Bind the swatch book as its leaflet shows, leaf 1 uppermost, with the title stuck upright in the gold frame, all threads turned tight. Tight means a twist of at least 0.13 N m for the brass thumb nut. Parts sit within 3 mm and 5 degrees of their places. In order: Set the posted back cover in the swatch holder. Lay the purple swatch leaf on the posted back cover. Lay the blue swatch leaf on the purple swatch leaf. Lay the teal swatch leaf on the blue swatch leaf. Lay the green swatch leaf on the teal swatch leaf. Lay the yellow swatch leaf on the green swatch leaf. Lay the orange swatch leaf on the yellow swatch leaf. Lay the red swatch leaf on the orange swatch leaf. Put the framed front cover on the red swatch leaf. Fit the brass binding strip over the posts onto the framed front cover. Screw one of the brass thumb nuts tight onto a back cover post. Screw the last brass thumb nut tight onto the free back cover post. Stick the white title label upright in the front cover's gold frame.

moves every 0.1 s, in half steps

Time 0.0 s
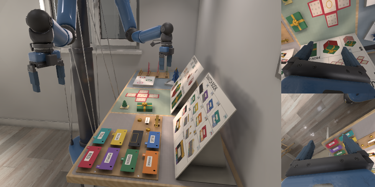C520 R415555430500600500553500585094e407514508 L538568565500600500553500585094e484521623

L500500500500500500466
L506502518500506500500
R500498500 L513504545500516500500
L520506572500526500500
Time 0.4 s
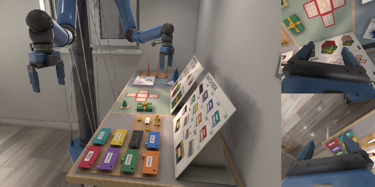C520 R415556430500600500553500585094e407514508 L540568571500600500560500580089e484522625

L525508588500532500500
L527508594500534500500
L528510596500534500500
L528510596502534499500
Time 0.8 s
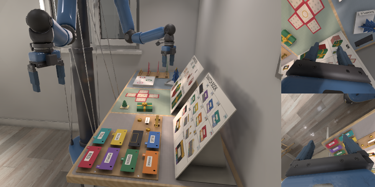C520 R415555430500600500553500585094e407514508 L546570592500600499578501562060e481525635

L528510596502534499500
L528510593502536499500
L528510593502536499500
L531508594502534499500
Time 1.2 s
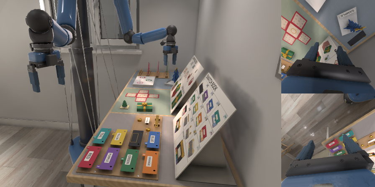C520 R415555430500600500553500585094e407514508 L552573613500600500592500539060e478527641

L534508591500534500500
L544510582500534500500
L558510569502534499500
L571508550503532500500
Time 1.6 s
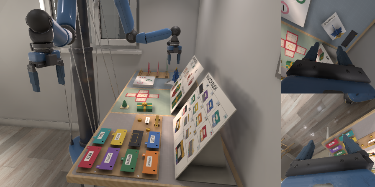C520 R415555430500600500553500585094e407514508 L562575630500600499599500515060e483526645

L580506528503526500500
L585506512502522499500
L584504501500518497500
L582502494499516498500
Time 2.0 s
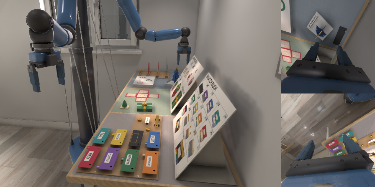C520 R415555430500600500553500585094e407514508 L581576632500600500600500498060e500520644

L581502493500516500500
L575504495502514499500
L565504495500512497500
L542502497499508498500
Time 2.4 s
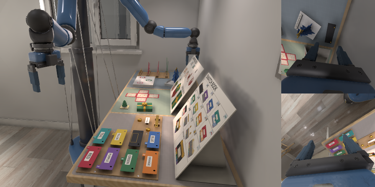C520 R415555430500600500553500585094e407514508 L596577631500600500599500488060e516509642

hold
hold
L498498501
hold
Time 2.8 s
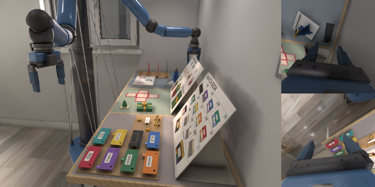C520 R415555430500600500553500585094e407514508 L597577631500600500599500488060e519507641

R500500500 L500500500
R500508500e500510500 L500510500e500510500
R500524500e500524500 L500524500e500524500
R500538500e500536500 L500536500e500536500
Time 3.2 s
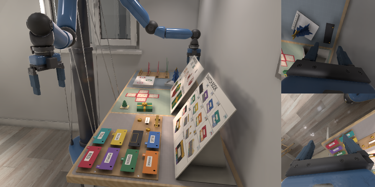C520 R415559430500600500553500585094e407516508 L597581631500600500599500488060e519509641

R500546500e501542502 L500546500e502538499
R500550500e500542503 L500550500e502538499
R500544500e501540502 L500542500e502538499
R500538500e500540500 L500538500e500540500
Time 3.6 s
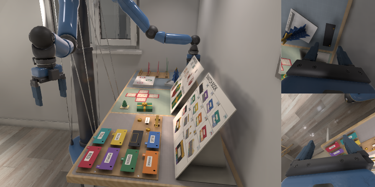C520 R415570430500600500553500585094e407525508 L597591631500600500599500488060e519518641

R500538500e500542500 L500540500e500540500
R498538501e500542500 L500538500e500542500
R498540501e500542500 L500538500e500542500
R500542500e500542500 L500540500e500542500
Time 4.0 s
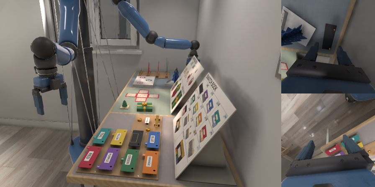C520 R415579430500600500553500585094e407534508 L597600631500600500599500488060e519527641

R500538500e500542500 L498538501e500542500
R500528500e500540497 L500528500e497542500
R500514500e500526497 L500514500e497528500
hold
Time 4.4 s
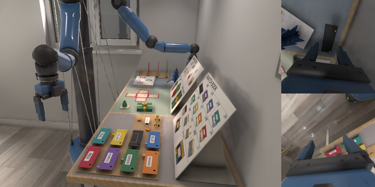C520 R415584430500600500553500585094e407542508 L597605631500600500599500488060e519535641

L498500501
hold
hold
L501522502
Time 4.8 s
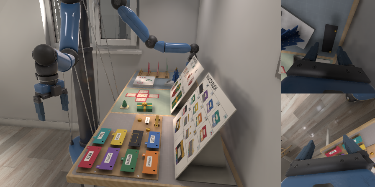C520 R415584430500600500553500585094e407542508 L597606631500600500599500488060e518535641

L502542503
L502548503
L502542503
L501534502
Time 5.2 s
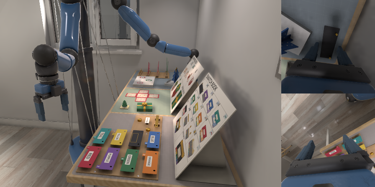C520 R415584430500600500553500585094e407542508 L597616631500600500599500488060e522533641

L500524500
L500522500
L500520500
L500510500
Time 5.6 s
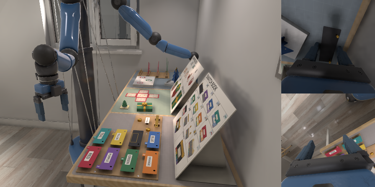C520 R415584430500600500553500585094e407542508 L598620631500600500599500488060e525529641

hold
hold
L500504500501502502477
hold
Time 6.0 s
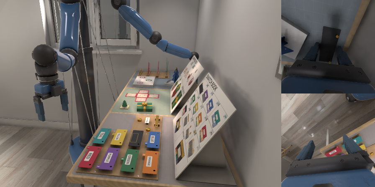C520 R414584430500600500553500585094e407542508 L598620631499600501599501487059e526528641

L498504501500500500500
hold
hold
hold
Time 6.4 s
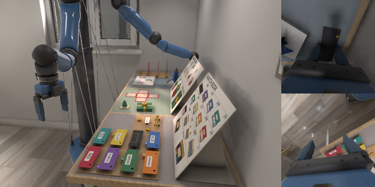C520 R415584430500600500553500585094e407542508 L598620631500600500599500487047e526529641

L497490500
L497462500500500500500
L498432501500500497500
L494416502500500497500
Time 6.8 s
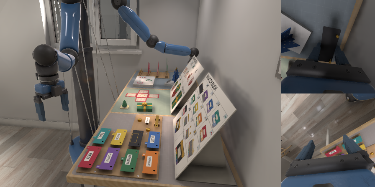C520 R415584430500600500553500585094e407542508 L598612631501600500599499487047e520534641

L493410500500500497500
L496408501499500498500
L496408501499500498500
L496408501500500497500
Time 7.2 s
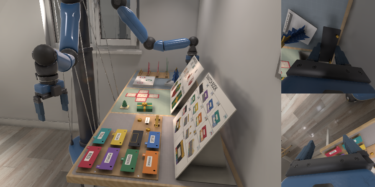C520 R415584430500600500553500585094e407542508 L596593632503600500599497487047e515538642

L481416501499500496500
L458428503499500496500
L431452508498500494500
L407478508499500491500
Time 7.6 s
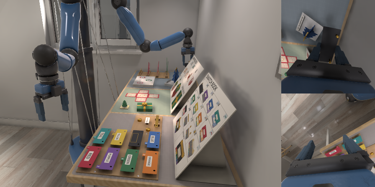C520 R415584430500600500553500585094e407542508 L586577633509600499599491487047e508543643

L394496510499500491500
L391500510500500493500
L394506503500502493500
L395512495
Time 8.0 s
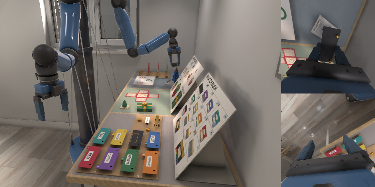C520 R415584430500600500553500585094e407542508 L562577634515599498598484487047e485554645

L400524478501506502500
L411542459502510506500
L418552446503512510500
L422554440501512512500
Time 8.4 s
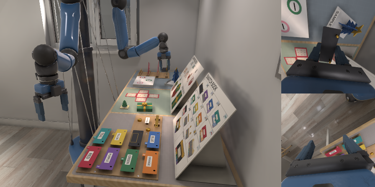C520 R415584430500600500553500585094e407542508 L543586624510599500597490479047e467557647

L424552439501512512500
L423544435501512512500
L426532428500512510500
L430520420499512506500
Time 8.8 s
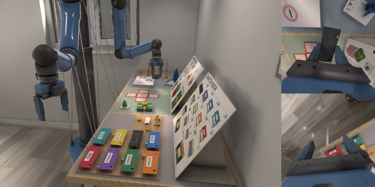C520 R415584430500600500553500585094e407542508 L527595609503600500596497471047e460557650

L435510414500512503500
L435504411500512503500
L437500410500510503500
L437500410498510501500
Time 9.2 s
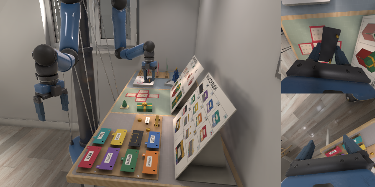C520 R415584430500600500553500585094e407542508 L513596590503600501593498463047e460557649

L437500410498510501500
L436500408498512504500
L436500408498512504500
L437500410500510503500
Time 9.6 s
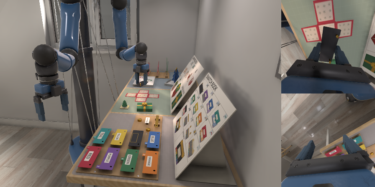C520 R415584430500600500553500585094e407542508 L498597570501600501589499455047e464557641

L437500410500510503500
L437500410498512501500
L442500416498510501500
L452498431498508501500
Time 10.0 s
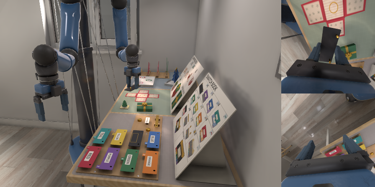C520 R415584430500600500553500585094e407542508 L485597552501600501586500448047e465555629

L470498455
L488498479498502501500
hold
hold
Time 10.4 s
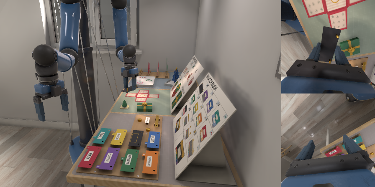C520 R415584430500600500553500585094e407542508 L483597548500600500585500447047e465554624

hold
hold
hold
B500497502
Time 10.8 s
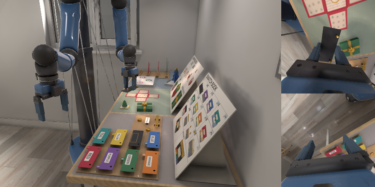C520 R415584430500600500553500585094e407542508 L483597548500600500585500447047e465554624

B500491505
B501484510
B501478514
B501472517
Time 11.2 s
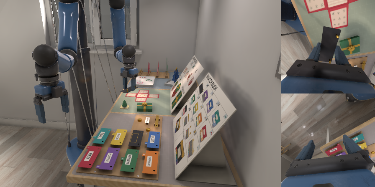C520 R417583424500600500550500587094e407542502 L481597544500600500586500450047e462554620

L498500497 B501467519
B502462523
B502458526
B502454528
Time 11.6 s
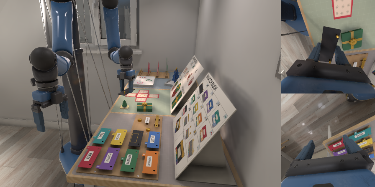C520 R423584409500600500544500590094e407542488 L478597533500600500590500456047e454554609

B502451530
B503449532
B503447533
B503446533
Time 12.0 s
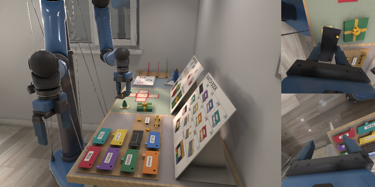C520 R432584390500600500535500594094e409542468 L474597520500600500594500465047e443554593

B503446533
B503446533
B503448532
B503450530
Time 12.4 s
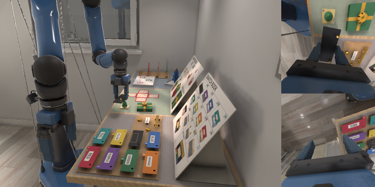C520 R443584372500600500525500597094e413542447 L473597505500600500597500475047e434554575

B502453529
B502457527
B502461524
B502466521
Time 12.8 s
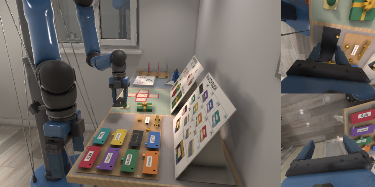C520 R454584359500600500517500598094e417542430 L472597494500600500598500482047e428554560

B501470518
B500476515
B500482511
B500489507
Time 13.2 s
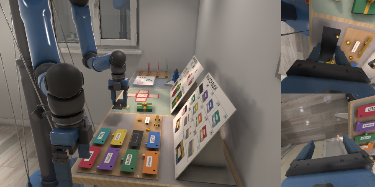C520 R459584352500600500513500599094e420542421 L472597488500600500599500486047e425554551

B500495503
hold
hold
hold
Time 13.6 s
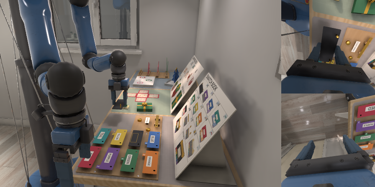C520 R460584352500600500513500599094e421542420 L473597488500600500599500487047e425554550

hold
hold
R505520521500522500461 L499528496
R510540547500546500500 L501558494
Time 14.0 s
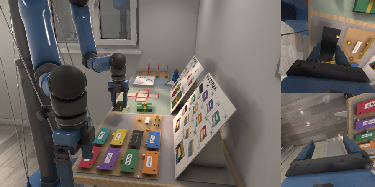C520 R461587355500600500524500597094e421543421 L472602487500600501599500487047e425554550

R515550565500562500500 L502570496
R518548576500572500500 L503568498
R519544580500576500500 L502562499
R518542579500578500500 L500552500
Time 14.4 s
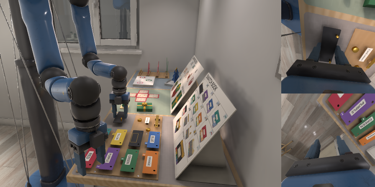C520 R465597372500600500571501570055e418549434 L473616486500600500599500487047e425554550

R518540576502578499500 L499536498
R518540576502578499500 L499520498
R518538579500578500500 L500508500
R518536576500576500500
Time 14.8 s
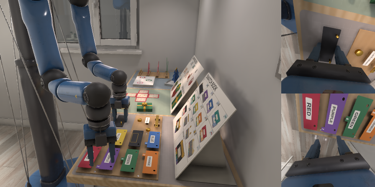C520 R468606389500600500598500519055e413553445 L473620486500600500599500487047e425553550

R517532567502566499500
R513526552502554499500
R507516530500530500500
hold
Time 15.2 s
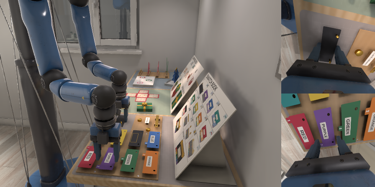C520 R470611398500600500599500487055e411555450 L473620486500600500599500487047e425553550

hold
hold
R500498500 L498502501500500500513
hold
hold
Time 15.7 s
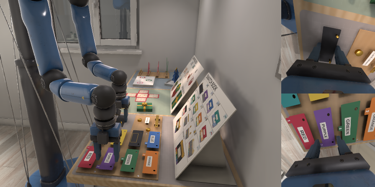C520 R471611398500600500599500487055e410555451 L473620486500600500599500487047e425553550

hold
hold
L498502501
L498486501
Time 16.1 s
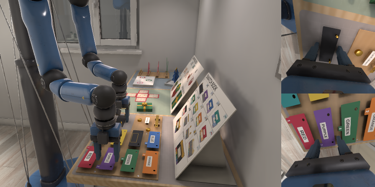C520 R471611398500600500599500487055e411555451 L473620486500600500599500487060e425553550

L498460501
L500438510500494500500
L498432528500482500500
L498444556500464500500
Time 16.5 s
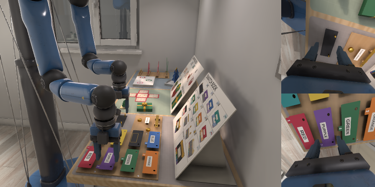C520 R470611398500600500599500487055e410555451 L473607491500600500600500496060e424554552

L498464586500446500500
L496476604500434500500
L496480607501432502500
L497480608501430502500
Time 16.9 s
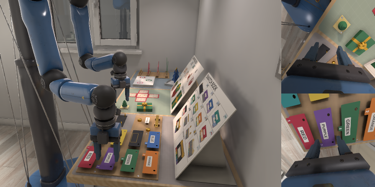C520 R470611398500600500599500487055e411555451 L472601513500600500590501543060e416557565

L497480608502430499500
L497480608502430499500
L496480607501430502500
L496480607501430502500
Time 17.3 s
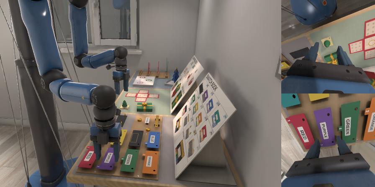C520 R470611398500600500599500487055e411555451 L471597536499600499556501583060e405557573

L497480608502430499500
L497482598502438499500
L497484581503448500500
L499490553503464500500
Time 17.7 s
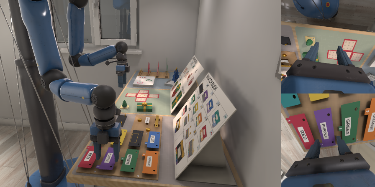C520 R470611398500600500599500487055e411555451 L470593554500600499520501598060e396556574

R500500500500502500500 L500496524
hold
L500500500500500500500
hold
hold
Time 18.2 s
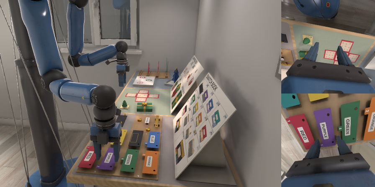C520 R470611398500600500599500486055e410555451 L470593557500600500513500599060e395556574

R500512500
R500526500
R500526500
R500520500
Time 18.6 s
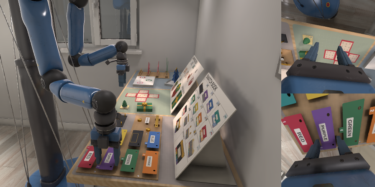C520 R471615398500600500599500486055e410555451 L470593557500600500513500599060e395556574

hold
hold
hold
hold
R500500500500500500482
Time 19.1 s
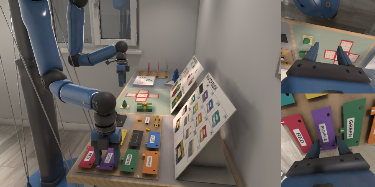C520 R470616398500600500599500486055e410555451 L470593557500600500513500599060e395556574

hold
hold
hold
R500496503
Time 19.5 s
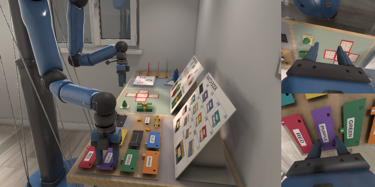C520 R471616398500600500599500486047e410555451 L470593557500600500513500599060e395556574

R497480517
R495466538
R492474567
R488492593
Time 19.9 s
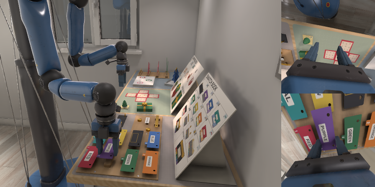C520 R469611409500600500599500486047e406556455 L470593557500600500513500599060e395556574

R486500604
R488500605
R489500604502498499500
R488500603
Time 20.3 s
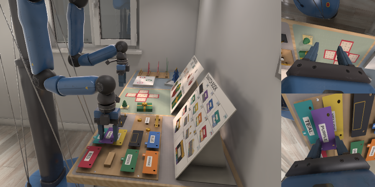C520 R467611432500600499599500487047e395557464 L470593557500600500513500599060e395556574

R486500604
R488502605
R488502605
R488500603
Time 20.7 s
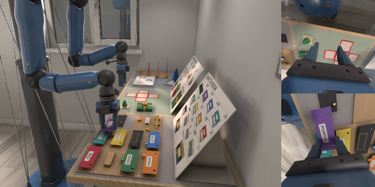C520 R463611455500600499599500487047e385557465 L470593557500600500513500599060e395556574

R489500604
R490500601
R491500586
R493500565
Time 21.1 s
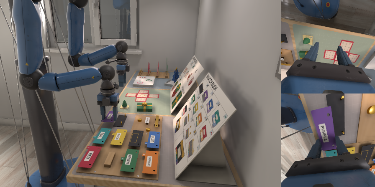C520 R461611475500600499599499487047e382556461 L470593557500600500513500599060e395556574

R497502537
hold
R501500502
hold
hold
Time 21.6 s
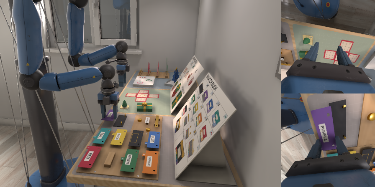C520 R461611478500600500599500487047e382556461 L470593557500600500513500599060e395556574

hold
hold
R501498502
hold
R500500500
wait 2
R522500504
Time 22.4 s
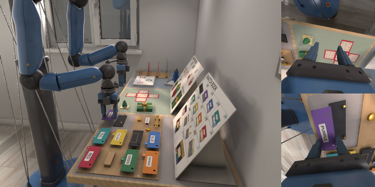C520 R461611478500600500599500487047e383556461 L470593557500600500513500599060e395556574

R545502504500502500500
R554506506
R546510506
R528510504
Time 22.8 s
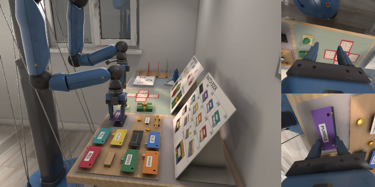C520 R471613479500600500599500486047e392557463 L470593557500600500513500599060e395556574

R508510501
hold
hold
hold
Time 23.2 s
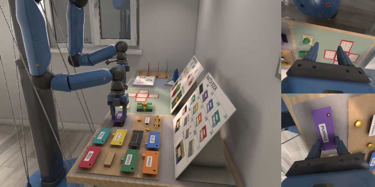C520 R472614479500600500599500486047e393557463 L470593557500600500513500599060e395556574

hold
R502502499
hold
R500504500
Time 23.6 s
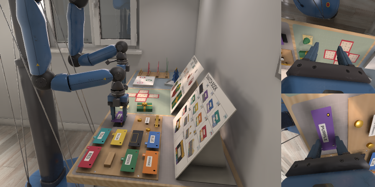C520 R472614479500600500599500486047e394557463 L470593557500600500513500599060e395556574

R500506500
R500508500
R500506500
hold
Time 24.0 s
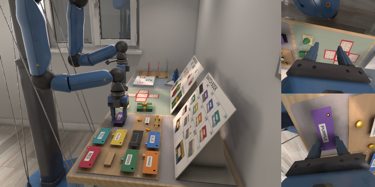C520 R472616479501600500599499486047e394557463 L470593557500600500513500599060e395556574

hold
R500508500
R500512500
R500514500
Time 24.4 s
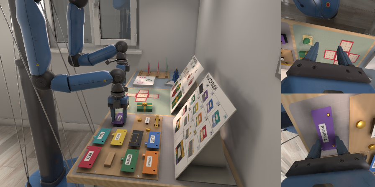C520 R472617479500600500599500486047e394557463 L470593557500600500513500599060e395556574

R500512500
R500508500
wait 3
R500502500500500500519
hold
hold
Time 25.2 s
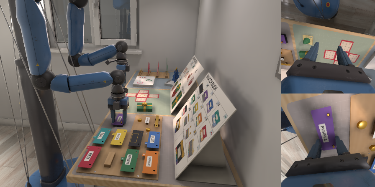C520 R472618479501600500599499486047e394557463 L470593557500600500513500599060e395556574

hold
hold
hold
hold
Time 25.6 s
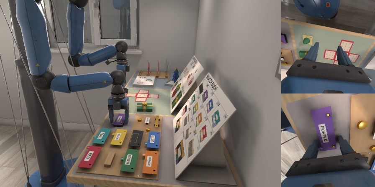C520 R472618479501600500599499486066e394557463 L470593557500600500513500599060e395556574

hold
R498496501
R501488504
R489486508
R469490508
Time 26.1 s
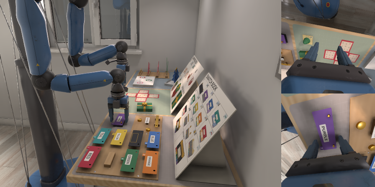C520 R471616480501600500599499486066e393557463 L470593557500600500513500599060e395556574

R465502506
R480514502
R496520501
R500522500
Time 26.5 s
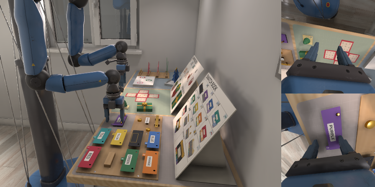C520 R467618481501600500599499486066e389557462 L470593557500600500513500599060e395556574

R500518500
hold
R498514501501498504500
hold
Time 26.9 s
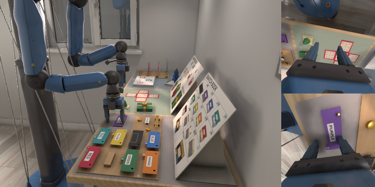C520 R467619481502600500599498486066e388557462 L470593557500600500513500599060e395556574

hold
R498504501
R498496501 L503500500
R500486500
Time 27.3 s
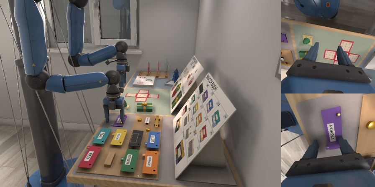C520 R467619481501600500599499487066e388557462 L471593557500600500513500599060e395556574

R502474499
R507460490
R520452476
R541468451
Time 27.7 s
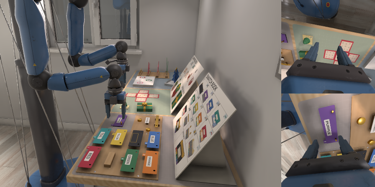C520 R470610477500600500599500487066e390557462 L470593557500600500513500599060e396556574

R559492428
R569502418
R572502416
R569502415
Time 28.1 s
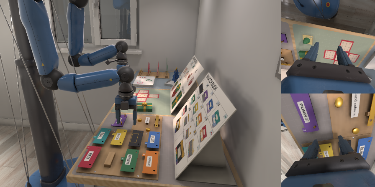C520 R485610459500600501599501487066e403557463 L471593557500600500513500599060e395556574

R568502416
R568500416
R568500416
R571502417
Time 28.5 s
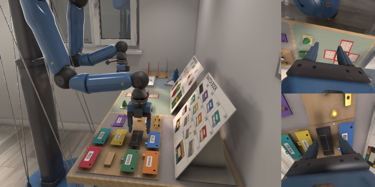C520 R500610441500600501599500487066e420554459 L470593557500600500513500599060e395556574

R567502419
R557500432
R544498448
R524498472
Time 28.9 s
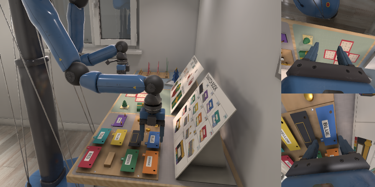C520 R511611427500600500599501487066e434548451 L471593557500600500513500599060e395556574

hold
hold
R498500501
hold
hold
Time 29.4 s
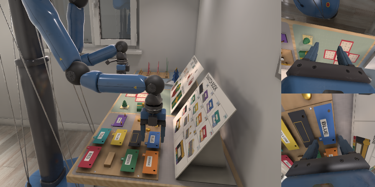C520 R511611427500600500599500487066e435547451 L470593557500600500513500599060e395556574

R497512502
R496524505
R496524505
R500518503
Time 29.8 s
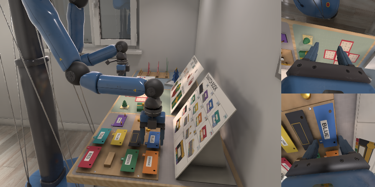C520 R511614428500600500599500487066e435547451 L470593557500600500513500599060e396556574

R500510500
hold
hold
hold
R498500501500502500482
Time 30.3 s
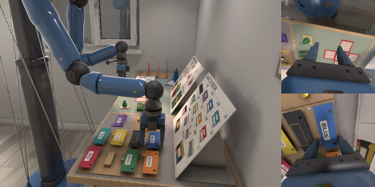C520 R511616428500600500599500487066e435547451 L470593557500600500513500599060e396556574

hold
R500500500
hold
hold
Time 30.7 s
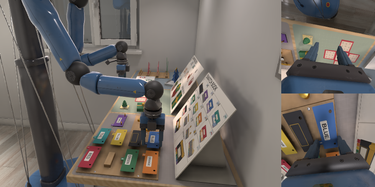C520 R511616428500600500599500486058e435547451 L470593557500600500513500599060e395556574

hold
R496488505
R488468514
R475466533
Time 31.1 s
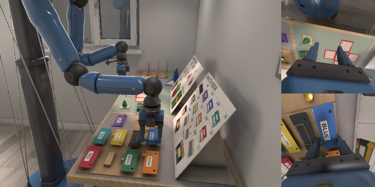C520 R509612430500600500599500486058e433548452 L471593557500600500513500599060e396556574

R455482557
R440496573500498500500
R436500579
R438500577
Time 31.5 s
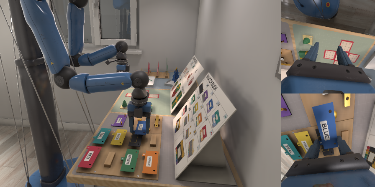C520 R497610446501600499599499487058e419554459 L470593557500600500513500599060e396556574

R439500576
R439502576
R438502577
R438500577
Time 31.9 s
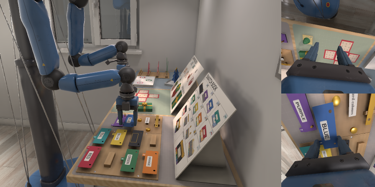C520 R483611462500600499599500487058e404557463 L470593557500600500513500599060e396556574

R439500576
R444504570
R452510560
R469516540
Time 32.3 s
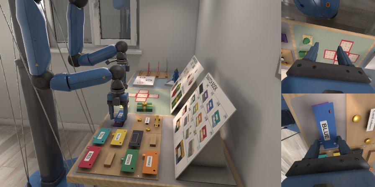C520 R471612477500600499599500487058e393557463 L470593557500600500513500599060e396556574

R487516517
R498512504
hold
hold
hold
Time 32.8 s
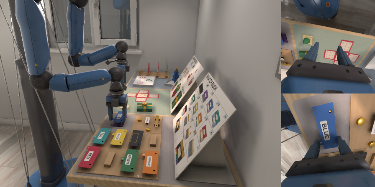C520 R471614478500600500599500487058e392557463 L470593557500600500513500599060e396556574

R500502500
hold
R500504500
R500506500
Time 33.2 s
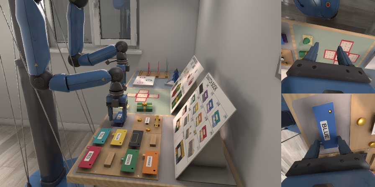C520 R471615478500600500599500487058e392557463 L470593557500600500513500599060e395556574

R500506500
R498506501
hold
hold
hold
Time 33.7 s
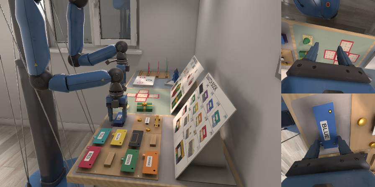C520 R471615478501600500599499487058e392557463 L470593557500600500513500599060e395556574

R500508500
R500514500
R500516500
R500514500
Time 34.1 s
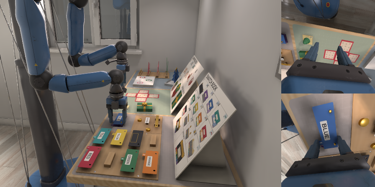C520 R471617478501600500599499487058e392557463 L470593557500600500513500599060e395556574

R500510500
hold
hold
R500504500501500502510
R500504500501500502508
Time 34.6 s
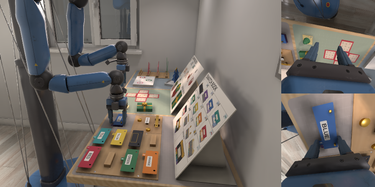C520 R471618478500600500599500487058e392557463 L470593557500600500513500599060e395556574

hold
R500502500500500500500
R501498502
R501492509
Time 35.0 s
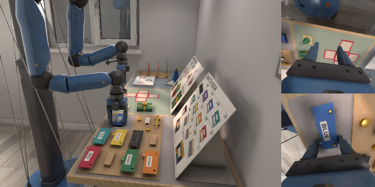C520 R471618478500600500599500487066e392557463 L470593557500600500513500599060e396556574

R499484516
R483488515
R471498508
R478508504
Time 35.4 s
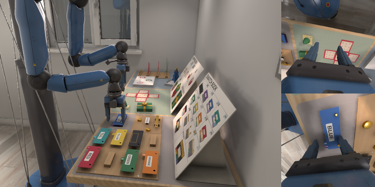C520 R468617481500600500599500487066e390557462 L471593557500600500513500599060e396556574

R491516501
R498518501
R500520500
R500514500
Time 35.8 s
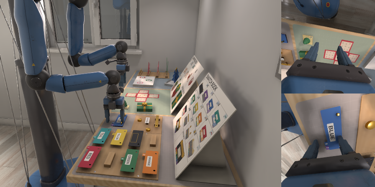C520 R467619481501600500599499487065e389557462 L470593557500600500513500599060e395556574

R497514500
hold
hold
R497506500
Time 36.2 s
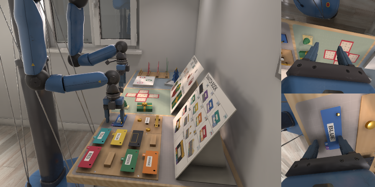C520 R467619481502600500599498487066e388557462 L470593557500600500513500599060e395556574

R497496500
R500486500
R502476499
R496462491
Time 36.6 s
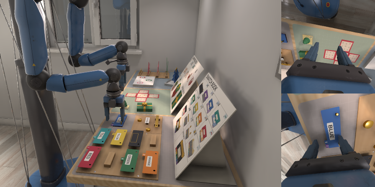C520 R467615480500600500599500487066e389557462 L471593557500600500513500599060e396556574

R494456477
R488472449
R484490423
R480500411
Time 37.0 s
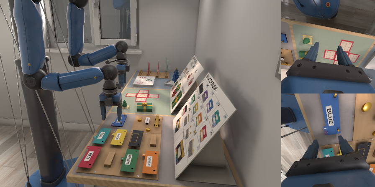C520 R464610468500600500599500487066e385557463 L470593557500600500513500599060e396556574

R479502409
R481502410
R480502408
R479504409
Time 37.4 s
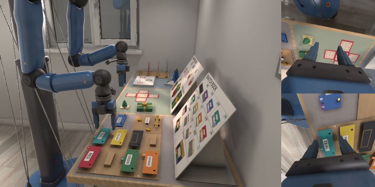C520 R459610448500600501599500487066e382556466 L470593557500600500513500599060e395556574

R481504412
R484502427
R487500445
R493500470
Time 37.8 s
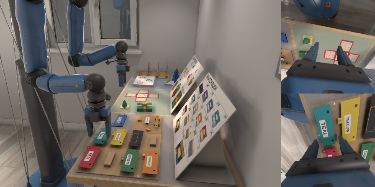C520 R456611434500600501599500487066e384556469 L470593557500600500513500599060e395556574

R499500491
hold
hold
R500500500500502500489
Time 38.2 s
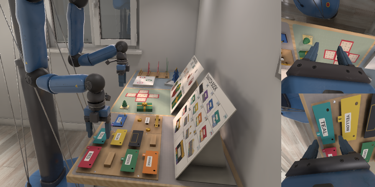C520 R456611433500600500599500487066e385556469 L470593557500600500513500599060e395556574

hold
hold
hold
hold
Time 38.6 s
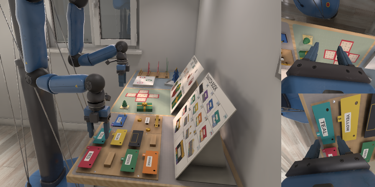C520 R456611433500600500599500486055e385556469 L470593557500600500513500599060e396556574

hold
R502506499
R500518497500498500500
R499524498
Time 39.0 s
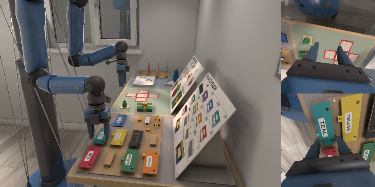C520 R456613433500600500599500487055e385556469 L470593557500600500513500599060e396556574

R500522500
R500514500
R500506500
hold
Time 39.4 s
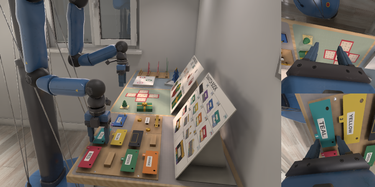C520 R456616433500600500599500487055e385556469 L470593557500600500513500599060e396556574

hold
hold
R500500500500500500482
hold
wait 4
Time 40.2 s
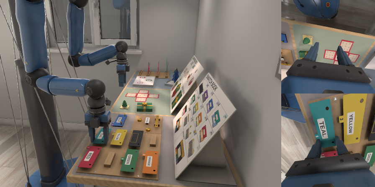C520 R456616433500600500599500487047e385556469 L470593557500600500513500599060e396556574

R502488506
R507468520
R515464544
R526482573
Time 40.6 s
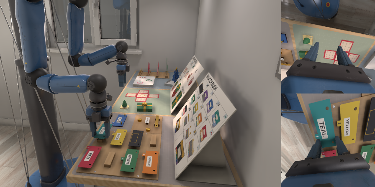C520 R458611438500600500599500487047e384556468 L470593557500600500513500599060e396556574

R534496591
R536500597
R536500597
R536500597
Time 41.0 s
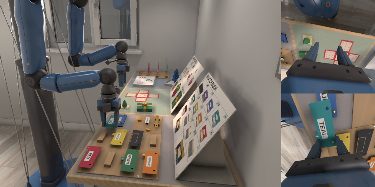C520 R466610458500600499599500487047e386557464 L470593557500600500513500599060e396556574

R534504591
R529510580
R520514555
R508518524
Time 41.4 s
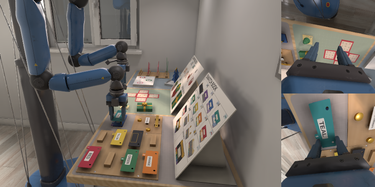C520 R471612474500600500599500487047e393557463 L470593557500600500513500599060e396556574

R502514506
R500506500
hold
hold
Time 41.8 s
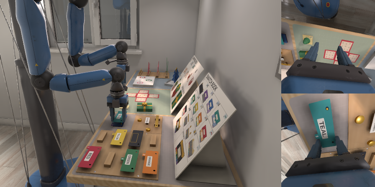C520 R472614476500600500599500487047e393557463 L470593557500600500513500599060e395556574

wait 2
R499502498
R499506498
R500506500
R500506500
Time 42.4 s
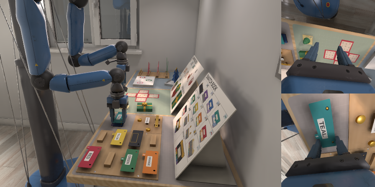C520 R472615476500600500599500487047e393557463 L470593557500600500513500599060e395556574

R500506500
hold
hold
hold
R500510500
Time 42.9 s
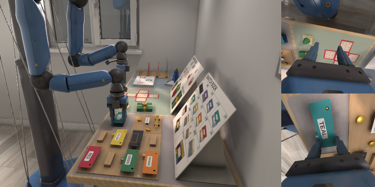C520 R472615476501600500599499487047e393557463 L470593557500600500513500599060e395556574

R500514500
R500516500
R500516500
hold
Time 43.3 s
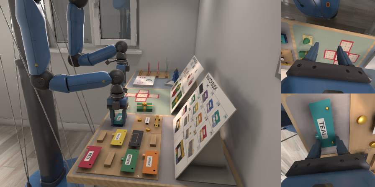C520 R472617476501600500599499487047e393557463 L470593557500600500513500599060e395556574

hold
hold
R500506500500500500510
R500506500500500500508
hold
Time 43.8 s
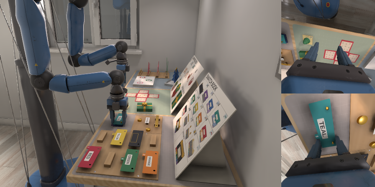C520 R472617476501600500599499487047e393557463 L470593557500600500513500599060e395556574

hold
hold
hold
R499494498
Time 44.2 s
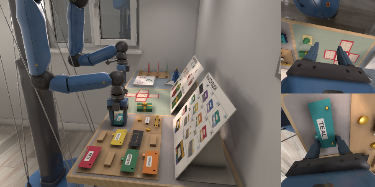C520 R472618476500600500599500487055e393557463 L471593557500600500513500599060e396556574

R499484498
R500484510
R503492525
R496498528
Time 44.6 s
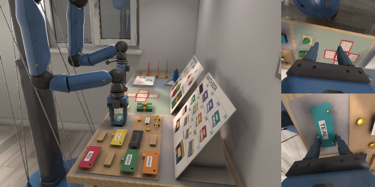C520 R472616478501600500599499487055e393557463 L470593557500600500513500599060e396556574

R477500516
R472504506
R484512502
R496520501
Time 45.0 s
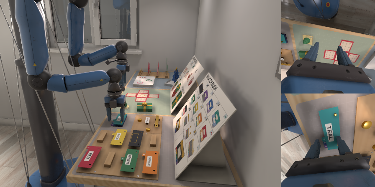C520 R468617481501600500599499487055e390557462 L470593557500600500513500599060e396556574

R500522500
R500522500
hold
hold
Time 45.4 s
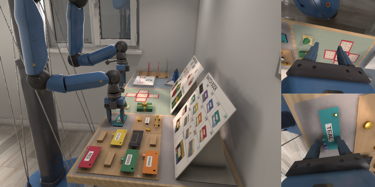C520 R468618481502600500599498487055e389557462 L470593557500600500513500599060e395556574

hold
R498506501
R498496501
R500486500
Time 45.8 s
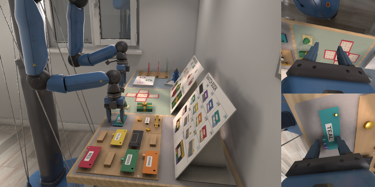C520 R468618481501600500599499487055e389557462 L471593557500600500513500599060e395556574

R500476497
R502464486
R507456468
R515472439
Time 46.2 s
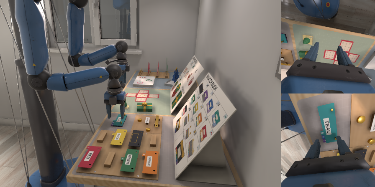C520 R469611477501600500599499487055e390557462 L470593557500600500513500599060e396556574

R523492412
R524502401
R523502399
R523502399
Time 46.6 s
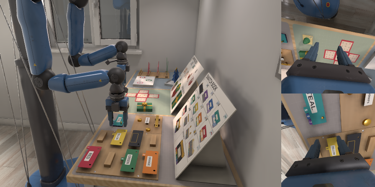C520 R474610454500600501599500487055e394557464 L470593557500600500513500599060e395556574

R522502398
R525500398
R525500398
R525502398
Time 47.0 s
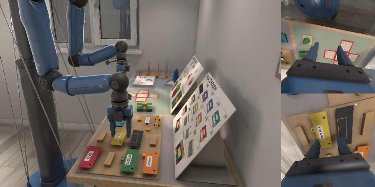C520 R480610432500600501599500487055e403557461 L470593557500600500513500599060e395556574

R525502398
R523502399
R523500399
R524500401
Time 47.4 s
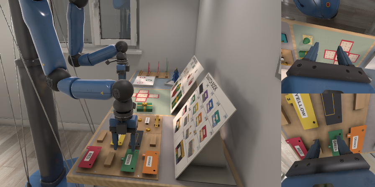C520 R485610410500600501599500487055e415554452 L470593557500600500513500599060e395556574

R524500404
R519500417
R514500438
R508500467
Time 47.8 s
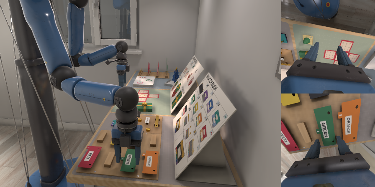C520 R489611394500600500599500487055e424550442 L471593557500600500513500599060e395556574

hold
hold
hold
hold
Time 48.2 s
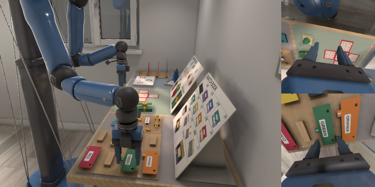C520 R489611393500600500599500487055e425550441 L470593557500600500513500599060e395556574

hold
R500512500
R498524501
R498524501
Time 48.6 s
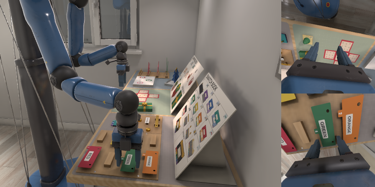C520 R489614393500600500599500487055e425550441 L470593557500600500513500599060e396556574

R500518500
R500510500
hold
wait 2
R500500500500500500482
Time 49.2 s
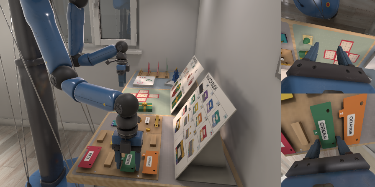C520 R489616393500600500599500487055e425550441 L470593557500600500513500599060e396556574

hold
hold
hold
hold
hold
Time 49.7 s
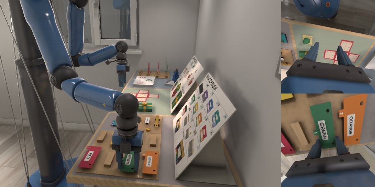C520 R489616393500600500599500487047e425549441 L470593557500600500513500599060e395556574

R499488506
R497468517
R491464541
R486480572
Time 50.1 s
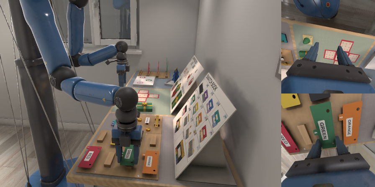C520 R488611398501600500599499487047e422551444 L470593557500600500513500599060e396556574

R481496593
R482500597
R480500596
R480502596
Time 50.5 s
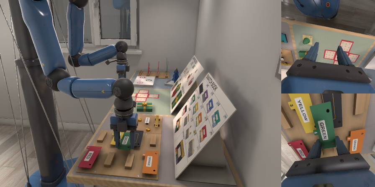C520 R484610418500600499599499487047e412555455 L470593557500600500513500599060e396556574

R480502596
R480500596
R480500596
R482500597
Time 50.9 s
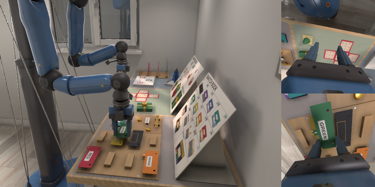C520 R479611440500600499599499487047e402557462 L470593557500600500513500599060e396556574

R482500597
R480500596
R480500596501500502500
R482500595
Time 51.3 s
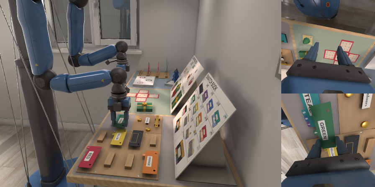C520 R475611461500600499599500487047e395557464 L470593557500600500513500599060e396556574

R485504588
R487510574
R489516550
R495518521
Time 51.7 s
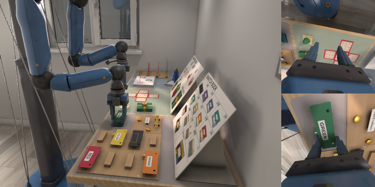C520 R472612476500600499599500487047e393557463 L470593557500600500513500599060e396556574

R501512504
hold
hold
R500500500
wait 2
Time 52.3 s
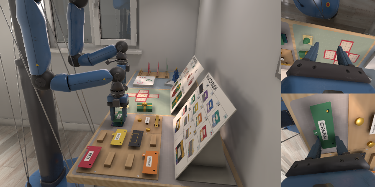C520 R472614477500600500599500487047e393557463 L470593557500600500513500599060e395556574

R499502498
R499504498
R500506500
R501506502
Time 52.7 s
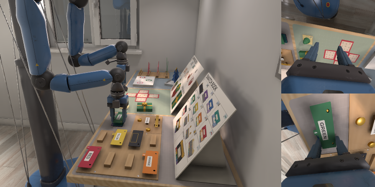C520 R472615477500600500599500487047e393557463 L470593557500600500513500599060e395556574

R501506502
hold
hold
hold
R500512500
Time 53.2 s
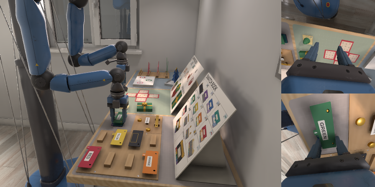C520 R472615477500600500599500487047e393557463 L470593557500600500513500599060e395556574

R498518501
R499516498
hold
R500502500
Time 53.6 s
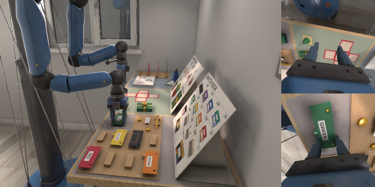C520 R472618477500600500599500487047e393557463 L470593557500600500513500599060e395556574

hold
R500502500500498500510
R500502500500498500508
hold
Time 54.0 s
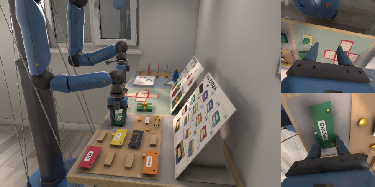C520 R472618477500600500599500488054e393557463 L470593557500600500513500599060e396556574

hold
R501498502
R501490512
R500484520500502500500
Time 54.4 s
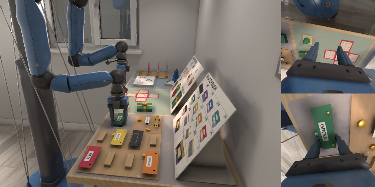C520 R472617479500600500599500487055e393557463 L470593557500600500513500599060e396556574

R486488518
R471496508
R477508502
R491516501
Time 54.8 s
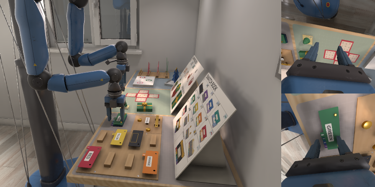C520 R468617481500600500599500487055e390557462 L470593557500600500513500599060e396556574

R498520501
R500520500
hold
hold
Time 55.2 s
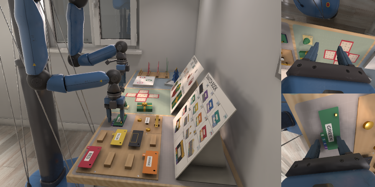C520 R468618481502600499599498487055e390557462 L470593557500600500513500599060e395556574

R499514498
hold
hold
R497506500
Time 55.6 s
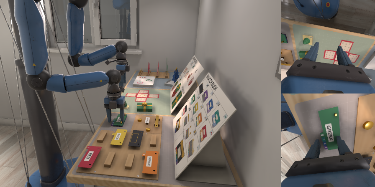C520 R468618481502600500599498487055e390557462 L470593557500600500513500599060e395556574

R497496500
R500486500
R502476499
R502464489
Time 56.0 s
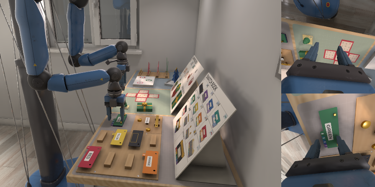C520 R468614480500600500599500487055e390557462 L471593557500600500513500599060e396556574

R503460473
R507476445
R513494419
R515500408
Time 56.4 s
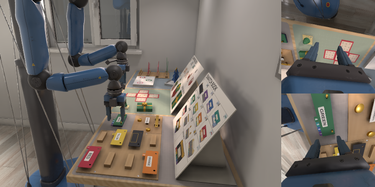C520 R470610469500600500599500487055e390557463 L470593557500600500513500599060e396556574

R513502406500500500500
R512502407
R512502407
R513502406
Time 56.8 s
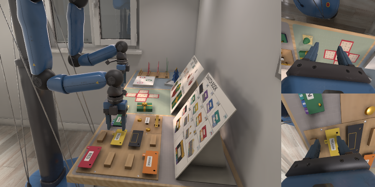C520 R473610446500600501599500487055e394557464 L470593557500600500513500599060e396556574

R514502411
R510502426
R507502445
R503500470
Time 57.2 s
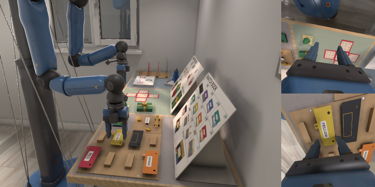C520 R475611432500600501599500487055e400557462 L470593557500600500513500599060e395556574

hold
hold
R501500502
R500502500
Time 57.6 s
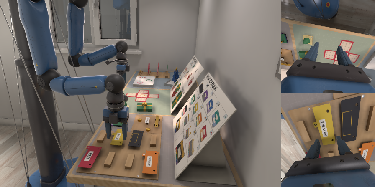C520 R475611432500600500599500487055e401557461 L470593557500600500513500599060e395556574

R500512500
R500524503
R500524503
R500518500
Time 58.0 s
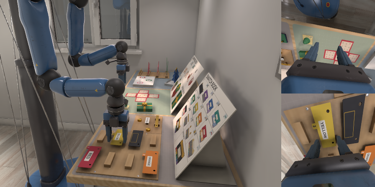C520 R475615432500600500599500487055e401557462 L470593557500600500513500599060e396556574

R500510500
hold
hold
R500500500500500500482
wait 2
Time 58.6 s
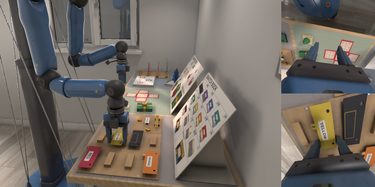C520 R475616432500600500599500487055e401557462 L470593557500600500513500599060e396556574

hold
hold
hold
R498496501
R499478513
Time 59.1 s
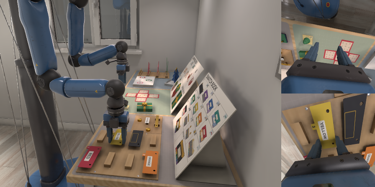C520 R475615432500600500599500487047e401557462 L470593557500600500513500599060e396556574

R498462531
R496472562
R494490591
R492500602
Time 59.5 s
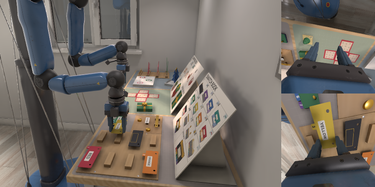C520 R474610448500600499599500487047e397557463 L470593557500600500513500599060e396556574

R492500602
R494500604
R492502602
R494508591
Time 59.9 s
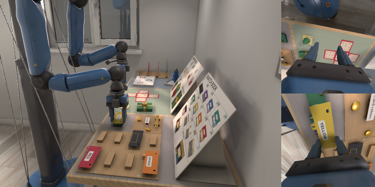C520 R472611470500600499599500487047e393557463 L470593557500600500513500599060e396556574

R496512572
R498516541
R501516514
R501510502
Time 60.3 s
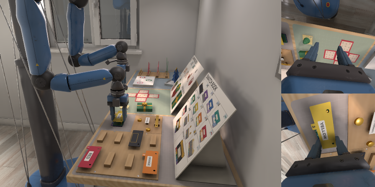C520 R472614477500600500599500487047e393557463 L470593557500600500513500599060e396556574

hold
hold
hold
R498502501
hold
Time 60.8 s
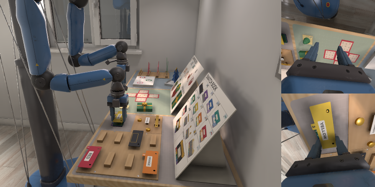C520 R472614477500600500599500487047e393557463 L470593557500600500513500599060e395556574

R500504500
R500506500
R500506500
R500506500
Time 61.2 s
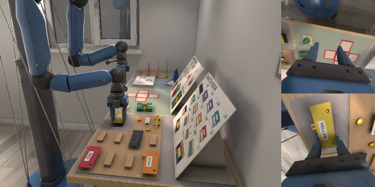C520 R472615477500600500599500487047e393557463 L470593557500600500513500599060e395556574

hold
hold
hold
R500510500
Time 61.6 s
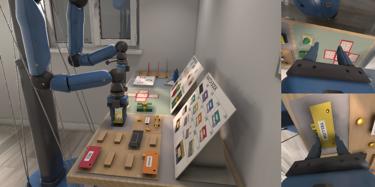C520 R472616477500600500599500487047e393557463 L470593557500600500513500599060e395556574

R500514500
R500512500
hold
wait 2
R500504500500500500510
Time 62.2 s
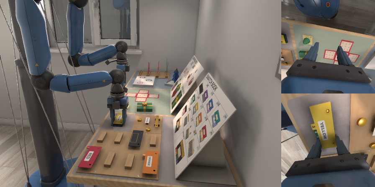C520 R472617477500600500599500487047e393557463 L470593557500600500513500599060e395556574

R500504500500500500508
hold
hold
hold
hold
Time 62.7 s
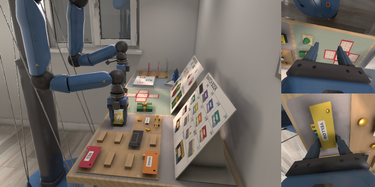C520 R472618477500600500599500487055e393557463 L470593557500600500513500599060e396556574

R502494506
R502486516
R492484520
R475492513
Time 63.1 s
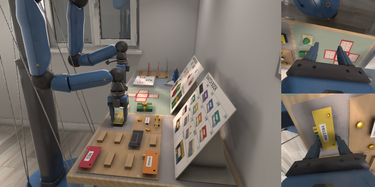C520 R471615480500600500599500487055e393557463 L470593557500600500513500599060e396556574

R472502506
R486514501
R497520500
R500520500
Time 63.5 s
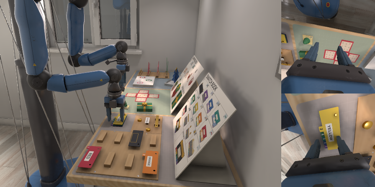C520 R468617481501600500599499487055e390557462 L470593557500600500513500599060e396556574

R500518500
hold
hold
hold
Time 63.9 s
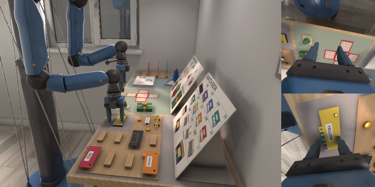C520 R468618481502600500599498486055e389557462 L470593557500600500513500599060e395556574

R500506500
R500496500
R500486500
R500476497
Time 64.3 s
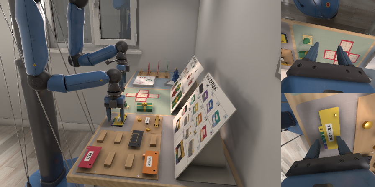C520 R468616481501600500599499487055e390557462 L471593557500600500513500599060e396556574

R507466485
R514462468
R527476441
R534494418
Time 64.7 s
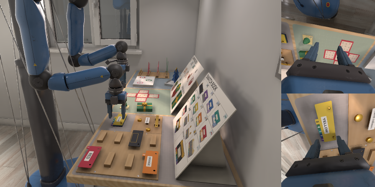C520 R470610476500600500599500487055e392557463 L470593557500600500513500599060e396556574

R540500409
R542500408
R542502408
R539502407
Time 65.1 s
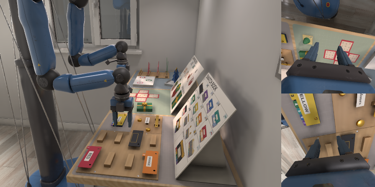C520 R480610454500600500599500487055e401557463 L470593557500600500513500599060e396556574

R539500407
R540500409
R542502408
R541502406
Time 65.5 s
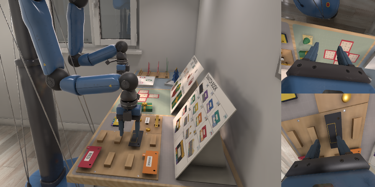C520 R489610433500600500599500487055e413555458 L470593557500600500513500599060e395556574

R540500409
R540500409
R540500409
R539500410
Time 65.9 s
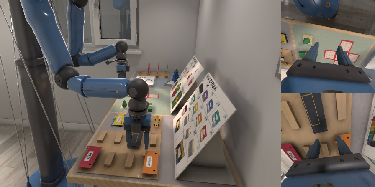C520 R498611413500600500599500487055e426551448 L470593557500600500513500599060e395556574

R539500410
R538498413
R533498427
R524498445
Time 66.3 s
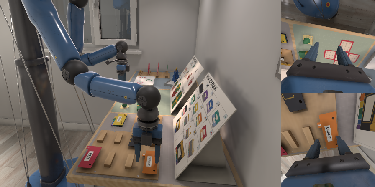C520 R506611395500600500599500487055e439542437 L470593557500600500513500599060e395556574

R512498472
R503498493
R498500501500500500500
hold
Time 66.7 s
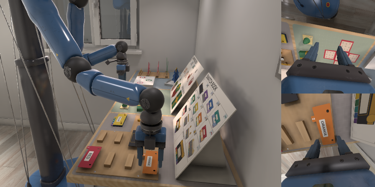C520 R507611391500600500599500487055e441539434 L470593557500600500513500599060e395556574

hold
R500512500
R500524500
R500524500
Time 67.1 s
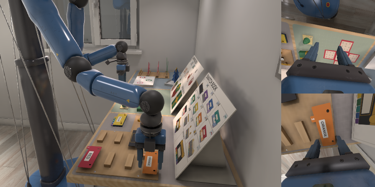C520 R507613391500600500599500487055e442539434 L470593557500600500513500599060e395556574

R500518500
R500510500
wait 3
R498500501500500500482
hold
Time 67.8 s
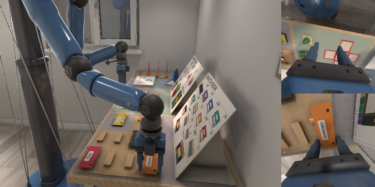C520 R507616391500600500599500487055e442538433 L470593557500600500513500599060e396556574

hold
hold
hold
hold
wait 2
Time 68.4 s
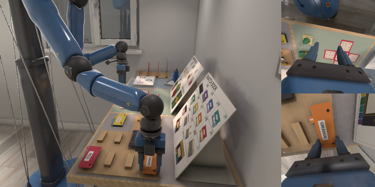C520 R507616391500600500599500487047e442538433 L470593557500600500513500599060e395556574

R499488508
R492468520
R481466546
R470482574
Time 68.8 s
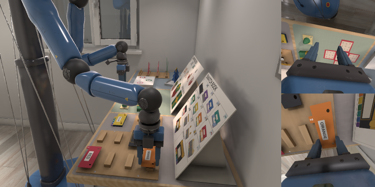C520 R506611396500600500599500487047e438543438 L471593557500600500513500599060e396556574

R461496593
R458500599
R458500599
R458500599
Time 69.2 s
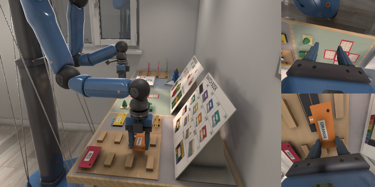C520 R497610417500600499599500487047e424552450 L470593557500600500513500599060e396556574

R458502599
R459502597
R459500597
R460500598
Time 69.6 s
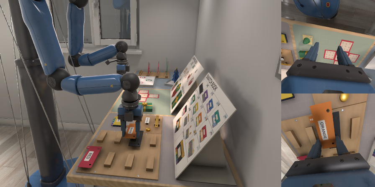C520 R488610438500600499599500487047e411556459 L470593557500600500513500599060e396556574

R460500598
R460500598
R460502598
R460502595
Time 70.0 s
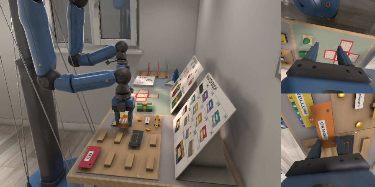C520 R479610460500600499599500487047e399557463 L470593557500600500513500599060e396556574

R463504589
R469508580
R477514556
R490518527
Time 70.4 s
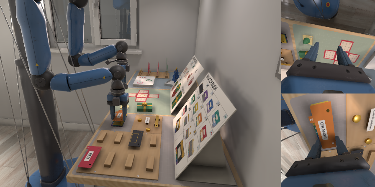C520 R472612476500600499599500487047e393557463 L470593557500600500513500599060e396556574

R499516506
hold
hold
hold
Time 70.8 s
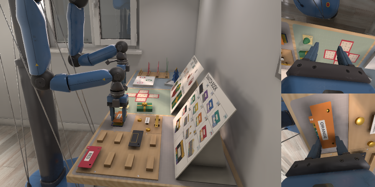C520 R472614477500600500599500487047e393557463 L470593557500600500513500599060e396556574

R500500500500498500500
R500502500
R500504500
R500506500
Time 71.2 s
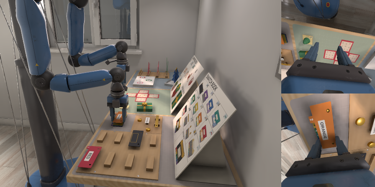C520 R472615477500600500599500487047e393557463 L470593557500600500513500599060e395556574

R500506500
R500506500
hold
hold
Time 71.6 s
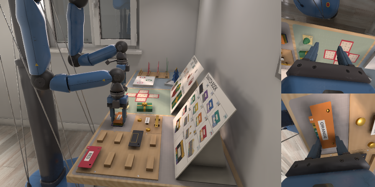C520 R472616477500600500599500487047e393557463 L470593557500600500513500599060e395556574

hold
R500508500
R500512500
hold
hold
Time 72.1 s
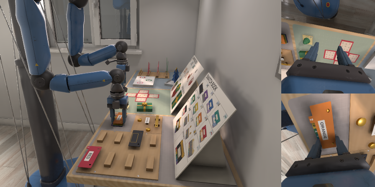C520 R472616477500600500599500487047e393557463 L470593557500600500513500599060e395556574

hold
R500506500500498500510
R500506500500498500508
R500506500501500502500
hold
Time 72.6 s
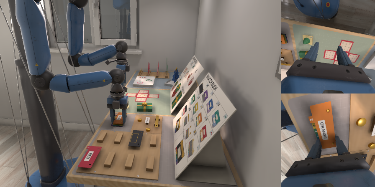C520 R472616477500600500599500488051e393557463 L470593557500600500513500599060e395556574

hold
R500502500
R500494507
R501484519
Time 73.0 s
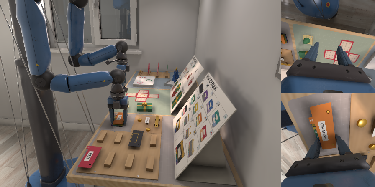C520 R472616478500600500599500488055e393557463 L470593557500600500513500599060e396556574

R492482520500502500500
R475490513
R472502506
R486514501
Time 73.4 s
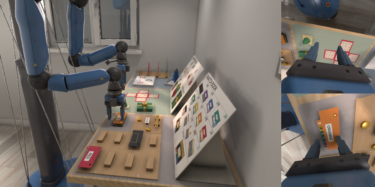C520 R468615481500600500599500487055e390557462 L470593557500600500513500599060e396556574

R497520500
R500522500
R500522500
R500514500
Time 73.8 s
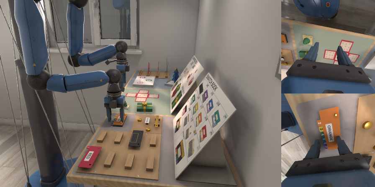C520 R468617481501600500599499487054e390557462 L470593557500600500513500599060e395556574

hold
hold
R500506500
R500496500
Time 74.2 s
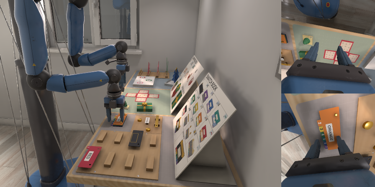C520 R468617481501600500599499487055e389557462 L470593557500600500513500599060e395556574

R500486500
R499476496
R495468479
R491464457
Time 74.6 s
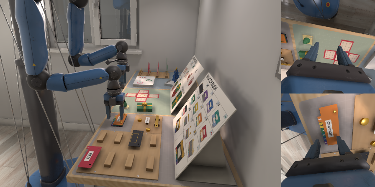C520 R467612478500600500599500487055e389557462 L470593557500600500513500599060e396556574

R484478427
R480494404
R478500395
R480502394
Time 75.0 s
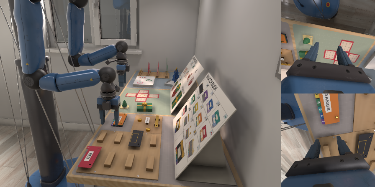C520 R463610457500600501599500487055e384556464 L470593557500600500513500599060e396556574

R480502394
R477502393
R478502392
R478502392
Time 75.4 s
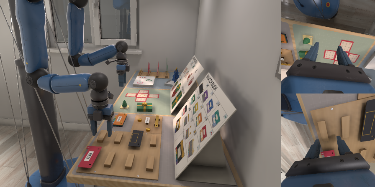C520 R458610434500600501599500487055e386557468 L470593557500600500513500599060e395556574

R478502392
R478502392
R478500392
R481500395
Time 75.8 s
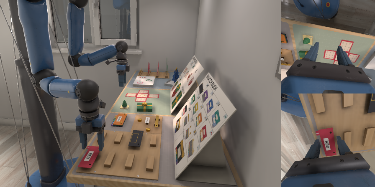C520 R454610411500600501599500487055e394557465 L470593557500600500513500599060e395556574

R484500410497502500500
R487500431
R492500461
hold
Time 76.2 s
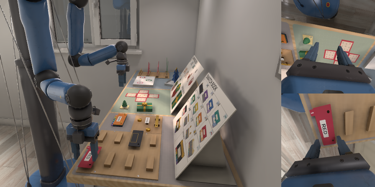C520 R451611398500600500599500486055e399557459 L470593557500600500513500599060e395556574

hold
hold
R502512499
R503524498
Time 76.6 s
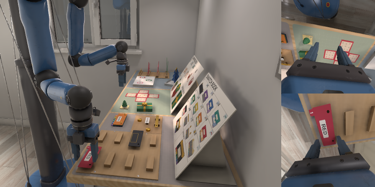C520 R451612398500600500599500486055e399557459 L470593557500600500513500599060e395556574

R502526499500498500500
R500520500
R500510500
hold
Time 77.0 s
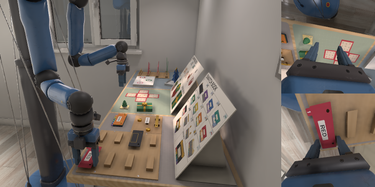C520 R452616398500600500599500487055e399557459 L470593557500600500513500599060e396556574

hold
hold
R500500500500500500482
hold
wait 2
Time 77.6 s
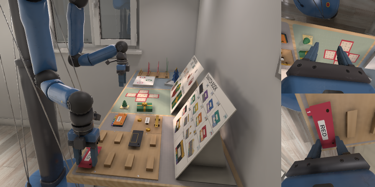C520 R452616398500600500599500487047e399557459 L470593557500600500513500599060e396556574

hold
hold
R501488509
R505468521
R511466546
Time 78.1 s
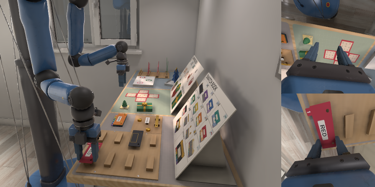C520 R453612402500600500599500487047e399557460 L470593557500600500513500599060e396556574

R519482578
R523496597
R527500602
R527500602
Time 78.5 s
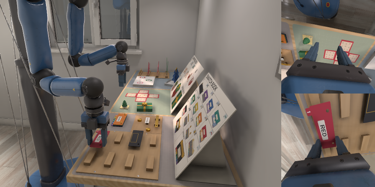C520 R458610422500600499599500487047e392557466 L470593557500600500513500599060e396556574

R527500602
R527500602
R525500603
R526500604
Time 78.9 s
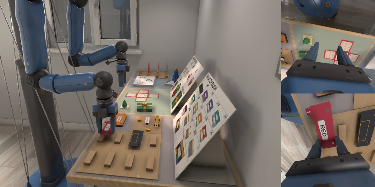C520 R463610445500600499599500487047e386557466 L470593557500600500513500599060e396556574

R528500603
R527500602
R528500603
R528504596
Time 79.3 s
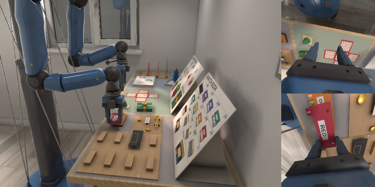C520 R469610467500600499599500487047e388557463 L470593557500600500513500599060e396556574

R523510582
R516514560
R508516529
R502512506
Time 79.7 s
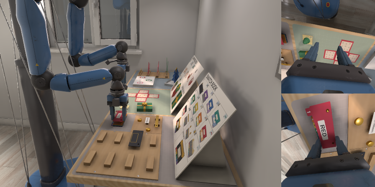C520 R472614477500600500599500487047e393557463 L470593557500600500513500599060e396556574

R500506500
hold
hold
R500500500
R500502500
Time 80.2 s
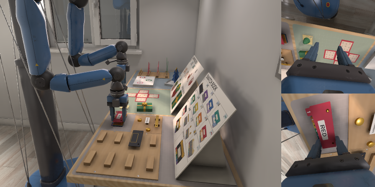C520 R472614477500600500599500487047e393557463 L470593557500600500513500599060e395556574

R499504498
R499506498
R500506500
R500506500
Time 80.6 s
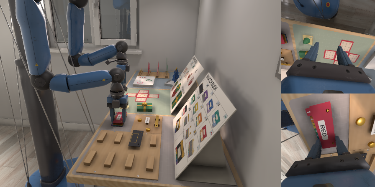C520 R472615477500600500599500487047e393557463 L470593557500600500513500599060e395556574

hold
R500504500
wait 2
R500506500
R500510500
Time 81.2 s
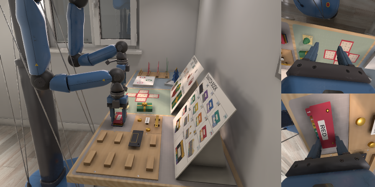C520 R472616477501600500599499487047e393557463 L470593557500600500513500599060e395556574

hold
hold
hold
R500504500501500502510
R500504500501500502508
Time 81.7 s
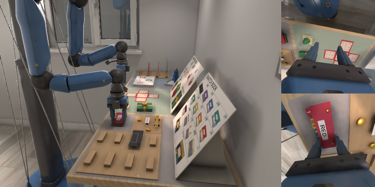C520 R472616477500600500599500487048e393557463 L470593557500600500513500599060e395556574

hold
hold
R500494507
R501486519
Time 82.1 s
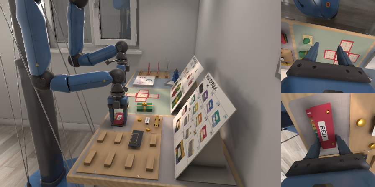C520 R472616478500600500599500487055e393557463 L470593557500600500513500599060e396556574

R492486520
R477492512
R472502506
R484514502
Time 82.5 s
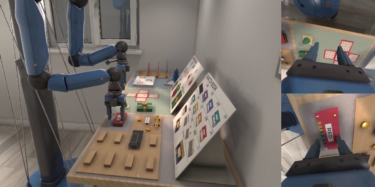C520 R468615481500600500599500487055e390557462 L470593557500600500513500599060e396556574

R497518500
R500518500
R500516500
R500514500
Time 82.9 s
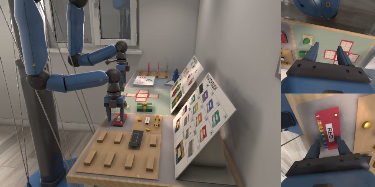C520 R468617481501600500599499487055e390557462 L470593557500600500513500599060e395556574

hold
hold
R500504500
R500496500
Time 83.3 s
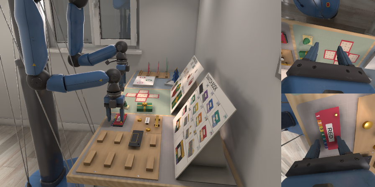C520 R468617481501600500599499487055e389557462 L470593557500600500513500599060e395556574

R500486500
R503476498
R508468484
R519466464
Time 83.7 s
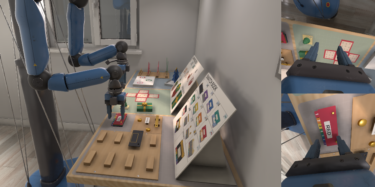C520 R469611478500600500599500487055e390557462 L470593557500600500513500599060e396556574

R531480438
R542496418
R546502410
R547502409
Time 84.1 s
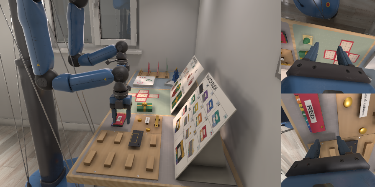C520 R478610461500600501599500487055e397557464 L470593557500600500513500599060e395556574

R547502409
R547500409
R547500409
R545502413
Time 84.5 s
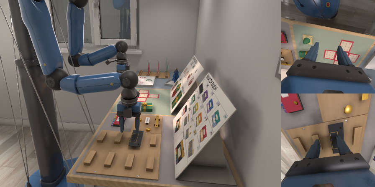C520 R489610441500600501599500487055e410556460 L470593557500600500513500599060e395556574

R538502426
R529500444
R516500471
hold
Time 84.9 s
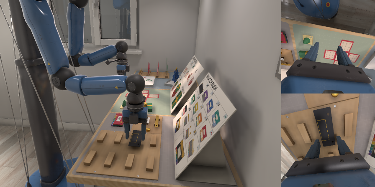C520 R494611431500600501599500487055e418554456 L471593557500600500513500599060e395556574

hold
R498498501
hold
hold
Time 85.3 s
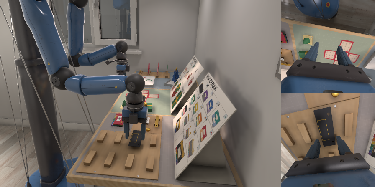C520 R494610431500600500599500487055e418554456 L470593557500600500513500599060e395556574

R500512500
R500524500
R500524500
R500518500
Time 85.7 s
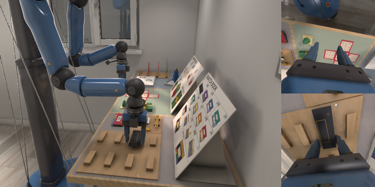C520 R494615431500600500599500487055e418554456 L470593557500600500513500599060e396556574

R500510500
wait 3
R500500500500500500482
hold
hold
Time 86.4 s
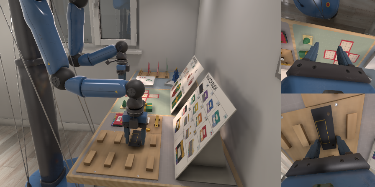C520 R494616431500600500599500487055e418554456 L470593557500600500513500599060e396556574

hold
hold
hold
R497488507
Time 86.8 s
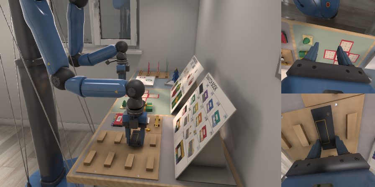C520 R494616431500600500599500487047e418554456 L470593557500600500513500599060e396556574

R493468517
R482468540
R469482567
R461496583
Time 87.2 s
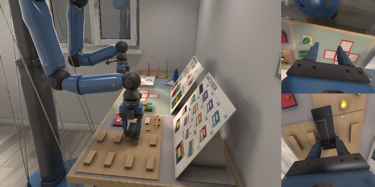C520 R489610442500600500599500487047e412556459 L470593557500600500513500599060e396556574

R460500588
R459500589
R460500588
R460500588
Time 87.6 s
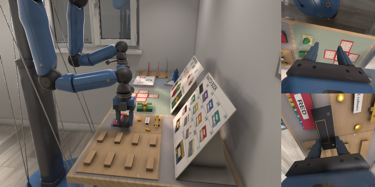C520 R480610461500600500599500487047e401557463 L470593557500600500513500599060e396556574

R460500588
R463504581
R469510567
R480514544
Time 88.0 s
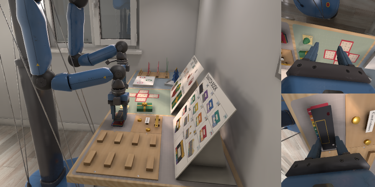C520 R472612478500600500599500487047e394557463 L470593557500600500513500599060e396556574

R492516520
R499512506
R500506500
hold
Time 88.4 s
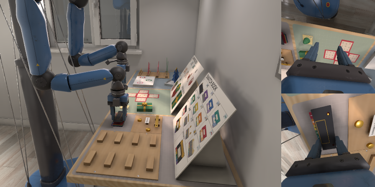C520 R472614479500600500599500487047e394557463 L470593557500600500513500599060e396556574

hold
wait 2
R500502497500498500500
R502506499
R500510500
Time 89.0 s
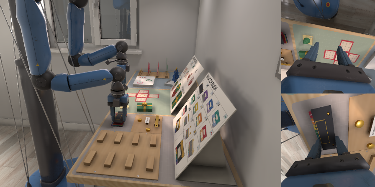C520 R472615479500600500599500488047e394557463 L470593557500600500513500599060e395556574

R500510500
R500510500
hold
hold
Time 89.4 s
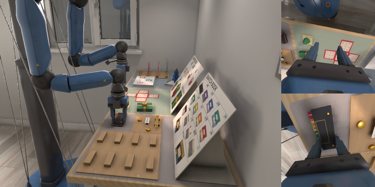C520 R472617479500600500599500488047e394557463 L470593557500600500513500599060e395556574

hold
hold
R498500501500500500510
R498500501500500500507
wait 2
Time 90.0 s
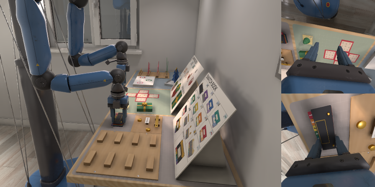C520 R472617479500600500599500488047e394557463 L470593557500600500513500599060e396556574

hold
hold
R502486499
R506464498
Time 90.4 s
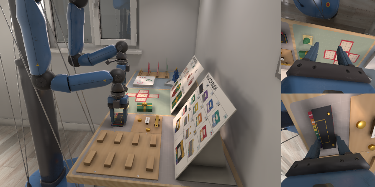C520 R472615479500600500599500488054e394557463 L470593557500600500513500599060e396556574

R529460499
R562476497
R585492495
R594500493
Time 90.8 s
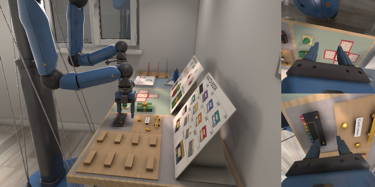C520 R484610478500600500599500488054e405557465 L470593557500600500513500599060e395556574

R594502493
R592500495
R590500494
R590500494
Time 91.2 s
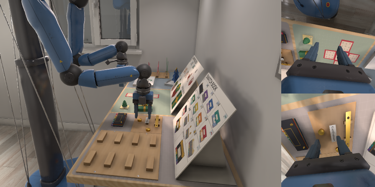C520 R502610477499600500599501488054e425552467 L471593557500600500513500599060e396556574

R582500494
R565500495
R540500498
R516498498
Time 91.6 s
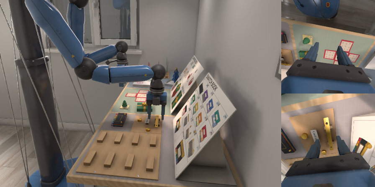C520 R519611476499600500599501488054e439546468 L471593557500600500513500599060e395556574

hold
hold
R498500501
hold
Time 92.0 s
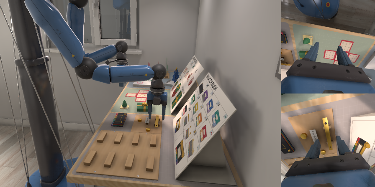C520 R519611476500600500599500488054e440546468 L470593557500600500513500599060e395556574

hold
R501502502
hold
hold
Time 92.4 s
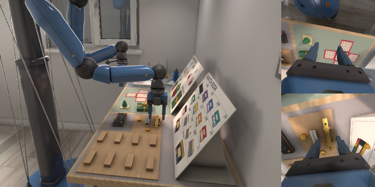C520 R519611476500600500599500488054e440546468 L470593557500600500513500599060e396556574

hold
R500498500500500500467
hold
hold
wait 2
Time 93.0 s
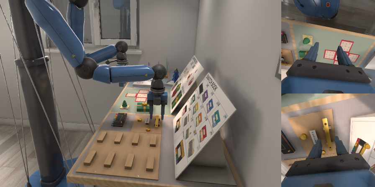C520 R519611476500600500599500488036e440546468 L470593557500600500513500599060e396556574

hold
hold
hold
R500506500
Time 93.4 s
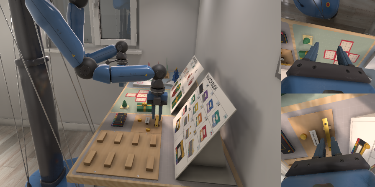C520 R519611476500600500599500488021e440546468 L470593557500600500513500599060e395556574

R502518499
R500524497
R500522497500502500500
R500514500
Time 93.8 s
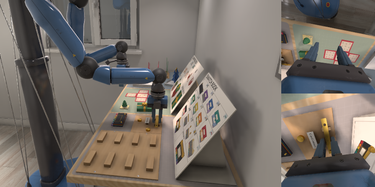C520 R519616476500600500599500487021e441545468 L470593557500600500513500599060e395556574

hold
hold
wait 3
R500498497
hold
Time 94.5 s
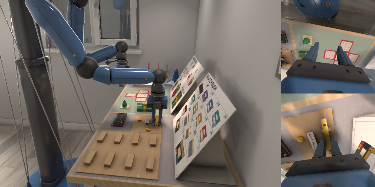C520 R519616476500600500599500487021e441545468 L470593557500600500513500599060e395556574

hold
hold
R498500501500500500485
hold
R500500500
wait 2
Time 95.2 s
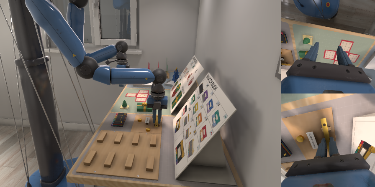C520 R519616476500600500599500487013e441545468 L470593557500600500513500599060e395556574

hold
R494488502
R481468504
R454466508
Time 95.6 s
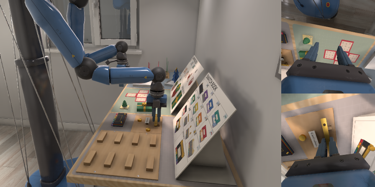C520 R518613476500600500599500487013e438547468 L471593557500600500513500599060e396556574

R425482515
R405496519
R399500521
R400502518
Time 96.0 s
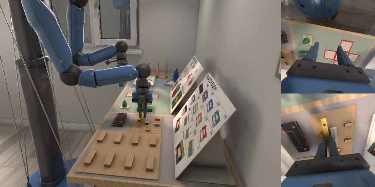C520 R499610480500600500599500487013e420554467 L470593557500600500513500599060e396556574

R401502520
R410504519
R425510515
R447514509
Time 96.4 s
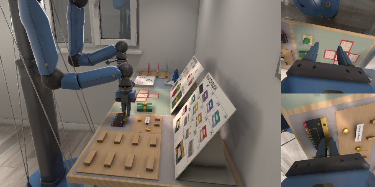C520 R479611484500600500599500487013e402557465 L470593557500600500513500599060e396556574

R476516505
R496512501
hold
hold
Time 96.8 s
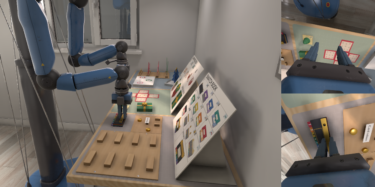C520 R476614484500600500599500487013e399557464 L470593557500600500513500599060e396556574

R500500500
hold
hold
R501502502500498500500
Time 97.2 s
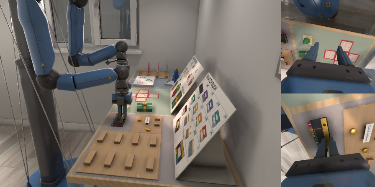C520 R476614484500600500599500487013e399557464 L470593557500600500513500599060e396556574

R501504502
R500506500
R500508500
R498508501
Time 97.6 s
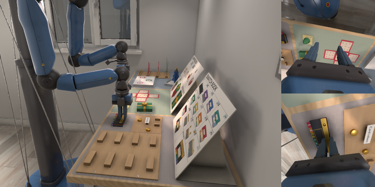C520 R476615484500600500599500488013e399557464 L470593557500600500513500599060e395556574

R498504501
R499502498
hold
R500500500
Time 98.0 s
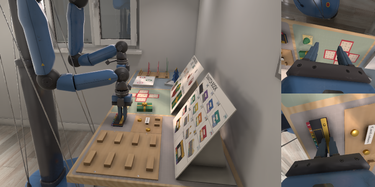C520 R476616484500600500599500488013e399557464 L470593557500600500513500599060e395556574

hold
R500500500500500500518
hold
hold
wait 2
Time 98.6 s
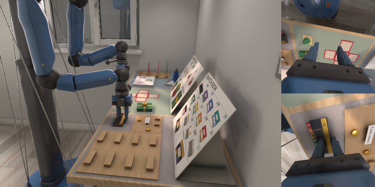C520 R476616484500600500599500488031e399557464 L470593557500600500513500599060e395556574

hold
R503486500500494500500
R506466501500484500500
R517462500500460500500
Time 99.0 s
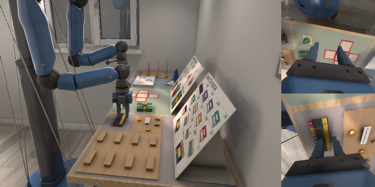C520 R477612484500600500600500497031e399557465 L470593557500600500513500599060e395556574

R532480499500426500500
R540496501500404500500
R543500501500396500500
R544500500500396500500
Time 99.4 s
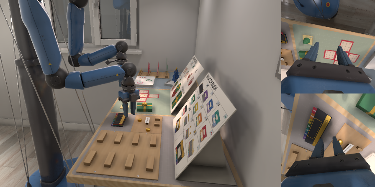C520 R486610484500600500577500564031e407556466 L470593557500600500513500599060e395556574

R543500498500396500500
R542498499499396498500
R540498501500398497500
R534502500500412500500
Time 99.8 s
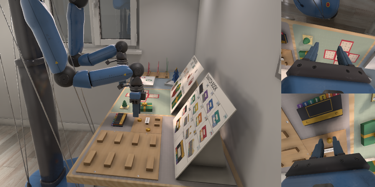C520 R495610484500600500511500599031e416555468 L470593557500600500513500599060e395556574

R524510500500438500500
R514510499500464500500
hold
R500500500
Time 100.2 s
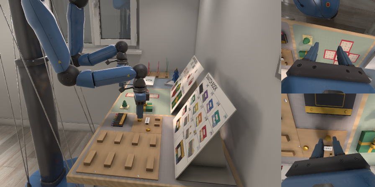C520 R498612484500600500488500599031e419554468 L470593557500600500513500599060e395556574

hold
hold
R501514502
R501528502
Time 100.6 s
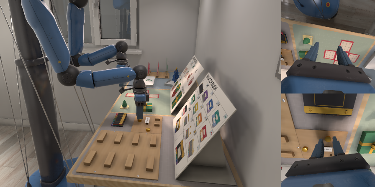C520 R498614484500600500489500599031e419554468 L470593557500600500513500599060e395556574

R500528500
R500522500
R500512500
hold
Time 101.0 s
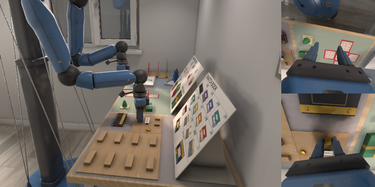C520 R498618484500600500489500599031e420554468 L470593557500600500513500599060e396556574

hold
R500500500500500500479
hold
hold
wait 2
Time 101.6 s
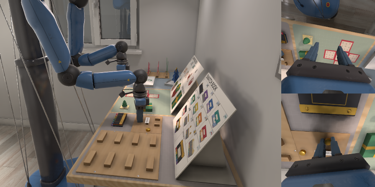C520 R498618484500600500489500599021e420554468 L470593557500600500513500599060e396556574

hold
R500494500
R500474500
R498454501500492500500
R489462505500458500500
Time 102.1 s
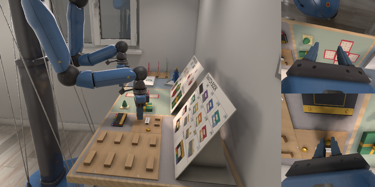C520 R498613484500600500486500599021e419554468 L470593557500600500513500599060e396556574

R481482511500422500500
R479494515500404500500
R479498515500398500500
R478498514500396500500
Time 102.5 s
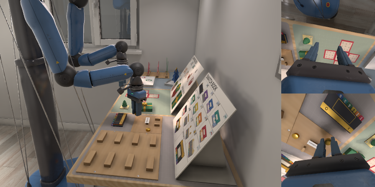C520 R494611487500600500428500569021e416555468 L470593557500600500513500599060e396556574

R476500515500394500500
R477500516500394500500
R479500515500396500500
R478500514500396500500
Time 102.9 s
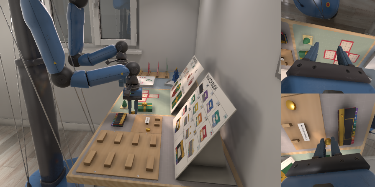C520 R489611490500600500400500497021e412556468 L470593557500600500513500599060e396556574

R476500515500394500500
R477500516500394500500
R479500515500394500500
R478500514500396500500
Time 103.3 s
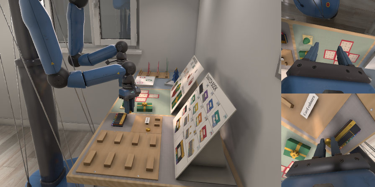C520 R484611494500600500433500426021e408556468 L470593557500600500513500599060e396556574

R478500514500396500500
R478500514500398500500
R479502512501408502500
R487508509501438502500
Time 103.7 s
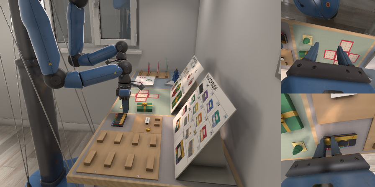C520 R480611496500600500494500400021e405557467 L470593557500600500513500599060e396556574

R494514505500466500500
R497510502500486500500
R498504501500496500500
hold
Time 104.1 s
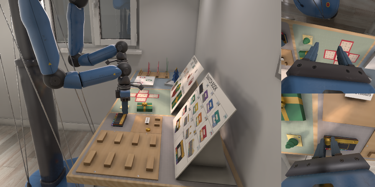C520 R478613498500600500518500402021e404557467 L470593557500600500513500599060e396556574

hold
R500502500
R500504500
R500506500
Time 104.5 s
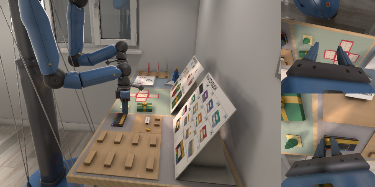C520 R478614498500600500518500402021e404557467 L470593557500600500513500599060e395556574

R500506500
R500504500
R500504500
hold
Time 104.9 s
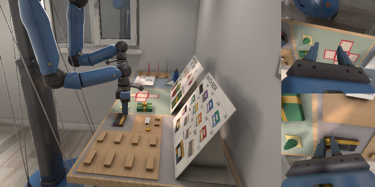C520 R478615498500600500517500402021e404557467 L470593557500600500513500599060e396556574

hold
R500504500500550500500
R500504500500600500500
R500504500500618500500
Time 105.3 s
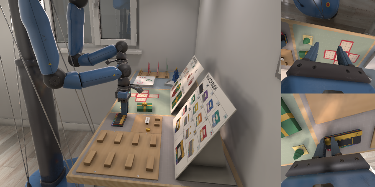C520 R478615498500600500471500404021e404557467 L470593557500600500513500599060e395556574

R499504498500620500500
R499504498500620500500
R499504498500620500500
R499504498498618501500
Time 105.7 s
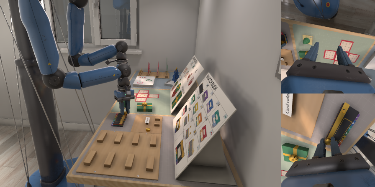C520 R478615498500600500407500463021e404557467 L470593557500600500513500599060e395556574

R499504498498620501500
R499504498500620500500
R499504498500620500500
R499504498500620500500
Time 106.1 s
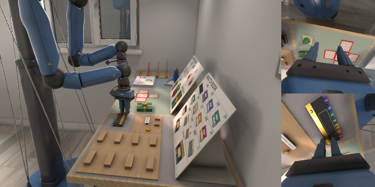C520 R478615498500600500413500550021e404557467 L470593557500600500513500599060e395556574

R499504498500620500500
R499504498500620500500
R499504498501620502500
R497504500501620502500
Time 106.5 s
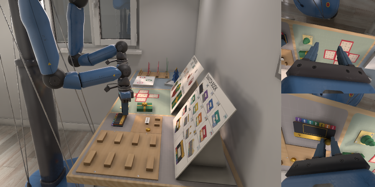C520 R478615497500600500485500599021e404557467 L470593557500600500513500599060e396556574

R497504500500620500500
R498504501500620500500
R500504500501620502500
R500504500501620502500
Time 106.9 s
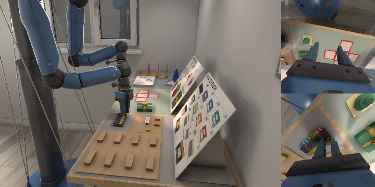C520 R478615498500600500568500574021e404557467 L470593557500600500513500599060e396556574

R500504500500620500500
R500504500500620500500
R500504500500620500500
R500504500500620500500
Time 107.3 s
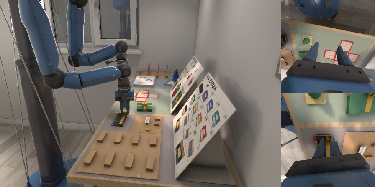C520 R478615498500600500600500493021e404557467 L470593557500600500513500599060e395556574

R500504500500620500500
R500504500500620500500
R500504500500612500500
R500504500500570500500
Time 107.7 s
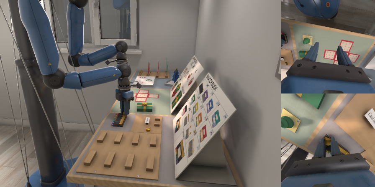C520 R478615498500600500563500422021e404557467 L470593557500600500513500599060e395556574

hold
R500504500500504500500
hold
R500504500500500500510 L500500500500500500471
hold
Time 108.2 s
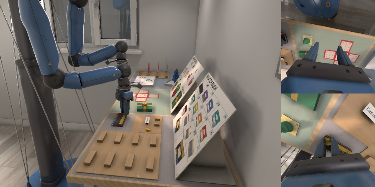C520 R478615498500600500559500419021e404557467 L470593557500600500513500599060e395556574

hold
hold
hold
hold
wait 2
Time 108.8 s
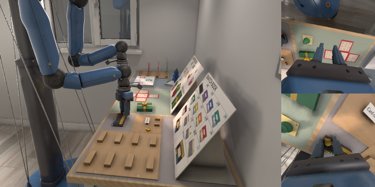C520 R478615498500600500559500419031e404557467 L470593557500600500513500599031e395556574

hold
hold
R500496500
R500472500
R498452497503492500500 L501500494500494500500
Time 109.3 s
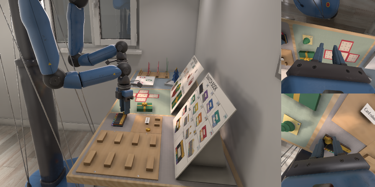C520 R478611497500600500560500420031e404557467 L470593557500600500513500599031e395556574

R493462487512460496500 L504504472500470500500
R490482475521424492500 L507510445500442500500
R488492469525410487500 L509514427500424500500
R486496471527410483500 L510514421500414500500
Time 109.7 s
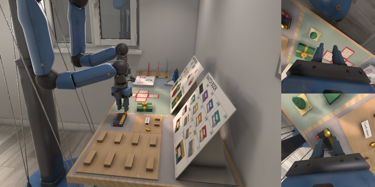C520 R476607492503599517593504463031e398557464 L472596544500600500468500595031e400557574

R486500471526410478500 L512514417500410500500
R487500472523410474500 L512514417500410500500
R489498471523412466500 L510516419497410500500
R487496472522414462500 L510516419497410500500
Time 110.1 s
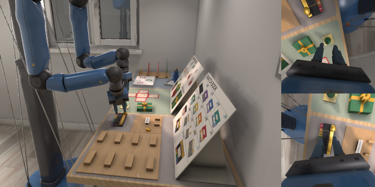C520 R473607486506592538595483528031e391557463 L474599526500600500415500553031e409557571

R486496471522416459500 L511514416500410500500
R486498471522418455500 L511514416500410500500
R486498471519420451500 L512514417499410498500
R486496471517422445500 L512518417497408500500
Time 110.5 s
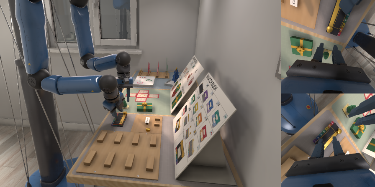C520 R470606479508582556551448569031e388557465 L477602508500600501401500488031e418556563

R488496469519426441500 L510520419497410500500
R489512478514446455500 L507530441500432500500
R495534489507472475500 L503540470500466500500
R499532498501490492500 L501532492497488500500
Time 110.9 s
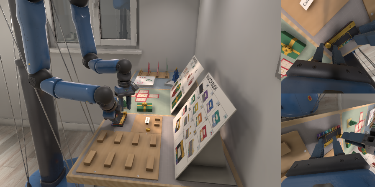C520 R468610475509574567510433573031e389557466 L478610497500600501414500449031e424555555

L500514500
hold
L498500501500500500500
R499500498
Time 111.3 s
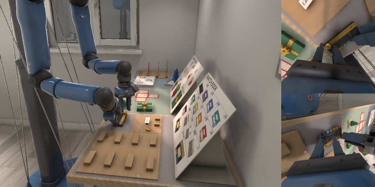C520 R468611476509574566510433574031e390557466 L478611497500600500414500449031e424555556

R499500498500500500469
R500500500 L500502500
L498508504
L498514504
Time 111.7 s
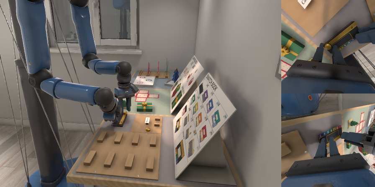C520 R468611475509574566510433574007e389557466 L478612498500600500414500449031e423555556

L498516501
L500514500
L500510500
L500506500
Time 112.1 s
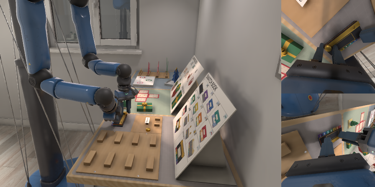C520 R468611475509574566510433574000e389557466 L478615498500600500414500449031e423555556

hold
L500500500
hold
L500500500502500499479
R500506500
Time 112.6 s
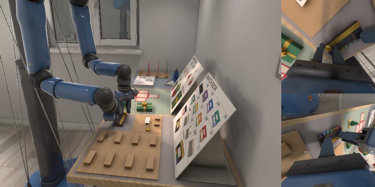C520 R468611475509574566510433574000e389557466 L478615498500600500414500449031e423555556

R500514500 L500498500500500500500
R500514500
R500512500
R500508500
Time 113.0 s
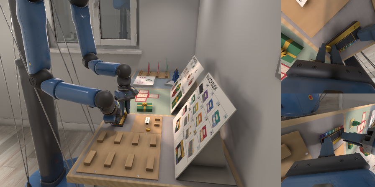C520 R468614475509574566510433574000e390557466 L478615498500600500414500449020e423555556

R500506500
R500506500
R500504500 L500500500500502500500
R500504500 L500500500500534500500
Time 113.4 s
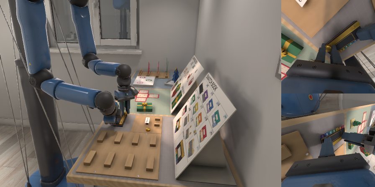C520 R468615475509574566510433574000e390557466 L478615498500600500412500452020e423555556

L500500500500578500500
L500500500500604500500
L500502500500612500500
L499502498500612500500
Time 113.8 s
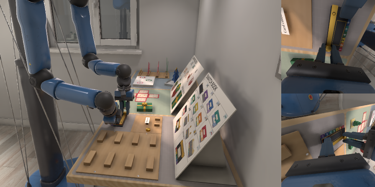C520 R468615475509574567510433574000e390557466 L478615498500600500404500527020e423555556

L499502498500612500500
L498502501500612500500
L498502501501612502500
L498502501501610502500
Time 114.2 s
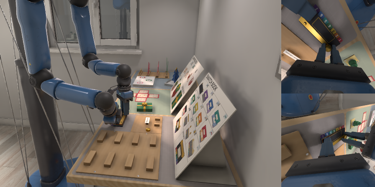C520 R468615475509574567510433573000e390557466 L478615498500600500447500585020e423555556

L498502501501612502500
L498502501500612500500
L498502501500612500500
L498502501501612502500
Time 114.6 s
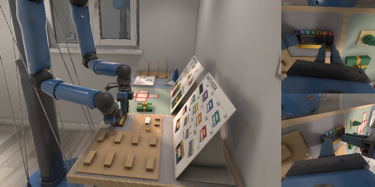C520 R468615475509574567510433573000e390557466 L478615498500600499538500592020e423555556

L498502501501612502500
L498502501500612500500
L498502501500612500500
L498502501502610499500
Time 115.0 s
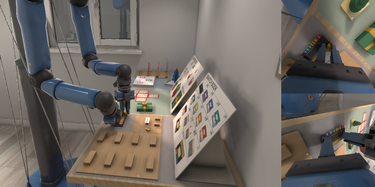C520 R468615475509574567510433573000e390557466 L478615498500600499595500533020e423555556

L498502501502612499500
L500502500500612500500
L500502500500612500500
L500502500502612499500
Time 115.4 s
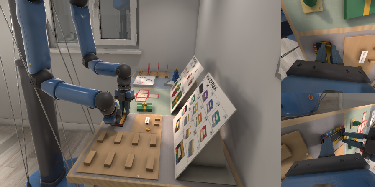C520 R468615475509574567510433573000e390557466 L478615498500600500587500451020e423555556

L500502500502612499500
L500502500500612500500
L500502500500612500500
L500502500500612500500
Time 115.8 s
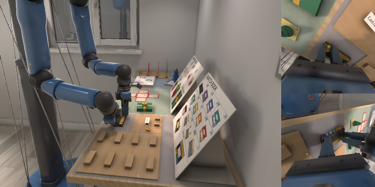C520 R468615475509574567510433573000e390557466 L478615498500600500521500402020e423555556

L500502500500610500500
L500502500500578500500
L500502500500532500500
L500502500500506500500
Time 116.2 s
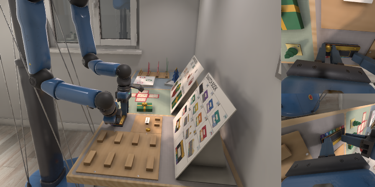C520 R468615475509574567510433573000e390557466 L478615498500600500476500403020e423555556

hold
L500502500500500500510
L500502500500500500509
hold
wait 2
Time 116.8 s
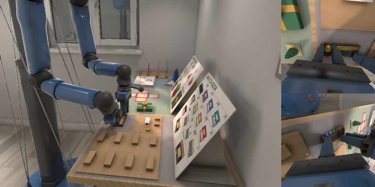C520 R468615475509574567510433573000e390557466 L478615498500600500475500403030e423555556

hold
L500500500500498500500
L500498500500466500500
L502498499500420500500
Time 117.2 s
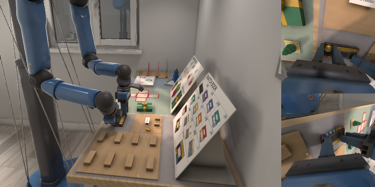C520 R468615475509574567510433573000e390557466 L478615498500600500494500400029e423555556

L502498499500396500500
L502500499500390500500
L502500499500388500500
L502500499500388500500
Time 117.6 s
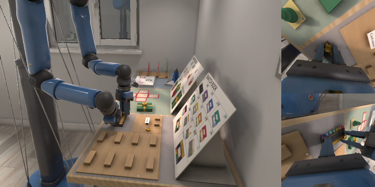C520 R468615475509574567510433573000e390557466 L478615498500600500570500429029e423555556

L500500500500388500500
L500500500500388500500
L500500500500388500500
L502500499500388500500
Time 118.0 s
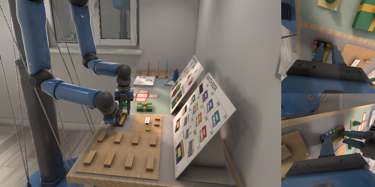C520 R468615475509574567510433573000e390557466 L478615498501600500600499505029e423555556

L502500499498388501500
L500500500498388501500
L500500500501390502500
L500500500501390502500
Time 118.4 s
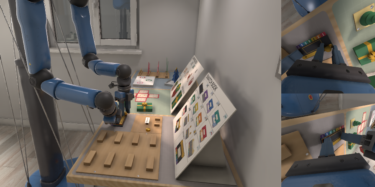C520 R468615475509574567510433573000e390557466 L478615498500600500563500578029e423555556

L502500499500388500500
L500500500500388500500
L500500500500388500500
L500500500500388500500
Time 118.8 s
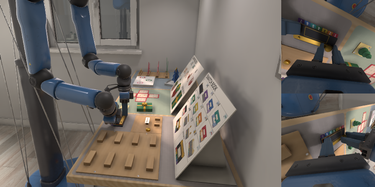C520 R468615475509574567510433573000e390557466 L478615498500600500483500599029e423555556

L500500500500388500500
L500500500500388500500
L502500499500388500500
L502500499500388500500
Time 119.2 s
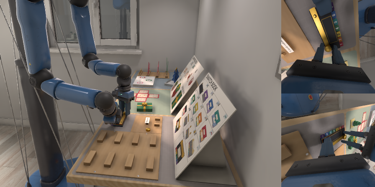C520 R468615475509574567510433573000e390557466 L478615498500600500415500553029e423555556

L502500499500390500500
L500500500500388500500
L500500500500388500500
L500500500500390500500
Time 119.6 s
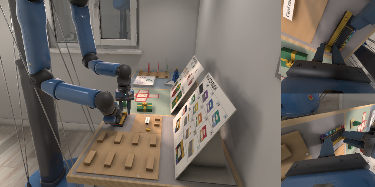C520 R468615475509574567510433573000e390557466 L478615498500600500404500471029e423555556

L500500500500422500500
L500500500500468500500
hold
hold
L502500499500500500481
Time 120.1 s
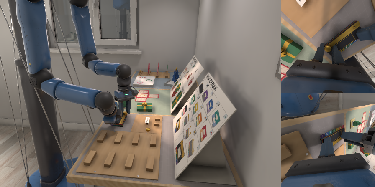C520 R468615475509574567510433573000e390557466 L478615498500600500414500449029e423555556

hold
hold
hold
hold
hold
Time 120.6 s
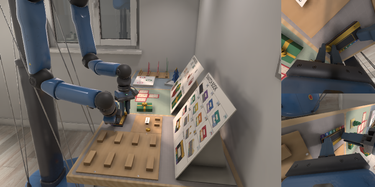C520 R468615475509574567510433573000e390557466 L478615498500600500414500449020e423555556

L500500500500514500500
L500500500500556500500
L500500500500594500500
L500500500500610500500
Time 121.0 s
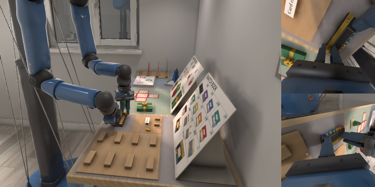C520 R468615475509574567510433573000e390557466 L478615498500600500401500485020e423555556

L500500500500612500500
L500502500500612500500
L500502500500612500500
L500502500500612500500
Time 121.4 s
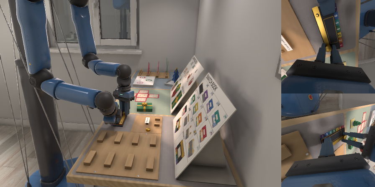C520 R468615475509574567510433573000e390557466 L478615498500600500423500564020e423555556

L502502499500612500500
L502502499500612500500
L502502499500612500500
L502502499500612500500
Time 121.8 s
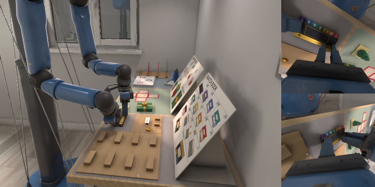C520 R468615475509574567510433573000e390557466 L478615498500600500497500600020e423555556

L502502499500612500500
L502502499500612500500
L502502499500612500500
L502502499500612500500
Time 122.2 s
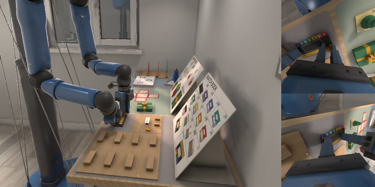C520 R468615475509574567510433574000e390557466 L478615498500600500565500576020e423555556

L502502499500612500500
L502502499500610500500
L500502497500612500500
L500502497500612500500
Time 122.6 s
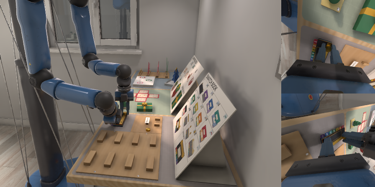C520 R468615475509574567510433573000e390557466 L478615498500600500600500491020e423555556

L500502497500612500500
L500502497500612500500
L499502498500610500500
L499502498500612500500
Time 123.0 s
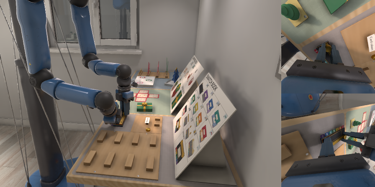C520 R468615475509574567510433574000e390557466 L478615498500600500560500420020e423555556

L499502498500612500500
L499502498500612500500
L499502498500598500500
L499502498500556500500
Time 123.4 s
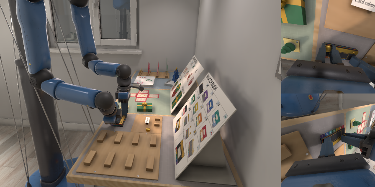C520 R468615475509574567510433573000e390557466 L478615498500600500483500401020e423555556

hold
hold
L500502500500500500510
L500502500500500500509
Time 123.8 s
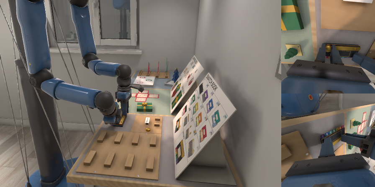C520 R468615475509574567510433573000e390557466 L478615498500600500475500403020e423555556

hold
hold
L502500499500498500500
L502500499500466500500
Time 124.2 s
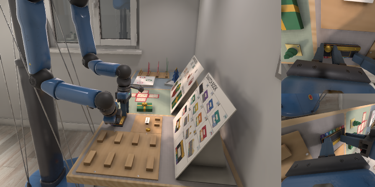C520 R468615475509574567510433573000e390557466 L478616498500600500479500402029e423555556

L500498500500420500500
L500498500500394500500
L502498499500390500500
L502500499500390500500
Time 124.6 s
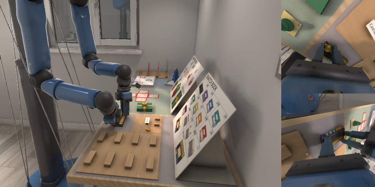C520 R468615475509574567510433573000e390557466 L478615498500600500553500415029e423555556

L500500500500388500500
L500500500500388500500
L500500500498388501500
L502500499498388501500
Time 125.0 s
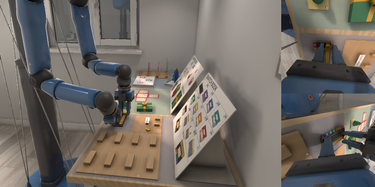C520 R468615475509574567510433573000e390557466 L478615498500600500599500484029e423555556

L502500499500388500500
L499500498501388502500
L500500500501390502500
L502500499500390500500
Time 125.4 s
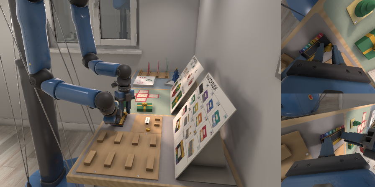C520 R468615475509574567510433573000e390557466 L478615497500600500578500563029e424555556

L500500500500388500500
L500500500500388500500
L500500500500388500500
L500500500500388500500
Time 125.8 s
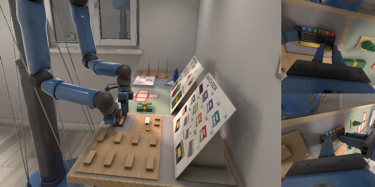C520 R468615475509574567510433573000e390557466 L478615497500600500504500600029e424555556

L500500500500390500500
L502500499500390500500
L502500499500388500500
L500500500500388500500
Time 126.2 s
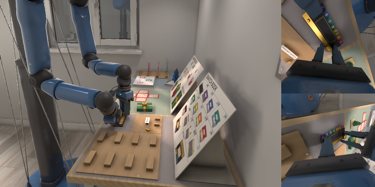C520 R468615475509574567510433573000e390557466 L478615497500600500428500569029e424555556

L500500500500388500500
L500500500500388500500
L500500500500388500500
L500500500500388500500
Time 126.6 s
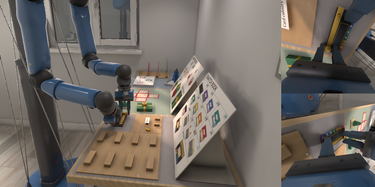C520 R468615475509574567510433573000e390557466 L478615498500600500400500492029e423555556

L502500499500390500500
L502500499500422500500
L500500500500466500500
hold
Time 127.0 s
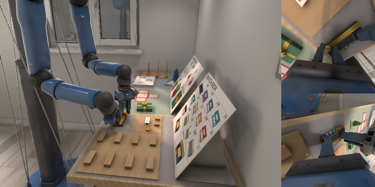C520 R468615475509574567510433573000e390557466 L478615498500600500415500448029e424555556

hold
L502500499500502500481
hold
hold
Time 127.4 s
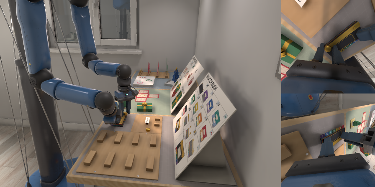C520 R468615475509574567510433573000e390557466 L478615497500600500414500449025e424555556

hold
hold
hold
hold
L500500500500534500500
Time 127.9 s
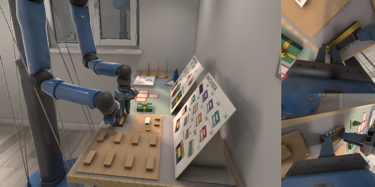C520 R468615475509574567510433573000e390557466 L478615497500600500412500452020e424555556

L500500500500580500500
L500502500500604500500
L500502500500610500500
L500502500500612500500
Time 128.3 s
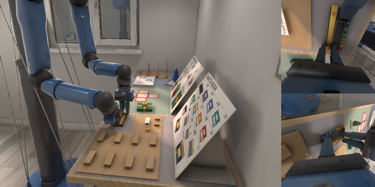C520 R468615475509574567510433573000e390557466 L478615497500600500404500527020e424555556

L500502500500612500500
L502502499500610500500
L503502500500612500500
L503502500500612500500
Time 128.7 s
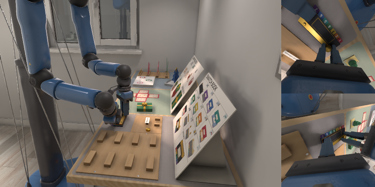C520 R468615475509574567510433573000e390557466 L478615498500600500456500590020e423555556

L502502499500612500500
L502502499500612500500
L502502499500612500500
L502502499500612500500
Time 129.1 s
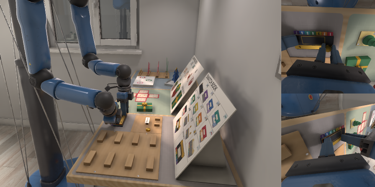C520 R468615475509574566510433574000e390557466 L478615498500600500538500592020e423555556

L503502498500612500500
L503502498500612500500
L503502498500612500500
L502502496500612500500
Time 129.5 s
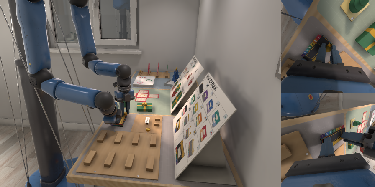C520 R468615475509574566510433574000e390557466 L478615498500600500595500533020e423555556

L500502497500610500500
L500502497500612500500
L500502497500612500500
L500502497498612501500
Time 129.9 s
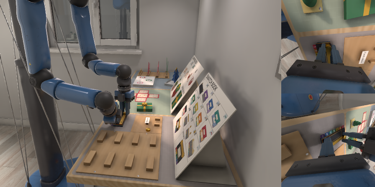C520 R468615475509574566510433574000e390557466 L478615498500600500587500451020e423555556

L500502497498612501500
L500502497500612500500
L500502497500612500500
L499502498500612500500
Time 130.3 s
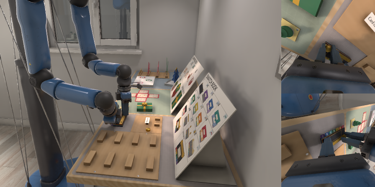C520 R468615475509574567510433573000e390557466 L478616498500600500521500402020e424555556

L499502498500610500500
L499502498500578500500
L499502498500532500500
hold
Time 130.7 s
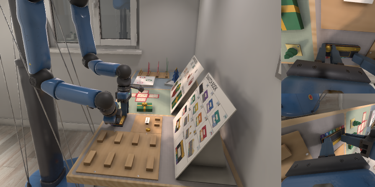C520 R468615475509574567510433573000e390557466 L478616498501600500476500403020e423555556

hold
L499502498500500500510
L499502498500500500509
hold
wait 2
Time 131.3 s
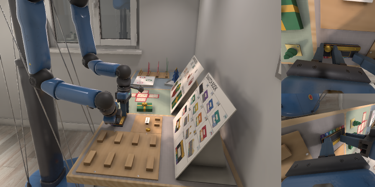C520 R468615475509574567510433573000e390557466 L478616497501600500475500403029e423555556

hold
L501500502500486500500
L501500502498442501500
L502500499498402501500
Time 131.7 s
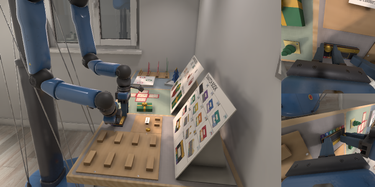C520 R468615475509574567510433573000e390557466 L478616498500600500494500400029e423555556

L502500499501386502500
L500498500501386502500
L500498500500386500500
L500500500500384500500
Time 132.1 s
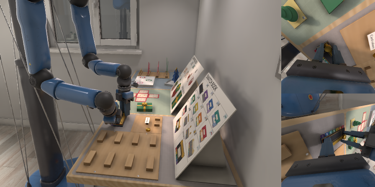C520 R468615475509574567510433573000e390557466 L478615498500600500572500431029e423555556

L502500499500384500500
L502500499500384500500
L500500500500386500500
L500500500500386500500
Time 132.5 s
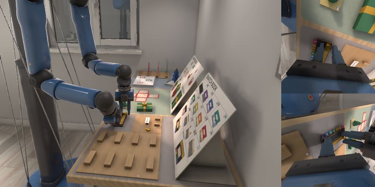C520 R468615475509574567510433573000e390557466 L478616498500600500599500511029e423555556

L500500500500386500500
L502500499500384500500
L502500499500384500500
L500500500500384500500
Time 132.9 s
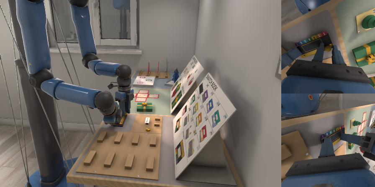C520 R468615475509574567510433573000e390557466 L478615497500600500556500583029e424555556

L500500500498386501500
L500500500498386501500
L500500500500384500500
L500500500500398500500
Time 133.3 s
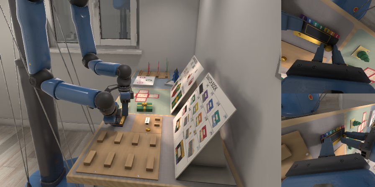C520 R469615475509574567510433573000e390557466 L478616498500600500472500596029e423555556

L502500499500444500500
L502500499500482500500
hold
hold
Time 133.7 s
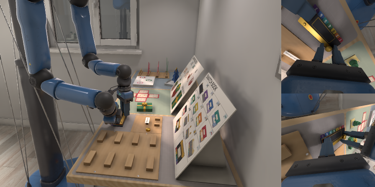C520 R469615475509574567510433573000e390557466 L478615497500600500448500586029e423555556

L500500500500502500481
hold
hold
hold
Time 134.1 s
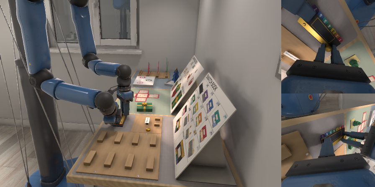C520 R469615475509574567510433573000e390557466 L478616498500600500449500586020e423555556

hold
hold
L502500499500514500500
L502500499500558500500
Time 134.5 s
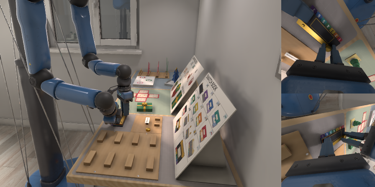C520 R469615475509574567510433573000e390557466 L478616498500600500458500591020e423555556

L502502499500596500500
L500502500500612500500
L500502500500616500500
L500502500500616500500
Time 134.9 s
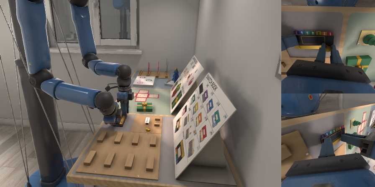C520 R469615475509574567510433573000e390557466 L478616498500600500540500592020e423555556

L500502500500614500500
L500502500500616500500
L500502500500616500500
L500502500500616500500
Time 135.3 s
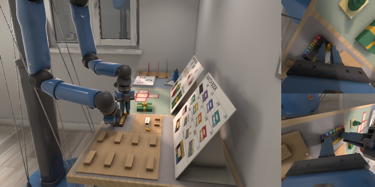C520 R469615475509574567510433573000e390557466 L478616498500600500596500529020e423555556

L500502500500614500500
L500502500500616500500
L502502499500616500500
L502502499500616500500
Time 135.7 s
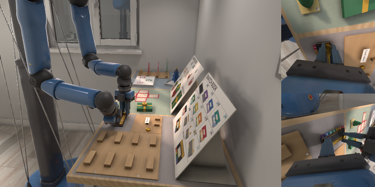C520 R469615475509574567510433573000e390557466 L478616498500600500584500446020e424555556

L500502500500616500500
L500502500500618500500
L500502500500618500500
L500502500500616500500
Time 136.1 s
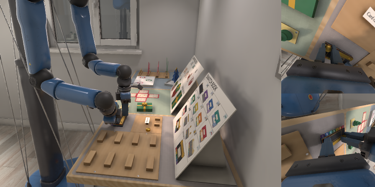C520 R469615475509574567510433573000e390557466 L478616498500600500512500401021e424555556

L500502500500602500500
L502502499500558500500
L502500499500520500500
hold
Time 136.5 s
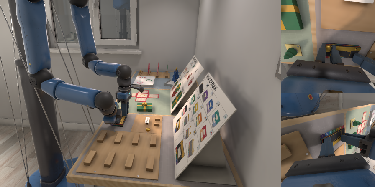C520 R469615475509574567510433573000e390557466 L478616498500600500476500403020e424555556

hold
L500502500500538500500
L500502500500572500500
L500502500500554500500
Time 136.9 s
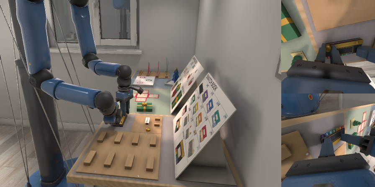C520 R469615475509574567510433573000e390557466 L478616498500600500447500415020e424555556

hold
L500502500500504500500
hold
L500502500500502500510
L500502500500500500509
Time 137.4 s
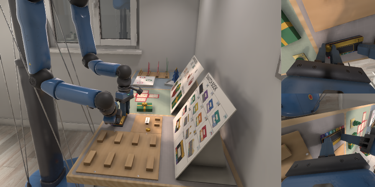C520 R469615475509574567510433573000e390557466 L478616498500600500444500417020e423555556

hold
hold
L500500500500494500500
L500500500500456500500
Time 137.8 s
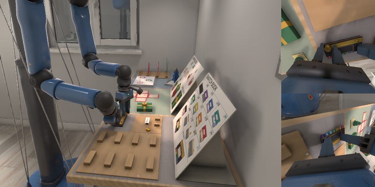C520 R469615475509574567510433573000e390557466 L478616497500600500449500414029e423555556

L502500499500416500500
L502500499501400502500
L500498500501398502500
L500498500500396500500
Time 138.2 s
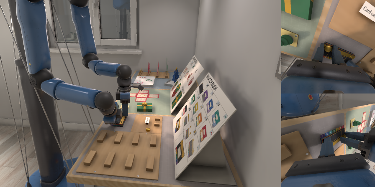C520 R469615475509574567510433573000e390557466 L478616497500600500521500402029e424555555

L500500500500396500500
L502500499500396500500
L502500499500396500500
L500500500500398500500
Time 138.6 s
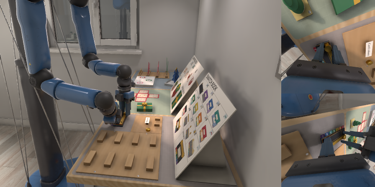C520 R469615475509574567510433573000e390557466 L478616497500600500584500446029e424555556

L500500500500396500500
L500500500500396500500
L502500499500404500500
L502500499500440500500
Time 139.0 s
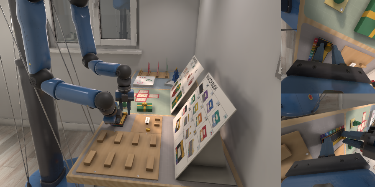C520 R469615475509574567510433573000e390557466 L478616497500600500599500515029e423555556

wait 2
L500500500500500500500
hold
L500500500500500500481
hold
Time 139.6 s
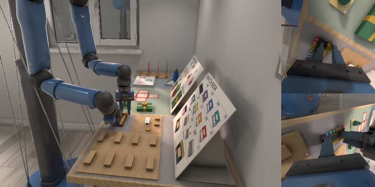C520 R469615475509574567510433573000e390557466 L478616497500600500598500519029e423555556

hold
hold
L500500500501508502500
L500502500501542502500
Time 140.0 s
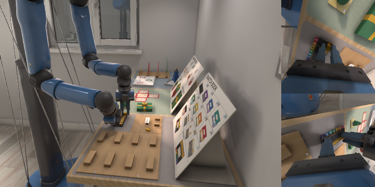C520 R469615475509574567510433573000e390557466 L478616497500600500599500513021e424555555

L500502500500580500500
L500502500500600500500
L500502500500602500500
L500502500500602500500
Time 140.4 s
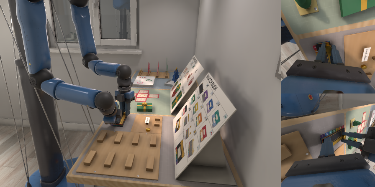C520 R469615475509574567510433573000e390557466 L478616498500600500583500444021e424555555

L500502500500602500500
L499502498500602500500
L500502500500602500500
L500502500500604500500
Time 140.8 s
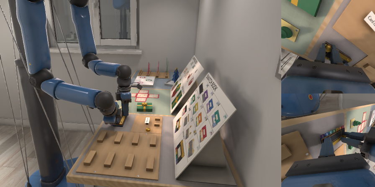C520 R469615475509574567510433573000e390557466 L478616498500600500520500402021e424555556

L500502500500596500500
L500502500500560500500
hold
L502502499500504500500
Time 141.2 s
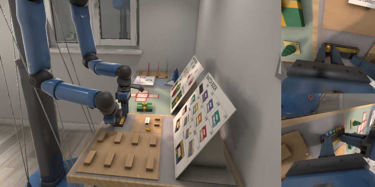C520 R469615475509574567510433573000e390557466 L478616498500600500484500401021e423555556

hold
hold
L502502499500500500510
hold
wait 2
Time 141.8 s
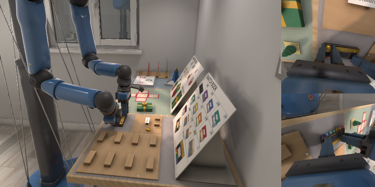C520 R469615475509574566510433574000e390557466 L478616498500600500484500401028e424555556

hold
hold
R498502501 L500500497
R498494501 L500496497
R497484500 L500488497
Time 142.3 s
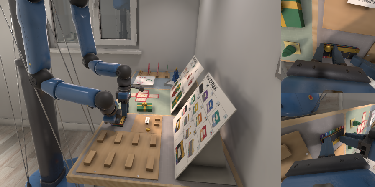C520 R468614475509574566510433574000e390557466 L478615497500600500484500401031e424555556

R497472492 L500476500
R498468487 L498468501
R499480491 L498478501
hold
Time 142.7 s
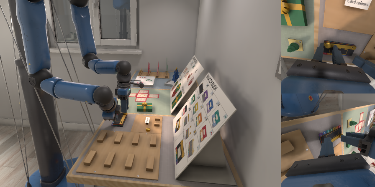C520 R468609473509574566510433574000e390557466 L478610497500600500484500401031e423555556

hold
hold
hold
R514498495491490491531 L500490500496478498500
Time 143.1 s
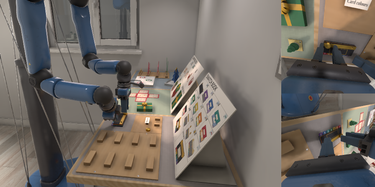C520 R468609473509575566509434574000e390557466 L478610497500600500486500401031e423555556

R527498490481474481500 L498480501490452497500
R548500485470454470500 L496484501486426498500
R566504479460438462500 L496494501482406499500
R576504475456426463500 L497500502478396501500
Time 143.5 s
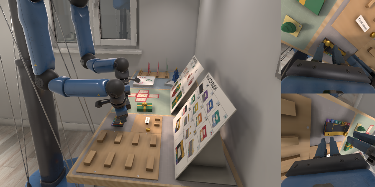C520 R480609469506587549464457583023e398557463 L477608497506599489544488411031e420556560

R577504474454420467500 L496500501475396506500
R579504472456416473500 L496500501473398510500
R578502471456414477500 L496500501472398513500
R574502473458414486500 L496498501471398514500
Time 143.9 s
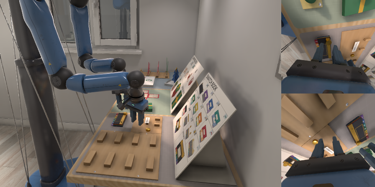C520 R497610463502598519414492550031e415555461 L477608497512596476594481472031e413557567

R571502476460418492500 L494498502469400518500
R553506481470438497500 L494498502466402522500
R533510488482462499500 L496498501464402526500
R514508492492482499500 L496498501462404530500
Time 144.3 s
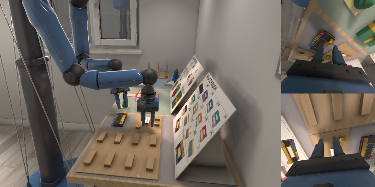C520 R508612460500600500401500512031e428551462 L476607498519591463589501546031e407557573

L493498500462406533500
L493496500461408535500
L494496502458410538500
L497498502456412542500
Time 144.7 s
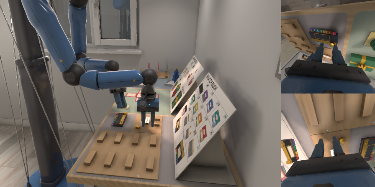C520 R508612460500600500401500512031e428551462 L474607498525583451534540585031e400556579

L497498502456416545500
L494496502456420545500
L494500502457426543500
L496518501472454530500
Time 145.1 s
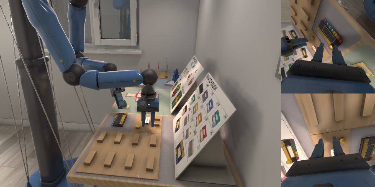C520 R508612460500600500401500512031e428551462 L473607499530575441470566569031e394555583

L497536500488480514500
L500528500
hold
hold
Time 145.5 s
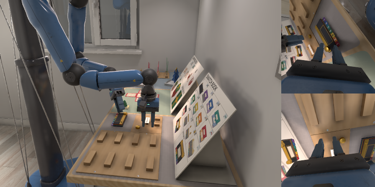C520 R508612460500600500401500512031e428551462 L473611498531574441465567566031e394555583

hold
hold
hold
R475500513500502500500
R450500526
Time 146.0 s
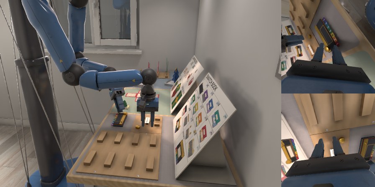C520 R506612461500600500401500512031e426552463 L473611498531574441465567566031e394555583

R442500529500504500500
R449498525
R469498515
hold
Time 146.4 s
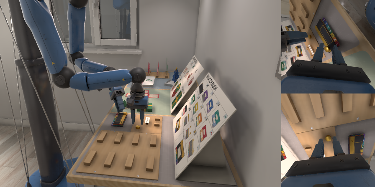C520 R495612466500600500401500514031e415555464 L473611499531574441466567566031e394555583

hold
L502500499
hold
hold
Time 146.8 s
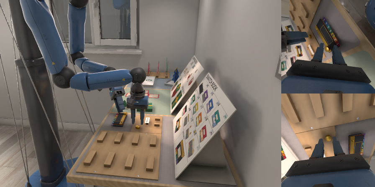C520 R496612466500600500401500514031e416555464 L473611498531574441465567566031e394555583

R498514501 L498500501500500500469
R500528500 L500500500
R500530500500502500500
R500524500
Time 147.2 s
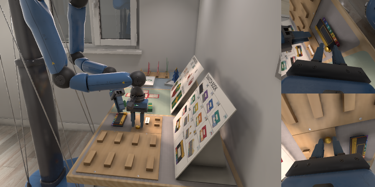C520 R496617466500600500401500515031e416555464 L473611498531574441465567566031e394555583

R500512500
R500502500
hold
hold
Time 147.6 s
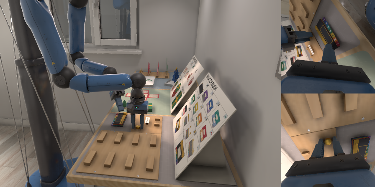C520 R496618466500600500401500515031e416555464 L473611498531574441465567566000e394555583

hold
hold
R500500500500500500479
hold
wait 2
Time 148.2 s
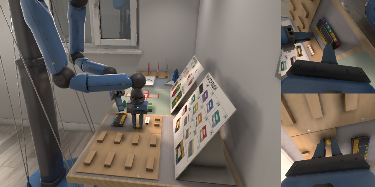C520 R496618466500600500401500515021e416555464 L473611498531574441465567566000e394555583

hold
hold
R500486500
R500460500500498500500
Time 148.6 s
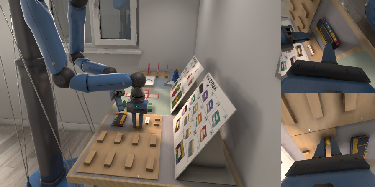C520 R496616466500600500401500515020e416555464 L473611498531574441465567566000e394555583

R488456504500476500500
R471472511500436500500
R460488517500408500500
R455496520500398500500
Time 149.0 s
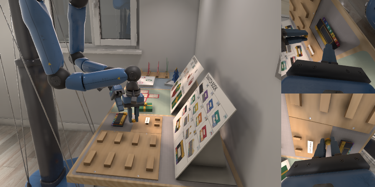C520 R489610468500600500407500464020e410556464 L473611498531574441465567566000e394555583

R454500521500394500500
R455502520500394500500
R457500519500396500500
R457500519500398500500
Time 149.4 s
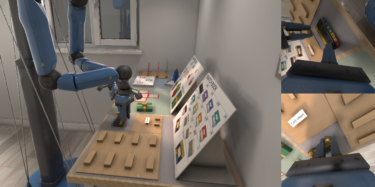C520 R479611473500600500460500408020e401557464 L473611498531574441465567566000e394555583

R463506514500420500500
R477514509500450500500
R491514504501476502500
hold
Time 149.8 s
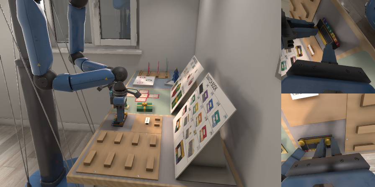C520 R475613475500600500493500400020e396557464 L473611498531574441465567566000e394555583

R502500499500500500500
hold
hold
R500502500
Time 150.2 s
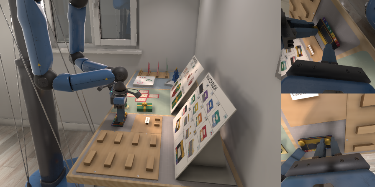C520 R475613475500600500492500400020e396557464 L473611498531574441465567566000e394555583

R501506502
R501506502
R500506500
R500506500
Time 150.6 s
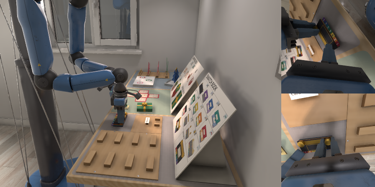C520 R475614475500600500492500400020e396557464 L473611498531574441465567566000e394555583

R500504500
hold
hold
R498504501500548500500 L500508500
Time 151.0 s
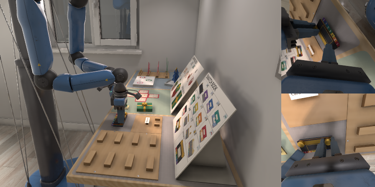C520 R475614475500600500488500401020e396557464 L473612498531574441465567566000e394555583

R498506501500598500500 L500516500
R498504501500618500500 L500514500
R498504501500620500500 L500510500
R498504501500620500500 L500508500
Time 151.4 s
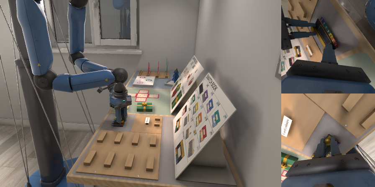C520 R475614475500600500423500437020e396557464 L473614498531574440466567566000e394555583

R500504500501620502500 L500508500
R500504500501620502500 L500510500
R501504502500618500500 L500510500
R501504502500620500500
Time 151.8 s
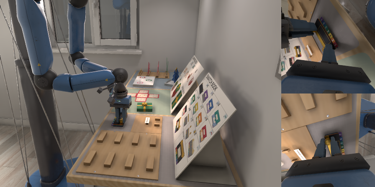C520 R475615475500600499405500531020e396557464 L473614498531574440466568565000e394555583

R501504502501620502500 L498510501
R500504500501620502500
R500504500500620500500
R500504500500620500500
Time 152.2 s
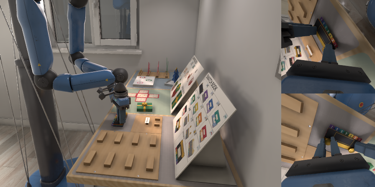C520 R475615475500600500465500594020e397557464 L473614498532574440466568565000e394555583

R500504500500620500500
R500504500500620500500
R500504500500620500500
R500504500500620500500
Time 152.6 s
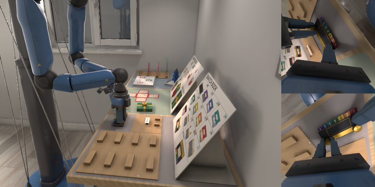C520 R475615475500600500552500586020e397557464 L473614498532574440466568565000e394555583

R500504500500620500500
R500504500500620500500
R500504500500620500500
R500504500500620500500
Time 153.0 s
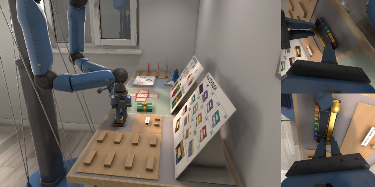C520 R475615475500600500599500513020e396557464 L473614498532574440466568565000e394555583

R500504500500620500500
R500504500500620500500
R500504500500620500500
R500504500500620500500
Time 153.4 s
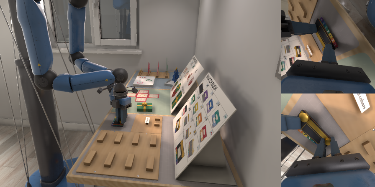C520 R475615475500600500572500431020e396557464 L473614498532574440466568565000e394555583

R500504500500612500500
R500504500500570500500
R500504500500526500500
hold
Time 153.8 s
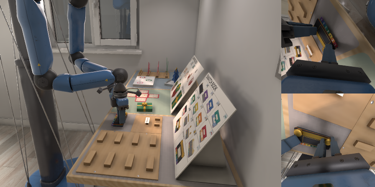C520 R475615475500600500537500407020e396557464 L473614498532574440466568565000e394555583

hold
R500504500500500500510
R500504500500500500509
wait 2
R500504500
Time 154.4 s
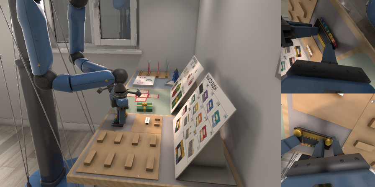C520 R475615475500600500537500407029e396557464 L473614498531574440466568565000e394555583

hold
R500500500500492500500
R500498500500452500500
R502496499500412500500
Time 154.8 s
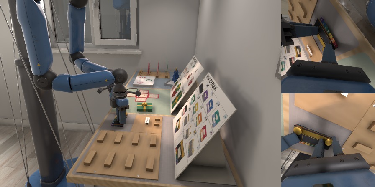C520 R475615475500600500551500414029e396557464 L473614498531574440466568565000e394555583

R503496500500392500500
R503496500500388500500
R503498500500388500500
R502500499500388500500
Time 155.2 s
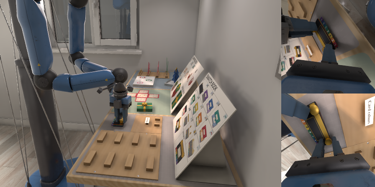C520 R475614475500600500595500469029e396557464 L473614498531574440466568565000e394555583

R500502500500388500500
R500500500500390500500
R500500500500390500500
R502500499500388500500
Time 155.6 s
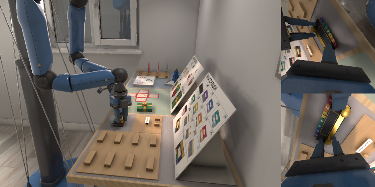C520 R475614475500600500581500559029e396557464 L473614498531574440466568565000e394555583

R502500499500388500500
R503500500500388500500
R500500500500388500500
R500500500498388501500
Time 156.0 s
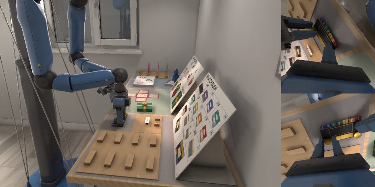C520 R475614475500600500509499600029e396557464 L473614498531574440466568565000e394555583

R500502500498390501500
R503502500500390500500
R502500499500388500500
R502500499500388500500
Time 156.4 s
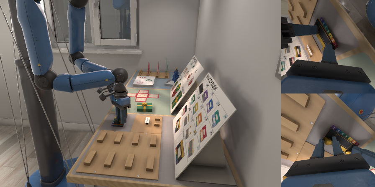C520 R475615475500600500431500573029e396557464 L473614498531574440466568565000e394555583

R500500500500388500500
R500500500500388500500
R500500500500388500500
R502500499500388500500
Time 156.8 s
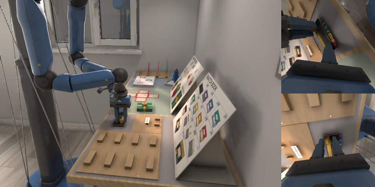C520 R475614475500600500400500497029e396557464 L473614498531574440466568565000e394555583

R502500499500388500500
R501500502500390500500
R501500502500388500500
R502500499500396500500
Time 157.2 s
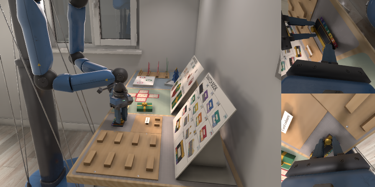C520 R475614475500600500436500423029e396557464 L473614498531574440466568565000e394555583

R502500499500436500500
R500500500500478500500
hold
hold
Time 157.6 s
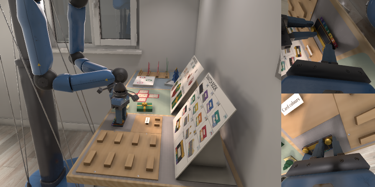C520 R475614475500600500461500408029e396557464 L473614498531574440466568565000e394555583

R502502499500500500481
hold
hold
hold
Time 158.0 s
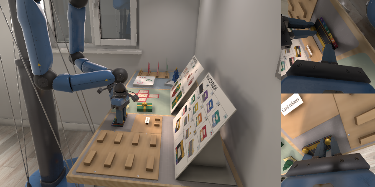C520 R475615475500600500461500408020e396557464 L473615498531574440466568565000e394555583

hold
hold
R500500500500508500500
R500500500500548500500
R500500500500590500500
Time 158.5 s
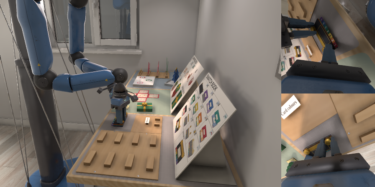C520 R475615475500600500447500415020e396557464 L473615498531574440466568565000e394555583

R500500500500606500500
R500500500500610500500
R500500500500612500500
R500500500500612500500
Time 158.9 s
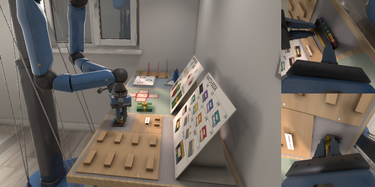C520 R475615475500600500402500482020e396557464 L473615498531574440466568565000e394555583

R500502500500612500500
R500502500500612500500
R500502500500612500500
R500502500500612500500
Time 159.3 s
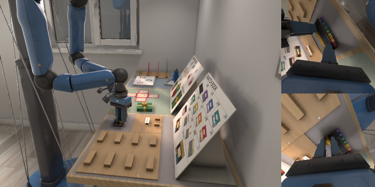C520 R476615475500600500421500562020e396557464 L473615498531574440466568565000e394555583

R500502500500610500500
R500502500500612500500
R500502500500612500500
R500502500500612500500
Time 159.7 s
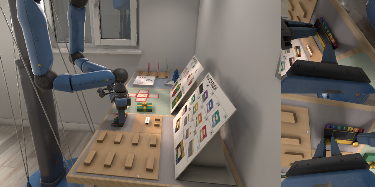C520 R476615475500600500494500600020e397557464 L473615498531574440466568565000e394555583

R500502500500612500500
R500502500500612500500
R498502501500612500500
R500502503500610500500
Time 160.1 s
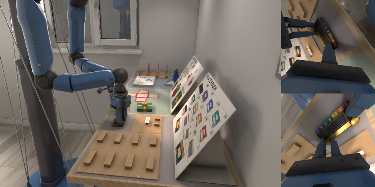C520 R476615475500600500570500571020e396557464 L473615498531574440466568565000e394555583

R501502502500612500500
R501502502500612500500
R501502502500612500500
R501502502500612500500
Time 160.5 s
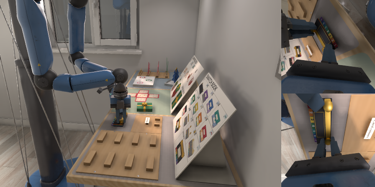C520 R475615475500600500600500494020e396557464 L473615498531574440466568565000e394555583

R501502502500612500500
R501502502500612500500
R501502502500612500500
R501502502500604500500
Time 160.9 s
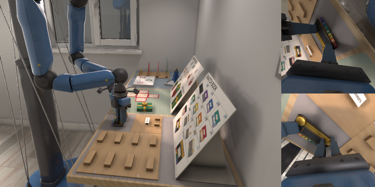C520 R475615475500600500562500421020e396557464 L473615498531574440466568565000e394555583

R501502502500564500500
R501502502500522500500
hold
hold
R501502502500498500510
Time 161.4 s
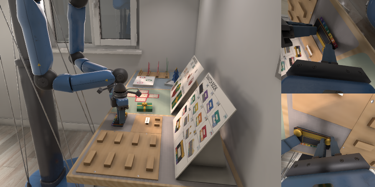C520 R475615475500600500537500407020e396557464 L473615498531574440466568565000e394555583

R501502502500498500509
hold
hold
hold
hold
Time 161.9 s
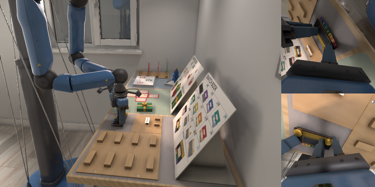C520 R475615475500600500537500407029e396557464 L473615498531574440466568565000e394555583

R502498499500492500500
R502498499500454500500
R502500499500412500500
R500500500500392500500
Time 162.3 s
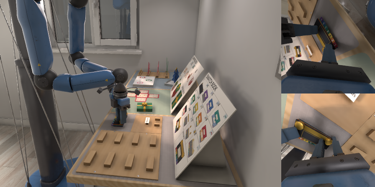C520 R475615475500600500558500419029e396557464 L473615498531574440466568565000e394555583

R500498500500388500500
R500498500500388500500
R500500500500388500500
R500502500500388500500
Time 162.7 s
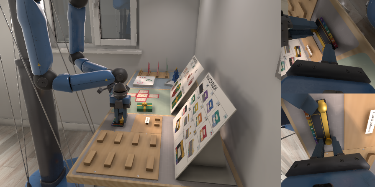C520 R475615475500600500600500500029e396557464 L473615498531574440466568565000e394555583

R502500499501388502500
R502500499501388502500
R502500499500388500500
R500502500500388500500
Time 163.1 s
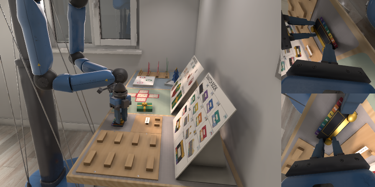C520 R475615475500600500566500575029e396557464 L473615498531574440466568565000e394555583

R500500500500388500500
R500500500500390500500
R502500499500390500500
R502500499500388500500
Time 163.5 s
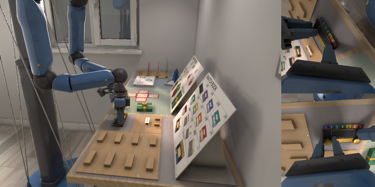C520 R475615475500600500488500599029e396557464 L473615498531574440466568565000e394555583

R503500500500388500500
R500500500500388500500
R500500500500388500500
R500500500500388500500
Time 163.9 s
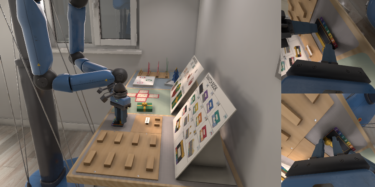C520 R475615475500600500418500557029e396557464 L473615498531574440466568565000e394555583

R502500499500388500500
R502500499500388500500
R502500499500390500500
R500502500500390500500
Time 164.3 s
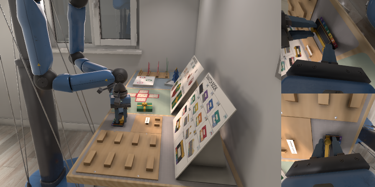C520 R475615475500600500403500476029e396557464 L473615498531574440466568565000e394555583

R500502500500388500500
R500500500500388500500
R503500500500396500500
R503500500500436500500
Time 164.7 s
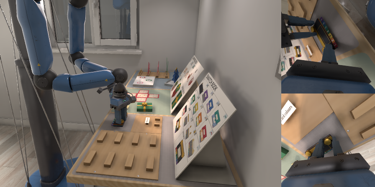C520 R475615475500600500444500417029e396557464 L473615498531574440466568565000e394555583

R500500500500478500500
hold
hold
R502500499500500500481
hold
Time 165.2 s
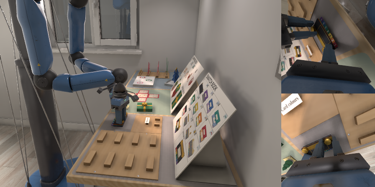C520 R475615475500600500461500408029e396557464 L473615498531574440466568565000e394555583

hold
hold
hold
hold
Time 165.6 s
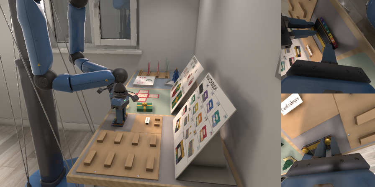C520 R475615475500600500461500408020e396557464 L473615498531574440466568565000e394555583

R500500500500508500500
R500500500500548500500
R500500500500590500500
R500500500500608500500
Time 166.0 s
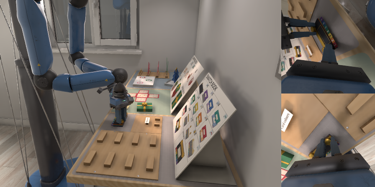C520 R475615475500600500424500435020e396557464 L473615498531574440466568565000e394555583

R500502500500610500500
R500502500500612500500
R499502498500612500500
R499502498500612500500
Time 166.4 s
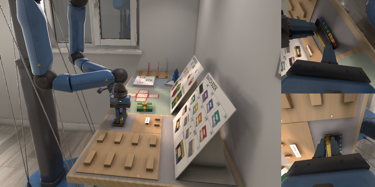C520 R475615475500600500401501513020e396557464 L473615498531574440466568565000e394555583

R499502498501612502500
R499502498501612502500
R499502498501610502500
R499502498500610503500
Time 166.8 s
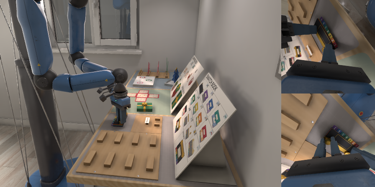C520 R476615475501600500444500583020e396557464 L473615498531574440466568565000e394555583

R497502500500612503500
R497502500500612500500
R497502500500612500500
R498502501501612502500
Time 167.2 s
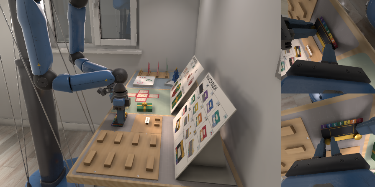C520 R475615475501600500525500597020e396557464 L473615498531574440466568565000e394555583

R498502501501612502500
R498502501501612502500
R498502501501612502500 L500508500
R498502501500612500500
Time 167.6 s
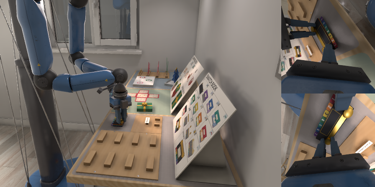C520 R475615474500600500589500545020e396557464 L473615498531574440466568566000e394555583

R500502503500612500500
R500502503500612500500
R501502502502610499500
R501502502502610499500
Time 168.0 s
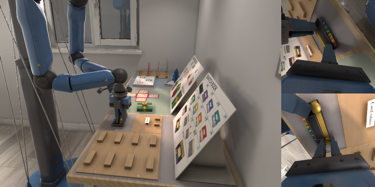C520 R475615474500600500593500464020e396557464 L473615498531574440466568566000e394555583

R501502502502612499500
R501502502500612500500
R501502502500606500500
R503502500500566500500
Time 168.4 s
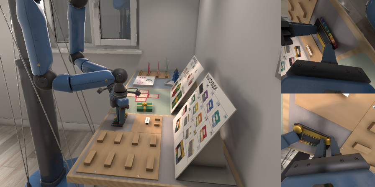C520 R475615474500600500541500409020e396557464 L473615498531574440466568565000e394555583

hold
R503502500
R503502500502500499500
hold
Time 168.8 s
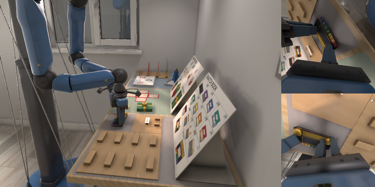C520 R475615475500600500537500407020e396557464 L473615498531574440466568565000e394555583

hold
R503502500500498500510
R503502500500498500509
hold
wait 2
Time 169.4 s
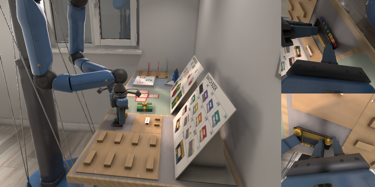C520 R475615475500600500537500407030e396557464 L473615498531574440466568565000e394555583

R501500502500500500500
R500500500500492500500
R500500500500452500500
R500500500500412500500
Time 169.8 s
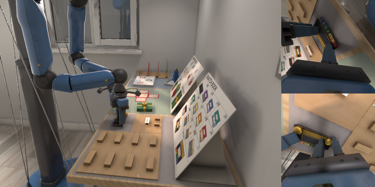C520 R475615475500600500544500410029e396557464 L473615498531574440466568565000e394555583

R500498500500394500500
R499498498500390500500
R499500498500388500500
R502500499500388500500
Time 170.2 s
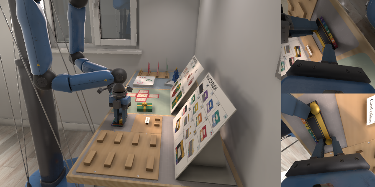C520 R475615475501600500598499479029e395557463 L473615498531574440466568565000e394555583

R502500499500388500500
R502500499501388502500
R500502500500388500500
R503500500500388500500
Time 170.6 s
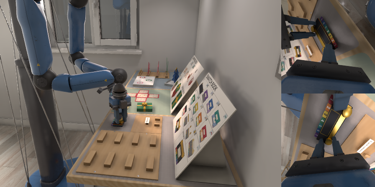C520 R475615475500600500581499559029e395557463 L473615498531574440466568565000e394555583

R500500500498388501500
R502500499500388500500
R500502500500388500500
R500500500500388500500
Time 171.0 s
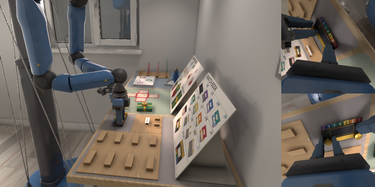C520 R475615475500600500509500600029e395557464 L473615498531574440466568565000e394555583

R500500500500388500500
R502500499500390500500
R502500499500390500500
R503500500500388500500
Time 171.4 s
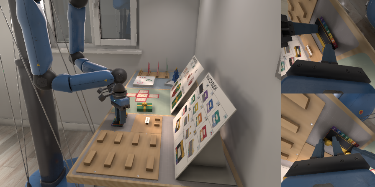C520 R475615474500600500440500580029e395557463 L473615498531574440466568565000e394555583

R503500500500388500500
R500500500500388500500
R500500500500388500500
R502502499500388500500
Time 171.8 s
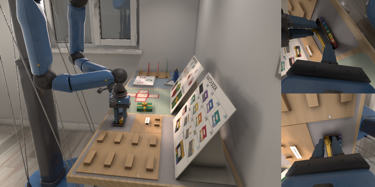C520 R475615475500600500400500497029e396557464 L473615498531574440466568565000e394555583

R502502499500390500500
R502500499500390500500
R500500500500388500500
R500500500500396500500
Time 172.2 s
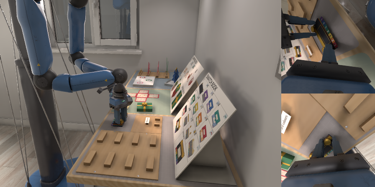C520 R475615475500600500436500423029e396557464 L473615498531574440466568565000e394555583

R500500500500436500500
R503500500500478500500
hold
hold
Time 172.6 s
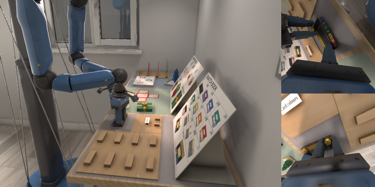C520 R475615475500600500460500408029e396557464 L473615498531574440466568565000e394555583

R500500500
hold
R500500500500500500481
hold
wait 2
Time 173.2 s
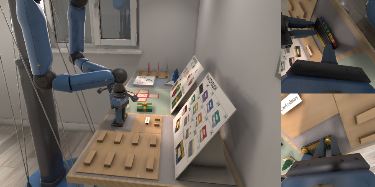C520 R475615475500600500460500408020e396557464 L473615498531574440466568565000e394555583

hold
hold
R502500499500526500500
R502502499500570500500
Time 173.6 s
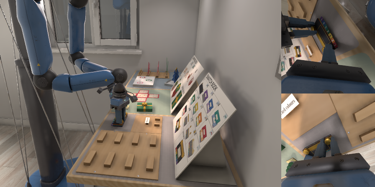C520 R475615475500600500447500415020e396557464 L473615498531574440466568565000e394555583

R500502497500600500500
R500502497500610500500
R500502497500614500500
R500502497500614500500
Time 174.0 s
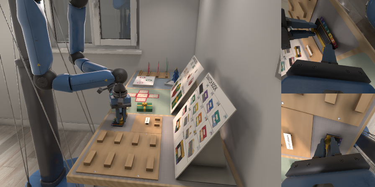C520 R475615475500600500402500481020e396557464 L473615498531574440466568565000e394555583

R499502496500612500500
R498502497498612501500
R498502497498612501500
R498502497501612502500
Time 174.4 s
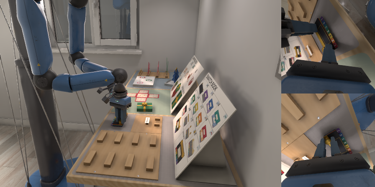C520 R475615475500600500421500561020e396557464 L473615498531574440466568565000e394555583

R498502497501614502500
R498502497500614503500
R496502498500612503500
R497502500500612503500
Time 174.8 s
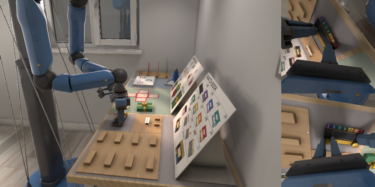C520 R475615475500600500493500600020e396557464 L473615498531574440466568566000e394555583

R497502500501614502500
R500502500500612500500
R498502501500612500500
R498502501500612500500
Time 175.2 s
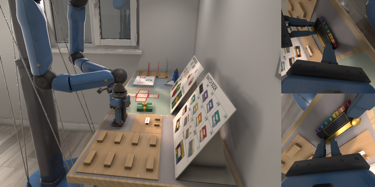C520 R475615474500600500571500571020e396557463 L473615498531574440466567566000e394555583

R500502503501612502500
R500502503501612502500
R500502503500612500500
R502502503502612499500
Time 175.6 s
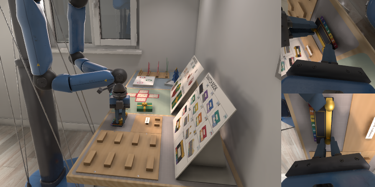C520 R474615474500600499600500494020e395557463 L473615498531574440466567566000e394555583

R502502503502612499500
R502502503502610499500
R504502502502610499500
R504502502500612500500
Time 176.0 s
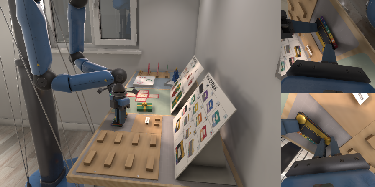C520 R474615474500600500562500422020e395557463 L473615498531574440466568565000e394555583

R504502502500588500500
R504502502500544500500
hold
hold
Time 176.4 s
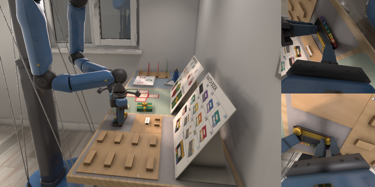C520 R474615474499600500536500407020e396557464 L473615498531574440466568565000e394555583

R506502501502498499510
R506502501502498499509
hold
hold
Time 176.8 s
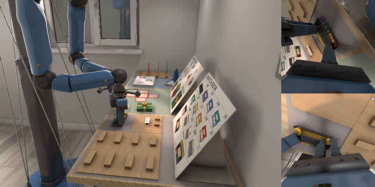C520 R474615474500600500537500407025e396557464 L473615498531574440466568565000e394555583

hold
R503502500500500500500
R500500500500492500500
R498500501500452500500
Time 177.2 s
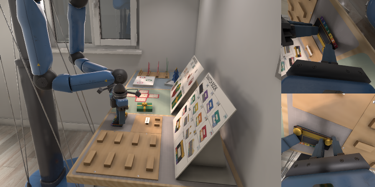C520 R475615475500600500544500410029e396557464 L473615498531574440466568565000e394555583

R497500500500410500500
R499498498500392500500
R499498498500388500500
R500500500500386500500
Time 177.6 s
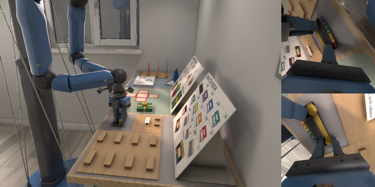C520 R474615474500600500595500470029e395557463 L473615498531574440466568565000e394555583

R500500500500386500500
R500500500500386500500
R500500500500388500500
R503502500500388500500
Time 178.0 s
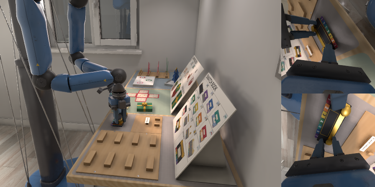C520 R474615474500600500585500552029e395557463 L473615498531574440466568565000e394555583

R503502500500388500500
R502500499500386500500
R500500500500386500500
R500500500500388500500
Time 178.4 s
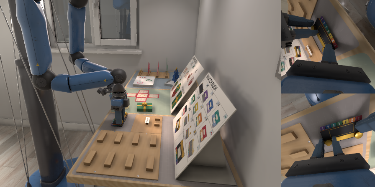C520 R474615475501600500517500599029e395557463 L473615498531574440466568565000e394555583

R500500500498388501500
R502500499498386501500
R502500499501386502500
R502500499501386502500
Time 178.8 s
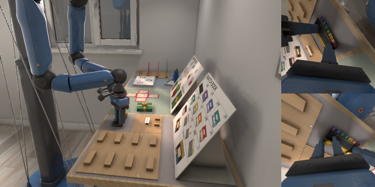C520 R474615474500600500436499577029e395557463 L473615498531574440466568565000e394555583

R500500500500388500500
R500500500500388500500
R500500500500386500500
R503500500500386500500
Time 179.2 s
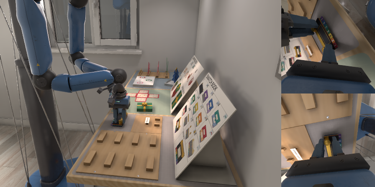C520 R474615474500600500400500502029e395557463 L473615498531574440466568565000e394555583

R503500500500396500500
R502500499500434500500
hold
hold
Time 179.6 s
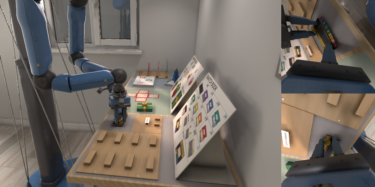C520 R474615474500600500407500463029e395557463 L473615498531574440466568565000e394555583

R501500502500500500500
R501500502500500500481
hold
hold
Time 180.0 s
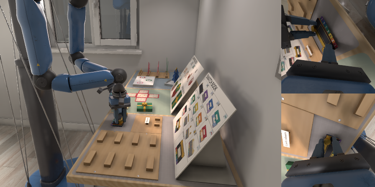C520 R474615475500600500407500463023e395557463 L473615498531574440466568565000e394555583

hold
hold
hold
R502502499500508500500
R502502499500548500500
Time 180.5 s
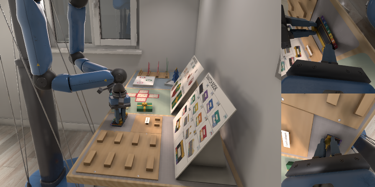C520 R474615475500600500406500465020e395557463 L473615498531574440466568565000e394555583

R502502499500592500500
R502502499500612500500
R502502499500614500500
R500504500500614500500
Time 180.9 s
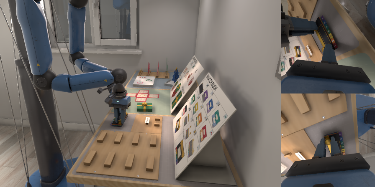C520 R474615475500600500408500540020e395557463 L473615498531574440466568565000e394555583

R500504500500616500500
R500504500500616500500
R500504500500616500500
R500504500500616500500
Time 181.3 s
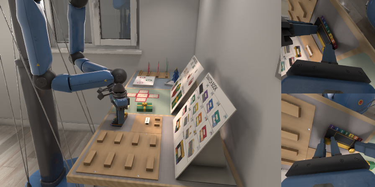C520 R474615474500600500472500596020e395557463 L473615498531574440466568565000e394555583

R500504500500616500500
R500504500500614500500
R500504500500614500500
R500504500500616500500
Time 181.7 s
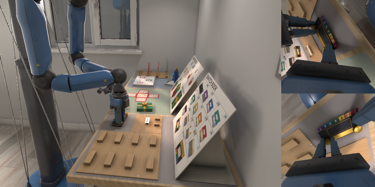C520 R474615474500600500555500583020e395557463 L473615498531574440466568565000e394555583

R500504500500616500500
R500504500500616500500
R500504500500616500500
R500502500500616500500
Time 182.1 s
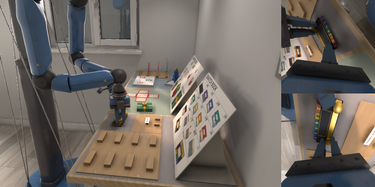C520 R474615474500600500599500512021e395557463 L473615498531574440466568565000e394555583

R500502500500608500500
R500502500500568500500
R500502500500524500500
hold
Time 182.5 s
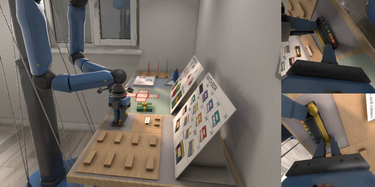C520 R474616474500600500592500460020e395557463 L473615498531574440466568565000e394555583

hold
R500500500500538500500
R500500500500570500500
R503500500500552500500
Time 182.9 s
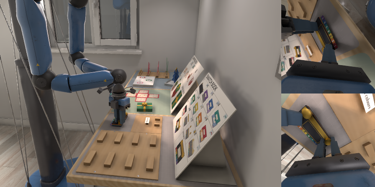C520 R474616474500600500579500438021e395557463 L473615498531574440466568565000e394555583

R503500500500520500500
hold
hold
R502500499502500499510
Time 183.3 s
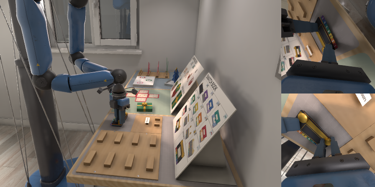C520 R474616474500600500573500432021e395557463 L473615498531574440466568565000e394555583

R502500499502500499507
hold
hold
hold
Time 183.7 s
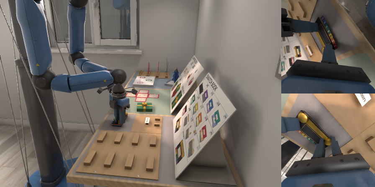C520 R474616474500600500573500432031e395557463 L473615498531574440466568565000e394555583

hold
R501498502 L498504501
R503480500 L498486501
R508462501500496500500 L501466504
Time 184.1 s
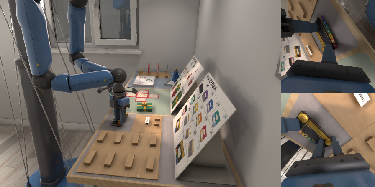C520 R474614474500600500573500432028e395557463 L473614498531574440466567566000e394555583

R539468506500480500500 L500452520507504500500
R568484512498462501500 L498452541517510500500
R585494515498454501500 L499462570530518500500
R592500515500450500500 L498476596538524502500
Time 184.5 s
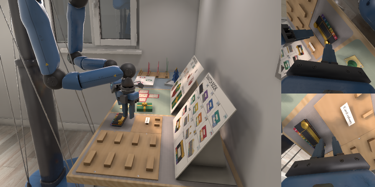C520 R487609477500600500587500451028e408556465 L473604507527581448471558576000e391554583

R592500515500450500500 L496480607542528504500
R584500513500454500500 L496480607542528504500
R563504511502464499500 L496478607542530507500
R539510506502478499500 L495478610541530509500
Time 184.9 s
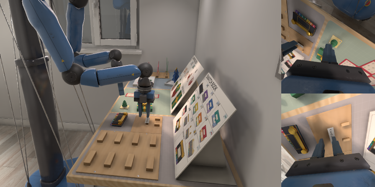C520 R505610480500600500599500483028e426552468 L472599531515594471488531594000e390555579

R518508501500490500500 L495478610538532512500
R506502501 L495478605537532513500
L496480590531526512500
L498484568524520510500
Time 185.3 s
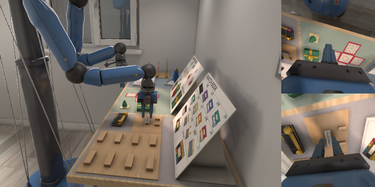C520 R507611480499600500599501487028e428551468 L471594552503600493508506599000e394556574

L498492538515512507500
hold
hold
hold
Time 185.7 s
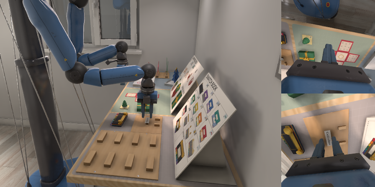C520 R507611480500600500599500487028e428551468 L471593557500600500513500599000e395556573

R502510499
R502522499
R502524499500502497500
R502518499
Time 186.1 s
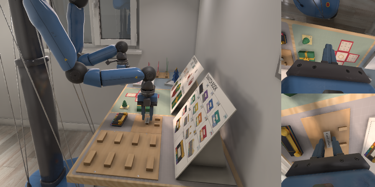C520 R508615480500600500599500487028e428551468 L471593557500600500513500599000e395556573

R500510500500500500500
hold
hold
R500498500500500500487
hold
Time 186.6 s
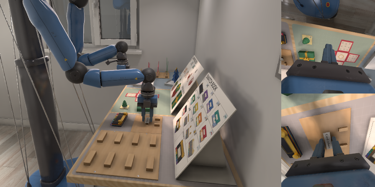C520 R508616480500600500599500487028e429551468 L471593557500600500513500599000e395556573

hold
R500500500
hold
hold
R498496501500500500494
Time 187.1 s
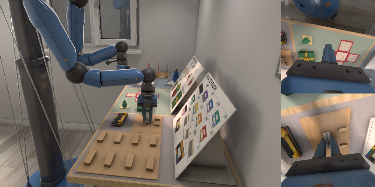C520 R508616480500600500599500487020e429551468 L471593557500600500513500599000e395556573

R491478501
R480460502
R450468509500502500500
R419488517500504500500
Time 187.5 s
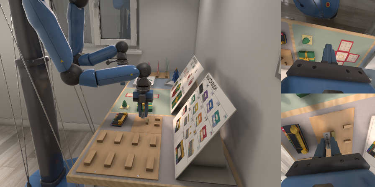C520 R500610481501600500599499486020e423553468 L471593557500600500513500599000e395556573

R402500519500506500500
R400500518501506502500
R402500519501504502500
R410504519500504503500
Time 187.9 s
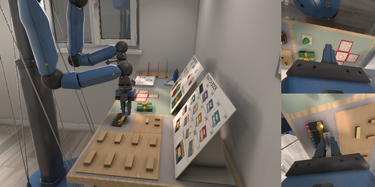C520 R478610485501600500598499482020e403557465 L470593557500600500513500599000e395556573

R433512514498504501500
R459518508500502500500
R481514504
hold
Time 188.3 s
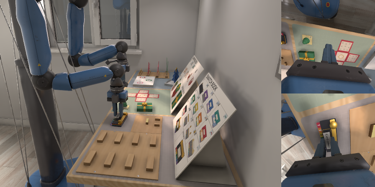C520 R471612487500600500598500480020e394557463 L471593557500600500513500599000e395556573

hold
hold
R500508500
R498516501
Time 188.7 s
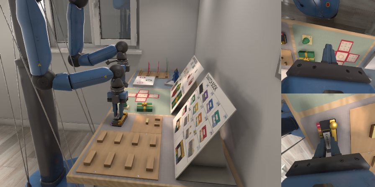C520 R471614487500600500598500480020e394557463 L471593557500600500513500599000e395556573

R498514501
R500510500
hold
hold
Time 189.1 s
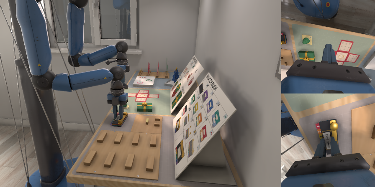C520 R471616487500600500598500480020e394557463 L471593557500600500513500599000e395556573

hold
R500500500500500500510
R500500500500500500503
R500498500
R500494500
R491492501
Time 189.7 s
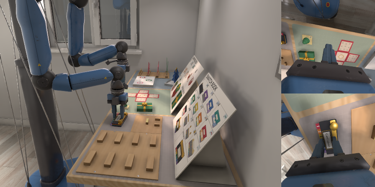C520 R471615487500600500598500480030e394557463 L471593557500600500513500599000e395556573

R476496505
R475500506
R487506502
R497510500
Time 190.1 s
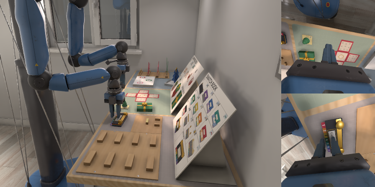C520 R467615488501600500598499480023e391557462 L470593557500600500513500599000e395556573

R500514500
R500512500
R500512500
R500506500
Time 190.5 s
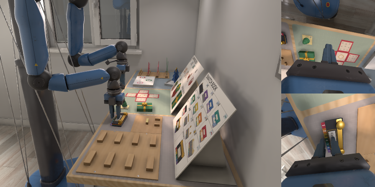C520 R467616488501600500598499480022e391557462 L470593557500600500513500599000e395556573

R500498500
R500492500
R500488500
R501492512
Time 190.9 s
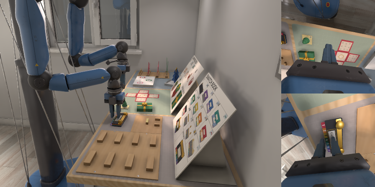C520 R467615488500600500598500480023e391557462 L471593557500600500513500599000e396556573

R506498533
R507502534
R506506518
R501510504
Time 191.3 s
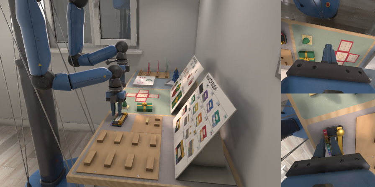C520 R468615493500600500598500480023e394557463 L471593557500600500513500599000e395556573

R500514500
R499512498
R497512500
R499506498
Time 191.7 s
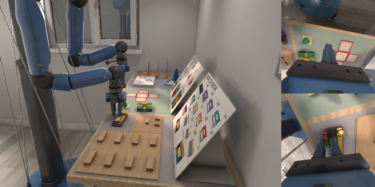C520 R468616494501600500598499480023e394557463 L470593557500600500513500599000e395556573

R499498498
R499490498
R499488498
R496492488
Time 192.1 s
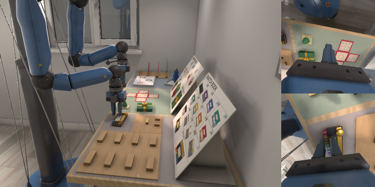C520 R468615493500600500598500480023e394557463 L471593557500600500513500599000e396556573

R492496469
R490500455
R490502453
R493504463
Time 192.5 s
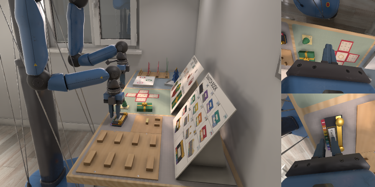C520 R466615485500600500598500480023e389557462 L471593557500600500513500599000e395556573

R497506482
R499510496
R500514500
R498512501
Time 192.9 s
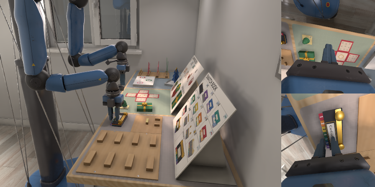C520 R466616482501600500598500480022e388557462 L470593557500600500513500599000e395556573

R498512501
R498506501
R498498501
R500492500
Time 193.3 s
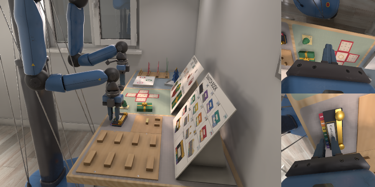C520 R466616482501600500598499480023e388557461 L471593557500600500513500599000e395556573

hold
hold
hold
hold
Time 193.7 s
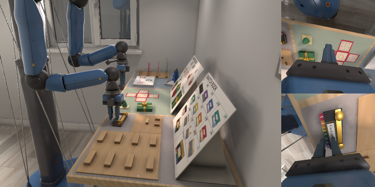C520 R466615483500600500598500480023e388557462 L470593557500600500513500599000e395556573

R500476500500500500540 L500500500500500500540
R502450499500500500540 L500500500500500500540
R506434495500500500540 L500500500500500500540
R513430491500500500540 L500500500500500500540
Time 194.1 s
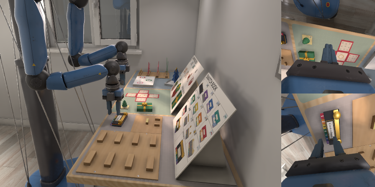C520 R466606482500600500598500480041e389557462 L471593557500600500513500599007e395556573

R516438488500500500529 L500498500500500500540
R516452488 L500498500500500500540
R510474493 L500500500500500500534
hold
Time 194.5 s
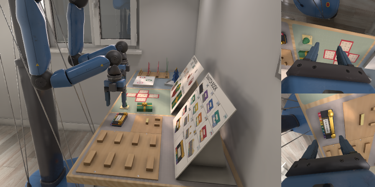C520 R469596480501600500598499480070e393557463 L471593557500600500513500599065e395556573

hold
hold
hold
hold
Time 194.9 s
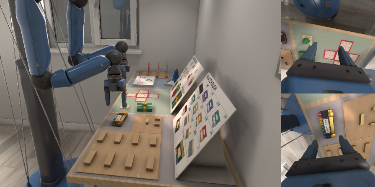C520 R469596480501600500598499480070e393557463 L470593557500600500513500599070e395556573

hold
hold
hold
hold
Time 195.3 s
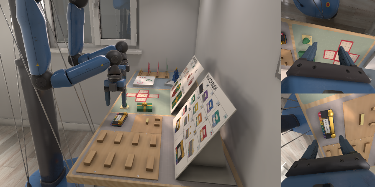C520 R469596480500600500598500480070e393557463 L471593557500600500513500599070e395556573

hold
hold
hold
hold
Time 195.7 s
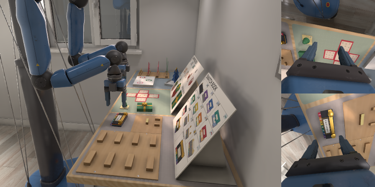C520 R469596480500600500598500480070e393557463 L471593557500600500513500599070e395556573

done
